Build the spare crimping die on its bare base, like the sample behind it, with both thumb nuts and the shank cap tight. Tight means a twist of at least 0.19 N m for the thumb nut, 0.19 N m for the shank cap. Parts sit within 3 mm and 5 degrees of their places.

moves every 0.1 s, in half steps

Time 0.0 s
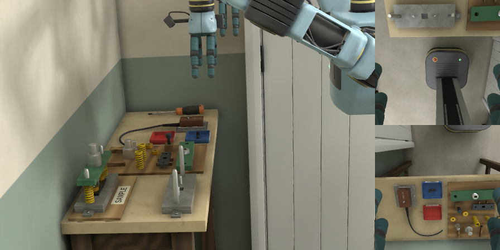C518 R525577708500600500491500400112t519434631i519566631m481566631r481434631e593529741 L504584618500600500510500600111t519566631i519434631m481434631r481566631e538542551

R502498498 L502500498
B503502500
B512508500
B524516501
B535523501
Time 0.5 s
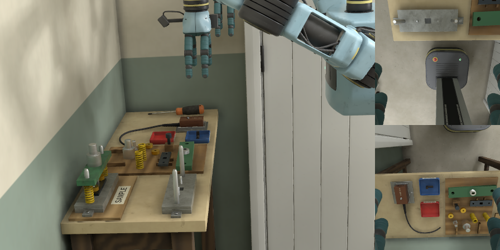C518 R519576705499600499491499400112t519434631i519566631m481566631r481434631e588528738 L498584615500600500509500600111t519566631i519434631m481434631r481566631e533543548

B543529502
B548532502
B550533502
B547531501
B541527501
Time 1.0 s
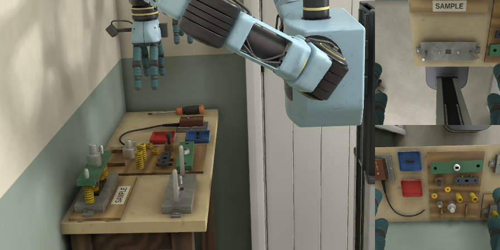C518 R490577689501600500491500400112t519434631i519566631m481566631r481434631e561529724 L470585599501600500509500600111t519566631i519434631m481434631r481566631e508542534

R511498502 B532521501
B522514501
hold
hold
hold
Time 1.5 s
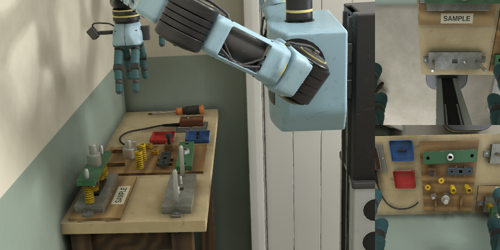C518 R483576684500600500492500400112t519434631i519566631m481566631r481434631e552529719 L463584595500600500509500600111t519566631i519434631m481434631r481566631e498542527

hold
hold
hold
hold
L506498499
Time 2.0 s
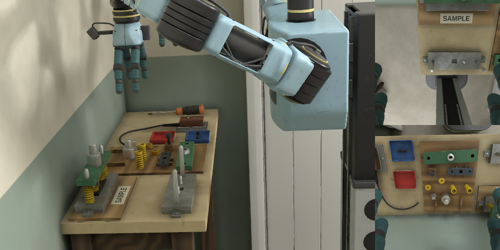C518 R482577685500600500492500400112t519434631i519566631m481566631r481434631e551529719 L462585595500600500509500600111t519566631i519434631m481434631r481566631e498543528

L508496501
hold
hold
hold
hold
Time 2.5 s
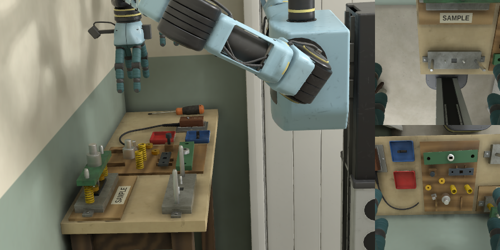C518 R483577685500600500492500400112t519434631i519566631m481566631r481434631e551529719 L463584595500600500509500600111t519566631i519434631m481434631r481566631e498542528

hold
R503510495t500511500i500490500m500490500r500510500 L501498457
R503524491t500512500i500488500m500488500r500512500 L496498410
R500534488t500511500i500489500m500489500r500511500 L491498352
R499538482t500509499i500490499m500490499r500510499 L486500310e562542383
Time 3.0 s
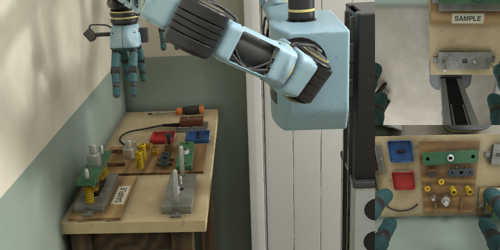C518 R482580684500600500492500400092t519446631i519555632m481555632r481445632e551529719 L462584581500600500509500600111t519566631i519434631m481434631r481566631e501545520

R499538482t500503501i500496501m500496501r500504501 L486500284e576548381
R501538484t500513501i500481501m500481501r500519501 L487500279e580552392
R502538488t500503500i500496500m500496500r500504500 L491500301e572548416
R502538489t500513499i500480499m500480499r500520499 L492500335
R501528494t500496499i500505499m500505499r500495499 L495500391
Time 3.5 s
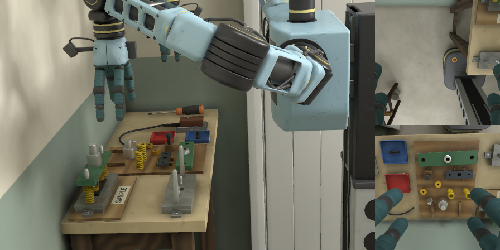C518 R482588681500600500492500400065t519458632i519539632m481539632r481461632e549530719 L459584542500600501509499600111t519566631i519434631m481434631r481566631e515554499

Ri500506499m500506499r500494499 L499500441
hold
hold
hold
hold
hold
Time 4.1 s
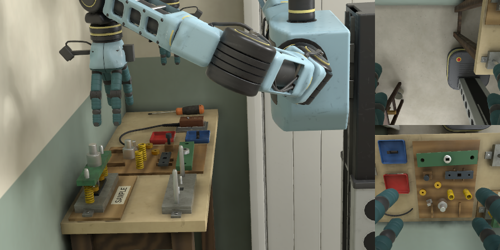C518 R482589681500600500492500400080t519452631i519548631m481548631r481452631e548530719 L458584537500600500509500600111t519566631i519434631m481434631r481566631e518556497

hold
hold
R504498501 L504498501
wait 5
R503498506500502500500
R505496519500506502500
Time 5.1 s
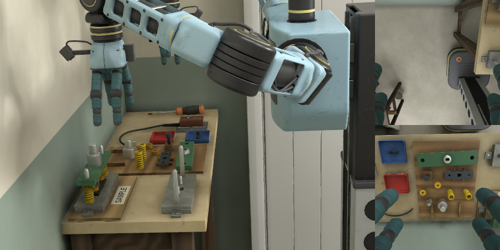C518 R482589681500600500491500400080t519452631i519548631m481548631r481452631e549530719 L458584537500600500509500600111t519566631i519434631m481434631r481566631e518556497

R509494541499514504500
R514492565497522507500
R522494586493530507500e557534540
R528500601491536507500e568548546
R535512604487540506500e573564549 L502498502
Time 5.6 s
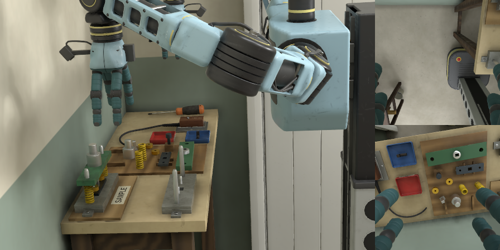C518 R485588693496600497477496403080t519452631i519548631m481548631r481452631e557535725 L458584537500600500509500600111t519566631i519434631m481434631r481566631e518556497

R540528597483540505500e569584554
R539546581478536501500e559604553
R533562555474528500500e540620550
R522576523473518496500e513630544
R506582489475506494500e484632537
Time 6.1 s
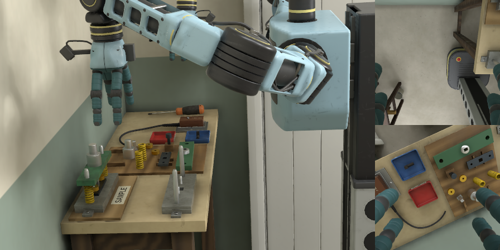C518 R491597708492598482455480413080t519452631i519548631m481548631r481452631e569556736 L459584537500600500509500600111t519566631i519434631m481434631r481566631e518556497

R492582453480494491500e452628530
R480574424487484492500e424622516
R470560401495474493500e400602506 Le502498500
R469544392503468495500e386574494
R468528388514464498500e378546483
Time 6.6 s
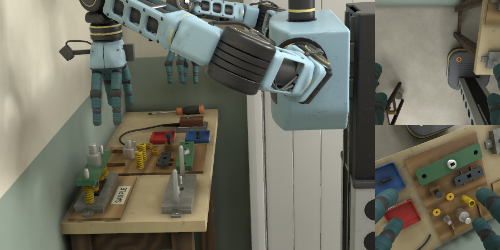C518 R487611695499596472462474411080t519452631i519548631m481548631r481452631e556578739 L458584537500600500509500600111t519566631i519434631m481434631r481566631e518556497

R471518393522462500500e374520473
R475508407529466503500e388496471
R481502422531470505500e402480469
R486498439530474507500e420472470
R491496457526480508500e437474472
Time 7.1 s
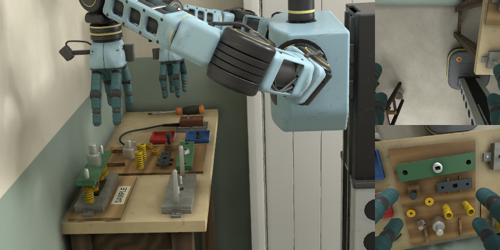C518 R482613677503599490484491402080t519452631i519548631m481548631r481452631e534579734 L458584537500600500509500600111t519566631i519434631m481434631r481566631e518556497

R493496471519484507500e454480479
R497496484513490504500e471488482
R499498492e486490490
hold
hold
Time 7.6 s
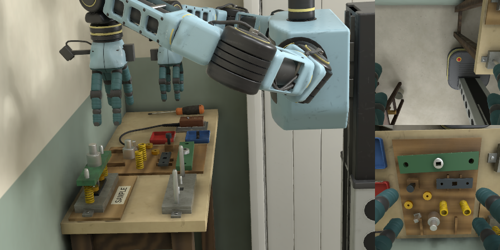C518 R481613673500600500492500400080t519452631i519548631m481548631r481452631e528576731 L458584537500600500509500600111t519566631i519434631m481434631r481566631e518555497

hold
hold
R491510507500458502500t500507500i500493500m500493500r500507500
R479522518502416502500t500512500i500488500m500488500r500512500
R470534525502380500500i500488500m500488500r500512500
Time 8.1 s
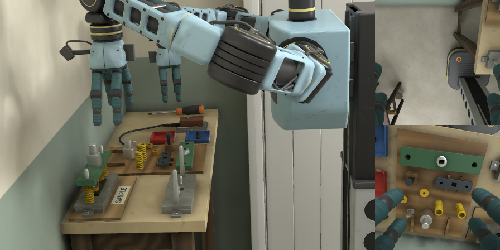C518 R479615675500600500517500401066t519460631i519541631m481541631r481459631e528576731 L458584537500600500509500600111t519566631i519434631m481434631r481566631e518556497

R464540528502366500500t500512500i500488500m500488500r500512500
R462544528500360500500t500512500i500488500m500488500r500512500
R462546528500356500500t500512500i500488500m500488500r500512500
R462548528500354502500t500503499i500495499m500495499r500505499
R462550528500354502500t500512497i500482495m500482495r500518495
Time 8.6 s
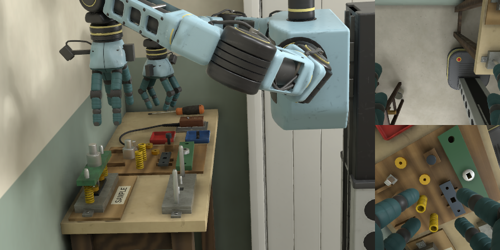C518 R471624680501600500591500458038t519473631i519527631m481527631r481473631e527580730 L458584537500600500509500600111t519566631i519434631m481434631r481566631e518556497

R462550528500354502500t500504499i500495499m500495499r500505499e493512495
R462550528502356502500t500513497i500482495m500482495r500518495e491506495
R462550528500356502500t500498501i500503502m500503502r500497502
R462550530500356502500
R462550530500354502500t500494502i500508503m500508503r500492503
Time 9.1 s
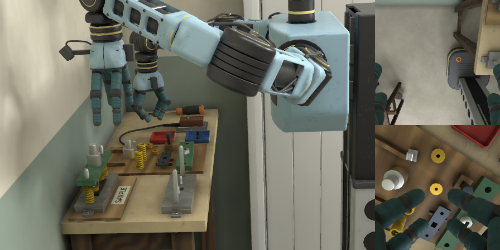C518 R463634686500600500585500553025t519478630i519520630m481520630r481480630e526582729 L458584537500600500509500600111t519566631i519434631m481434631r481566631e518556497

R462550528500354502500
R462552528500356502500
R462552528500358500500
R466552526500370500500i500501500m500501500
R471548523500386502500
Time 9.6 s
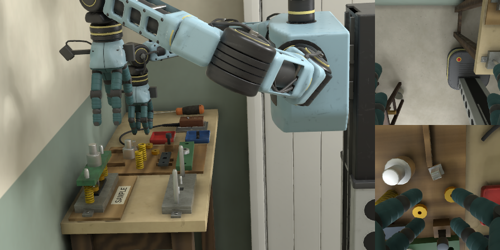C518 R456644691501600500514500599030t519477631i519522631m481522631r481478631e523586727 L458584537500600500509500600111t519566631i519434631m481434631r481566631e518556497

R480534515500422502500
hold
hold
hold
hold
hold
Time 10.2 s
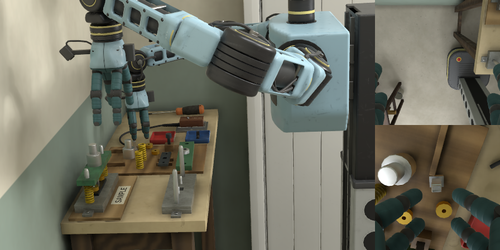C518 R453648693500600500480500598030t519477631i519523631m481523631r481478631e522587726 L458584537500600500509500600111t519566631i519434631m481434631r481566631e518556497

R502514500500498500500t500504500i500495500m500495500r500505500
R502528500500496500500
R502536500t500504500i500495500m500495500r500505500
R502534500t500504500i500495500m500495500r500505500
Rt500504500i500495500m500495500r500505500
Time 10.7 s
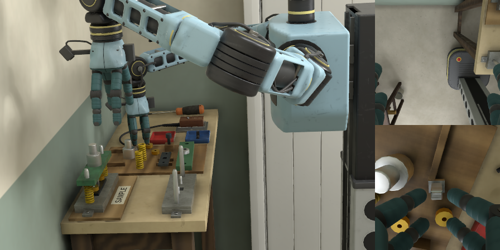C518 R453653693500600500479500598019t519482631i519517631m481517631r481483631e522589726 L458584537500600500509500600111t519566631i519434631m481434631r481566631e518556497

R504512499t500504500i500495500m500495500r500505500
Rt500504500i500495500m500495500r500505500
Rt500504500i500495500m500495500r500505500
Rt500504500i500495500m500495500r500505500
Rt500500501i500499500m500495500r500505500
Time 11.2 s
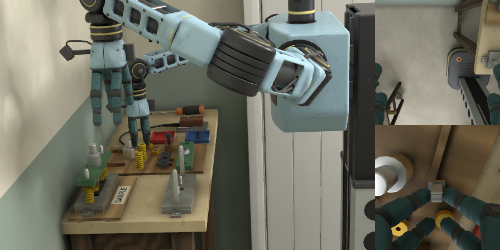C518 R453654693500600500479500598009t519487631i519512632m481510631r481490631e522589726 L458584537500600500509500600111t519566631i519434631m481434631r481566631e518556497

Rt500499500m500495500r500505500
Rm500495500r500505500
Rt500504498i500494498m500497498r500503498
Rt500510497i500487495m500490495r500510495
Rt500514495i500481491m500484491r500516491
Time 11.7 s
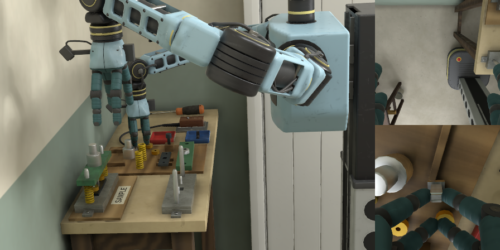C518 R453654693500600500479500598008t519487631i519511631m481506630r481494630e522589726 L458584537500600500509500600111t519566631i519434631m481434631r481566631e518556497

Rt500514494i500480490m500483490r500517490
Ri500479490
hold
R502494500t500512495m500484491
R502476500i500480490
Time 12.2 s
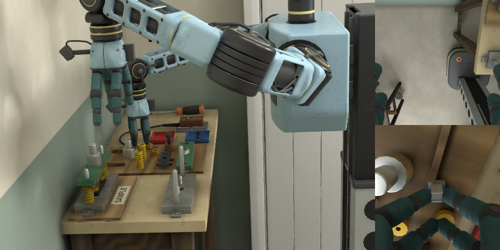C518 R453654693500600500479500598006t519489631i519511631m481506630r481495630e522589726 L458584537500600500509500600111t519566631i519434631m481434631r481566631e518556497

R504450497
R508422485
R517404467500502500500e494462501
R532402432500506500500e489468496
R548412397500510500500e480474487
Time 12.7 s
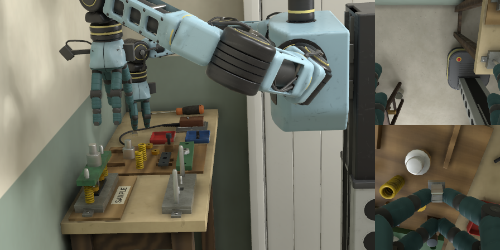C518 R456639686499600500480500598006t519489631i519511631m481506630r481495630e522584726 L458584537500600500509500600111t519566631i519434631m481434631r481566631e518556497

R560432369500514500500e470484478
R568450352500516498500e458488468
R572470341500516498500
R574480338500516498500
R575492336500516498500
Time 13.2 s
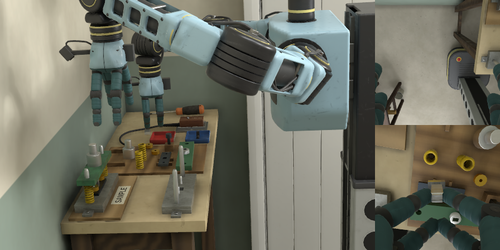C518 R467631660499600501490499599006t519489631i519511631m481506630r481495630e514582720 L458584537500600500509500600111t519566631i519434631m481434631r481566631e518556497

R577498336498516498500
R577504336498516500500
R575510336498516500500
R574522338498516500500
R571534347498516498500
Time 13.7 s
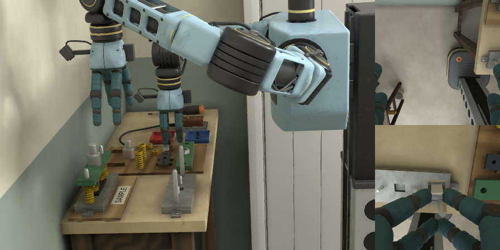C518 R482632625499600501502499600006t519489631i519511631m481506630r481495630e500584701 L458584537500600500509500600111t519566631i519434631m481434631r481566631e518556497

R561556373498512498500
R547572403498510500500
R529580443498506500500i500479489
R516574473
R509552491
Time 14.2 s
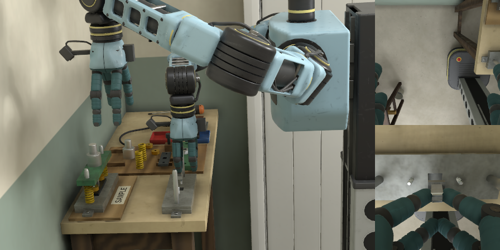C518 R489646609500600501507499600006t519488631i519511631m481506630r481495630e496590685 L458584537500600500509500600111t519566631i519434631m481434631r481566631e518556497

hold
hold
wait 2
R502500502
hold
hold
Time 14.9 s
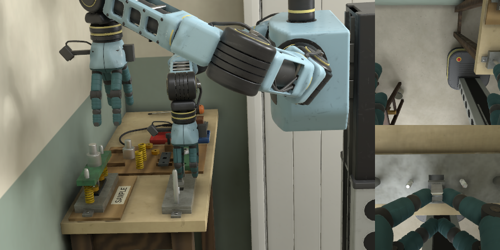C518 R489648609500600501507499600006t519488631i519511631m481506630r481495630e496592685 L458584537500600500509500600111t519566631i519434631m481434631r481566631e518556497

hold
R501500504
hold
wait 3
R500504500
R500512500
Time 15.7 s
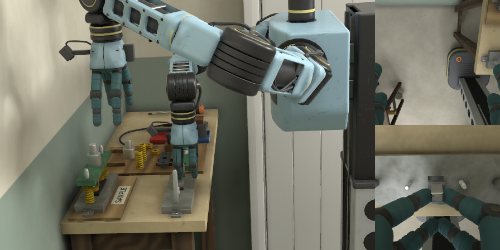C518 R489649609500600501507499600006t519488631i519511631m481506630r481495630e496592685 L458584537500600500509500600111t519566631i519434631m481434631r481566631e518556497

R500518500
R500522500
R502522502
R502520502
R502514502
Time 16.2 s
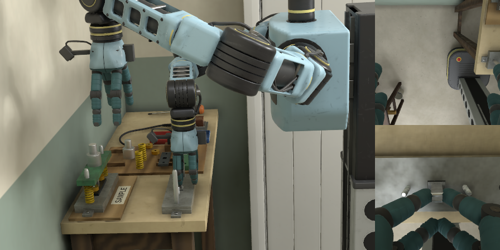C518 R489653609500600501507499600006t519488631i519511631m481506630r481495630e496594685 L458584537500600500509500600111t519566631i519434631m481434631r481566631e518556497

R502508502
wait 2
R502498502t500509497i500484493m500488494r500512494
Rt500503499i500494498m500496498r500504498
Rt500499500i500501500m500501500r500499500
Rt500497500i500503500m500503500r500497500
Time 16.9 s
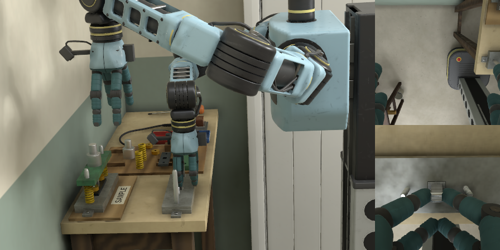C518 R489653609500600501507499600008t519487631i519512631m481507630r481494630e496594685 L458584537500600500509500600111t519566631i519434631m481434631r481566631e518556497

Rt500495500i500505500m500505500r500495500
Rt500494499i500506499m500508500r500491500
Rt500497500m500508501r500491501
Ri500502500
R502494502t500495501i500506501m500509501r500491501
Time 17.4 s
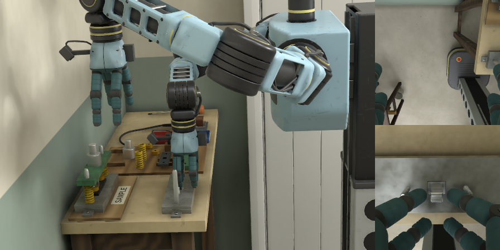C518 R489653609500600501507499600020t519482631i519518631m481515631r481485631e496594685 L458584537500600500509500600111t519566631i519434631m481434631r481566631e518556497

R502472502t500493500i500508500m500510500r500490500
R501444504m500509500
R501412506500496500500
R499392516500488500500i500502500
R489390544500460500500
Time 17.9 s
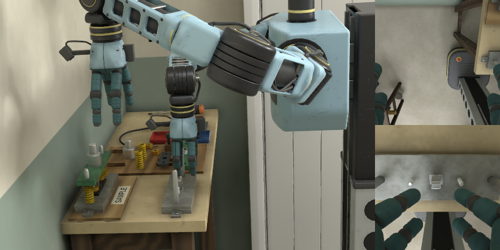C518 R489642610500600500505500600035t519475631i519525631m481525631r481475631e496589686 L458584537500600500509500600111t519566631i519434631m481434631r481566631e518556497

R476404579500430500500
R465438611500402500500
R458474632500386500500
R456508641500378500500
R456530641502376500500
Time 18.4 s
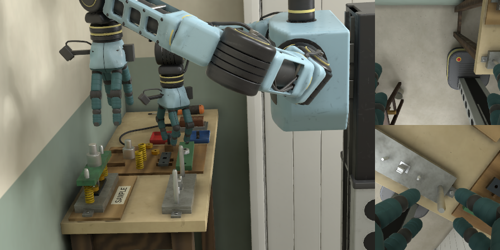C518 R482631629499600499447500585035t519475631i519526631m481526631r481475631e501583704 L458584537500600500509500600111t519566631i519434631m481434631r481566631e518556497

R457546636502376500500
R460558630502382500500
R466568615502396500500
R473574595500414502500
R482574568500440502500
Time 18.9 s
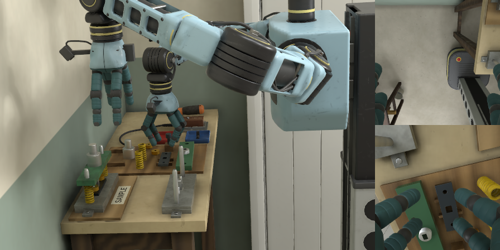C518 R474642654500600499403500524035t519475631i519526631m481526631r481475631e514586719 L458584537500600500509500600111t519566631i519434631m481434631r481566631e518556497

R490566542500462502500
R495546521502480500500
hold
hold
hold
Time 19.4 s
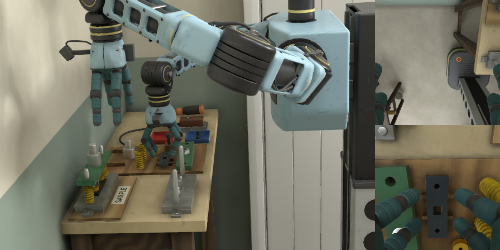C518 R472651659500600500400500507035t519475631i519526631m481526631r481475631e516589721 L458584537500600500509500600111t519566631i519434631m481434631r481566631e518556497

hold
R502514500500500502500
R502526500
R502534500
R502532500
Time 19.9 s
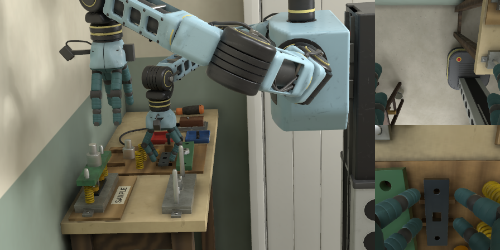C518 R472655659500600500400500507035t519475631i519526631m481526631r481475631e516590721 L458584537500600500509500600111t519566631i519434631m481434631r481566631e518556497

R502522500
hold
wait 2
R502500502
hold
Rt500505500i500495500m500495500r500504500
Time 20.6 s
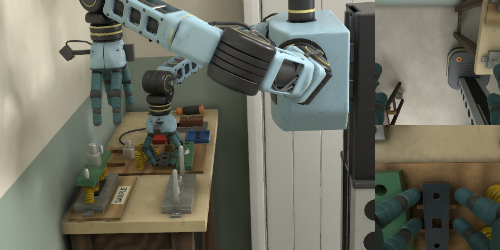C518 R472657659500600500400500507035t519475631i519526631m481526631r481475631e516591721 L458584537500600500509500600111t519566631i519434631m481434631r481566631e518556497

hold
Ri500495500r500504500
Rt500505500i500495500m500495500r500504500
Rt500502500i500499500m500495500r500504500
Rt500501500i500499500m500499500r500501500
Rt500505498i500491497m500492497r500508497
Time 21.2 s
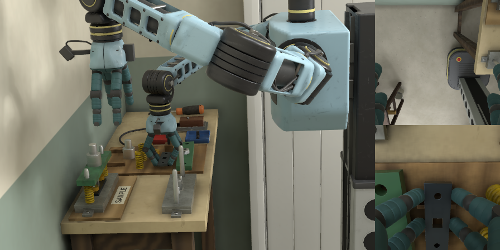C518 R472657659500600500400500507024t519480631i519521631m481520631r481479631e516591721 L458584537500600500509500600111t519566631i519434631m481434631r481566631e518556497

Rt500510496i500483494m500485494r500515494
Rt500513495i500479492m500480492r500520493
hold
Rr500518493
Rt500511496
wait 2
R502476498
R503452493
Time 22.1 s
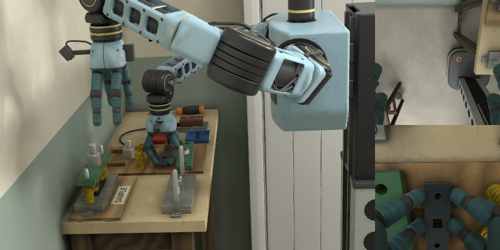C518 R472657659500600500400500507023t519481630i519520631m481519631r481481630e516591721 L458584537500600500509500600111t519566631i519434631m481434631r481566631e518556497

R507422481
R510404464
R518396432
R523396401e443462444
R529408374
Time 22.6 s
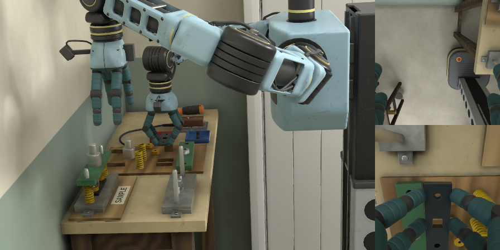C518 R474637647499600500400499508023t519481630i519520631m481519631r481481630e511585717 L458584537500600500509500600111t519566631i519434631m481434631r481566631e518556497

R534422357
R538442344
R539464340
R540500344
R536536359
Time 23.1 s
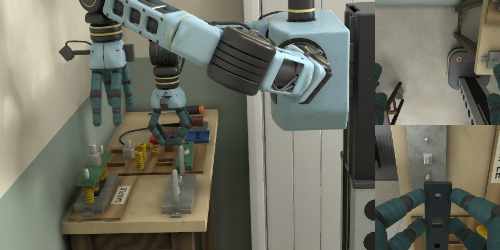C518 R481630617500600501400500507023t519481630i519520631m481519631r481481630e497581694 L458584537500600500509500600111t519566631i519434631m481434631r481566631e518556497

R528572396
R518592436
R509594470
R505582491
R502556500
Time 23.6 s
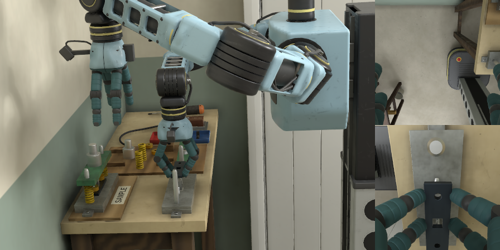C518 R484646605500600500400500507023t519481630i519520631m481519631r481481630e495588681 L458584537500600500509500600111t519566631i519434631m481434631r481566631e518556497

hold
hold
hold
hold
hold
R502502502500498500500
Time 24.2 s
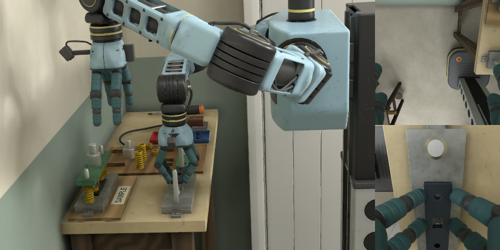C518 R484648605500600500400500507023t519481630i519520631m481519631r481481630e495590681 L458584537500600500509500600111t519566631i519434631m481434631r481566631e518556497

R502506502500496500500
R504514501
R502520502
R502526502
R502528502
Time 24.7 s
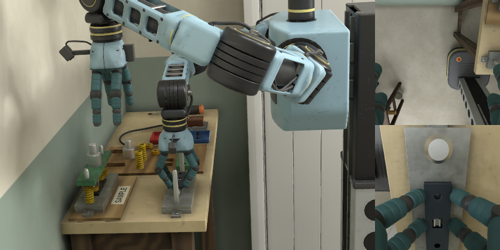C518 R484652605500600500400500506023t519481630i519520631m481519631r481481630e495591681 L458584537500600500509500600111t519566631i519434631m481434631r481566631e518556497

R502528502
R502524502
R502516502
hold
hold
hold
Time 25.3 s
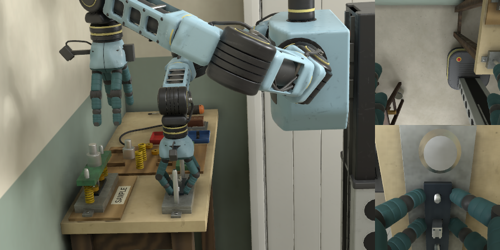C518 R484656605500600500400500506023t519481630i519520631m481519631r481481630e495593681 L458584537500600500509500600111t519566631i519434631m481434631r481566631e518556497

Rt500505498i500490497m500490497r500509497
R502498502t500499500i500499500m500499500r500499500
Rt500498500i500502500m500502500r500498500
Rt500496500i500505500m500504500r500496500
Rt500493500i500509500m500509500r500493500
Rt500493500m500509500r500493500
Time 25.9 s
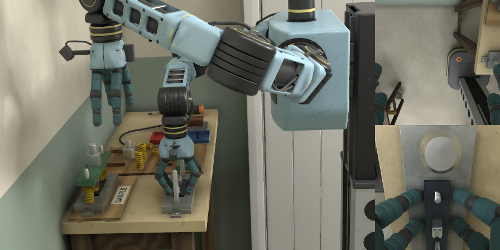C518 R484656605500600500400500506035t519475630i519526631m481525631r481475631e495593681 L458584537500600500509500600111t519566631i519434631m481434631r481566631e518556497

Ri500505500m500506500
hold
R502494502r500499500
R501470504500504500500
R500442510500510500500
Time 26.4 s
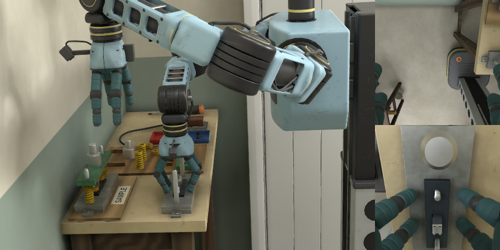C518 R484654605500600500400500507041t519471630i519529631m481529631r481471631e495592681 L458584537500600500509500600111t519566631i519434631m481434631r481566631e518556497

R494412525500530500500
R489394546500556500500
R479400572500590500500
R472416594500618500500
R469442608500636500500
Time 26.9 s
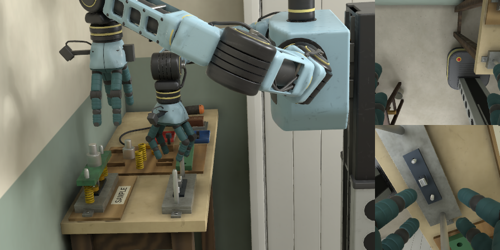C518 R480636617499600499416500554041t519471630i519529631m481529631r481471631e496585690 L458584537500600500509500600111t519566631i519434631m481434631r481566631e518556497

R466462615500644498500
R466480617502648498500
R466492619502650498500
R466502619502650500500
R464508619502650500500
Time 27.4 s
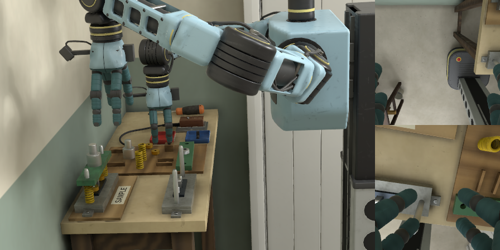C518 R473632639500600499502501600042t519471630i519529631m481529631r481471631e504584707 L458584537500600500509500600111t519566631i519434631m481434631r481566631e518556497

R464512617502650500500
R466516617502650500500
R466520617502650500500
R466522617500648500500
R466524617500648500500
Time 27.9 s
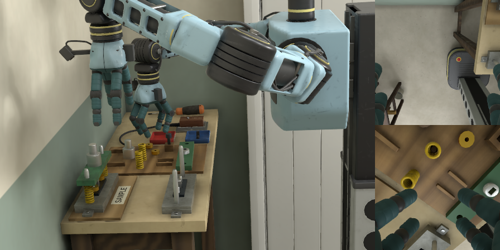C518 R465636662500600499586500550042t519471630i519529631m481529631r481471631e514585720 L458584537500600500509500600111t519566631i519434631m481434631r481566631e518556497

R466530617502648500500
R466534615502648500500
R465540613502646500500e530502524
R467548609502638500500
R471556600502626500500
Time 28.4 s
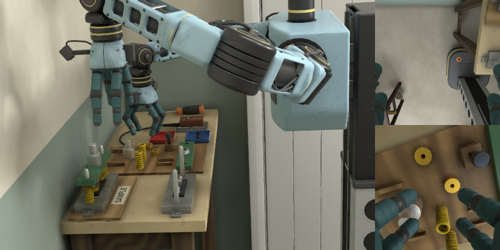C518 R458644685501600499589499455042t519471630i519529631m481529631r481471631e522587726 L458584537500600500509500600111t519566631i519434631m481434631r481566631e518556497

R480560576502598500500
R486560553502568502500
R495542529502538502500
R498524512
R501508504500506502500
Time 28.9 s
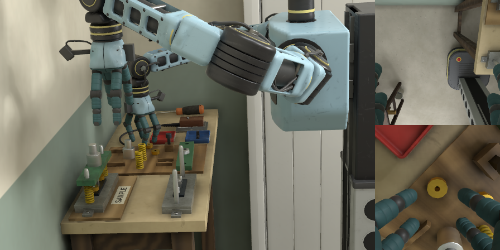C518 R455653694500600500565500424042t519471630i519529631m481529631r481471631e524589727 L458584537500600500509500600111t519566631i519434631m481434631r481566631e518556497

hold
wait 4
R502498498
hold
hold
hold
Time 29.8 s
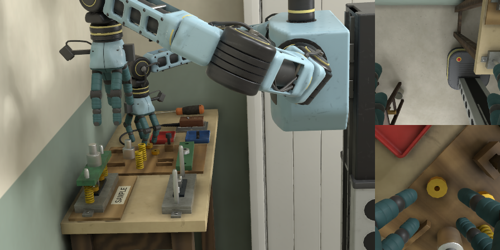C518 R455653693500600500565500424042t519471630i519529631m481529631r481471631e524589727 L458584537500600500509500600111t519566631i519434631m481434631r481566631e518556497

R502510500t500504500i500495500m500495500r500504500
R502522500
R502530500i500495500m500495500r500504500
R502528500t500504500i500495500m500495500r500504500
R502518500t500504500i500495500m500495500r500504500
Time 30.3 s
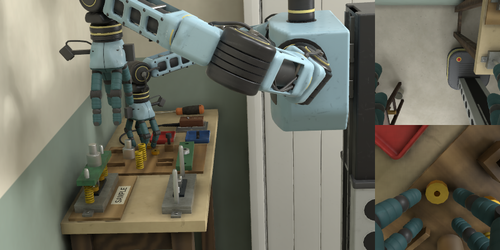C518 R455658693500600500565500424031t519476630i519523631m481523631r481476631e524591726 L458584537500600500509500600111t519566631i519434631m481434631r481566631e518556497

Ri500495500m500495500r500504500
Rt500504500i500495500m500495500r500504500
Ri500495500m500495500r500504500
Rt500504500i500495500m500495500r500504500
Rt500499500i500501500m500495500r500504500
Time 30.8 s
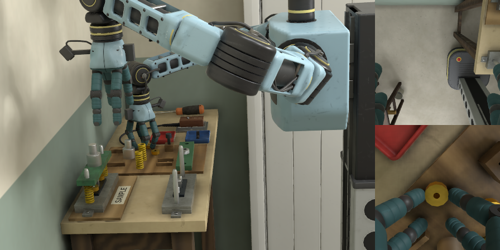C518 R455658693500600500565500424022t519480631i519518631m481516631r481481631e524591726 L458584537500600500509500600111t519566631i519434631m481434631r481566631e518556497

Ri500501500m500495500r500504500
Rt500498500m500495500r500504500
Rm500495500r500499500
Rm500495500
Rm500495500
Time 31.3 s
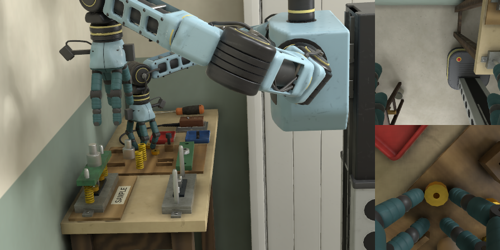C518 R455658693500600500565500424025t519478631i519519631m481509631r481483631e524591726 L458584537500600500509500600111t519566631i519434631m481434631r481566631e518556497

Rm500495500
Ri500498499m500499500r500501500
Rt500505499i500490497m500494497r500508498
Rt500504500i500495500m500498500r500504500
Rt500499500i500501500r500504500
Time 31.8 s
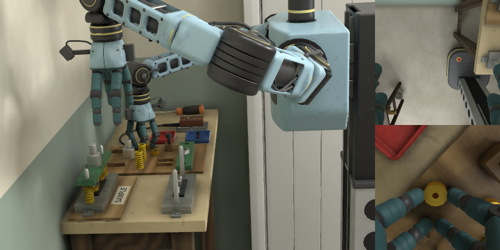C518 R455658693500600500565500424022t519480631i519517631m481504630r481487630e524591726 L458584537500600500509500600111t519566631i519434631m481434631r481566631e518556497

Rt500499500r500502501
Rr500503501
Rr500504501
Rr500504500
Rr500505500
Rr500506500
Rt500503500i500495499m500494498r500506498
Rt500508498i500487496m500487494r500512494
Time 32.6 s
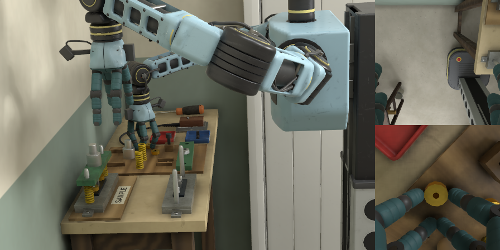C518 R455658693500600500565500424023t519479631i519518631m481505631r481492632e524591726 L458584537500600500509500600111t519566631i519434631m481434631r481566631e518556497

Rt500504500i500496500m500499499r500504499
Rt500503499i500496499m500494497r500508497
Rt500508497i500489496m500487493r500515493
Rt500512495i500481491m500479488r500521488
Rm500480489
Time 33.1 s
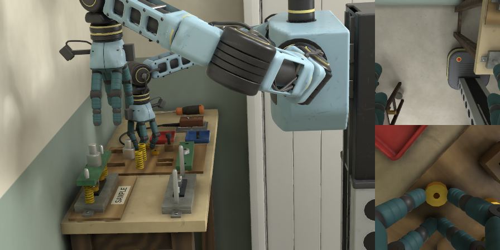C518 R455658693500600500565500424019t519481630i519517631m481505631r481494631e524591726 L458584537500600500509500600111t519566631i519434631m481434631r481566631e518556497

Ri500481492m500480489
Rr500520489
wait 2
R504478497
R505454491
R510426476500502500500
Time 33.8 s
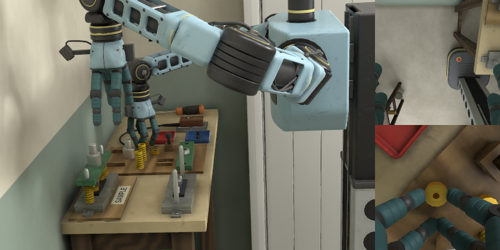C518 R455655693500600500565500424019t519481630i519516630m481505631r481494631e524590727 L458584537500600500509500600111t519566631i519434631m481434631r481566631e518556497

R515410457
R525404427500506500500
R535404399500506500500
R543412376500508500500
R547422361500508498500
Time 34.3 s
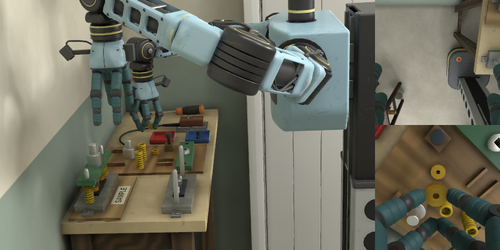C518 R461636676499600500562501422019t519481630i519516630m481505631r481494631e521586725 L458584537500600500509500600111t519566631i519434631m481434631r481566631e518556497

R551434350500510498500
R552446346500510498500
R554456342500510500500e427490423
R555468339498510500500e428488414
R557482337498510498500
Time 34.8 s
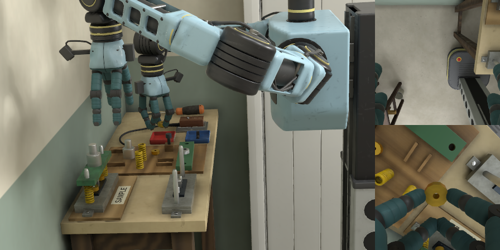C518 R470627645499600501557501418019t519481630i519516630m481505631r481494631e508584713 L458584537500600500509500600111t519566631i519434631m481434631r481566631e518556497

R555500339498510498500
R553530350498510498500
R547560365498508500500
R538584397498506500500
R527598431498504500500
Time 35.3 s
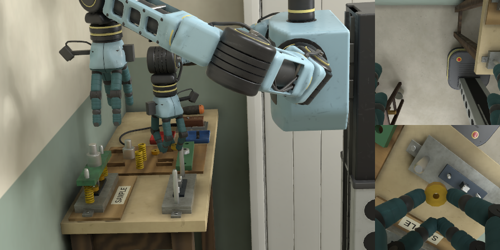C518 R479636618500600501552501414019t519481630i519516630m481505631r481494631e497587693 L458584537500600500509500600111t519566631i519434631m481434631r481566631e518556497

R516594463
R509582482
R507554493
R504528497
hold
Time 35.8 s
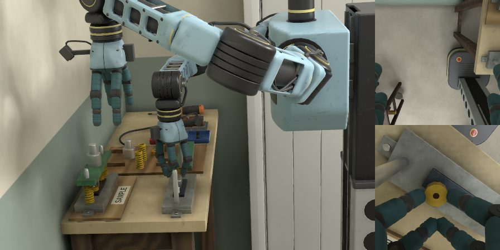C518 R481648614500600500551500414019t519481630i519516630m481505631r481494631e498594689 L458584537500600500509500600111t519566631i519434631m481434631r481566631e518556497

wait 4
R503500504
hold
hold
hold
R503500506
R503502506
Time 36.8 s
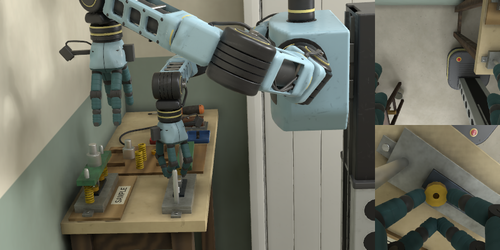C518 R481649615500600500551500414019t519481630i519516630m481505631r481494631e498594690 L458584537500600500509500600111t519566631i519434631m481434631r481566631e518556497

R503508506
R503514504
R503520504
R502522502
hold
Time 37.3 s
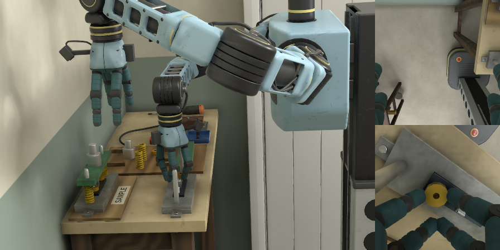C518 R481652615500600500551500414019t519481630i519516630m481505631r481494631e498595690 L458584537500600500509500600111t519566631i519434631m481434631r481566631e518556497

hold
hold
R503500504
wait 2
Rt500505498i500490496m500489495r500511495
R503498504t500499500i500499500m500501500r500501500
Rt500498500i500502500m500502500r500498500
Rt500496500i500504500m500504500r500496500
R502498502t500494501i500505500m500510500r500489500
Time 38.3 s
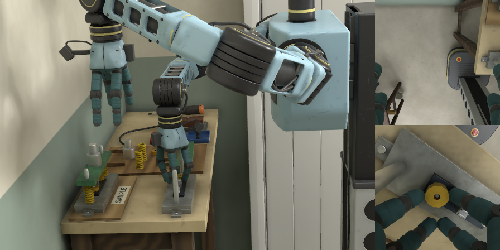C518 R481653615500600500551500414025t518478630i519520631m481508631r481491631e498596690 L458584537500600500509500600111t519566631i519434631m481434631r481566631e518556497

Rt500495501i500505500m500514500r500487500
Rt500500501i500502500
Rt500503500i500499500
R502496502
R502482502t500502500i500499500
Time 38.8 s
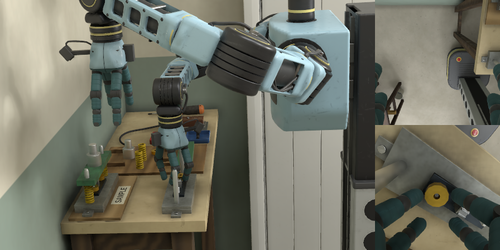C518 R481652615500600500551500414028t518478631i519522631m481521631r481479632e498596690 L458584537500600500509500600111t519566631i519434631m481434631r481566631e518556497

R502468502500496500500
R504466497500468500500
R507472495500436500500
R513480492500402500500
R517490491500382500500
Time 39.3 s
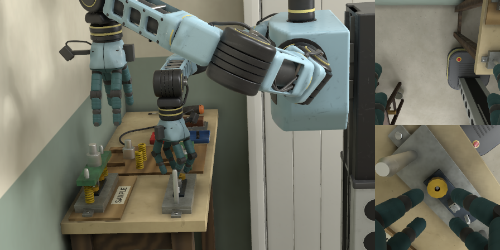C518 R482647614500600500578500437027t518479631i519522631m481521631r481479632e497593689 L458584537500600500509500600111t519566631i519434631m481434631r481566631e518556497

R519500493500378500500
R519510495500390500500
R516524497500422500500
R511532502
R508530523500482500500
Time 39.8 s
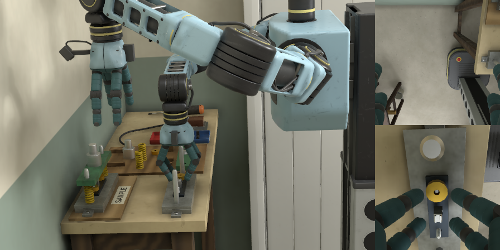C518 R484651613500600500600500491027t518479631i519522631m481521631r481479632e497592688 L458584537500600500509500600111t519566631i519434631m481434631r481566631e518556497

R502520540
R479510522
R463504484
R479500434
R512498411
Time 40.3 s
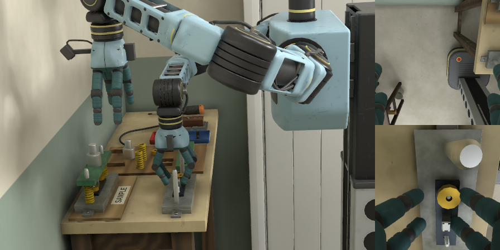C518 R481653612501600500600499492035t518479631i519529632m481522632r481479632e497593688 L459584538500600500509500600111t519566631i519434631m481434631r481566631e518556497

R545498452i500491498
R562500522i500494499
R538500587i500498500
R497498610
R461500561
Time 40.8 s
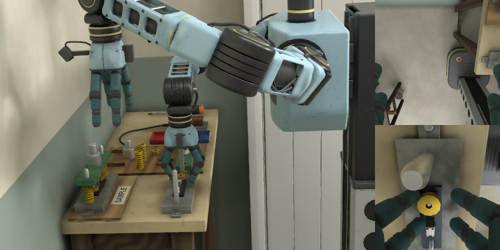C518 R486653618500600500600500493030t518476631i519522631m481522631r481478632e498593692 L458584537500600500509500600111t519566631i519434631m481434631r481566631e518556497

R445498484t501506499
R468500416t500501500
R507500394
R546498444
R562500520i500494499
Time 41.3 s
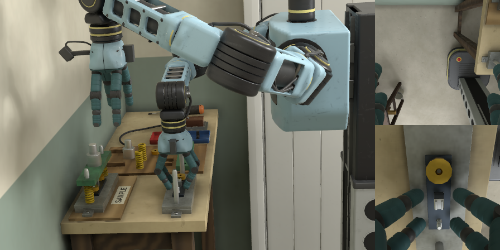C518 R485653607500600501600500492029t518478631i519523631m481522632r481478632e496593682 L458585536500600500509500600111t519566631i519434631m481434631r481566631e518556497

R538498587
R497498610i500499500
R459502559
R443500485t501506499
R468500416t501502500
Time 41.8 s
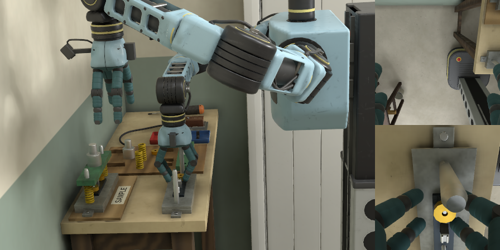C518 R482653617501600500600499492028t518478631i519522631m481522632r481478632e498593692 L459584538500600500509500600111t519566631i519434631m481434631r481566631e518556497

R509500393
R546498444
R562500520i500494499
R536498587e520490586
R497498610
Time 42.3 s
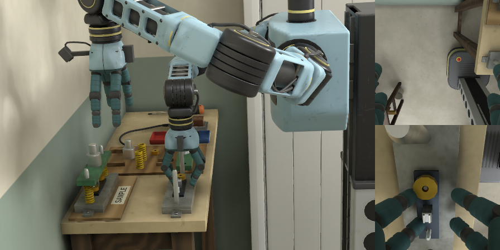C518 R487653613499600500600501493034t518472633i519522631m481522632r481478632e497593688 L458584536500600500509500600111t519566631i519434631m481434631r481566631e518556497

R461500559
R445498482
R468498414t500501499
R507500394
R546498444
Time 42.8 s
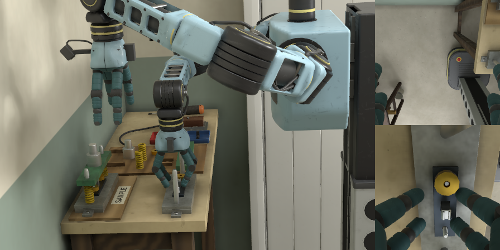C518 R482653608501600500600499492030t519479631i519525632m481522632r481478632e496592684 L458584537500600500509500600111t519566631i519434631m481434631r481566631e518556497

R562500520
R538498587
R495498610
R461502561
R445500484t500506499
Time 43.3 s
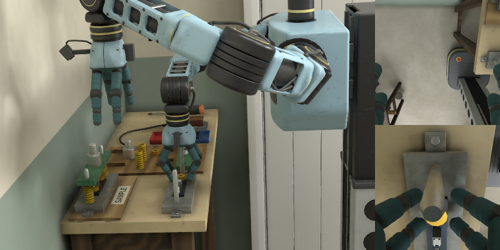C518 R484653619500600500600500492028t519478631i519522631m481522631r481478632e499592694 L459584538500600500509500600111t519566631i519434631m481434631r481566631e518556497

R468500416t500501500
R507500394
R546498444
R562500520
R536498587
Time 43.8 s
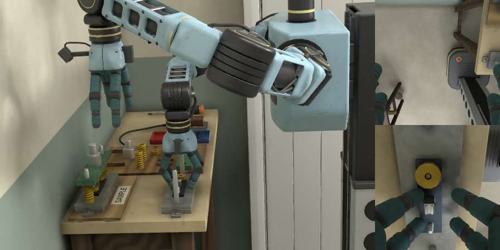C518 R487653609500600500600500492028t519478631i519522631m481522632r481478632e496593684 L458585536500600500509500600111t519566631i519434631m481434631r481566631e518556497

R495498610
R461500559t501506499
R445498482
R468498414
R507500394
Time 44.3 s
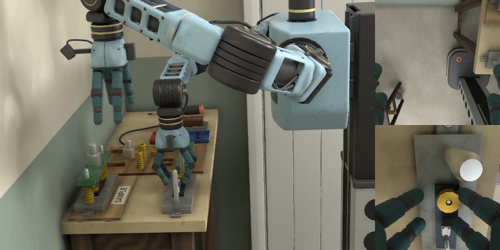C518 R481653613501600500600499492035t519479631i519529633m481522632r481478632e497592689 L459584538500600500509500600111t519566631i519434631m481434631r481566631e518556497

R546498444
R562500520
R536498587
R495498610
R461502561t501505499
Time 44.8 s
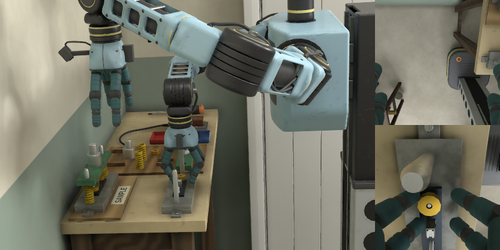C518 R486653618500600500600500493029t518476631i519522631m481522631r481478632e498593692 L458584537500600500509500600111t519566631i519434631m481434631r481566631e518556497

R445500484t500505499
R468500416t500501500
R509500393
R546498444
R562500520e507498529
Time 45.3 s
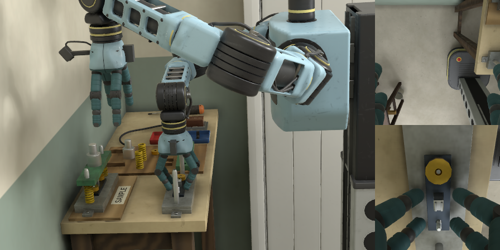C518 R485653607500600501600500492028t519479631i519523632m481522632r481478632e496593682 L458584536500600500509500600111t519566631i519434631m481434631r481566631e518556497

R536498587e520490586
R495498610
R461500559
R445500482t501505499
R468500416
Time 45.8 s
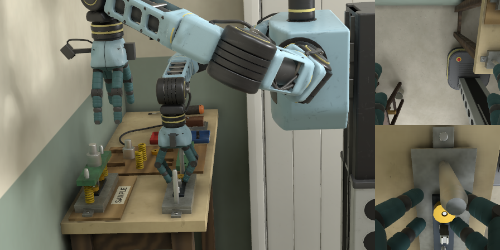C518 R482653617500600500600500492028t519478631i519522632m481522632r481478632e498592692 L459584538500600500509500600111t519566631i519434631m481434631r481566631e518556497

R509500393
R546498444
R561498517
R536498571
R497498583
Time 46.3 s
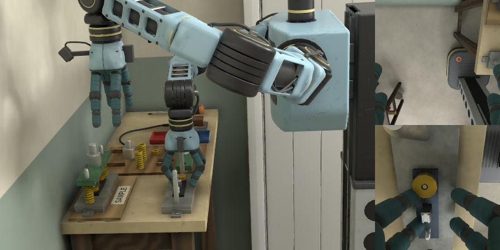C518 R487653612499600500600501493034t518472632i519522631m481522632r481478632e497592687 L458584537500600500509500600111t519566631i519434631m481434631r481566631e518556497

R481502548
R486500498t500507499
R492498473t500502500
hold
Rt500499500
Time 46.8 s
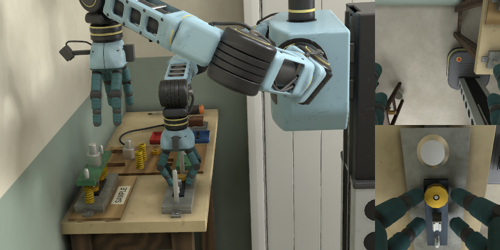C518 R484653613500600500600500492027t519479631i519521631m481522631r481478632e497592688 L458584537500600500509500600111t519566631i519434631m481434631r481566631e518556497

hold
hold
hold
R504500524
R500500538
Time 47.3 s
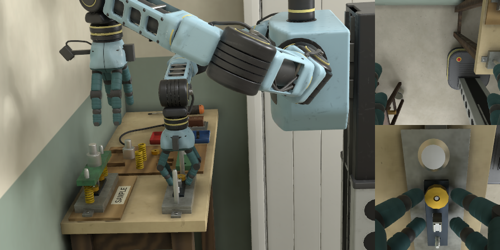C518 R485653614500600500600500492027t519478631i519521631m481522631r481478632e497592689 L458584537500600500509500600111t519566631i519434631m481434631r481566631e518556497

R479500524
R463500486
R480500436
R514498411
R547498452498500502500i500491498
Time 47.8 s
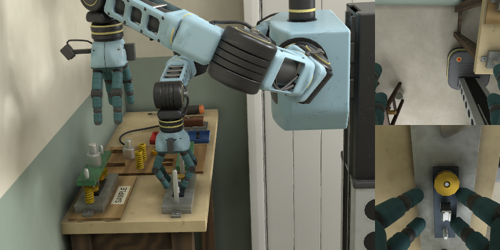C518 R482653608501600500600499492030t519478631i519525632m481522632r481478632e496592684 L459584537500600500509500600111t519566631i519434631m481434631r481566631e518556497

R562500520
R536500587
R495498610i500499500
R459500561t501505499i500501500
R445498484t501506498i500501500
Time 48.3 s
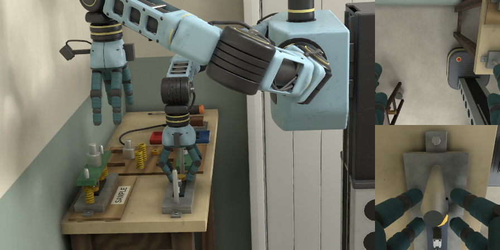C518 R484653619500600499600500493028t519478631i519521631m481522631r481478632e499592695 L459584538500600500509500600111t519566631i519434631m481434631r481566631e518556497

R470500416502500500500t500502499
R509500393
R545498442i500494499
R562500518i500493499
R536498587t500499501i500497500e520490586
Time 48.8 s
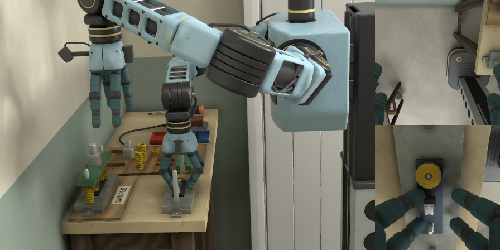C518 R487654609499600500600501493028t518478631i519522631m481522632r481478632e496593684 L458585536500600500508500600111t519566631i519434631m481434631r481566631e518556497

R495498610i500499500
R459502561t501505499
R445500484t501505499
R470500416
R509500393
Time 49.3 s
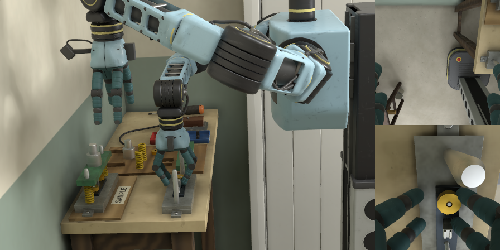C518 R481654615501600500600499493033t519479631i519527632m481523632r481478632e497592689 L459584538500600500509500600111t519566631i519434631m481434631r481566631e518556497

R545498442
R562500518i500493498
R536498587i500498499
R495498610i500499500
R461500559
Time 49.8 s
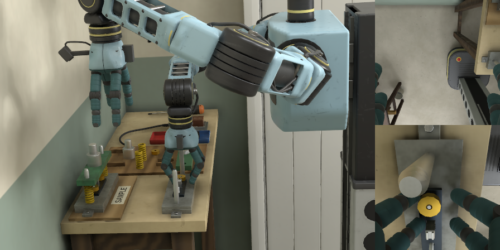C518 R486654618499600500600501493029t519477631i519521631m481522632r481478632e498592692 L458584537500600500509500600111t519566631i519434631m481434631r481566631e518556497

R445500482t500505499
R468500414
R509500393t499500500
R546498444
R562500518t500499500
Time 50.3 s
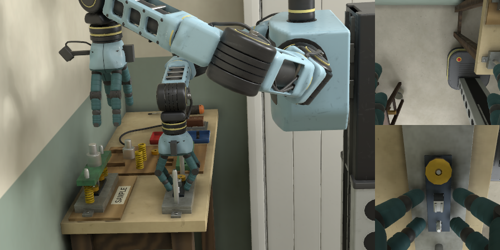C518 R485654607500600501600500493028t518479631i519523631m481522632r481478632e496592682 L458585536500600500509500600111t519566631i519434631m481434631r481566631e518556497

R535498578
R494498592
R458500551
R446500492t501507499
R470500440t500502500
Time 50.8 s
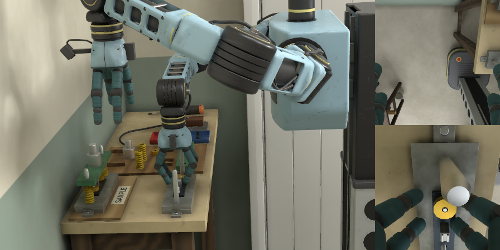C518 R482654616500600500600500493030t519478631i519524632m481522632r481478632e498592691 L459584538500600500509500600111t519566631i519434631m481434631r481566631e518556497

R512500423
R546500458
R561500513i500493499
R534498563i500498500
R493498580i500499500
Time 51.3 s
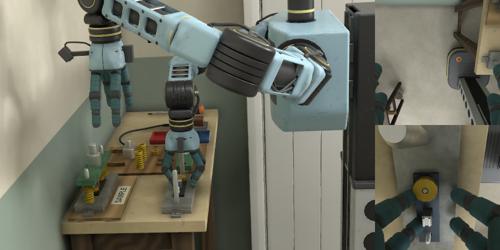C518 R487654613499600500600501493034t517472632i519521631m481522632r481478632e497592688 L458584536500600500509500600111t519566631i519434631m481434631r481566631e518556497

R459500547
R446498490t501507498
R470498440t501502500e479492434
R510500423e482500428
R546500458t500499500i500493498e493500471
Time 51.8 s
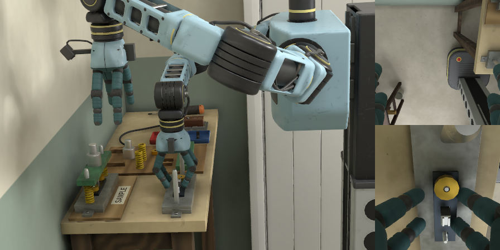C518 R483654609500600500600500493030t519479631i519525632m481522632r481478632e496591686 L459584537500600500509500600111t519566631i519434631m481434631r481566631e518556497

R560500511i500493498
R534500551i500498499
R496498561
R482500537t501505499r500501499
R484500503t501508499
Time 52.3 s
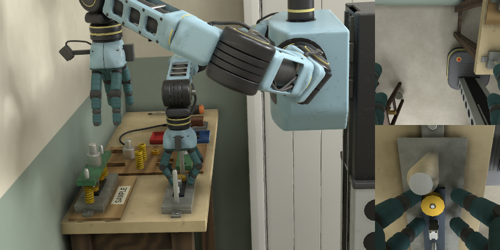C518 R485654616500600500600500493028t518477631i519521631m481522631r481479631e497591691 L458584538500600500509500600111t519566631i519434631m481434631r481566631e518556497

R491500481t500503500
Rt500501500
Rt500499500
hold
hold
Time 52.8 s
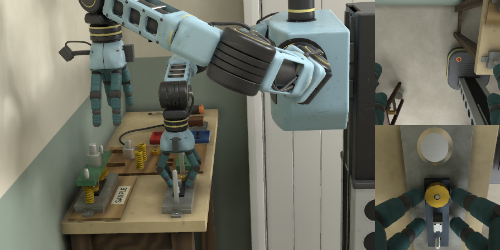C518 R484654613500600500600500493027t519479631i519521631m481522631r481479631e497591688 L458584537500600500509500600111t519566631i519434631m481434631r481566631e518556497

hold
hold
R502472500t500494500i500507500m500506499r500493500
R500442502
R500408510500496500500m500506500
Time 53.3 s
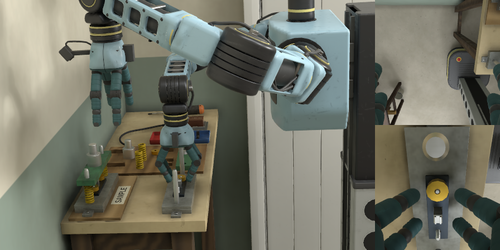C518 R484649613500600500600500493037t519473631i519527631m481526631r481474631e496590688 L458584537500600500509500600111t519566631i519434631m481434631r481566631e518556497

R495388521500488500500
R484380549500472500500t500499500
R470388580500452500500
R455420612500432500500
R445456636500416500500
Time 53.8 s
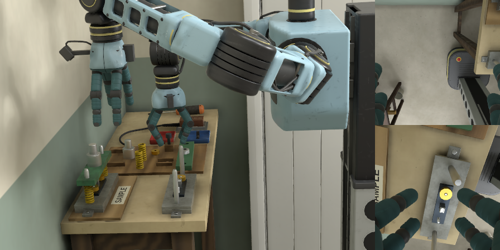C518 R479629626499600499598501520040t519472631i519528631m481528631r481472631e499580698 L458584537500600500509500600111t519566631i519434631m481434631r481566631e518556497

R439494649502408500500
R439520653502406500500
R441540651502408500500
R442550645502410500500
R448556632502420502500
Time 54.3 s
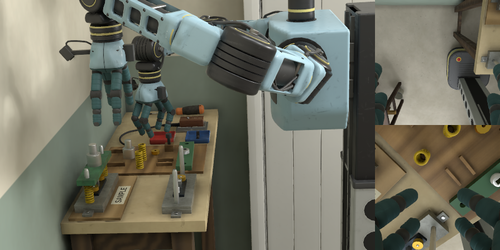C518 R466634655501600499568500574040t519472631i519528631m481528631r481472631e510581716 L458584537500600500509500600111t519566631i519434631m481434631r481566631e518556497

R455558614502430502500
R467558586502446502500
R477552560500462502500
R488536536500478502500
R497520517
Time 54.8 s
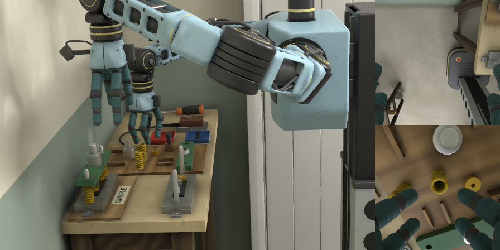C518 R460644669500600499542500591040t519472631i519528631m481528631r481472631e516584722 L458584537500600500509500600111t519566631i519434631m481434631r481566631e518556497

hold
R502502502
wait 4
R502498498
hold
hold
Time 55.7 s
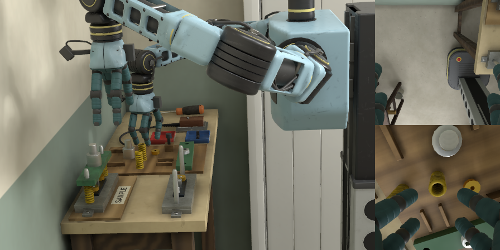C518 R460644669500600500541500591040t519472631i519528631m481528631r481472631e516585722 L458584537500600500509500600111t519566631i519434631m481434631r481566631e518556497

hold
hold
R502514502t500505500i500495500m500494500r500505500
R502528502
R502536502502500500500t500505500
R502532502t500505500i500496500m500494500r500505500
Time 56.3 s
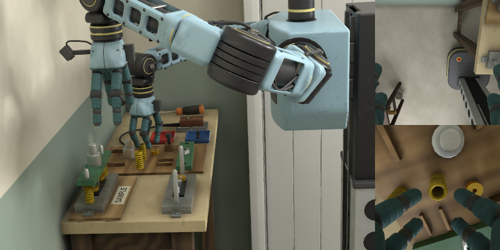C518 R460648669500600500541500591032t519477631i519524631m481523631r481476631e516586722 L458584537500600500509500600111t519566631i519434631m481434631r481566631e518556497

R502522502t500505500i500496500m500494500r500504500
Rt500505500i500496500r500504500
Rt500505500i500496500m500494500r500504500
Rt500505500i500496500m500494500r500504500
Rt500505500i500496500m500494500r500504500
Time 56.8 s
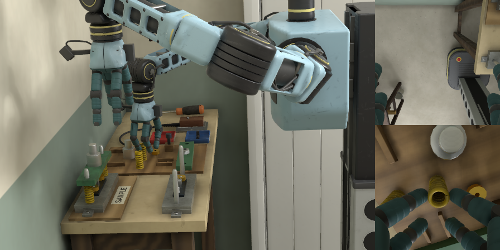C518 R460651669500600501541500591021t519483631i519520631m481516631r481481631e516587721 L458584537500600500509500600111t519566631i519434631m481434631r481566631e518556497

Rt500499500i500501500m500494500r500504500
Rt500499500m500494500r500504500
Rm500494500r500504501
Rm500494500r500504500
Rr500505500
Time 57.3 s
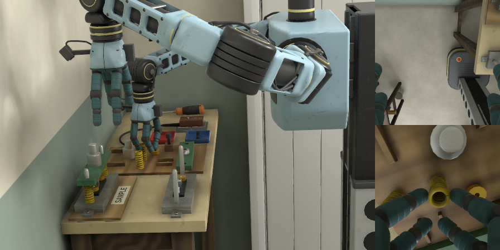C518 R460651669500600501541500591021t519483631i519520631m481507631r481487631e516587721 L458584537500600500509500600111t519566631i519434631m481434631r481566631e518556497

Rr500506500
hold
Rr500505500
Rt500503499i500497499m500496498r500503498
Rt500508497i500489497m500488494r500510495
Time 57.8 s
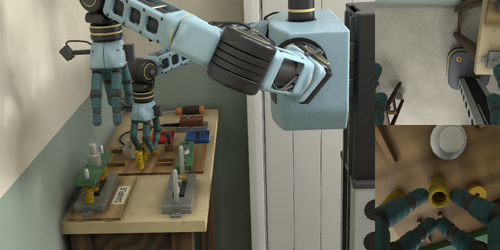C518 R460651669500600501541500591021t519483631i519520631m481505632r481492632e516587721 L458584537500600500509500600111t519566631i519434631m481434631r481566631e518556497

Rt500506499i500496500m500499499r500504499
Rt500503499i500496499m500494498r500506498
Rt500507497i500489496m500488494r500513494
Rt500511495i500481492m500480489r500519490
Ri500480492r500520489
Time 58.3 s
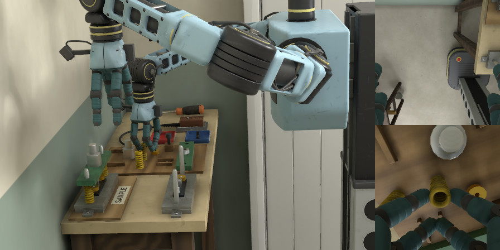C518 R460651669500600501541499591016t519486630i519519631m481504631r481493631e516587721 L458584537500600500509500600111t519566631i519434631m481434631r481566631e518556497

Rm500480489
Rr500519490
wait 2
R504476499
R507452493500498500500
R524430472500492500500
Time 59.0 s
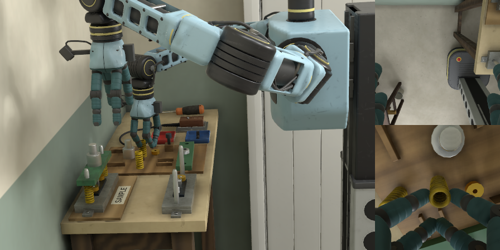C518 R461647669500600500541500591016t519486630i519518630m481504631r481493631e516586722 L458584537500600500509500600111t519566631i519434631m481434631r481566631e518556497

R544422444500486500500
R567422414500478500500
R584426391500474500500e470472474
R594430378500470500500
R599436373500468498500
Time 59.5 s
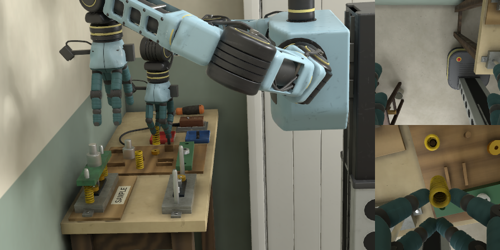C518 R474632650499600501526500597016t519486630i519518630m481504631r481493631e512581718 L458584537500600500509500600111t519566631i519434631m481434631r481566631e518556497

R594444380500468498500
R586452391500472498500
R573466409500476498500
R558478430498482498500
R537490456
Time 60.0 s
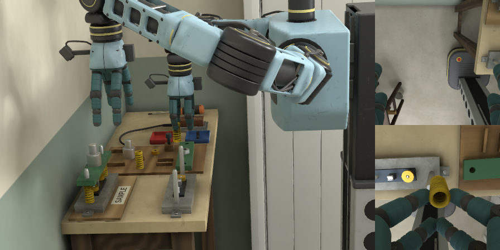C518 R489624631499600501509499600016t519486630i519518630m481504631r481493631e503577706 L458584537500600500509500600111t519566631i519434631m481434631r481566631e518556497

hold
R509498493
hold
hold
hold
R502504500
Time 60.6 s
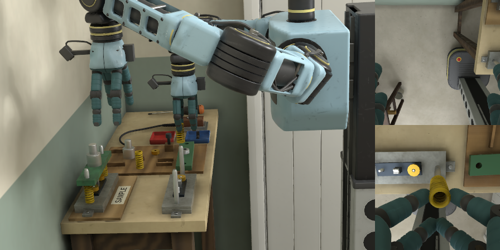C518 R490624629500600500508500600016t519486630i519518630m481504631r481493631e502577704 L458584537500600500509500600111t519566631i519434631m481434631r481566631e518556497

R502512500
R502526500
R502542500
R502560502
R502574502
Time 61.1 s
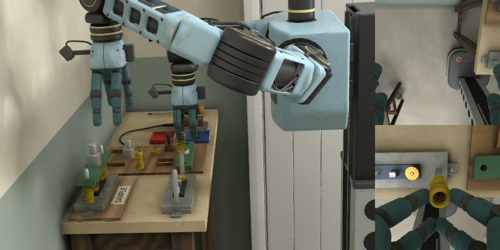C518 R490631629500600500508500600016t519486630i519518630m481504631r481493631e502580704 L458584537500600500509500600111t519566631i519434631m481434631r481566631e518556497

R502584502
R502584502
R502574502
R504558501
R504536501
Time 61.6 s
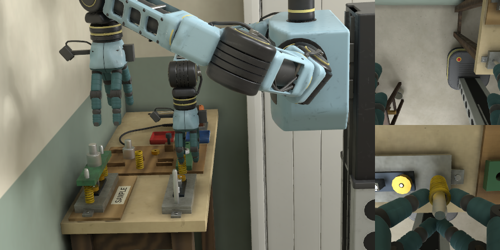C518 R490646629500600500508500600016t519486630i519518630m481504631r481493631e502587704 L458584537500600500509500600111t519566631i519434631m481434631r481566631e518556497

R502518502
hold
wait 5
R503500504
hold
hold
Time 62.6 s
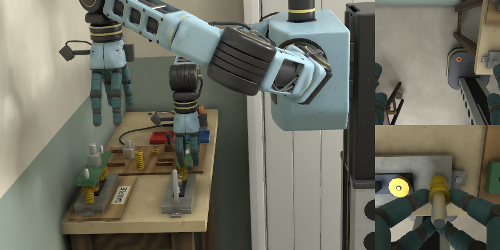C518 R490648629500600500508500600016t519486630i519518630m481504631r481493631e503588704 L458584537500600500509500600111t519566631i519434631m481434631r481566631e518556497

hold
Rt500505498i500490496m500490495r500510495
R502498502t500501500i500501500m500501500r500501500
Rt500498500i500502500m500502500r500498500
Rt500496500i500504500m500504500r500496500
R502498502t500489500i500510500m500515500r500484500
Rt500485500i500514500m500521500r500482500
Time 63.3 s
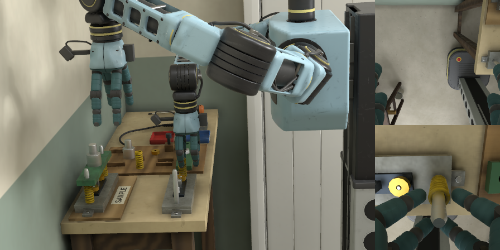C518 R490648629500600500508500600030t519478631i519524631m481512632r481485631e503588704 L458584537500600500509500600111t519566631i519434631m481434631r481566631e518556497

Rt500492501i500508501
Ri500501500
R502496502t500504500i500495500m500501499r500500499
R502474502t500504500r500502500
R502448502i500495500
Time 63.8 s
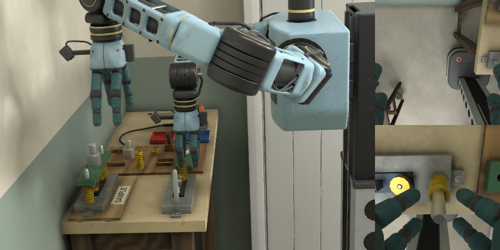C518 R490646629500600500508500600035t519475631i519527631m481525631r481476631e503588704 L458584537500600500509500600111t519566631i519434631m481434631r481566631e518556497

R501418504500502500500t500503499m500495499r500504499
R496400513500508500500t500507498i500491498m500489497r500511497
R480406542500530500500t500500501i500499500m500500501r500499500e515454532
R466428576500556500500t500498501m500503501r500497501e533462552
R450472605500580500500e550478571
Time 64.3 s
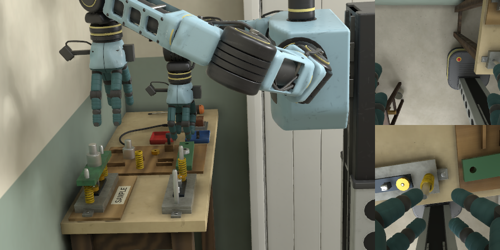C518 R487629636500600500526500597030t519477631i519523631m481522631r481478631e504580709 L458584537500600500509500600111t519566631i519434631m481434631r481566631e518555497

R443514623500592500500e561498575
R437546627500598500500r500499500e564514571
R437564627502596500500
R441574623502594500500
R444578616502590500500
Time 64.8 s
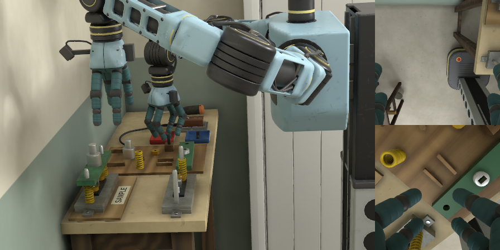C518 R474639660501600499579500561032t519476631i519523631m481523631r481476631e516582722 L458584537500600500509500600111t519566631i519434631m481434631r481566631e518556497

R450576605502580502500
R456568592502570502500
R465560574502556502500
R475550557502542502500
R485534535500526502500
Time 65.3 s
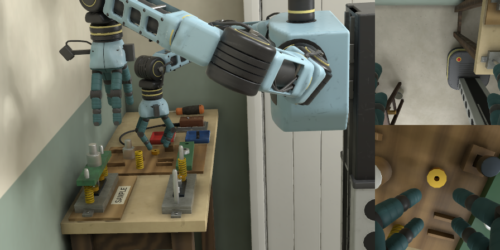C518 R466651676501600500597499523032t519476631i519524631m481524631r481476631e522586727 L458584537500600500509500600111t519566631i519434631m481434631r481566631e518556497

hold
hold
hold
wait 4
R502498498
hold
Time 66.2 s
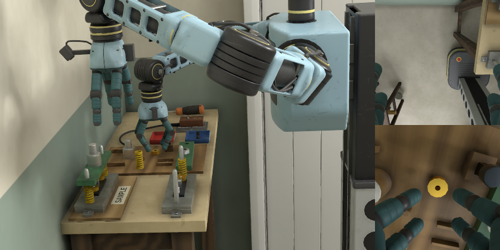C518 R465653677500600500598500519032t519476631i519524631m481524631r481476631e523587727 L458584537500600500509500600111t519566631i519434631m481434631r481566631e518556497

hold
hold
hold
R502512502
R502526502500502500500
R502532502
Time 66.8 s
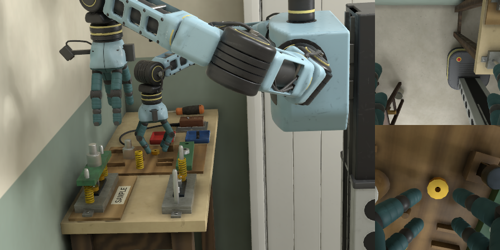C518 R465655677500600500598500519032t519476631i519524631m481524631r481476631e523587727 L458584537500600500509500600111t519566631i519434631m481434631r481566631e518556497

R502530502
R502520502
hold
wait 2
R502500500
hold
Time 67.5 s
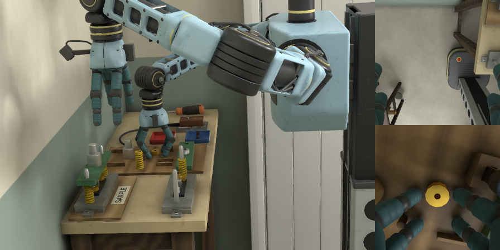C518 R465658677500600500598500518032t519476631i519524631m481524631r481476631e523589726 L458584537500600500509500600111t519566631i519434631m481434631r481566631e518556497

Rt500506500i500496500m500495500r500505500
hold
Rt500506500i500496500m500495500
Rt500506500i500496500m500495500r500505500
Rt500501500i500496500m500495500r500505500
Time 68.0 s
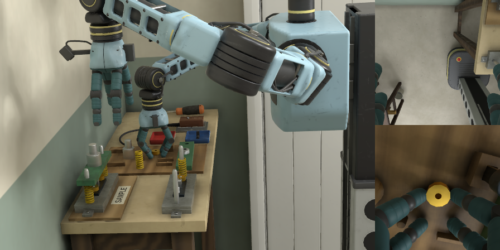C518 R465658677500600500598500518022t519483632i519520631m481518631r481482631e523589726 L458584537500600500509500600111t519566631i519434631m481434631r481566631e518556497

Ri500501500m500495500r500505500
Rm500495500r500505500
Ri500501500m500495500r500505500
Rm500495500r500505500
Rm500495500r500505500
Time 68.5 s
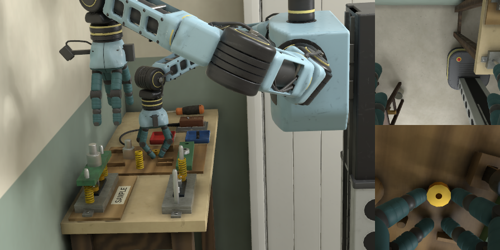C518 R465658677500600500598500518024t519482632i519521631m481511631r481489631e523589726 L458584537500600500509500600111t519566631i519434631m481434631r481566631e518556497

Rm500495500r500505500
Rm500495500r500505500
Rm500495500r500505500
Rt500506498i500492498m500494497r500506497
Rt500511496i500484495m500487493r500513493
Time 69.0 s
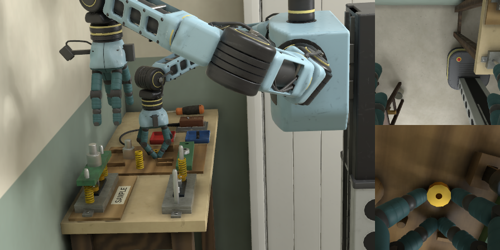C518 R465658677500600500598500518021t519483631i519520631m481506631r481493631e523589726 L458584537500600500509500600111t519566631i519434631m481434631r481566631e518556497

Rt500515494i500478492m500481489r500518489
hold
hold
R505476493500494500500
R507454483500486500500
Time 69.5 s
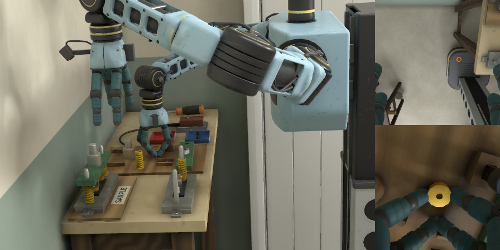C518 R466657677500600500598500520019t519485630i519519631m481505630r481495630e523589726 L458584537500600500509500600111t519566631i519434631m481434631r481566631e518556497

R515432457500468500500
R523420429500450500500
R531414400500426500500
R539416376500410500500
R545422361500396500500e432472440
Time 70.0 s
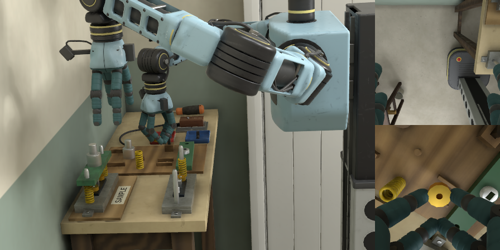C518 R470641660499600500581500558019t519485630i519519631m481505630r481495630e517585723 L458584537500600500509500600111t519566631i519434631m481434631r481566631e518556497

R547428351500390498500
R548436346500386498500
R550444344500384498500
R552456342500380500500
R551470340500380500500
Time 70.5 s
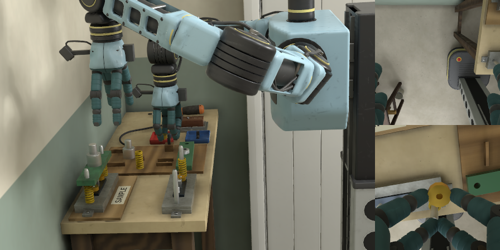C518 R479630629500600501515499599019t519485630i519519631m481505630r481495630e502580705 L458584537500600500509500600111t519566631i519434631m481434631r481566631e518556497

R552500342498382500500
R547532353498392498500
R538566385498414498500
R528590421498438500500
R517596455496464501500
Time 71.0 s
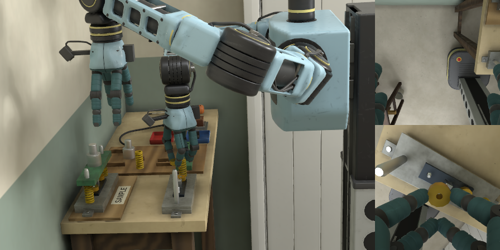C518 R487639605500600502454499589019t519485630i519519631m481505630r481495630e494583681 L458584537500600500509500600111t519566631i519434631m481434631r481566631e518556497

R511586478496482501500
R505560493
hold
hold
R502504502
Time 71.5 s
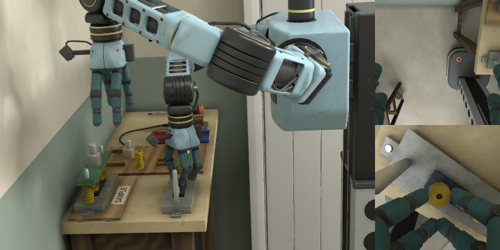C518 R488649603500600500449500586019t519485630i519519631m481505630r481495630e494588679 L458584537500600500509500600111t519566631i519434631m481434631r481566631e518556497

hold
hold
Rt500512496i500479491
hold
hold
R503498504
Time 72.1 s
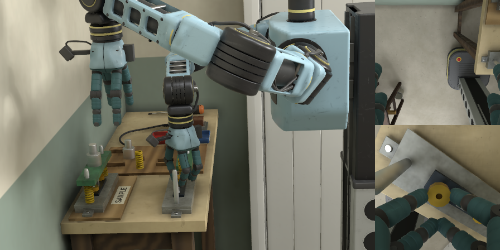C518 R488649603500600500450500586019t519484631i519519631m481505630r481495630e494588679 L458584537500600500509500600111t519566631i519434631m481434631r481566631e518556497

hold
hold
hold
R500502502
R500504500
R500510500
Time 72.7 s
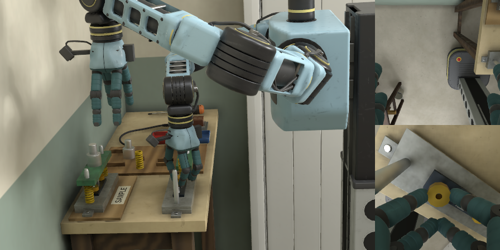C518 R488649603500600500450500586019t519484631i519519631m481505630r481495630e494588679 L458584537500600500509500600111t519566631i519434631m481434631r481566631e518556497

R500514500
R502520502
R502520502
R502516502
hold
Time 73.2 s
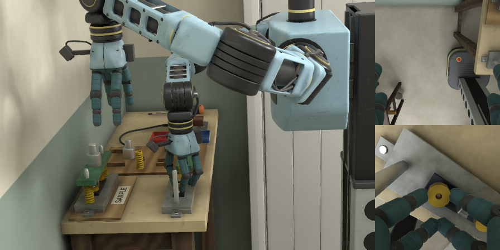C518 R488653603500600500450500586019t519484631i519519631m481505630r481495630e494590678 L458584537500600500509500600111t519566631i519434631m481434631r481566631e518556497

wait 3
R500500502t500506498i500490497m500491496r500509496
R500498502t500501500i500501500m500499500r500499500
Rt500498500i500502500m500502500r500498500
Rt500496500i500504500m500504500r500496500
Rt500493500i500507500m500513500r500488500
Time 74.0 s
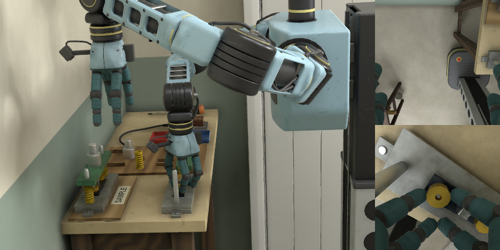C518 R487653603500600500450500586024t518482631i519521631m481507631r481492631e495590679 L458584537500600500509500600111t519566631i519434631m481434631r481566631e518556497

Rt500493500m500514500r500488500
Rt500498500i500501500r500489500
Rt500501500i500496500r500494500
R502496502
R503482504500498502500
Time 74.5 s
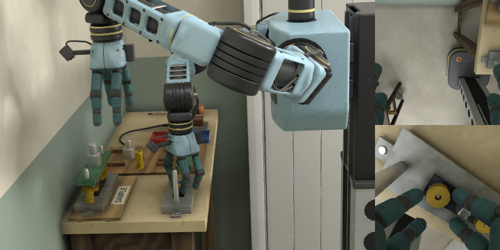C518 R487653603500600500450500586029t518478631i519522631m481521631r481479631e495590679 L458584537500600500509500600111t519566631i519434631m481434631r481566631e518556497

R503466506500492502500t500501500
R501462508500466502500
R498468511500434500500
R492480513500402500500
R486490512500382500500
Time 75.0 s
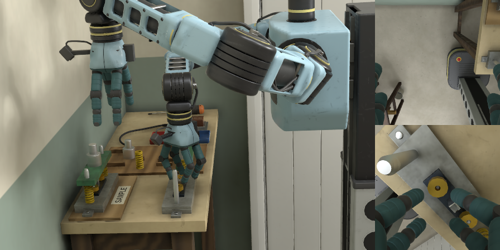C518 R487647604499600500422500562027t518479631i519521631m481521631r481479631e494586680 L458584537500600500509500600111t519566631i519434631m481434631r481566631e518556497

R483500511500378500500
R485510508500390500500
R489522506500422500500
R496532501
R499530480
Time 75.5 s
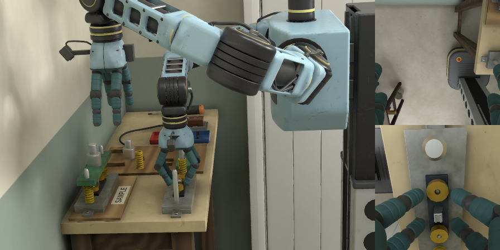C518 R484650605500600500400500509027t518479631i519521631m481521631r481479631e494585681 L458584537500600500509500600111t519566631i519434631m481434631r481566631e518556497

R502520463500494500500
R525510482
R542504520
R525502569
R490500593
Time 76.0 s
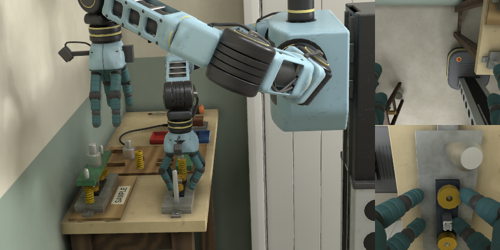C518 R487653606499600500400499507035t518479631i519530632m481523631r481479631e494587681 L458584536500600500509500600111t519566631i519434631m481434631r481566631e518556497

R459500551i500491499
R442498481i500493499
R468498416i500498500
R508500395r500501500
R546500444
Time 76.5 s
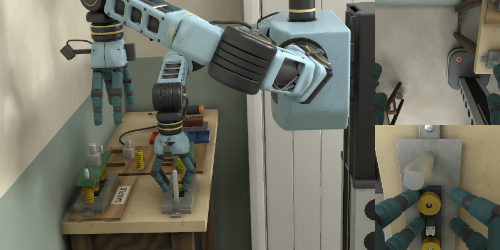C518 R482653600500600500400500507029t518476632i519521631m481522631r481478631e494587677 L459584537500600500509500600111t519566631i519434631m481434631r481566631e518556497

R562500519t501505499
R536498587
R495498610
R459500561
R443498483i500494498
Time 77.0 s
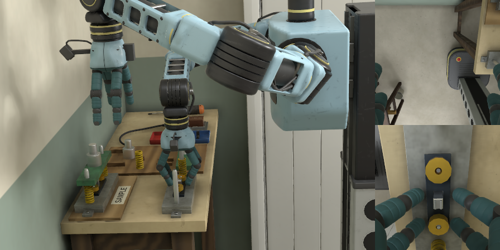C518 R483653612500600499400500507028t519479631i519523632m481522631r481478631e495586687 L459584538500600500509500600111t519566631i519434631m481434631r481566631e518556497

R470500414i500498499
R509500393
R546500444r500502500
R562500520t500505499
R537498589t500501500
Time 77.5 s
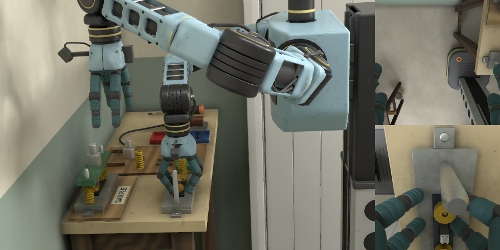C518 R486653601500600500400500507028t519479631i519522631m481522631r481478631e494587676 L458585536500600500508500600111t519566631i519434631m481434631r481566631e518556497

R495498610
R461500561
R443498483i500494499
R468498414
R507500394i500499500
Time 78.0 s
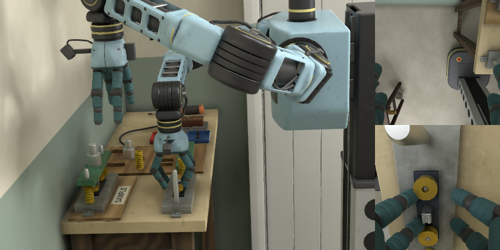C518 R481653605501600500400501507034t518472633i519522631m481522631r481477632e494586681 L459584538500600500509500600111t519566631i519434631m481434631r481566631e518556497

R546500444
R562502520t500506498
R537500589t500501499
R495498610
R461500559
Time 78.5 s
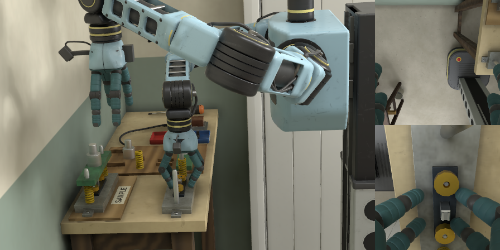C518 R485653610499600500400499507030t519479631i519525632m481522631r481478631e495586684 L458584537500600500509500600111t519566631i519434631m481434631r481566631e518556497

R445498482i500494499
R470498416i500498500
R510498395i500499500
R546498446
R562500520t501505500
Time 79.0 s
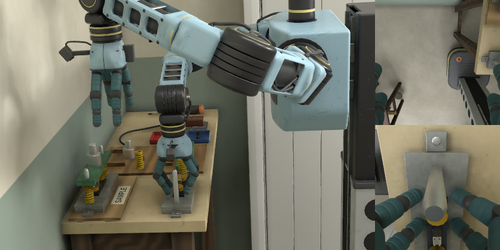C518 R484653599500600501400500507028t519478631i519522631m481522631r481478631e494586674 L458584536500600500509500600111t519566631i519434631m481434631r481566631e518556497

R534500588t500502500
R495498610
R461500559
R445498482i500494499
R468500416i500498499
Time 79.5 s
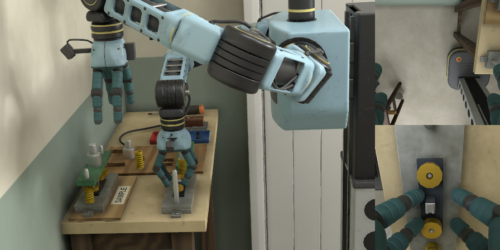C518 R481653609500600500400500507028t518478631i519522631m481522631r481477632e495586685 L459584538500600500509500600111t519566631i519434631m481434631r481566631e518556497

R508500395t500499500
R544498444t501505499
R562500520
R536500587
R497498610
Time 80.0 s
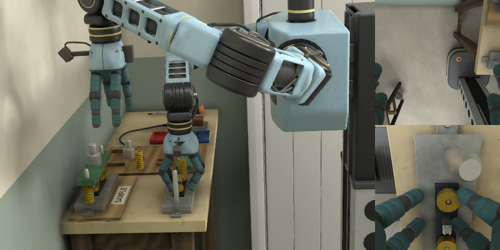C518 R486653606499600500400499507034t518479631i519529632m481523631r481478631e494586680 L458584536500600500509500600111t519566631i519434631m481434631r481566631e518556497

R461500559i500494499
R443498483i500494499
R468500416i500498500
R508500395
R546498444
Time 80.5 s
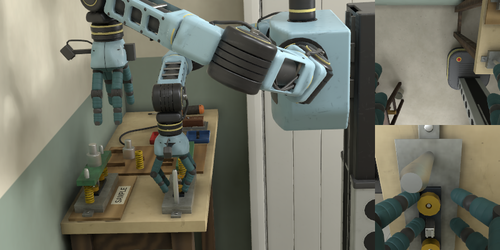C518 R482653600500600500400500507029t518476631i519522631m481522631r481478631e494586677 L459584537500600500509500600111t519566631i519434631m481434631r481566631e518556497

R562500519t501506499
R536498587t500501500
R495498610
R461500559
R445500482i500494499
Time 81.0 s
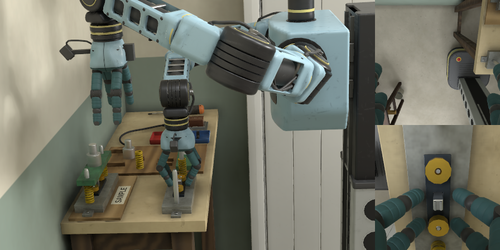C518 R483653612500600499400500507028t518479631i519523631m481522631r481478631e495585687 L459584538500600500509500600111t519566631i519434631m481434631r481566631e518556497

R470500416i500498500
R508500395i500499500
R546498444
R562500520t501506499
R536498587t500502500
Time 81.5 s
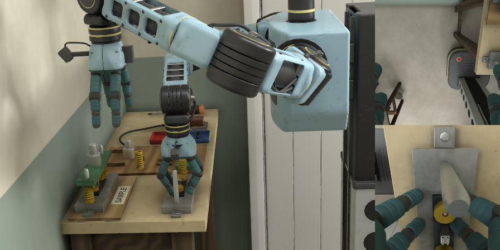C518 R486653601500600500400500507028t518479631i519522631m481522631r481478631e494586676 L458585536500600500509500600111t519566631i519434631m481434631r481566631e518556497

R495498610
R461500559t500499500
R443498487i500494499
R471500432i500498499
R505500420
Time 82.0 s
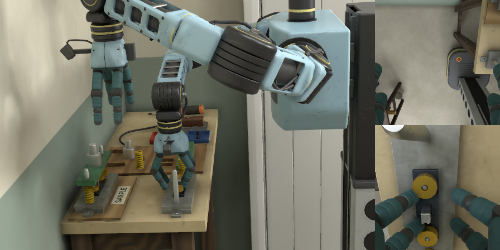C518 R481653608501600500400501507031t518474632i519522631m481522631r481477632e494586681 L459584538500600500509500600111t519566631i519434631m481434631r481566631e518556497

R524498458t501504499
R521498507t501507499
R515498530
Rt500501500
R506500513
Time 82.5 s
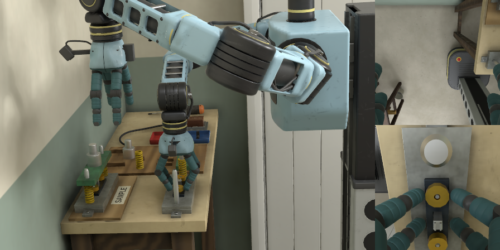C518 R484653605500600500400500507026t519479631i519521631m481522631r481478631e494586680 L458584538500600500509500600111t519566631i519434631m481434631r481566631e518556497

Rt500499500
hold
hold
R499498480
R501498465
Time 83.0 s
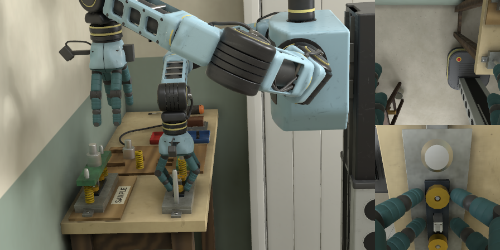C518 R484653604500600500400500507027t519478631i519521631m481522631r481478631e494586680 L458584537500600500509500600111t519566631i519434631m481434631r481566631e518556497

R522498482
R542498520
R523498569
R490500593
R459500551i500491499
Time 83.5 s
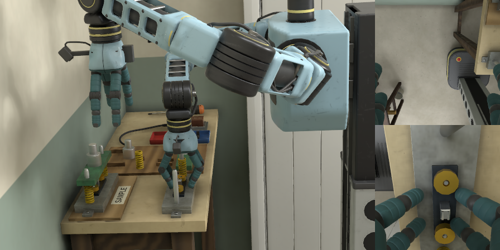C518 R485653611500600500400500507030t519478631i519524631m481522631r481478631e495585684 L458584537500600500509500600111t519566631i519434631m481434631r481566631e518556497

R442498481
R468498416i500498500
R507500394
R545498442
R562500518t501507499
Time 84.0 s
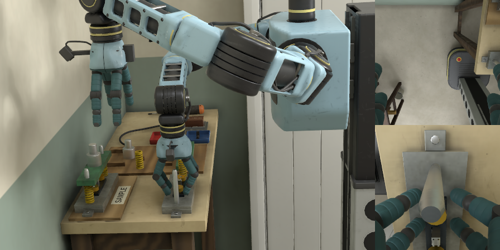C518 R484653599500600501400500507028t519477631i519521631m481522631r481478631e494586674 L458584536500600500509500600111t519566631i519434631m481434631r481566631e518556497

R536498587t500502500
R495498610
R461500559
R443498483
R468500416
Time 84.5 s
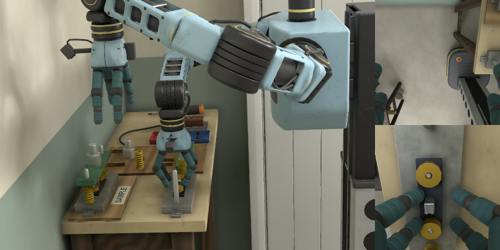C518 R481653609500600500400500507028t518478631i519522631m481522631r481476632e495585685 L459584538500600500509500600111t519566631i519434631m481434631r481566631e518556497

R508500395
R546498444
R562500519t501507498
R536498587t500502499
R495498610
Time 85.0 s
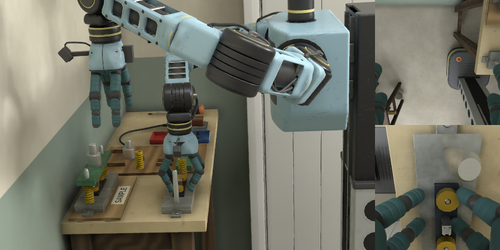C518 R486653606499600500400499507033t519479631i519528632m481522631r481478631e494585680 L458584536500600500509500600111t519566631i519434631m481434631r481566631e518556497

R461500559t500499500
R443498483i500495499
R468498414
R507500394
R545498442
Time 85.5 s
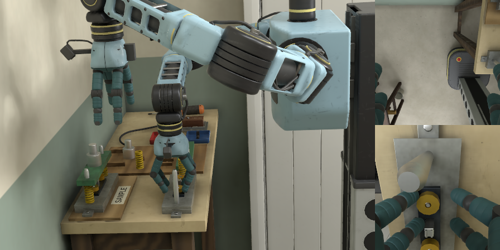C518 R482653600500600500400500507030t518476631i519521631m481522631r481478631e494585677 L459584537500600500509500600111t519566631i519434631m481434631r481566631e518556497

R562500519t501507499
R536498587t500502500
R495498610
R461500561
R443498485
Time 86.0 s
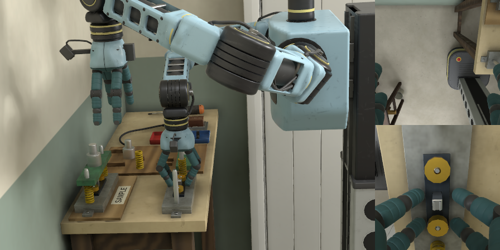C518 R483653612500600499400500507028t519479631i519522631m481522631r481478631e495585686 L459584538500600500509500600111t519566631i519434631m481434631r481566631e518556497

R470498426
R508500412
R547498452
R560500511t501507498
R534498563t500502500
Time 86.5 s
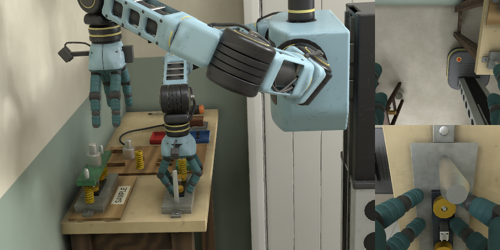C518 R486653602500600500400500507029t519479631i519524632m481522631r481478631e494585677 L458585536500600500508500600111t519566631i519434631m481434631r481566631e518556497

R493498582
R459500547
R444498491t500499500i500494499
R470500438i500498500
R512500421
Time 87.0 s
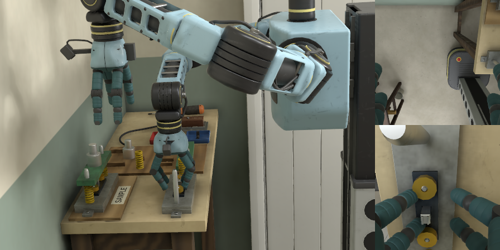C518 R481653606501600500400501507034t517471632i519521631m481522631r481477632e494585681 L459584538500600500509500600111t519566631i519434631m481434631r481566631e518556497

R546500456t501506499
R560500511t501508499
R534498563t501503500
R495498582t500501500
R459500547t500499500
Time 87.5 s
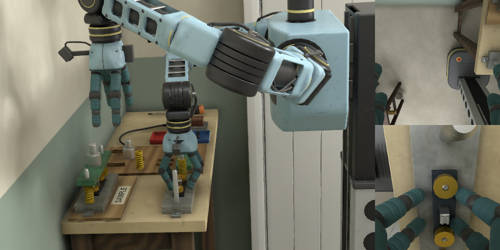C518 R485653609500600500400500507029t519479631i519525632m481522631r481478631e494585683 L458584537500600500509500600111t519566631i519434631m481434631r481566631e518556497

R444498491i500494498
R470498438i500498499
R512500421
R546498456
R559500513t501507498
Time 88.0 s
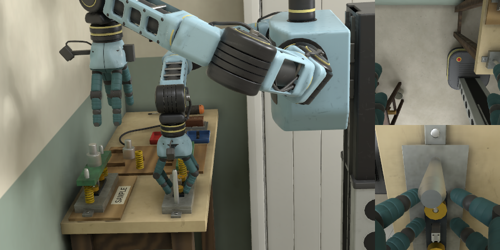C518 R484653601500600501400500507028t518478631i519521631m481522631r481478631e494585676 L458584536500600500509500600111t519566631i519434631m481434631r481566631e518556497

R534498563t500502499
R493498582
R459500547
R444498491t500499501i500494499
R472498450i500498500
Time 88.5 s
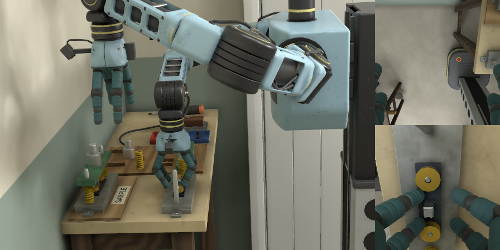C518 R481653609500600500400500507030t518476631i519522631m481522631r481478631e494585683 L459584538500600500509500600111t519566631i519434631m481434631r481566631e518556497

R509500440
R523500468t501506499
R521500503t501508498
R514500522
Rt500501500
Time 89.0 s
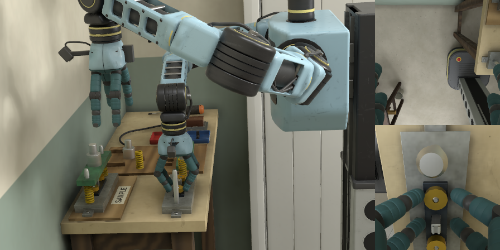C518 R483653605500600500400500507026t519479631i519521631m481522631r481478631e494585679 L458584537500600500509500600111t519566631i519434631m481434631r481566631e518556497

Rt500499500
hold
hold
hold
R500500502500476500500t500504500i500495500m500495500r500506500
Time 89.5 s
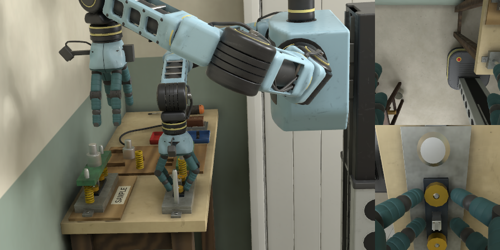C518 R484653605500600500400500507027t519478631i519521631m481522631r481479631e494585680 L458584537500600500509500600111t519566631i519434631m481434631r481566631e518556497

R498502502500456500500
R498502500500456500500t500504500i500495500
Rt500499500i500499500m500495500r500506500
Rm500495500r500501499
Ri500499499m500495500r500502499
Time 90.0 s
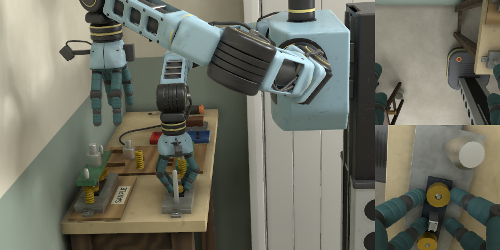C518 R483654605500600500401500486024t519480631i519520632m481514631r481482632e494585680 L458584537500600500509500600111t519566631i519434631m481434631r481566631e518556497

R502500502500498500500m500495500
Rm500495500r500502499
Rm500495500
Rm500495500
Ri500499500m500495500r500501500
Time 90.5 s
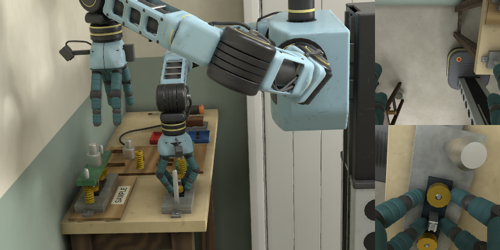C518 R483654605500600500401500485025t519480631i519521631m481508631r481482631e494585680 L458584537500600500509500600111t519566631i519434631m481434631r481566631e518556497

Rt500504499i500493498m500494498r500507498
Rt500514495i500478491m500482489r500522490
Rt500522490i500465482m500471479r500535481
R502498502t500523488i500462477m500468475r500538476
Rt500521490m500470477
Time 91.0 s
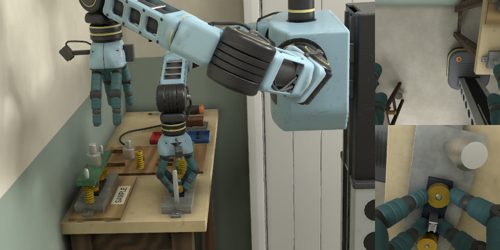C518 R483654605500600500401500486018t519485629i519518631m481504629r481484631e494585680 L458584537500600500509500600111t519566631i519434631m481434631r481566631e518556497

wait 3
R502494502
hold
hold
Rt500519492m500507500r500499498
Rm500511502r500492499
Rm500515504r500493498
Rm500515504r500492499
Rm500515503r500490500
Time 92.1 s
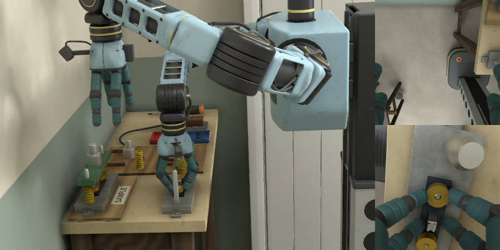C518 R483654605500600500401500485018t519484630i519517631m481516632r481477629e494584680 L458584537500600500509500600111t519566631i519434631m481434631r481566631e518556497

Ri500464478m500516502r500494501
Rm500516502r500497501
Rm500516501r500500501
Rm500516500r500501501
Rm500516499
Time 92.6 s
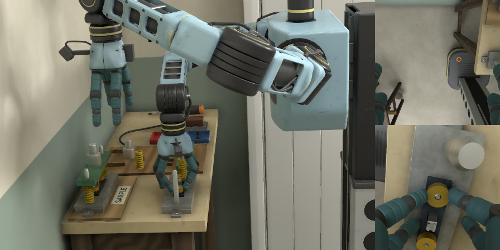C518 R483654605500600501401500485018t519484630i519517631m481538635r481471630e494584680 L458584537500600500509500600111t519566631i519434631m481434631r481566631e518556497

hold
hold
R506496501498520500500
R510496500498540500500
R512496500500556500500
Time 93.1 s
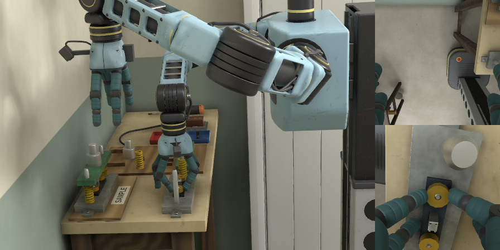C518 R483654605500600500400500493018t518484630i519517631m481549634r481472631e494585680 L458584537500600500509500600111t519566631i519434631m481434631r481566631e518556497

R514496500500560500500
R514496498500562500500
R514496498498564500500
R514496498498566500500
R514496496500562500500
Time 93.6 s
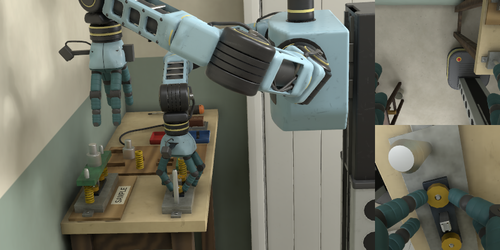C518 R485654605500600500406500535018t518484630i519518631m481549634r481472631e494586680 L458584537500600500509500600111t519566631i519434631m481434631r481566631e518556497

R512496496500546500500
hold
hold
hold
hold
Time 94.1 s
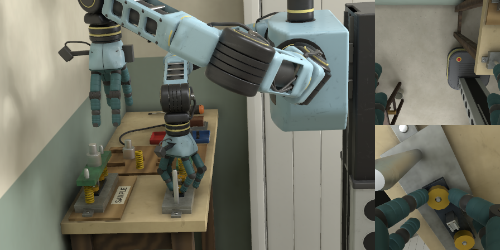C518 R486654604500600500415500553017t519484630i519518631m481549634r481472631e494586679 L458584537500600500509500600111t519566631i519434631m481434631r481566631e518556497

hold
R507496505500494500500t500515494i500471485m500508499
R505494505500488500500t500505499i500490497m500503500
Rt500499500i500501500m500500501r500499500
Rt500497500i500503500m500500501r500496500
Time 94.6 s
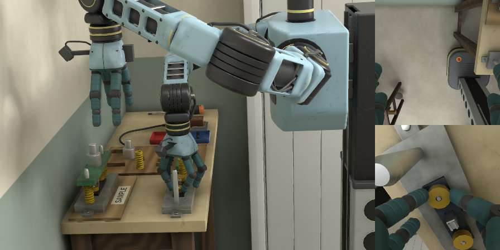C518 R486653604500600500413500550020t519484630i519520632m481553634r481472631e494586679 L458584537500600500509500600111t519566631i519434631m481434631r481566631e518556497

Rt500495500i500504499m500502501r500494500
Rt500475500i500522499m500509499r500487500
Rt500478501i500525498m500511498r500490500
Ri500518499m500509497
Ri500506500m500504498
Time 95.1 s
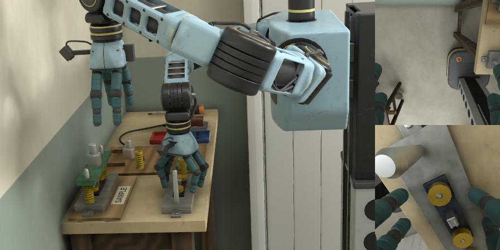C518 R486653604500600500413500549065t519461631i519542631m481561633r481461631e494586679 L458584537500600500509500600111t519566631i519434631m481434631r481566631e518556497

Rm500498498r500498500
R503500504m500494499
R503502504m500492499
Rm500491499
Rm500490500
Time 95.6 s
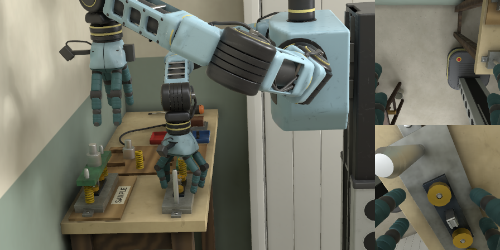C518 R486653604500600500413500549066t519460631i519542631m481555631r481459631e494586679 L458584537500600500509500600111t519566631i519434631m481434631r481566631e518556497

Rm500490500
Rm500490500
Rm500492500
hold
R502486502500508500500t500512500i500488500m500491500r500512500
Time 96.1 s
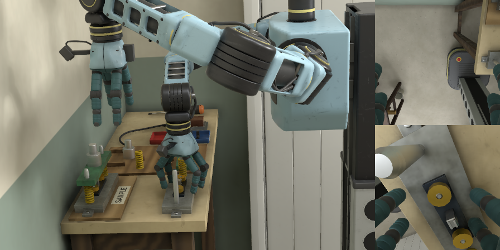C518 R486653604500600500413500549066t519460631i519541631m481543631r481459631e494586679 L458584537500600500509500600111t519566631i519434631m481434631r481566631e518556497

R503462504500524500500m500488500
R501446508498554500500t500512500i500488500m500488500r500512500
R500448512498588500500t500511500i500488500m500488500r500512500
R500462514500616500500t500505500i500495500m500488500r500505500
R499476516500632500500t500505500i500494500m500495500r500505500
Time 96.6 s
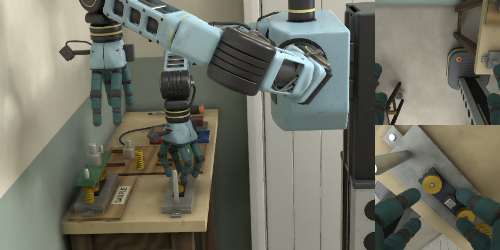C518 R486646606500600499439501579034t519476631i519526631m481527631r481474631e494583682 L458584537500600500509500600111t519566631i519434631m481434631r481566631e518556497

R499488516500638500500i500496500m500494500r500504500
R499496516500642500500t500507499i500490498m500492498r500510498
R499504516500642500500t500501500i500497500m500497500r500503500
R499508516500642500500
R499510516500642500500
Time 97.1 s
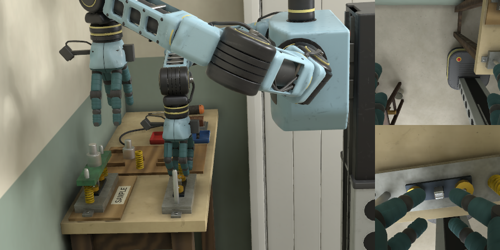C518 R485645609500600499530501595025t519480631i519520631m481521631r481480631e495585685 L458584537500600500509500600111t519566631i519434631m481434631r481566631e518556497

R499512516500642500500m500501500
R499516516500642500500i500501500r500499500
R499522516500642500500
R499530516500632500500
R500540514500614500500
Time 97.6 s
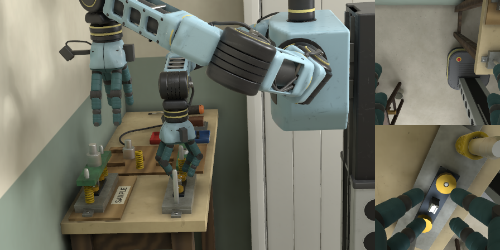C518 R484649612499600500595501530027t519479631i519521631m481521631r481479631e496589687 L458584537500600500509500600111t519566631i519434631m481434631r481566631e518556497

R500538510500584500500
R501526506500550500500
hold
hold
hold
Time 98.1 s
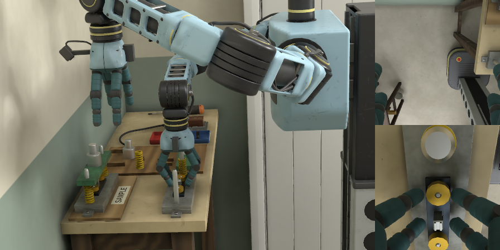C518 R484654613499600500600501493027t519479631i519522631m481521631r481479631e497592688 L458584537500600500509500600111t519566631i519434631m481434631r481566631e518556497

hold
hold
R507500503500474500500t500505500i500495500m500495500r500505500
R509500505500454498500
R509500505500454498500t500505500i500495500
Rt499500500i500500499m500495500r500505500
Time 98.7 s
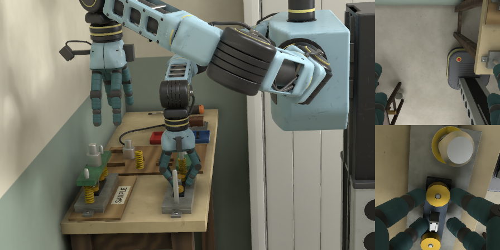C518 R485654613500600500600500510022t519482631i519520632m481517631r481482631e497592688 L458584537500600500509500600111t519566631i519434631m481434631r481566631e518556497

Ri500500499m500495500r500501500
Rt500499500m500495500r500501500
Rm500495500
Rm500495500
Rm500495500
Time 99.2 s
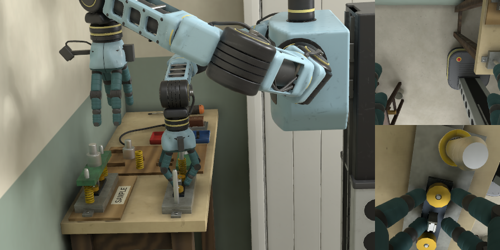C518 R485654613500600500599500515023t519481631i519521631m481511631r481481632e497592689 L458584537500600500509500600111t519566631i519434631m481434631r481566631e518556497

Rm500495500
Rm500495500
Rt500506498i500492498m500494497r500509497
Rt500516494i500478491m500481489r500524490
Rt500524488i500465481m500471478r500536479
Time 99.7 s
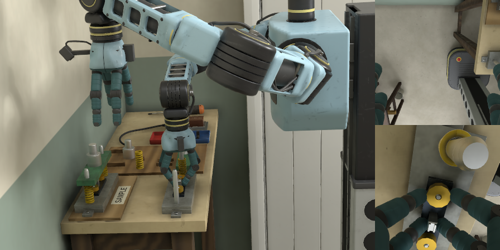C518 R485654613500600500599500515020t519484631i519519631m481504630r481482631e497592689 L458584537500600500509500600111t519566631i519434631m481434631r481566631e518556497

Rt500524487i500463478m500469476r500538476
Ri500463478
Rr500537477
Rt500522489
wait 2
Rt500521491m500507501r500499499
Rm500511503r500492500
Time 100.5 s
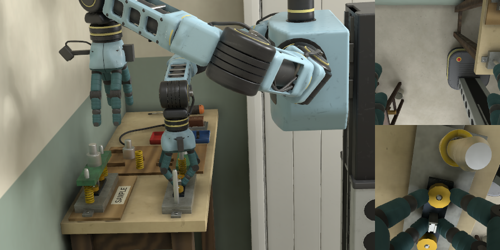C518 R485654613501600500599499515018t519485630i519519631m481505629r481483631e497592688 L458584537500600500509500600111t519566631i519434631m481434631r481566631e518556497

Rm500515505r500493499
Rt500522490m500515504r500494498
Rm500515503r500491499
Rm500516502r500494500
Rm500516501r500496501
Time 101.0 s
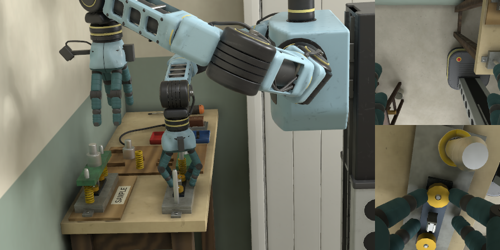C518 R485654613501600500599500515018t519484631i519518630m481527635r481472630e497592689 L458584537500600500509500600111t519566631i519434631m481434631r481566631e518556497

Rm500516501
Rm500516500r500500501
Rm500516499
hold
hold
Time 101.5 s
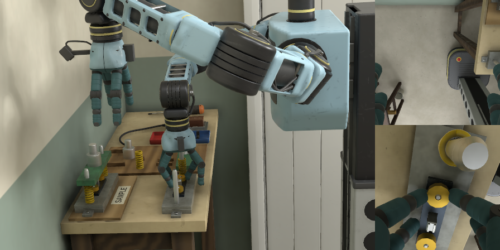C518 R485654613500600500599500515018t519484631i519518630m481547634r481472631e497592689 L458584537500600500509500600111t519566631i519434631m481434631r481566631e518556497

R498498500500520500500
R494498501500542500500
R492498501500558500500
R490498504500566500500
R490498504500568502500
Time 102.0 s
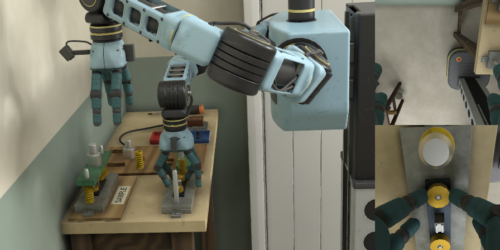C518 R484654613501600500599499485018t518484630i519518630m481549634r481472631e497593688 L458584537500600500509500600111t519566631i519434631m481434631r481566631e518556497

R491498506500568502500
R491498506500568500500
R491498507500566500500
R493498507500552500500
R497498505500534500500
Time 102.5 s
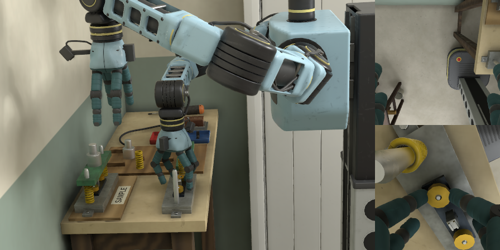C518 R482654614500600500584500446018t518484630i519518631m481549634r481472631e498594689 L458584537500600500509500600111t519566631i519434631m481434631r481566631e518556497

R499498504500520500500
R499498504500512500500
R498498502500508500500
R500498502
hold
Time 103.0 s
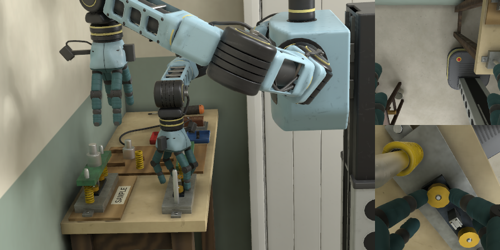C518 R482654614500600500580499440018t517484630i519518631m481549634r481472631e498595689 L458584537500600500509500600111t519566631i519434631m481434631r481566631e518556497

hold
hold
R502496502500486500500t501512496i500480492m500506499e498492498
R504496499500472500500t500501500i500501500m500499500
R504496499500472500500t500498500i500502500m500502500r500498500
Rt500496500i500504500m500502501r500495500
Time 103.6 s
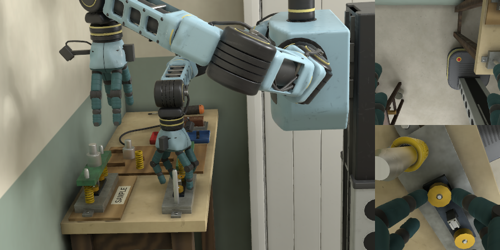C518 R482654614500600500586500450023t518483631i519521631m481551634r481471631e498594689 L458584537500600500509500600111t519566631i519434631m481434631r481566631e518556497

Rt500483500i500515500m500508500r500489500
Rt501467500i500532499m500511499r500478500
Rt501468500i500531499m500510498r500479500
Ri500521499m500508497
Rm500505498
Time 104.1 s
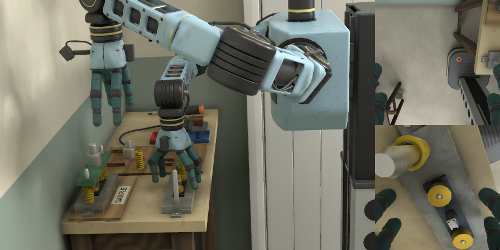C518 R482654614501600500587499451088t518448631i519552631m481563632r481449631e497594689 L458584537500600500509500600111t519566631i519434631m481434631r481566631e518556497

R502496502500494500500t500507500i500493500m500498498r500507500
R504482499500468502500t500512500i500487500m500490499r500512500
R503466495500434502500t500512500r500512500
R505462493500400500500t500511500i500488500m500489500r500512500
R505466491500376500500t500512500i500488500m500489500r500512500
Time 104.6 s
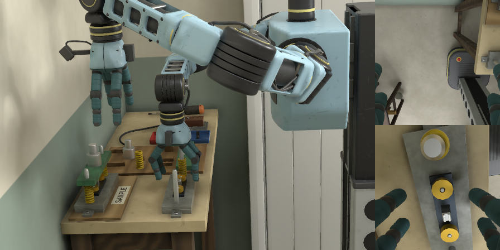C518 R482649613500600500599500486061t518462631i519539631m481553631r481461631e497591688 L458584537500600500509500600111t519566631i519434631m481434631r481566631e518556497

R504474489500364500500t500512500i500488500m500488500r500512500
R504480489500358500500t500512500i500488500m500489500r500512500
R505484491500356500500t500511500i500488500m500489500r500512500
R505486491500356500500t500505500i500495500m500489500r500505500
R505488491500356500500t500504500i500495500m500489500r500505500
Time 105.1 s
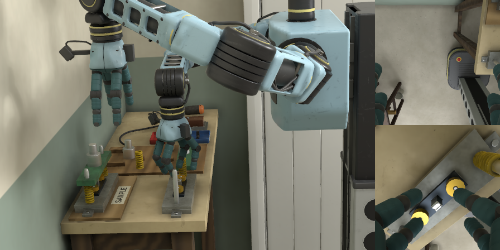C518 R483646611500600500568500574031t518477631i519524631m481537631r481476631e495586686 L458584537500600500509500600111t519566631i519434631m481434631r481566631e518556497

R504490489500356500500m500488500
R504492489500356500500m500488500
R504494489500356500500t500503499i500497499m500497499r500504499
R504496489498356500500t500508497i500488496m500490497r500513496
R505498491498356500500t500499500i500499500m500495500r500501500
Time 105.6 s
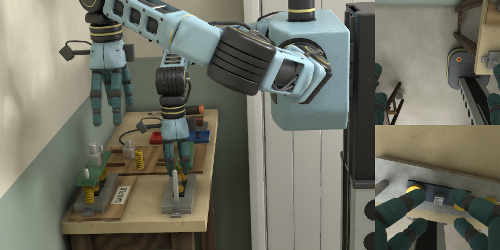C518 R483644608500600500476500597019t519483630i519517629m481525630r481483630e494584684 L458584537500600500509500600111t519566631i519434631m481434631r481566631e518556497

R505502491498356500500t500498501i500502501r500498501
R505508491500356500500
R505518491500356500500r500496501
R504528489500362500500t500499500
R505542491500388500500
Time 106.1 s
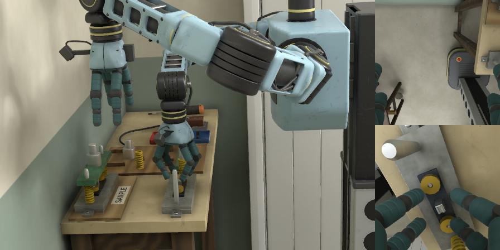C518 R484648606500600500406500535027t518479631i519521631m481522631r481479631e494583682 L458584537500600500509500600111t519566631i519434631m481434631r481566631e518556497

R503550495500418500500
R502540500500454500500
hold
R502508502498492500500
hold
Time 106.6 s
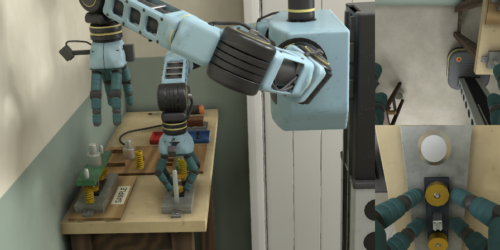C518 R484654605500600500400500508027t518478631i519521631m481522631r481479631e494586680 L458584537500600500509500600111t519566631i519434631m481434631r481566631e518556497

hold
hold
R506500499500518500500t500505500i500495500m500494500r500505500
R510500498500532500500
R510498498500532500500t500505500i500495500m500494500r500505500
R508498501t500500499i500500499m500494500r500506500
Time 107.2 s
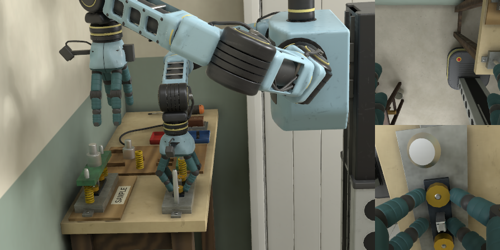C518 R484654605500600500402500520022t518482631i519520632m481517632r481483631e494586680 L458584537500600500509500600111t519566631i519434631m481434631r481566631e518556497

Rt500499500m500499500r500505500
Ri500500499r500506500
R504500501500502500500r500506500
Rr500506500
Ri500500501r500506500
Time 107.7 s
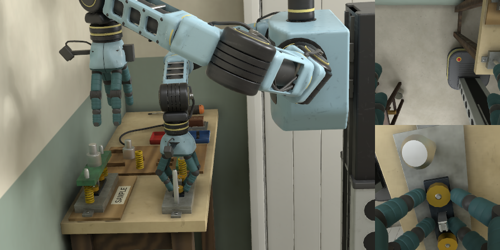C518 R485654605500600500403500523024t518481631i519521631m481519632r481490631e494586680 L458584537500600500509500600111t519566631i519434631m481434631r481566631e518556497

Ri500500501r500505500
Rt500510496i500486495m500482493r500513493
Rt500520491i500471486m500468484r500525483
Rt500526487i500462478m500460475r500532474
Rt500524488i500464479r500531476
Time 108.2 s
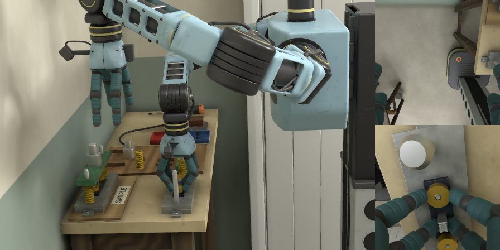C518 R485654605500600500403500523018t519484630i519518630m481517631r481497630e494586680 L458584537500600500509500600111t519566631i519434631m481434631r481566631e518556497

hold
Rr500530477
hold
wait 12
Rt500522490m500499498r500492501
Rm500515502
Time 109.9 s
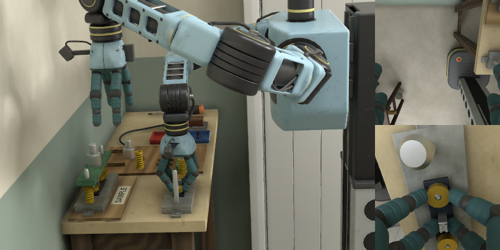C518 R485654605500600500403500523018t519484630i519518630m481517631r481496630e494586680 L458584537500600500509500600111t519566631i519434631m481434631r481566631e518556497

Rr500494499
Rm500515502r500493500
Rm500516501r500490501
Rm500516500r500488502
Rm500516499r500488502
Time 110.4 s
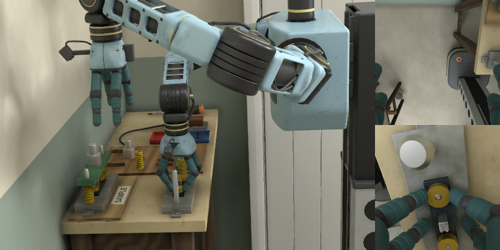C518 R485654605500600500403500524018t519484630i519518630m481538633r481484630e494586680 L458584537500600500509500600111t519566631i519434631m481434631r481566631e518556497

Rm500516498r500489501
Rm500513499
hold
hold
hold
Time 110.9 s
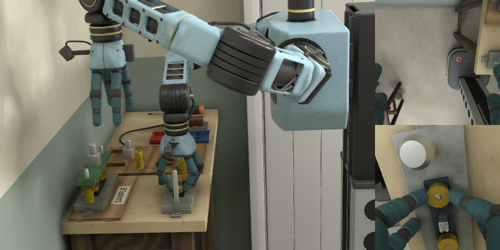C518 R485654605500600500403500524018t519484630i519518630m481555632r481473631e494586680 L458584537500600500509500600111t519566631i519434631m481434631r481566631e518556497

R506496501500510500500
R508498501500522500500
R508498499500532500500
R508498499500534500500
R508496499498526502500
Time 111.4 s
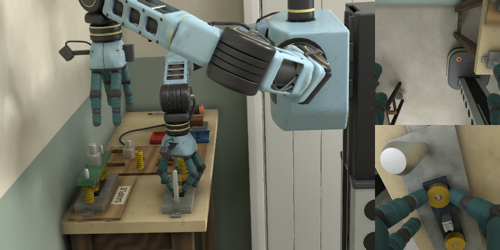C518 R485654605500600500408500539018t518484630i519518630m481555632r481473631e494587680 L458584537500600500509500600111t519566631i519434631m481434631r481566631e518556497

R506496501498516502500
hold
R504498501500504500500
hold
hold
R503496504500488500500t501517493i500472486m500505499
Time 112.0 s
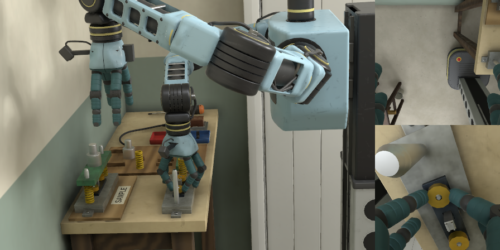C518 R486654605500600500410500543018t518485630i519518631m481555632r481473631e494587680 L458584537500600500509500600111t519566631i519434631m481434631r481566631e518556497

R501494504500476500500t500506498i500490497m500502500
R501494504500476500500t500499500i500501500m500501500r500499500
R501496504t500497500i500503500m500501501r500496500
Rt500495500i500504500m500504501r500494500
Rt500474500i500522499m500507500r500486500
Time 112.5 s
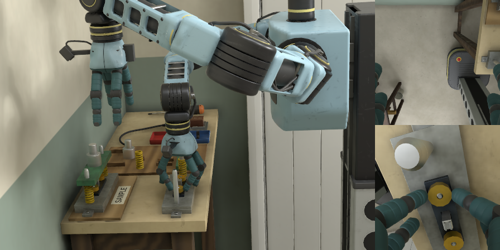C518 R486653605500600500405500532025t518482630i519522631m481559633r481470631e494586680 L458584537500600500509500600111t519566631i519434631m481434631r481566631e518556497

Rt501477501i500523499m500507499r500488500
Ri500516500
Rm500500499r500496499
R502496502t500507500i500493500m500496499r500506499
R499478508500506500500t500512500i500488500m500489499r500511500
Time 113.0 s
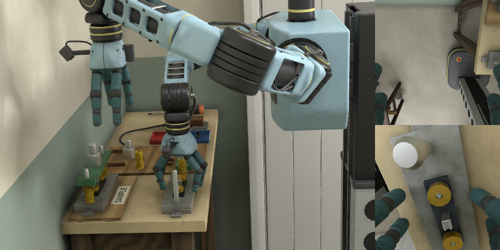C518 R485653605500600500405500532065t519460631i519541631m481563632r481460631e494586680 L458584537500600500509500600111t519566631i519434631m481434631r481566631e518556497

R493460519500518500500t500512500i500488500m500489499r500512500
R479458546500550500500t500505500i500495500m500489500r500505500
R465466572500582500500t500503500i500495500m500489500r500505500
R455476596500608500500t500501500i500497500m500488500
R449482609500624500500m500488500
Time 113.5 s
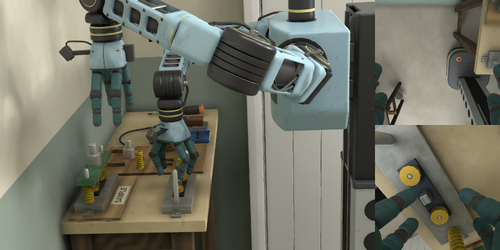C518 R481647614500600500423500564042t519472631i519529631m481547631r481471631e496584689 L458584537500600500509500600111t519566631i519434631m481434631r481566631e518556497

R446486616500630500500m500489500
R444488618500628500500m500488500
R443488623500604500500m500488500
R441490627502574500500t500503499i500496499m500498499r500504499
R443490623502542502500t500507499i500489498m500493499r500511498
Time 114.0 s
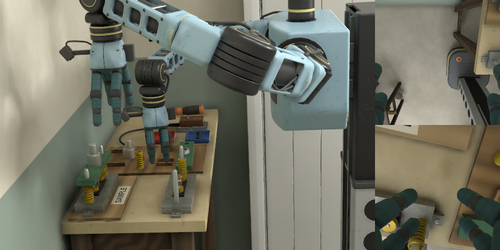C518 R469645637500600499490501600040t519472631i519528631m481532631r481472631e503583706 L458584537500600500509500600111t519566631i519434631m481434631r481566631e518556497

R447494614t500499500i500501500m500496500r500499500
R456498594t500498500i500503500
R467504572t500496501r500494501
R479504546
hold
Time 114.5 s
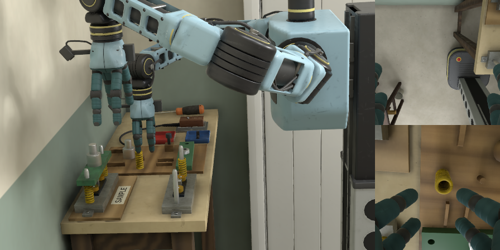C518 R460644655500600500499500600040t519472631i519528631m481528631r481472631e509582714 L458584537500600500509500600111t519566631i519434631m481434631r481566631e518556497

R498500511
hold
hold
hold
R502514502t500505500i500496500m500495500r500505500
R504526501498498498500
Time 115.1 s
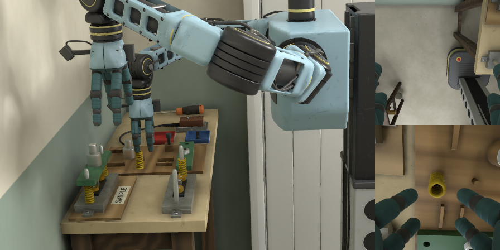C518 R459645657500600500499500600039t519473631i519528631m481527631r481473631e509582715 L458584537500600500509500600111t519566631i519434631m481434631r481566631e518556497

R504534501t500505500i500496500m500495500r500505500
R504532501t500505500i500496500m500495500r500505500
R502522500500500500500t500505500i500496500m500495500r500505500
Rt500505500i500496500m500495500r500505500
Rt500505500i500496500m500495500r500505500
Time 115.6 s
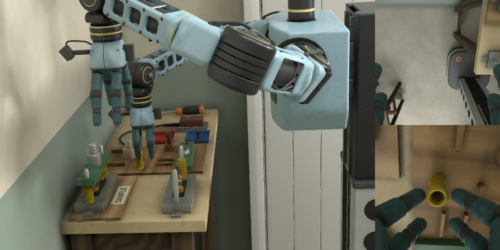C518 R460650656501600500498500600025t519481631i519522631m481520631r481480631e509585714 L458584537500600500509500600111t519566631i519434631m481434631r481566631e518556497

R502500502t500505500i500496500m500495500r500505500
Rt500505500i500496501m500495500r500505500
Rt500501500i500499501m500495500r500505500
Ri500501500m500495500r500505500
Rm500495500r500505500
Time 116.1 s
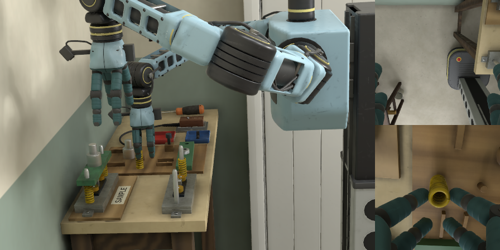C518 R460650656500600500498500600020t519484632i519520632m481513631r481487631e509585714 L458584537500600500509500600111t519566631i519434631m481434631r481566631e518556497

Rm500495500r500505500
Rm500495500r500505500
Rm500495500r500505500
Rt500502500i500498500m500499500r500501500
Rt500507498i500491498m500493497r500507497
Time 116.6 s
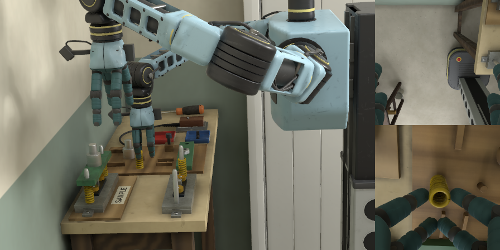C518 R460651657501600500498500600021t519484631i519521631m481507631r481493631e509585714 L458584537500600500509500600111t519566631i519434631m481434631r481566631e518556497

Rt500511495i500484494m500487492r500513492
Rt500513494i500480492m500482490r500518490
hold
Rt500512495i500480492
hold
R502494502
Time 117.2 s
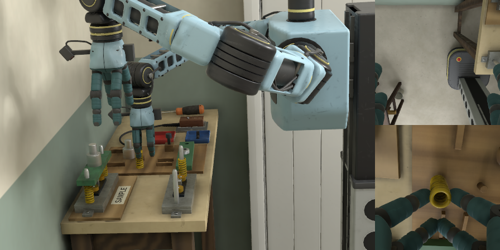C518 R460651657501600500498500600016t519487630i519519631m481505630r481495630e509585714 L458584537500600500509500600111t519566631i519434631m481434631r481566631e518556497

R502476502
R504454497
R510438476e491468493
R522432450500502500500e480470479
R537438413500504500500e467474459
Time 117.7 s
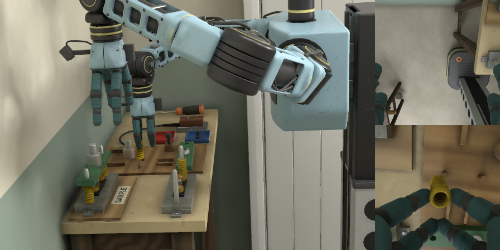C518 R461641652500600500499500600016t519487630i519519631m481505630r481495630e508581714 L458584537500600500509500600111t519566631i519434631m481434631r481566631e518556497

R550444381
R559452359500506500500
R563454350
R567456346500506500500
R567458346498506500500
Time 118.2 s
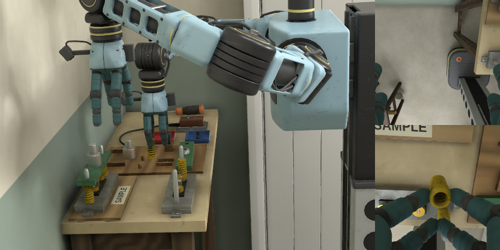C518 R472632624500600500502500600016t519487630i519519631m481505630r481495630e499577699 L458584537500600500509500600111t519566631i519434631m481434631r481566631e518556497

R567460346498506500500
R565462350498506500500
R559466363
R554470380498504500500
R545480402
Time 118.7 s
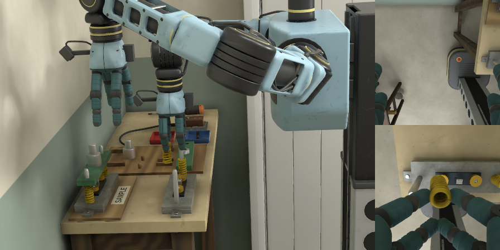C518 R484625596500600500506500600016t519487630i519519631m481505630r481495630e493574674 L458584537500600500509500600111t519566631i519434631m481434631r481566631e518556497

R534488424498504500500
R523494454
R513498478
hold
hold
hold
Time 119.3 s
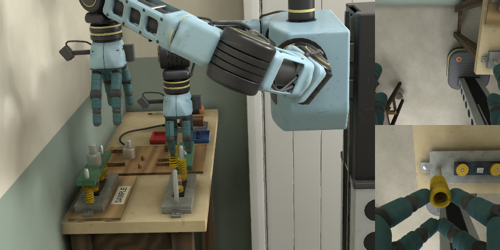C518 R487624588500600500507500600016t519487630i519519631m481505630r481495630e493573664 L458584537500600500509500600111t519566631i519434631m481434631r481566631e518556497

R502498502t500511496i500479491
hold
R502502500502500500500
R502510500504500499500
R502524502
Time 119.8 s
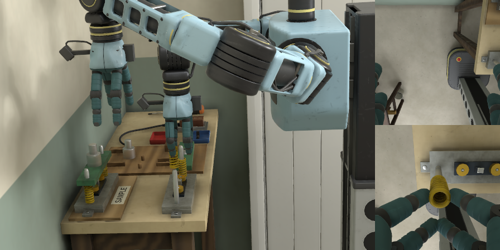C518 R487625588500600501507499600016t519486631i519518631m481505630r481495630e493573664 L458584537500600500509500600111t519566631i519434631m481434631r481566631e518556497

R502540502
R502558502
R502574502
R502584502
R502586502
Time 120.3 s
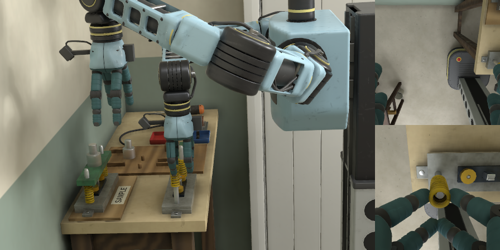C518 R487638588501600502507498600016t519486631i519518631m481505630r481495630e493578663 L458584537500600500509500600111t519566631i519434631m481434631r481566631e518556497

R504574501
R504558501
R502536502
hold
hold
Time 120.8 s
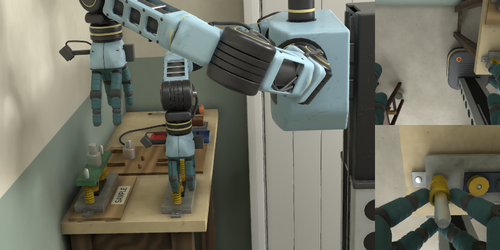C518 R487648588501600502507498600016t519486631i519518631m481505630r481495630e494583662 L458584537500600500509500600111t519566631i519434631m481434631r481566631e518556497

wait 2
R502496502t500509497i500485495m500487494r500513494
Rt500503499i500495498m500496498r500504498
Rt500499500i500501500m500501500r500499500
Rt500497500i500503500m500503500r500497500
Rt500495500i500505500m500505500r500495500
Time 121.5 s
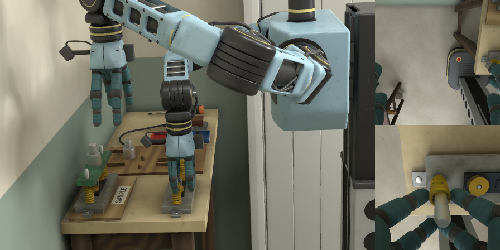C518 R487648588501600502507498600021t519484631i519521631m481508630r481492630e494583663 L458584537500600500509500600111t519566631i519434631m481434631r481566631e518556497

Rt500486500i500514500m500518501r500482501
Rt500489500i500511500m500518501r500482501
Rt500493500i500505500
Ri500498500m500508500r500492500
R503494504t500495500i500501500m500508500r500492500
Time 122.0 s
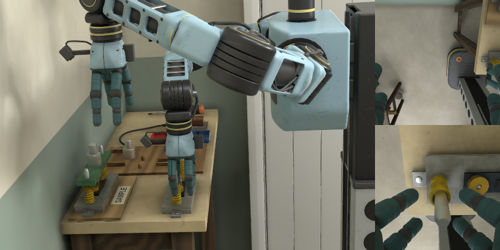C518 R487647587500600502507498600041t519473631i519529631m481526631r481474631e494583662 L458584537500600500509500600111t519566631i519434631m481434631r481566631e518556497

R503472504t500488500i500509500m500514500r500486500
R503444504
R502414512500504500500
R502394526500512500500
R502392561500530500500
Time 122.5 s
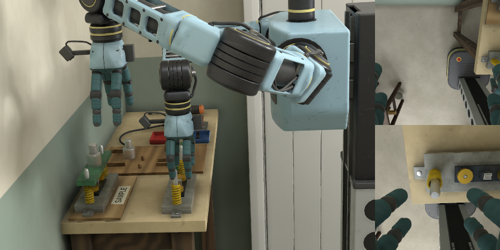C518 R487634590500600501511499599061t519461631i519538631m481539631r481461631e493578665 L458584537500600500509500600111t519566631i519434631m481434631r481566631e518556497

R501404597500548500500
R501438634500566500500
R502472654500576500500
R502504664502582498500
R502526666502584498500
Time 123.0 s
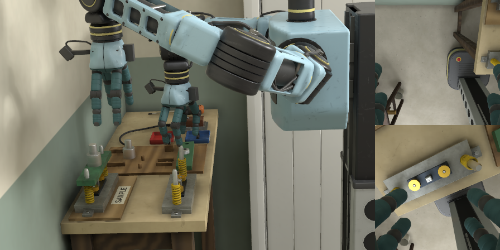C518 R487625616500600500554500584062t519461631i519539631m481539631r481461631e495573689 L458584537500600500509500600111t519566631i519434631m481434631r481566631e518556497

R504542665502584498500
R504550663502582500500
R504558663502582500500
R505562661502582500500
R505566657502580500500
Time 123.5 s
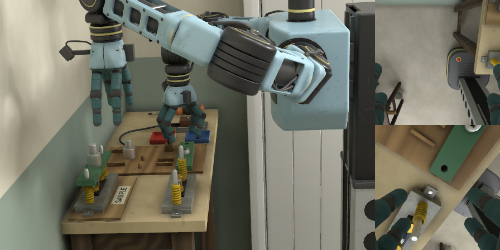C518 R486635648500600500590500543062t519461631i519539631m481539631r481461631e511578717 L458584537500600500509500600111t519566631i519434631m481434631r481566631e518556497

R504568651502576500500
R503566635502568500500e600514571
R504564617502558500500e590510557
R504558590502546500500e564510534
R504552564502532500500e544510521
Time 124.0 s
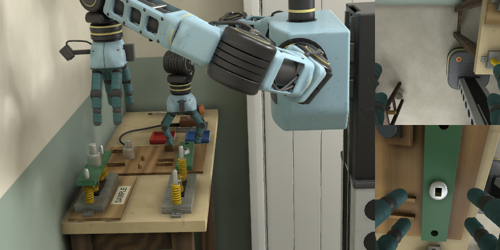C518 R487648671500600500600500502062t519461631i519539631m481539631r481461631e531581732 L458584537500600500509500600111t519566631i519434631m481434631r481566631e518556497

R504538538502520500500
hold
hold
hold
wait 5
R500498498
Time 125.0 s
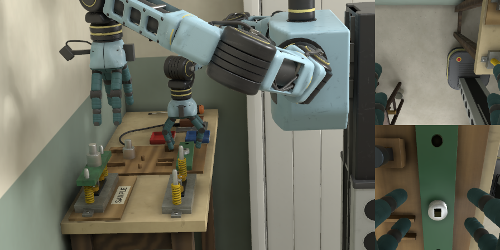C518 R487652675501600500600499496062t519461631i519539631m481539631r481461631e534582733 L458584537500600500509500600111t519566631i519434631m481434631r481566631e518556497

hold
hold
R502500500
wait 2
R504516501t500505500i500495500m500495500r500505500
R505530503498500502500
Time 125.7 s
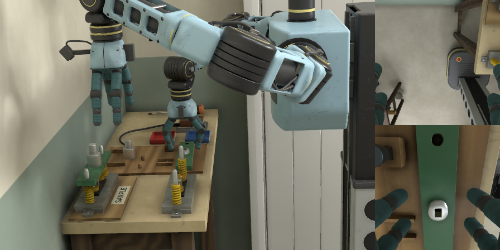C518 R487652675501600500600499496061t519462631i519538631m481539631r481462631e533582733 L458584537500600500509500600111t519566631i519434631m481434631r481566631e518556497

R505540503t500505500i500495500
R504536501t500505500i500495500m500495500r500505500
R504526501t500505500i500495500m500495500r500505500
Rt500505500i500495500m500495500r500505500
Rt500505500i500495500m500495500r500505500
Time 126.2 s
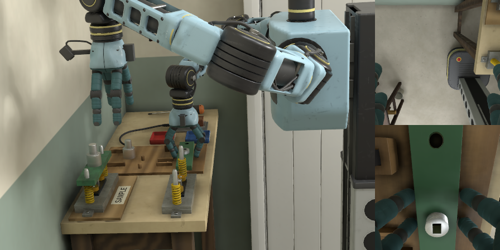C518 R487658675500600500600500496044t519470631i519530631m481531631r481469631e534584733 L458584537500600500509500600111t519566631i519434631m481434631r481566631e518556497

R502500500t500505500i500495500m500495500r500505500
Rt500499500i500495500m500494500r500506500
Rt500501500i500498500m500498500r500502500
Rt500511497i500483496m500483495r500517495
Rt500522493i500470489m500469488r500531488
Rt500528489i500460481m500460480r500540480
Rm500461481r500539481
R502494500
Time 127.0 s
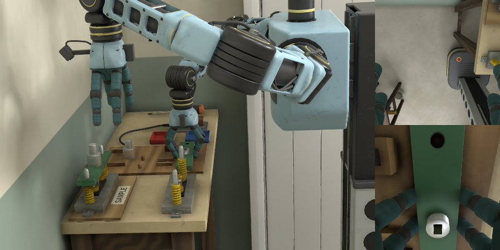C518 R487659675500600500600500496037t519474630i519527631m481527631r481473631e534584733 L458584537500600500509500600111t519566631i519434631m481434631r481566631e518556497

R502476500
R501450496
R500418488
R502394475
R500372451
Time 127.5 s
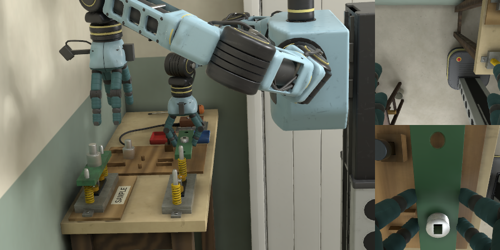C518 R487647673500600500600500496037t519474630i519527631m481527631r481473631e534582733 L458584538500600500509500600111t519566631i519434631m481434631r481566631e518556497

R498366423e436458470
R497382389500500500500e406462444
R496406363500502500500e386462421
R497434342e377474400
R496456333e380480381
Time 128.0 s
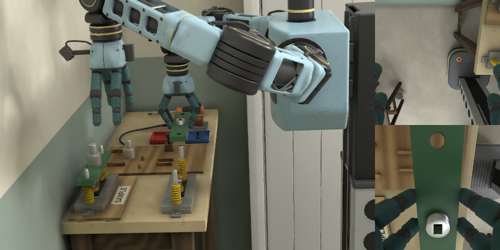C518 R486628649500600501600500495037t519474630i519527631m481527631r481474631e516575723 L458584537500600500509500600111t519566631i519434631m481434631r481566631e518556497

R497476330498502500500e390486368
R498492334e404494357
R498502348498504500500e426496366
R501512366e444504379
R500520397e463512405
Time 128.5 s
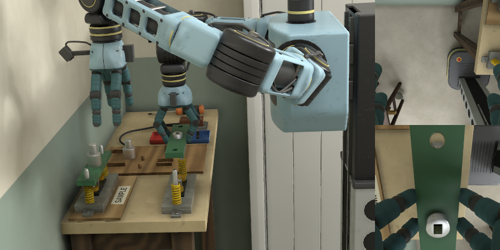C518 R485628619500600501600500493037t519474630i519527631m481527631r481473631e498574696 L458584537500600500509500600111t519566631i519434631m481434631r481566631e518556497

R501524427e477512431 Le496498501
R502520459e488512461
R503512481e495508483 Le496500503
Re499500494
hold
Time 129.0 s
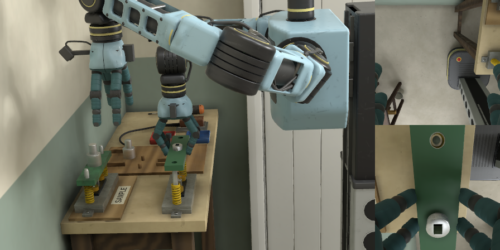C518 R484633612500600501600500493037t519474630i519527631m481527631r481474631e495576687 L458584537500600500509500600111t519566631i519434631m481434631r481566631e518556497

hold
hold
hold
R502494502
hold
R503494504
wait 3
R503496504
R503500504
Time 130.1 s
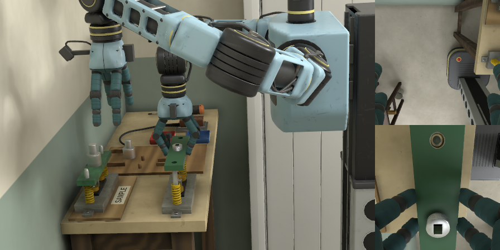C518 R484633612500600500600500493037t519474630i519527631m481527631r481474631e495575687 L458584537500600500509500600111t519566631i519434631m481434631r481566631e518556497

R503508504
R502518502
R502528502
R502536502
R502538502t500525491i500461481
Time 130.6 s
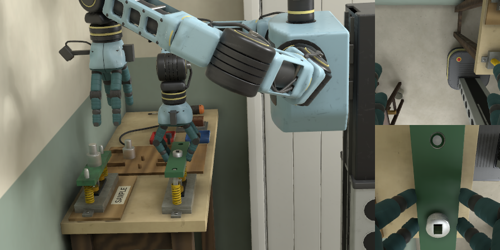C518 R484638612500600500600500493037t519474630i519527631m481527631r481474631e495578687 L458584537500600500509500600111t519566631i519434631m481434631r481566631e518556497

R502536502
R504524501
hold
R504500501
hold
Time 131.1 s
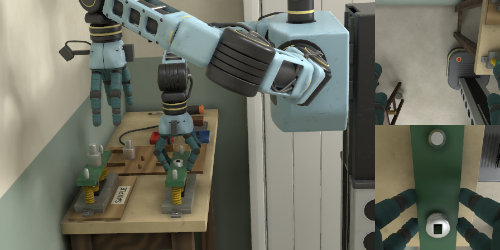C518 R484643612500600500600500493037t519474630i519527631m481527631r481473631e495580687 L458584537500600500509500600111t519566631i519434631m481434631r481566631e518556497

hold
R502500502t500519494i500469487m500469488r500530488
R502498502t500507498i500489497m500489497r500511497
Rt500499500i500501500m500501500r500499500
Rt500497500i500503500m500503500r500497500
Rt500495500i500505500m500505500r500495500
Rt500489500i500510500m500510500r500489500
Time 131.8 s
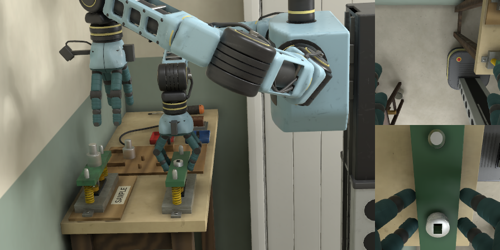C518 R484643612500600500600500493046t519469630i519531631m481531631r481469631e495580687 L458584537500600500509500600111t519566631i519434631m481434631r481566631e518556497

Rt500491501
Rt500494501i500506500m500506500r500494500
R502494502t500507501i500495500m500495500r500506500
R503472504t500503500i500496500m500496500r500504500
R502448512500494500500t500511498i500482497m500482497r500517497
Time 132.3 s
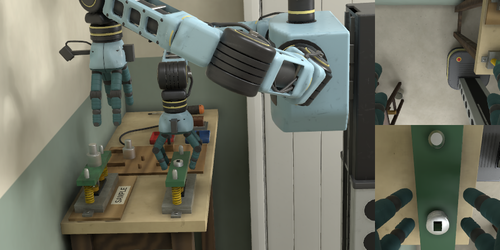C518 R484641612500600500600500493052t519466631i519534631m481534631r481466631e495580687 L458584537500600500509500600111t519566631i519434631m481434631r481566631e518556497

R499434543500476500500t500505500i500495500m500495500r500505500
R496438580500454500500t500505500i500495500m500495500r500505500
R495458620500432500500t500502500i500497500m500497500r500503500
R493480649500416500500t500513497i500480495m500480495r500519495
R492502665500406500500t500501500i500499500m500499500r500501500
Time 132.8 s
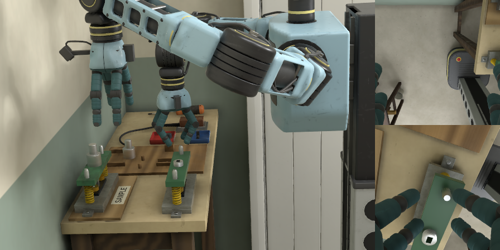C518 R483632631499600499595501530025t519478630i519519629m481519629r481481629e501576702 L458584537500600500509500600111t519566631i519434631m481434631r481566631e518556497

R493514671502402500500t500509498i500488497m500488497r500512497
R493524673502402500500t500495501i500509502m500509502r500492502
R493528673502402500500t500497501r500493502e612506606
R495532671502402500500
R494534667502404500500
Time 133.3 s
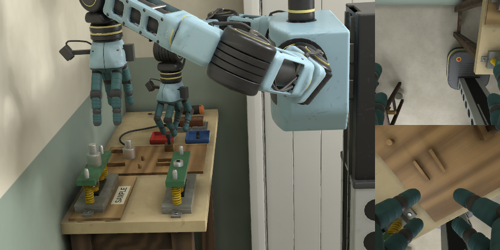C518 R481637664500600499556501583034t519475631i519525631m481525631r481475631e521577726 L458584537500600500509500600111t519566631i519434631m481434631r481566631e518556497

R496534653502412500500
R495532636502422500500
R497530610502438500500
R497526583502452502500
R500518553502468502500
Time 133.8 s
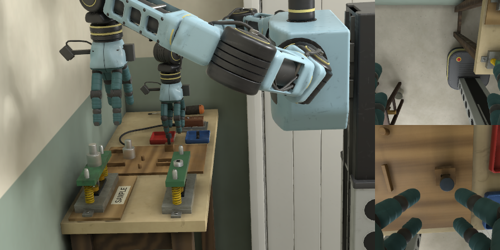C518 R480643688500600499512501599035t519474631i519526631m481526631r481474631e538579735 L458584537500600500509500600111t519566631i519434631m481434631r481566631e518556497

R500510528
hold
hold
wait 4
R502498498
R501498496
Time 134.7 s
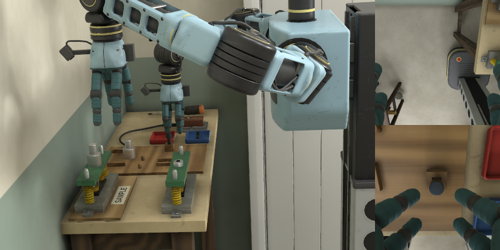C518 R480644690500600500507500600035t519474631i519526631m481526631r481474631e540579736 L458584537500600500509500600111t519566631i519434631m481434631r481566631e518556497

hold
hold
hold
hold
R502512502t500505500i500496500m500496500r500505500
R502524502
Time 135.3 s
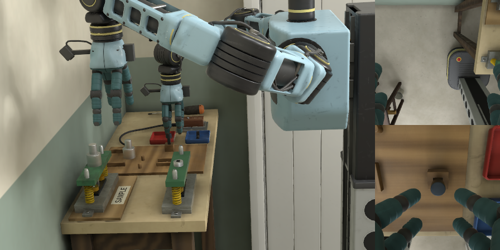C518 R479645690500600500507500600032t519477631i519524631m481524631r481476631e540579736 L458584537500600500509500600111t519566631i519434631m481434631r481566631e518556497

R502532502t500505500i500496500m500496500r500505500
R502530502t500505500i500496500m500496500r500505500
Rt500505500i500496500m500496500r500505500
R502510500t500505500i500496500m500496500r500505500
Rt500505500i500496500m500496500r500505500
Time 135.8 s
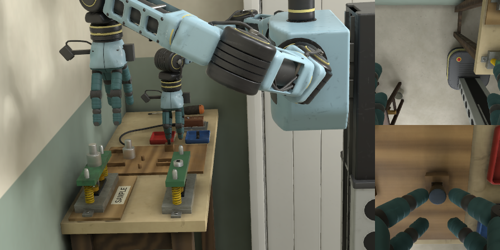C518 R479649690500600500507500600019t519484631i519519631m481519631r481483631e539581736 L458584537500600500509500600111t519566631i519434631m481434631r481566631e518556497

Rt500505500i500496500m500496500r500505500
Rt500505500i500496500m500496500r500505500
Rt500499500i500501500m500496500r500505500
Rm500496501r500505500
Rm500496501r500505500
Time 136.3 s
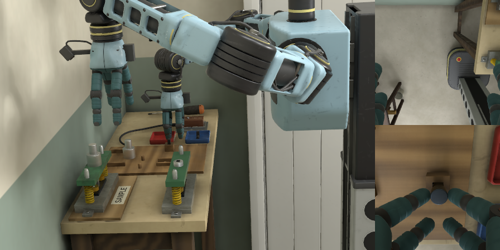C518 R479649690500600500507500600017t519485631i519518631m481513631r481490631e539581736 L458584537500600500509500600111t519566631i519434631m481434631r481566631e518556497

Rm500496500r500505500
Rm500494500r500505500
Rm500494500r500504500
Rm500495500
Rt500505498i500494498m500493497r500507497
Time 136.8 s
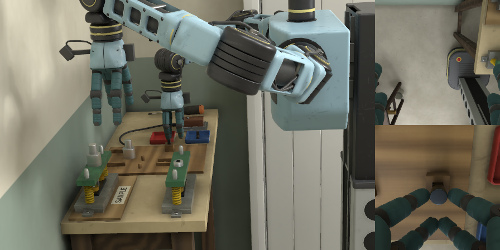C518 R479649690500600500507500600018t519485631i519518631m481508632r481494632e539581736 L458584537500600500509500600111t519566631i519434631m481434631r481566631e518556497

Rt500515494i500478491m500479488r500521488
Rt500503500i500496500m500497499r500502499
Rt500507497i500489496m500486493r500513493
Rt500516492i500475488m500473484r500526483
Rt500524486i500464478m500464472r500536472
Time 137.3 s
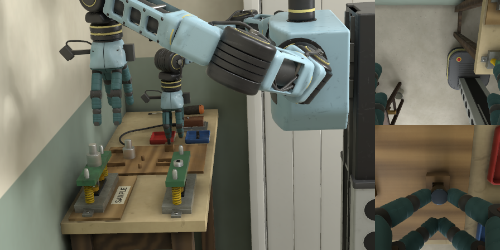C518 R479649690500600500507500600012t519488630i519516630m481505631r481495631e539581736 L458584537500600500509500600111t519566631i519434631m481434631r481566631e518556497

Rm500465473
Rt500522488m500465473
Rt500516492i500471484m500471480r500529480
Rt500510496i500479491m500479488r500521488
Rt500508497i500483492m500482490r500518490
hold
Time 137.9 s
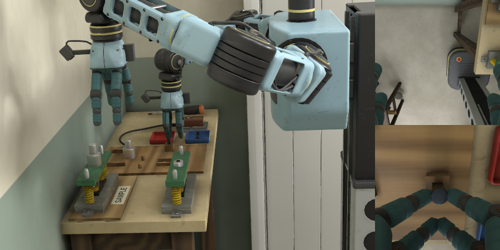C518 R479649690500600500507500600012t519488630i519516630m481506631r481495631e539581736 L458584537500600500509500600111t519566631i519434631m481434631r481566631e518556497

Ri500483493
R502496500
R502478500
R504456497
R505432483
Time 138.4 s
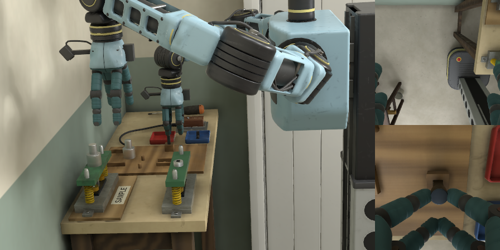C518 R479645690500600500507500600012t519488630i519516630m481506631r481495631e540580736 L458584537500600500509500600111t519566631i519434631m481434631r481566631e518556497

R506416461
R510414423t500511496i500481492m500480489r500520489e455474483 Le496500503
R513422391t500513494i500478489m500477486r500524486e433472472
R517434364t500516493i500474487m500473483r500527483
R519444349t500518491i500471484m500470480r500530479
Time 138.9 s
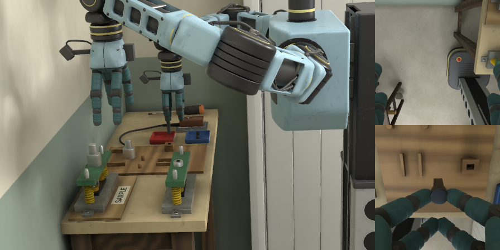C518 R481630672500600500507500600012t519488630i519516630m481505631r481496631e531576732 L458584537500600500509500600111t519566631i519434631m481434631r481566631e518556497

R521454341t500520489i500468481m500467476r500533476
R523460338t500522488i500465478m500465473r500535473
R523464336e390474396
R523466336
R523470336
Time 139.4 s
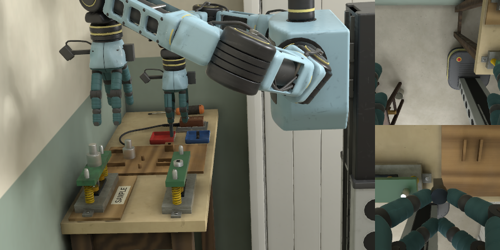C518 R485622640500600501507499600011t519489629i519516630m481505631r481496631e509571715 L458584537500600500509500600111t519566631i519434631m481434631r481566631e518556497

R521474341
R519478355
R518482372
R516488396
R513494419
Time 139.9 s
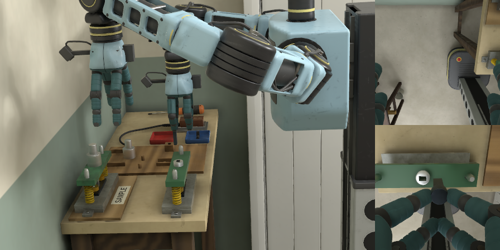C518 R488619613500600501507499600011t519489629i519516630m481505631r481496631e496567690 L458584537500600500509500600111t519566631i519434631m481434631r481566631e518556497

R508498450
R506500475
R503500491t500519490i500468480m500467476r500532476
Rt500513494i500475487m500475484r500525484
Rt500508497i500483492m500482490r500518490
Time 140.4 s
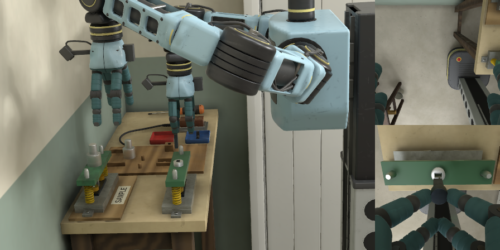C518 R489619608500600500507500600012t519488630i519516630m481506631r481496631e495567684 L458584537500600500509500600111t519566631i519434631m481434631r481566631e518556497

hold
Ri500483493
hold
hold
R503500504
hold
hold
R503498504
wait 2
R502510502
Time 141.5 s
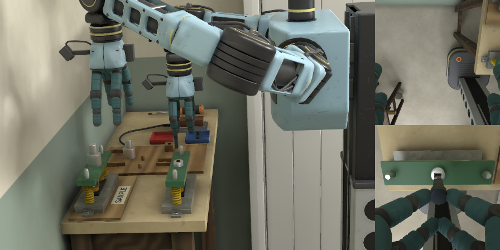C518 R489619608500600500507500600012t519487630i519516630m481506631r481495631e495567685 L458584537500600500509500600111t519566631i519434631m481434631r481566631e518556497

R504524501502500500500
R504536501
R505542503
R505540503
R504534501
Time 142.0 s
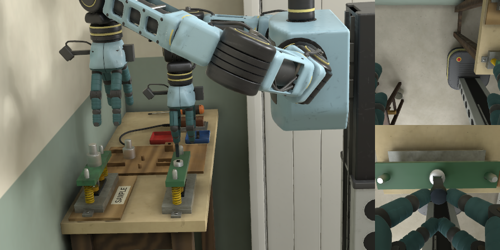C518 R489625609500600501507499600012t519487630i519516630m481506631r481495631e495570684 L458584537500600500509500600111t519566631i519434631m481434631r481566631e518556497

R502522502
R502512502
hold
hold
hold
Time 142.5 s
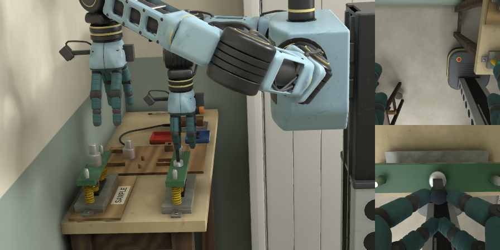C518 R489628608500600501507499600012t519487630i519516630m481506631r481495631e494571684 L458584537500600500509500600111t519566631i519434631m481434631r481566631e518556497

R502516502
R502534502
R502550502
R502552502
R502538502t500511496i500481492m500480489r500520489
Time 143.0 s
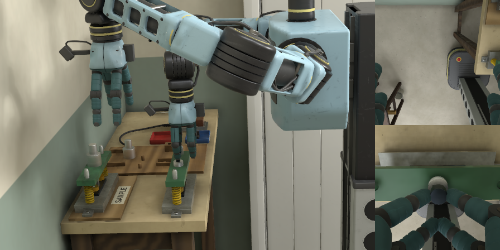C518 R489636608501600501507499600012t519487630i519516630m481506631r481495631e494574684 L458584537500600500509500600111t519566631i519434631m481434631r481566631e518556497

Rt500513495i500478489m500476486r500524486
Rt500512495i500479490m500478487r500522487
Rt500509497i500484493m500482490r500518490
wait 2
Rt500505499i500491497m500490496r500510496
R502498502t500501500i500501500m500499500r500501500
Rt500498500i500502500m500502500r500498500
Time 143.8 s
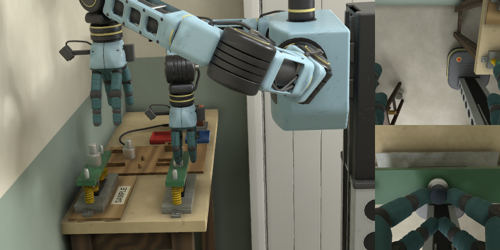C518 R489637608500600501507499600015t519486631i519517630m481507632r481494632e494576684 L458584537500600500509500600111t519566631i519434631m481434631r481566631e518556497

Rt500496500i500504500m500504500r500496500
Rt500489499i500510500m500515499r500485499
Rt500487500i500514500m500517499r500482499
R502498502t500493500i500509500
Ri500501501m500508500r500491500
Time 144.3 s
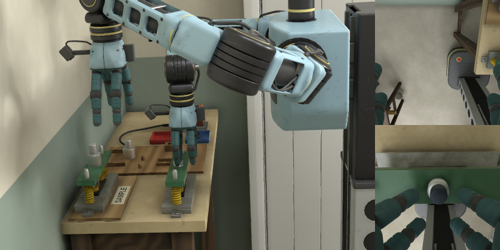C518 R489637608500600501507499600038t519474631i519529630m481523631r481477631e494576684 L458584537500600500509500600111t519566631i519434631m481434631r481566631e518556497

R501494504t500496500i500502500m500508500r500491500
R494478513500498500500
R485458531i500502500
R467454560498496500500
R448462591498494500500
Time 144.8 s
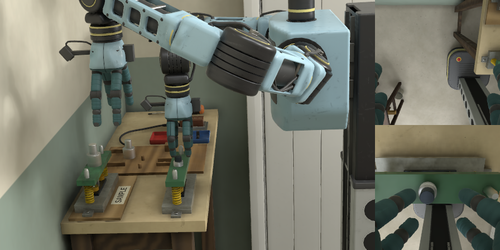C518 R486632614500600500506499600043t519470631i519530631m481529631r481470631e495573688 L458584537500600500509500600111t519566631i519434631m481434631r481566631e518556497

R430478619498492500500
R418494637500490500500
R412508648500490500500e547500594
R410516650502490500500
R411522652502490502500
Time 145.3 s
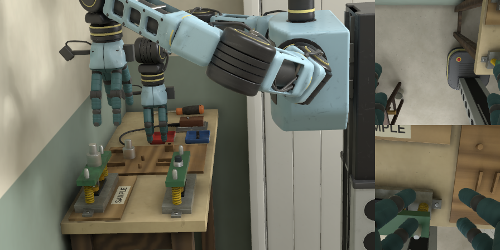C518 R469632640501600500499500600043t519470631i519530631m481530631r481470631e503573707 L458584537500600500509500600111t519566631i519434631m481434631r481566631e518556497

R411524652500490502500
R412530650500490502500
R416534645500490502500
R422536632502490502500
R433538616502492502500
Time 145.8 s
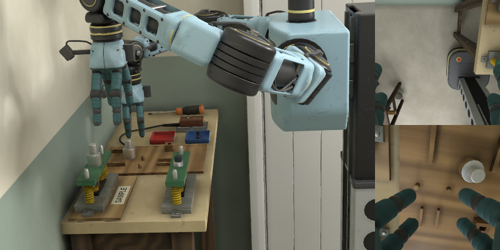C518 R452638669501600499492501600043t519470631i519530631m481530631r481470631e511576717 L458584537500600500509500600111t519566631i519434631m481434631r481566631e518556497

R447542589502492502500
R462542565
R478532540
hold
hold
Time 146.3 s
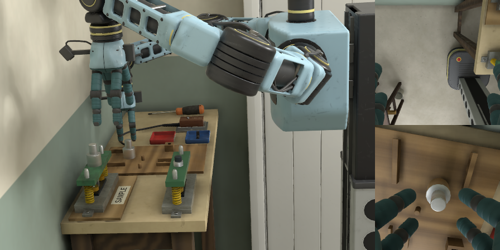C518 R445644679500600500490500599043t519470631i519530631m481530631r481470631e511579717 L458584537500600500509500600111t519566631i519434631m481434631r481566631e518556497

hold
hold
hold
hold
R502498498
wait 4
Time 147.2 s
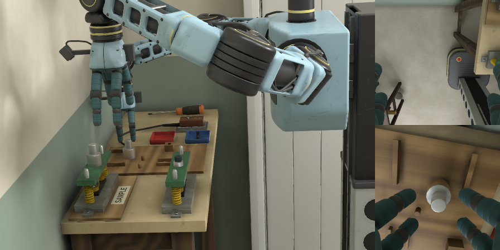C518 R445644679500600500490500599043t519470631i519530631m481530631r481470631e511579717 L458584537500600500509500600111t519566631i519434631m481434631r481566631e518556497

R504520501t500504500i500495500m500495500r500505500
R505540503
R505554503t500504500r500505500
R502554502498500500500t500504500i500495500m500495500r500505500
R502546500t500504500i500495500m500495500r500505500
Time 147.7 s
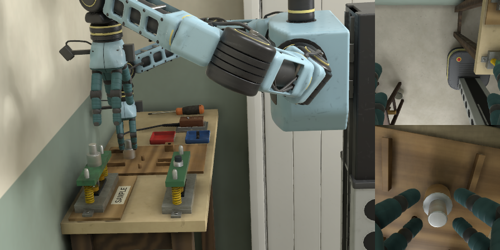C518 R445652679500600500490500599033t519475631i519524631m481524631r481476631e511582717 L458584537500600500509500600111t519566631i519434631m481434631r481566631e518556497

R504534499t500504500m500495500r500505500
Rt500504500i500496500m500495500r500505500
Rt500504500i500496500m500495500r500505500
Rt500504500i500496500m500495500r500505500
Rt500504500i500496500m500495500r500505500
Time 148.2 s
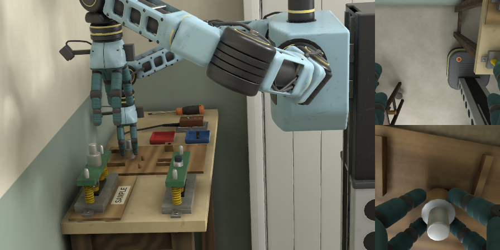C518 R446656679500600499490501599021t519481631i519518631m481517631r481483631e511584717 L458584537500600500509500600111t519566631i519434631m481434631r481566631e518556497

Rt500504500i500496500m500495500r500505500
Rt500504500i500496500m500495500r500505500
Rt500499500i500499500m500499500r500501500
Rt500504498i500492497m500492497r500508497
Rt500509496i500485493m500485493r500515493
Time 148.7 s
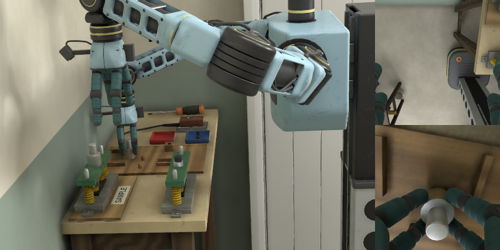C518 R446656679500600499490501599016t519484630i519516631m481514631r481486631e511584717 L458584537500600500509500600111t519566631i519434631m481434631r481566631e518556497

Rt500512495i500481492m500481491r500519491
R502496498
R508480487500494500500
R518464471500484500500i500484493
R532450446500470500500
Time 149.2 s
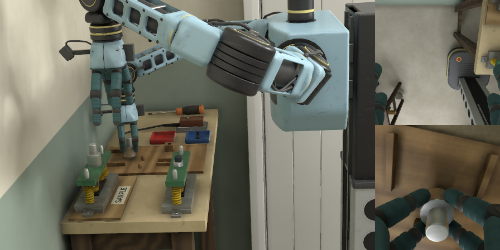C518 R447653677500600499485501599013t519485630i519514630m481512630r481487630e511583717 L458584537500600500509500600111t519566631i519434631m481434631r481566631e518556497

R545442424500456500500m500484493e495472497
R559438398500442500500
R570434378500430500500
R578436364500422500500
R583438357500418500500
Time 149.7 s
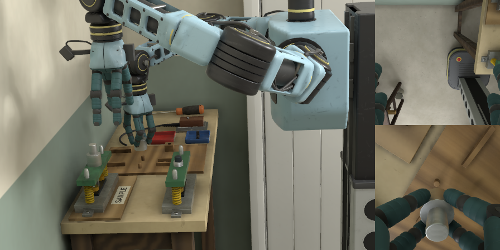C518 R458641655500600500445500584013t519485630i519514630m481512630r481487630e508578714 L458584537500600500509500600111t519566631i519434631m481434631r481566631e518556497

R584440353500416498500
R586444353500414498500
R584446353500414498500
R584450355500416498500e455472408
R578458366500422498500e461476405
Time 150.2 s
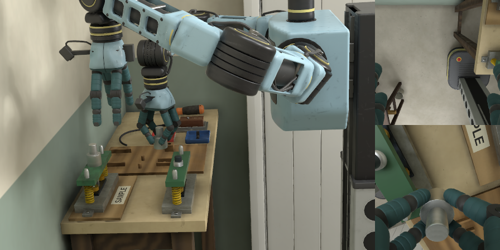C518 R474630626500600501408500540013t519485630i519514630m481512630r481487630e500574700 L458584537500600500509500600111t519566631i519434631m481434631r481566631e518556497

R570468381500432498500
R558486404498444498500
R543502428498458500500
R528508457498474500500
R515506479
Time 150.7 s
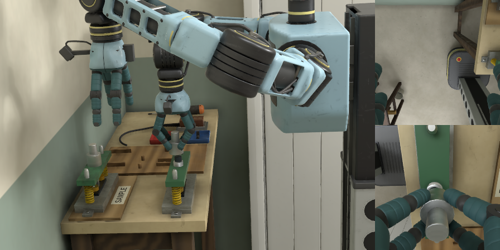C518 R483629609500600501400500509013t519485630i519514630m481512630r481487630e495572685 L458584537500600500509500600111t519566631i519434631m481434631r481566631e518556497

hold
hold
hold
R505502503
R505508503
R505518503
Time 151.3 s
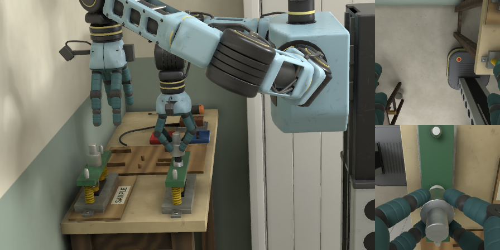C518 R484629609500600500400500508013t519485630i519514630m481512630r481487630e495572685 L458584537500600500509500600111t519566631i519434631m481434631r481566631e518557497

R503526504
R503532504
R502532502
R504524501
hold
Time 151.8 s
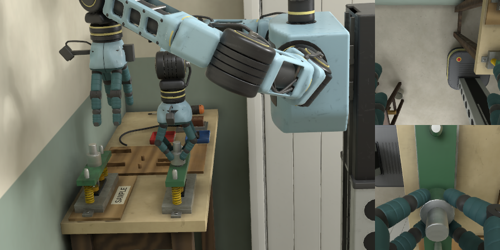C518 R484636609500600500400500508012t519486629i519514630m481512630r481487630e494575685 L458584537500600500509500600111t519566631i519434631m481434631r481566631e518557497

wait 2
R502500502t499507498i501488495m501488495r501513494
Rt500502499i500496498m500496498r500505498
Rt500499500i500501500m500501500r500499500
Rt500497500i500503500m500503500r500497500
Rt500495500i500505500m500505500r500495500
Rt500485501i500515500m500517500r500484500
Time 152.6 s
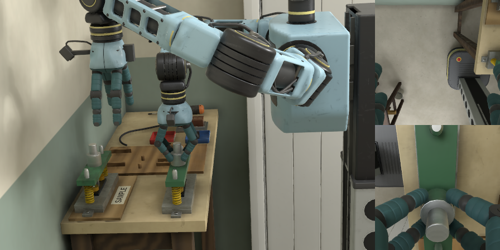C518 R484636609500600500400500508019t519483630i519517630m481516630r481484630e494575685 L458584537500600500509500600111t519566631i519434631m481434631r481566631e518557497

R502498502t500485501i500516500m500519500r500482500
Rt500491501i500511500m500512500r500488500
Ri500504500m500504500r500495500
hold
Rr500501500
R503498504
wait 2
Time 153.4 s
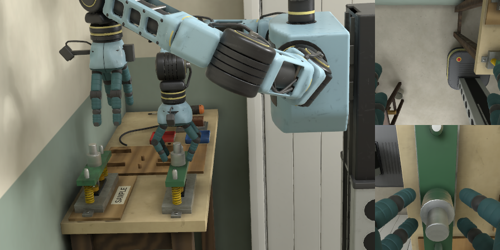C518 R484636609500600500400500508044t519470631i519530630m481530631r481470631e494575685 L458584537500600500509500600111t519566631i519434631m481434631r481566631e518557497

hold
R501502482
R504502463498498500500
R526502470
R548500496
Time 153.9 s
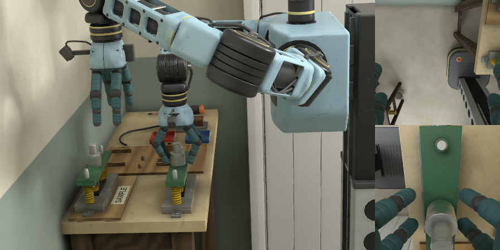C518 R486636605500600500400500507044t519470631i519530630m481531631r481470631e494575681 L458584537500600500509500600111t519566631i519434631m481434631r481566631e518557497

R541500544
R517500578m500496500
R476500577i500500501m500490500
R441500550
R434500492i500492500m500498500
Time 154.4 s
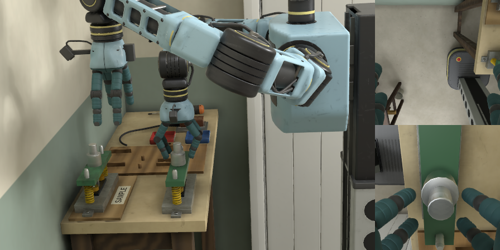C518 R484636615500600499400500507046t519470631i519532631m481529631r481470631e496575691 L459584537500600500509500600111t519566631i519434631m481434631r481566631e518556497

R446500440i500496500
R486500411i500499500m500501500
R527500415t500507500
R562500456t499501500i500497500m500497500r500504500
R575500510t500504499i500489498m500489498r500515498
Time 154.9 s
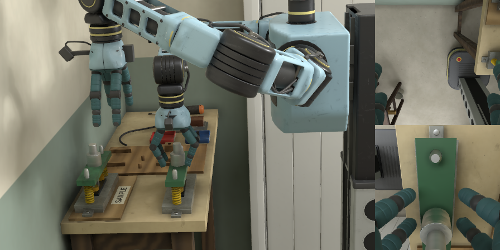C518 R483636603501600500400501507044t519470631i519530631m481529631r481468631e493576679 L458584537500600500509500600111t519566631i519434631m481434631r481566631e518557497

R555500566t499500500i500501500m500501500r500502500
R521500596i500503500
R479500586t500499500m500493499
R446500553m500494499
R436500492i500494499m500498499
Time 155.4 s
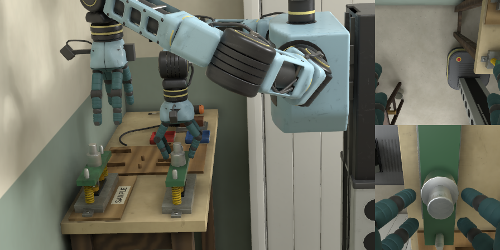C518 R484636616500600499400500507045t518470631i519532631m481530631r481470631e496576691 L459584538500600500509500600111t519566631i519434631m481434631r481566631e518556497

R446500440
R486500411t500501500i500499500m500501500
R525500415
R560500456t500504500
R574500508t500501500r500506500
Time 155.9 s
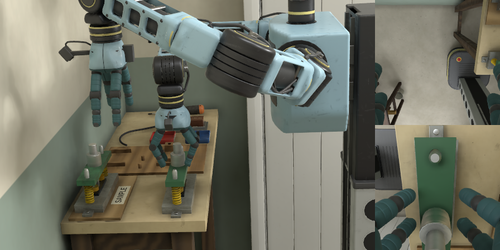C518 R484637603500600500400500507044t519470631i519530631m481530631r481468631e493576679 L458584537500600500509500600111t519566631i519434631m481434631r481566631e518557497

R555498564
R521498596r500501500e520490586
R477500585m500491500
R443500552
R436498490i500493499m500498500
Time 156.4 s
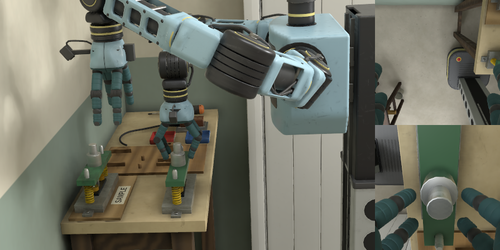C518 R484636616500600499400500507046t519470631i519532631m481530631r481470631e496575691 L459584537500600500509500600111t519566631i519434631m481434631r481566631e518557498

R446500440
R486500411i500499500
R525500415t500507500
R560500456
R574500508t500501500r500507499
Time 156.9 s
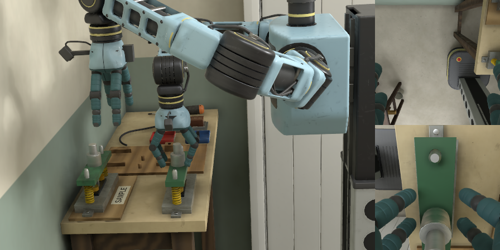C518 R484637603500600500400500507044t518471631i519530631m481530631r481468631e493576679 L458584537500600500509500600111t519566631i519434631m481434631r481566631e518557498

R555498564r500503500
R521498596r500501500
R477500585m500491499
R443500552
R436500490i500493499m500498500
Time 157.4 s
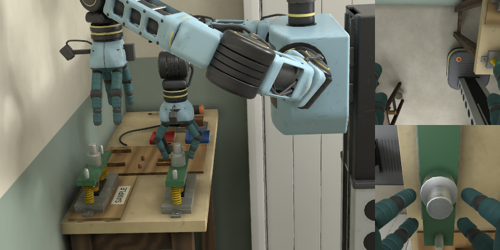C518 R484637616500600499400500507045t518470631i519532631m481530631r481470631e496576691 L459584538500600500509500600111t519566631i519434631m481434631r481566631e518557498

R448500439i500497499
R486500411i500499500
R525500415
R560500458t500504499
R573500511t500501500r500507500
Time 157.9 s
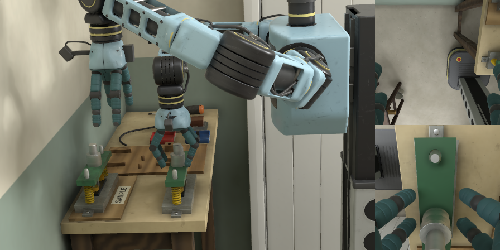C518 R484637603500600500400500507044t518470631i519530631m481530631r481468631e493576679 L458584537500600500509500600111t519566631i519434631m481434631r481566631e518557498

R555498564r500503500
R521498596r500501500
R479500584m500492499
R443500552
R436500490i500493499
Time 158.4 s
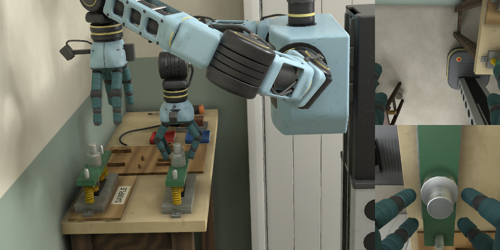C518 R484637616500600499400500507045t518470631i519532631m481530631r481470631e496576691 L459584538500600500509500600111t519566631i519434631m481434631r481566631e518557498

R446500438i500497500
R486500411i500499500
R525500415
R560500458t500504500e495494468
R573500511t500501500r500507499e503490518
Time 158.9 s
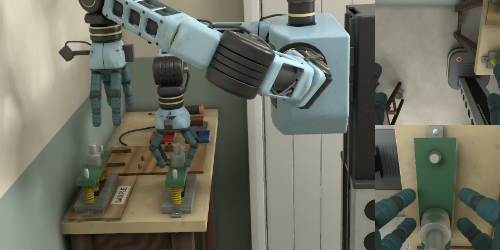C518 R484637603500600500400500507044t518470631i519530631m481530631r481468631e493576679 L458584537500600500509500600111t519566631i519434631m481434631r481566631e518557498

R555498566r500503500
R521498596m500499500r500501500
R479500584m500492500
R443500550
R436500490i500493499m500498500
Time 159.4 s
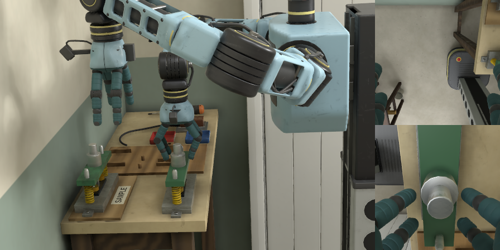C518 R484637616500600499400500507045t518470631i519532631m481530631r481470631e496575691 L459584538500600500509500600111t519566631i519434631m481434631r481566631e518557497

R446500440i500497500
R486500425i500499500
R523500440
R535498480t500505499
R531498515t500501500
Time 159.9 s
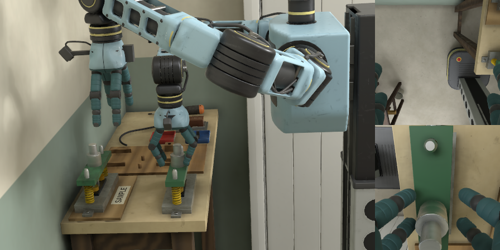C518 R483637606500600500400500507043t518470631i519530631m481530631r481468631e494576681 L458584537500600500509500600111t519566631i519434631m481434631r481566631e518557497

R517498530
hold
hold
R503500504
hold
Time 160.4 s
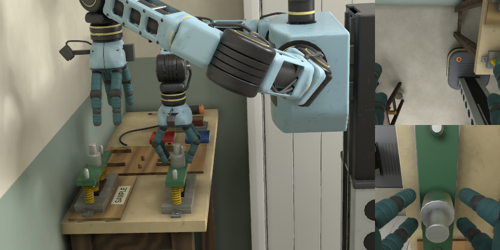C518 R484637609500600500400500507044t518470631i519530631m481530631r481470631e494576685 L458584537500600500509500600111t519566631i519434631m481434631r481566631e518557497

hold
R501500484
R505500469502502500500
R526500474
R546500499
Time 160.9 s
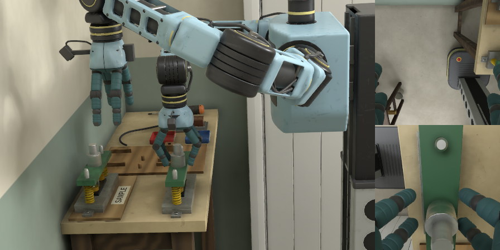C518 R486637605500600501400500508044t518470631i519530631m481531631r481470631e494576681 L458584537500600500509500600111t519566631i519434631m481434631r481566631e518557497

R539500544
R517500578
R476500577m500492499
R443500550
R434498492i500493499m500498500
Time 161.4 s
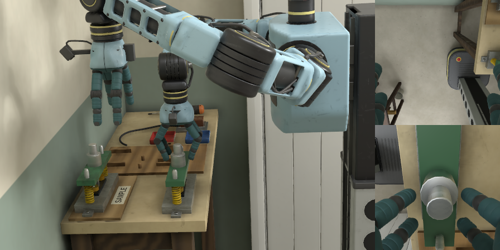C518 R484637616500600500400500508046t518470631i519532632m481530631r481470631e496576691 L459584538500600500509500600111t519566631i519434631m481434631r481566631e518557497

R446498442i500497499m500500501
R486500425m500500501
R522500438t501508499m500501500
R537500480
R531498515i500501500r500506499
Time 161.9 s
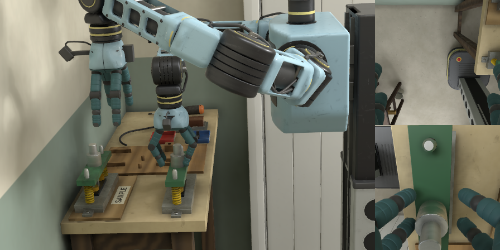C518 R483637606501600501400500508043t519471631i519529631m481530631r481468631e494576681 L458584537500600500509500600111t519566631i519434631m481434631r481566631e518557497

R519498531t500499500
Rt500499500r500501500
hold
hold
hold
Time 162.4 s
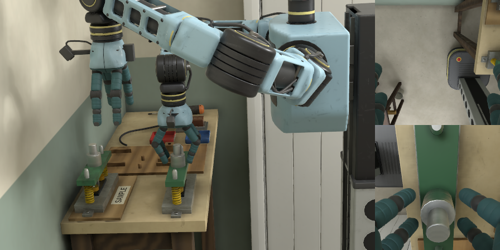C518 R484637609500600500400500508044t519470631i519530631m481530631r481470631e494576685 L458584537500600500509500600111t519566631i519434631m481434631r481566631e518557497

hold
R500500502t500505500i500496500m500495500r500505500
R500500502498500502500
Rt500505500i500496500m500495500r500505500
Rt500505500i500496500m500495500r500505500
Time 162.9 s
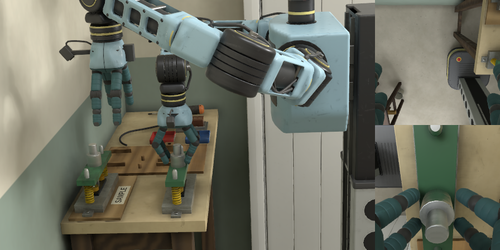C518 R484637609500600500400500508036t519475631i519527631m481526631r481475631e494576685 L458584537500600500509500600111t519566631i519434631m481434631r481566631e518557497

Rt500505500i500496500m500495500r500505500
Rt500505500i500496500m500495500r500505500
Rt500505500i500496500m500495500r500505500
Rt500505500i500496500m500495500r500505500
Rt500505500i500496500m500495500r500505500
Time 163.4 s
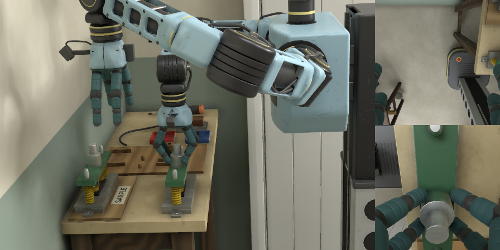C518 R484637609500600500400500508023t519482631i519521631m481519631r481482631e494576685 L458584537500600500509500600111t519566631i519434631m481434631r481566631e518557497

Rt500505500i500496500m500495500r500505500
Rt500505500i500496500m500495500r500505500
Rt500499500i500496501m500495500r500501500
Rt500501499i500501500m500499499r500502499
R500500502500504500500t500506497i500493497m500491496r500510496
R500500502500520500500t500513495i500485494m500484493r500518492
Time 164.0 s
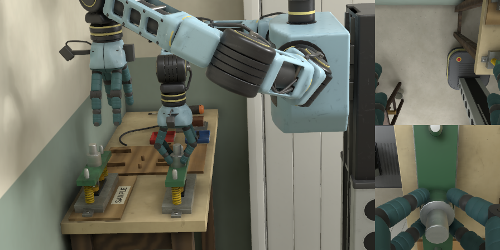C518 R484637609500600500400500508016t519485631i519517631m481515631r481484631e494576685 L458584537500600500509500600111t519566631i519434631m481434631r481566631e518557497

R502498502500540500500
R500498502500554500500i500487495m500484493r500517493
R500498502498556500500t499512495i500486494m500482492r500518492
R500498502498542500500t499513495i500484493m500480491r500519491
Rt499514494i500483492m500479490r500520490
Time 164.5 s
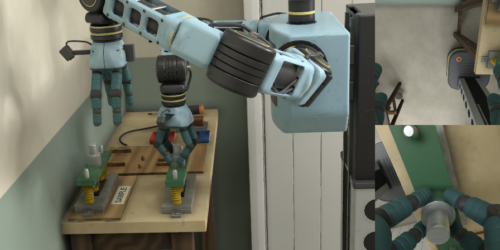C518 R484637609500600500407500537011t519487630i519514630m481514630r481487630e494576685 L458584537500600500509500600111t519566631i519434631m481434631r481566631e518557497

Rr500520491
R500498502500504500500
hold
hold
R500498502500518500500e500494500
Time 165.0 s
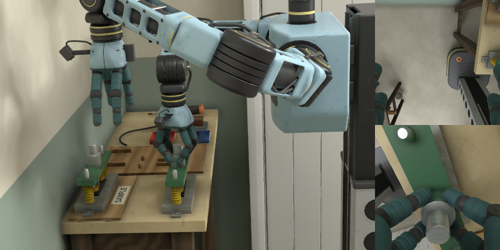C518 R484637609500600500409500541010t519487630i519513630m481514630r481488630e494576685 L458584537500600500509500600111t519566631i519434631m481434631r481566631e518557497

R500498502500534500500
R500498502500546500500
R500498502500546500500
R500498502500534500500
hold
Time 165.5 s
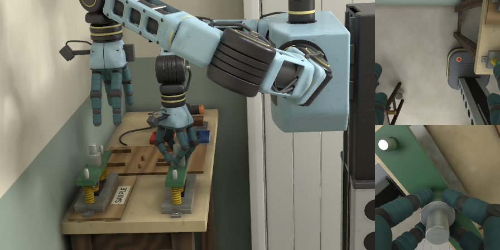C518 R484638609500600500422500562008t519488630i519512629m481513630r481489630e494576685 L458584537500600500509500600111t519566631i519434631m481434631r481566631e518556497

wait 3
Rt499512495
R500496502t499504498i500494497m500490495r500509495
Rt499487501i500512501m500509500r500489500
Rt499477501i500524502m500523501r500475501
Rt499475501i500526502m500526501r500473501
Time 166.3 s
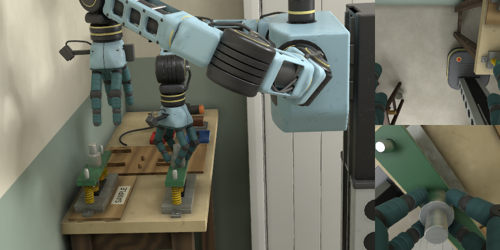C518 R484637609500600500423500564026t519478631i519520630m481519630r481481631e494576685 L458584537500600500509500600111t519566631i519434631m481434631r481566631e518556497

R502498500t500482500i500520501r500478500
Rt500492500i500509500m500510500r500490500
Rt500498500m500503500r500497500
hold
R502496502t500501500r500501500
R502490502
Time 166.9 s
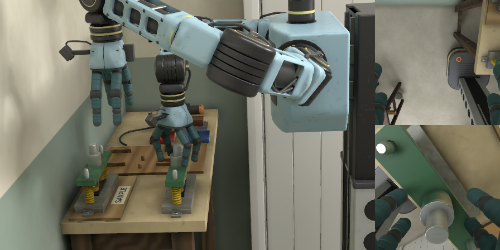C518 R484637609500600500423500564061t519461631i519538631m481538631r481461631e494575685 L458584537500600500509500600111t519566631i519434631m481434631r481566631e518556497

R502470502
R502448502
R503422504
R504404510
R507402543
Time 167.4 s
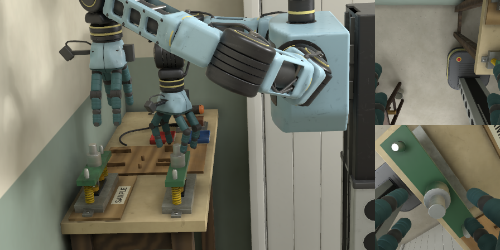C518 R484626609500600500423500564060t519462631i519538631m481538631r481462631e495571685 L458584537500600500509500600111t519566631i519434631m481434631r481566631e518556497

R509410584
R512430615500500500500
R512448626
R511470595
hold
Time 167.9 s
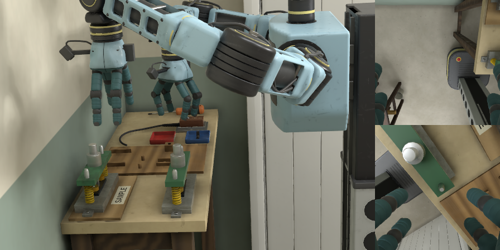C518 R485613628500600499423500564060t519462631i519538631m481538631r481462631e502566702 L458584537500600500509500600111t519566631i519434631m481434631r481566631e518556497

hold
hold
hold
hold
R503500504
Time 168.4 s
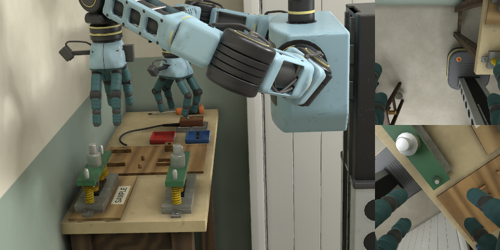C518 R485612630500600500423500564060t519462631i519538631m481538631r481462631e503566704 L458584537500600500509500600111t519566631i519434631m481434631r481566631e518556497

hold
hold
hold
hold
hold
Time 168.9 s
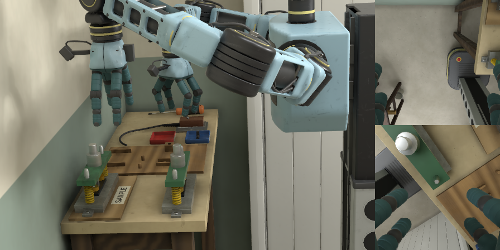C518 R485612630500600500423500564060t519462631i519538631m481538631r481462631e503566704 L458584537500600500509500600111t519566631i519434631m481434631r481566631e518556497

hold
hold
hold
hold
hold
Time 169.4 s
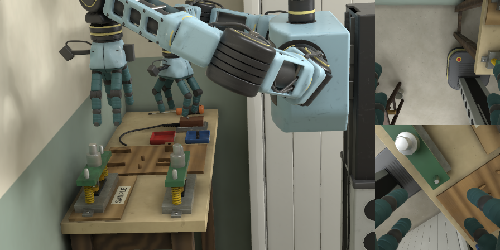C518 R485612630500600500423500564060t519462631i519538631m481538631r481462631e503566704 L458584537500600500509500600111t519566631i519434631m481434631r481566631e518556497

done
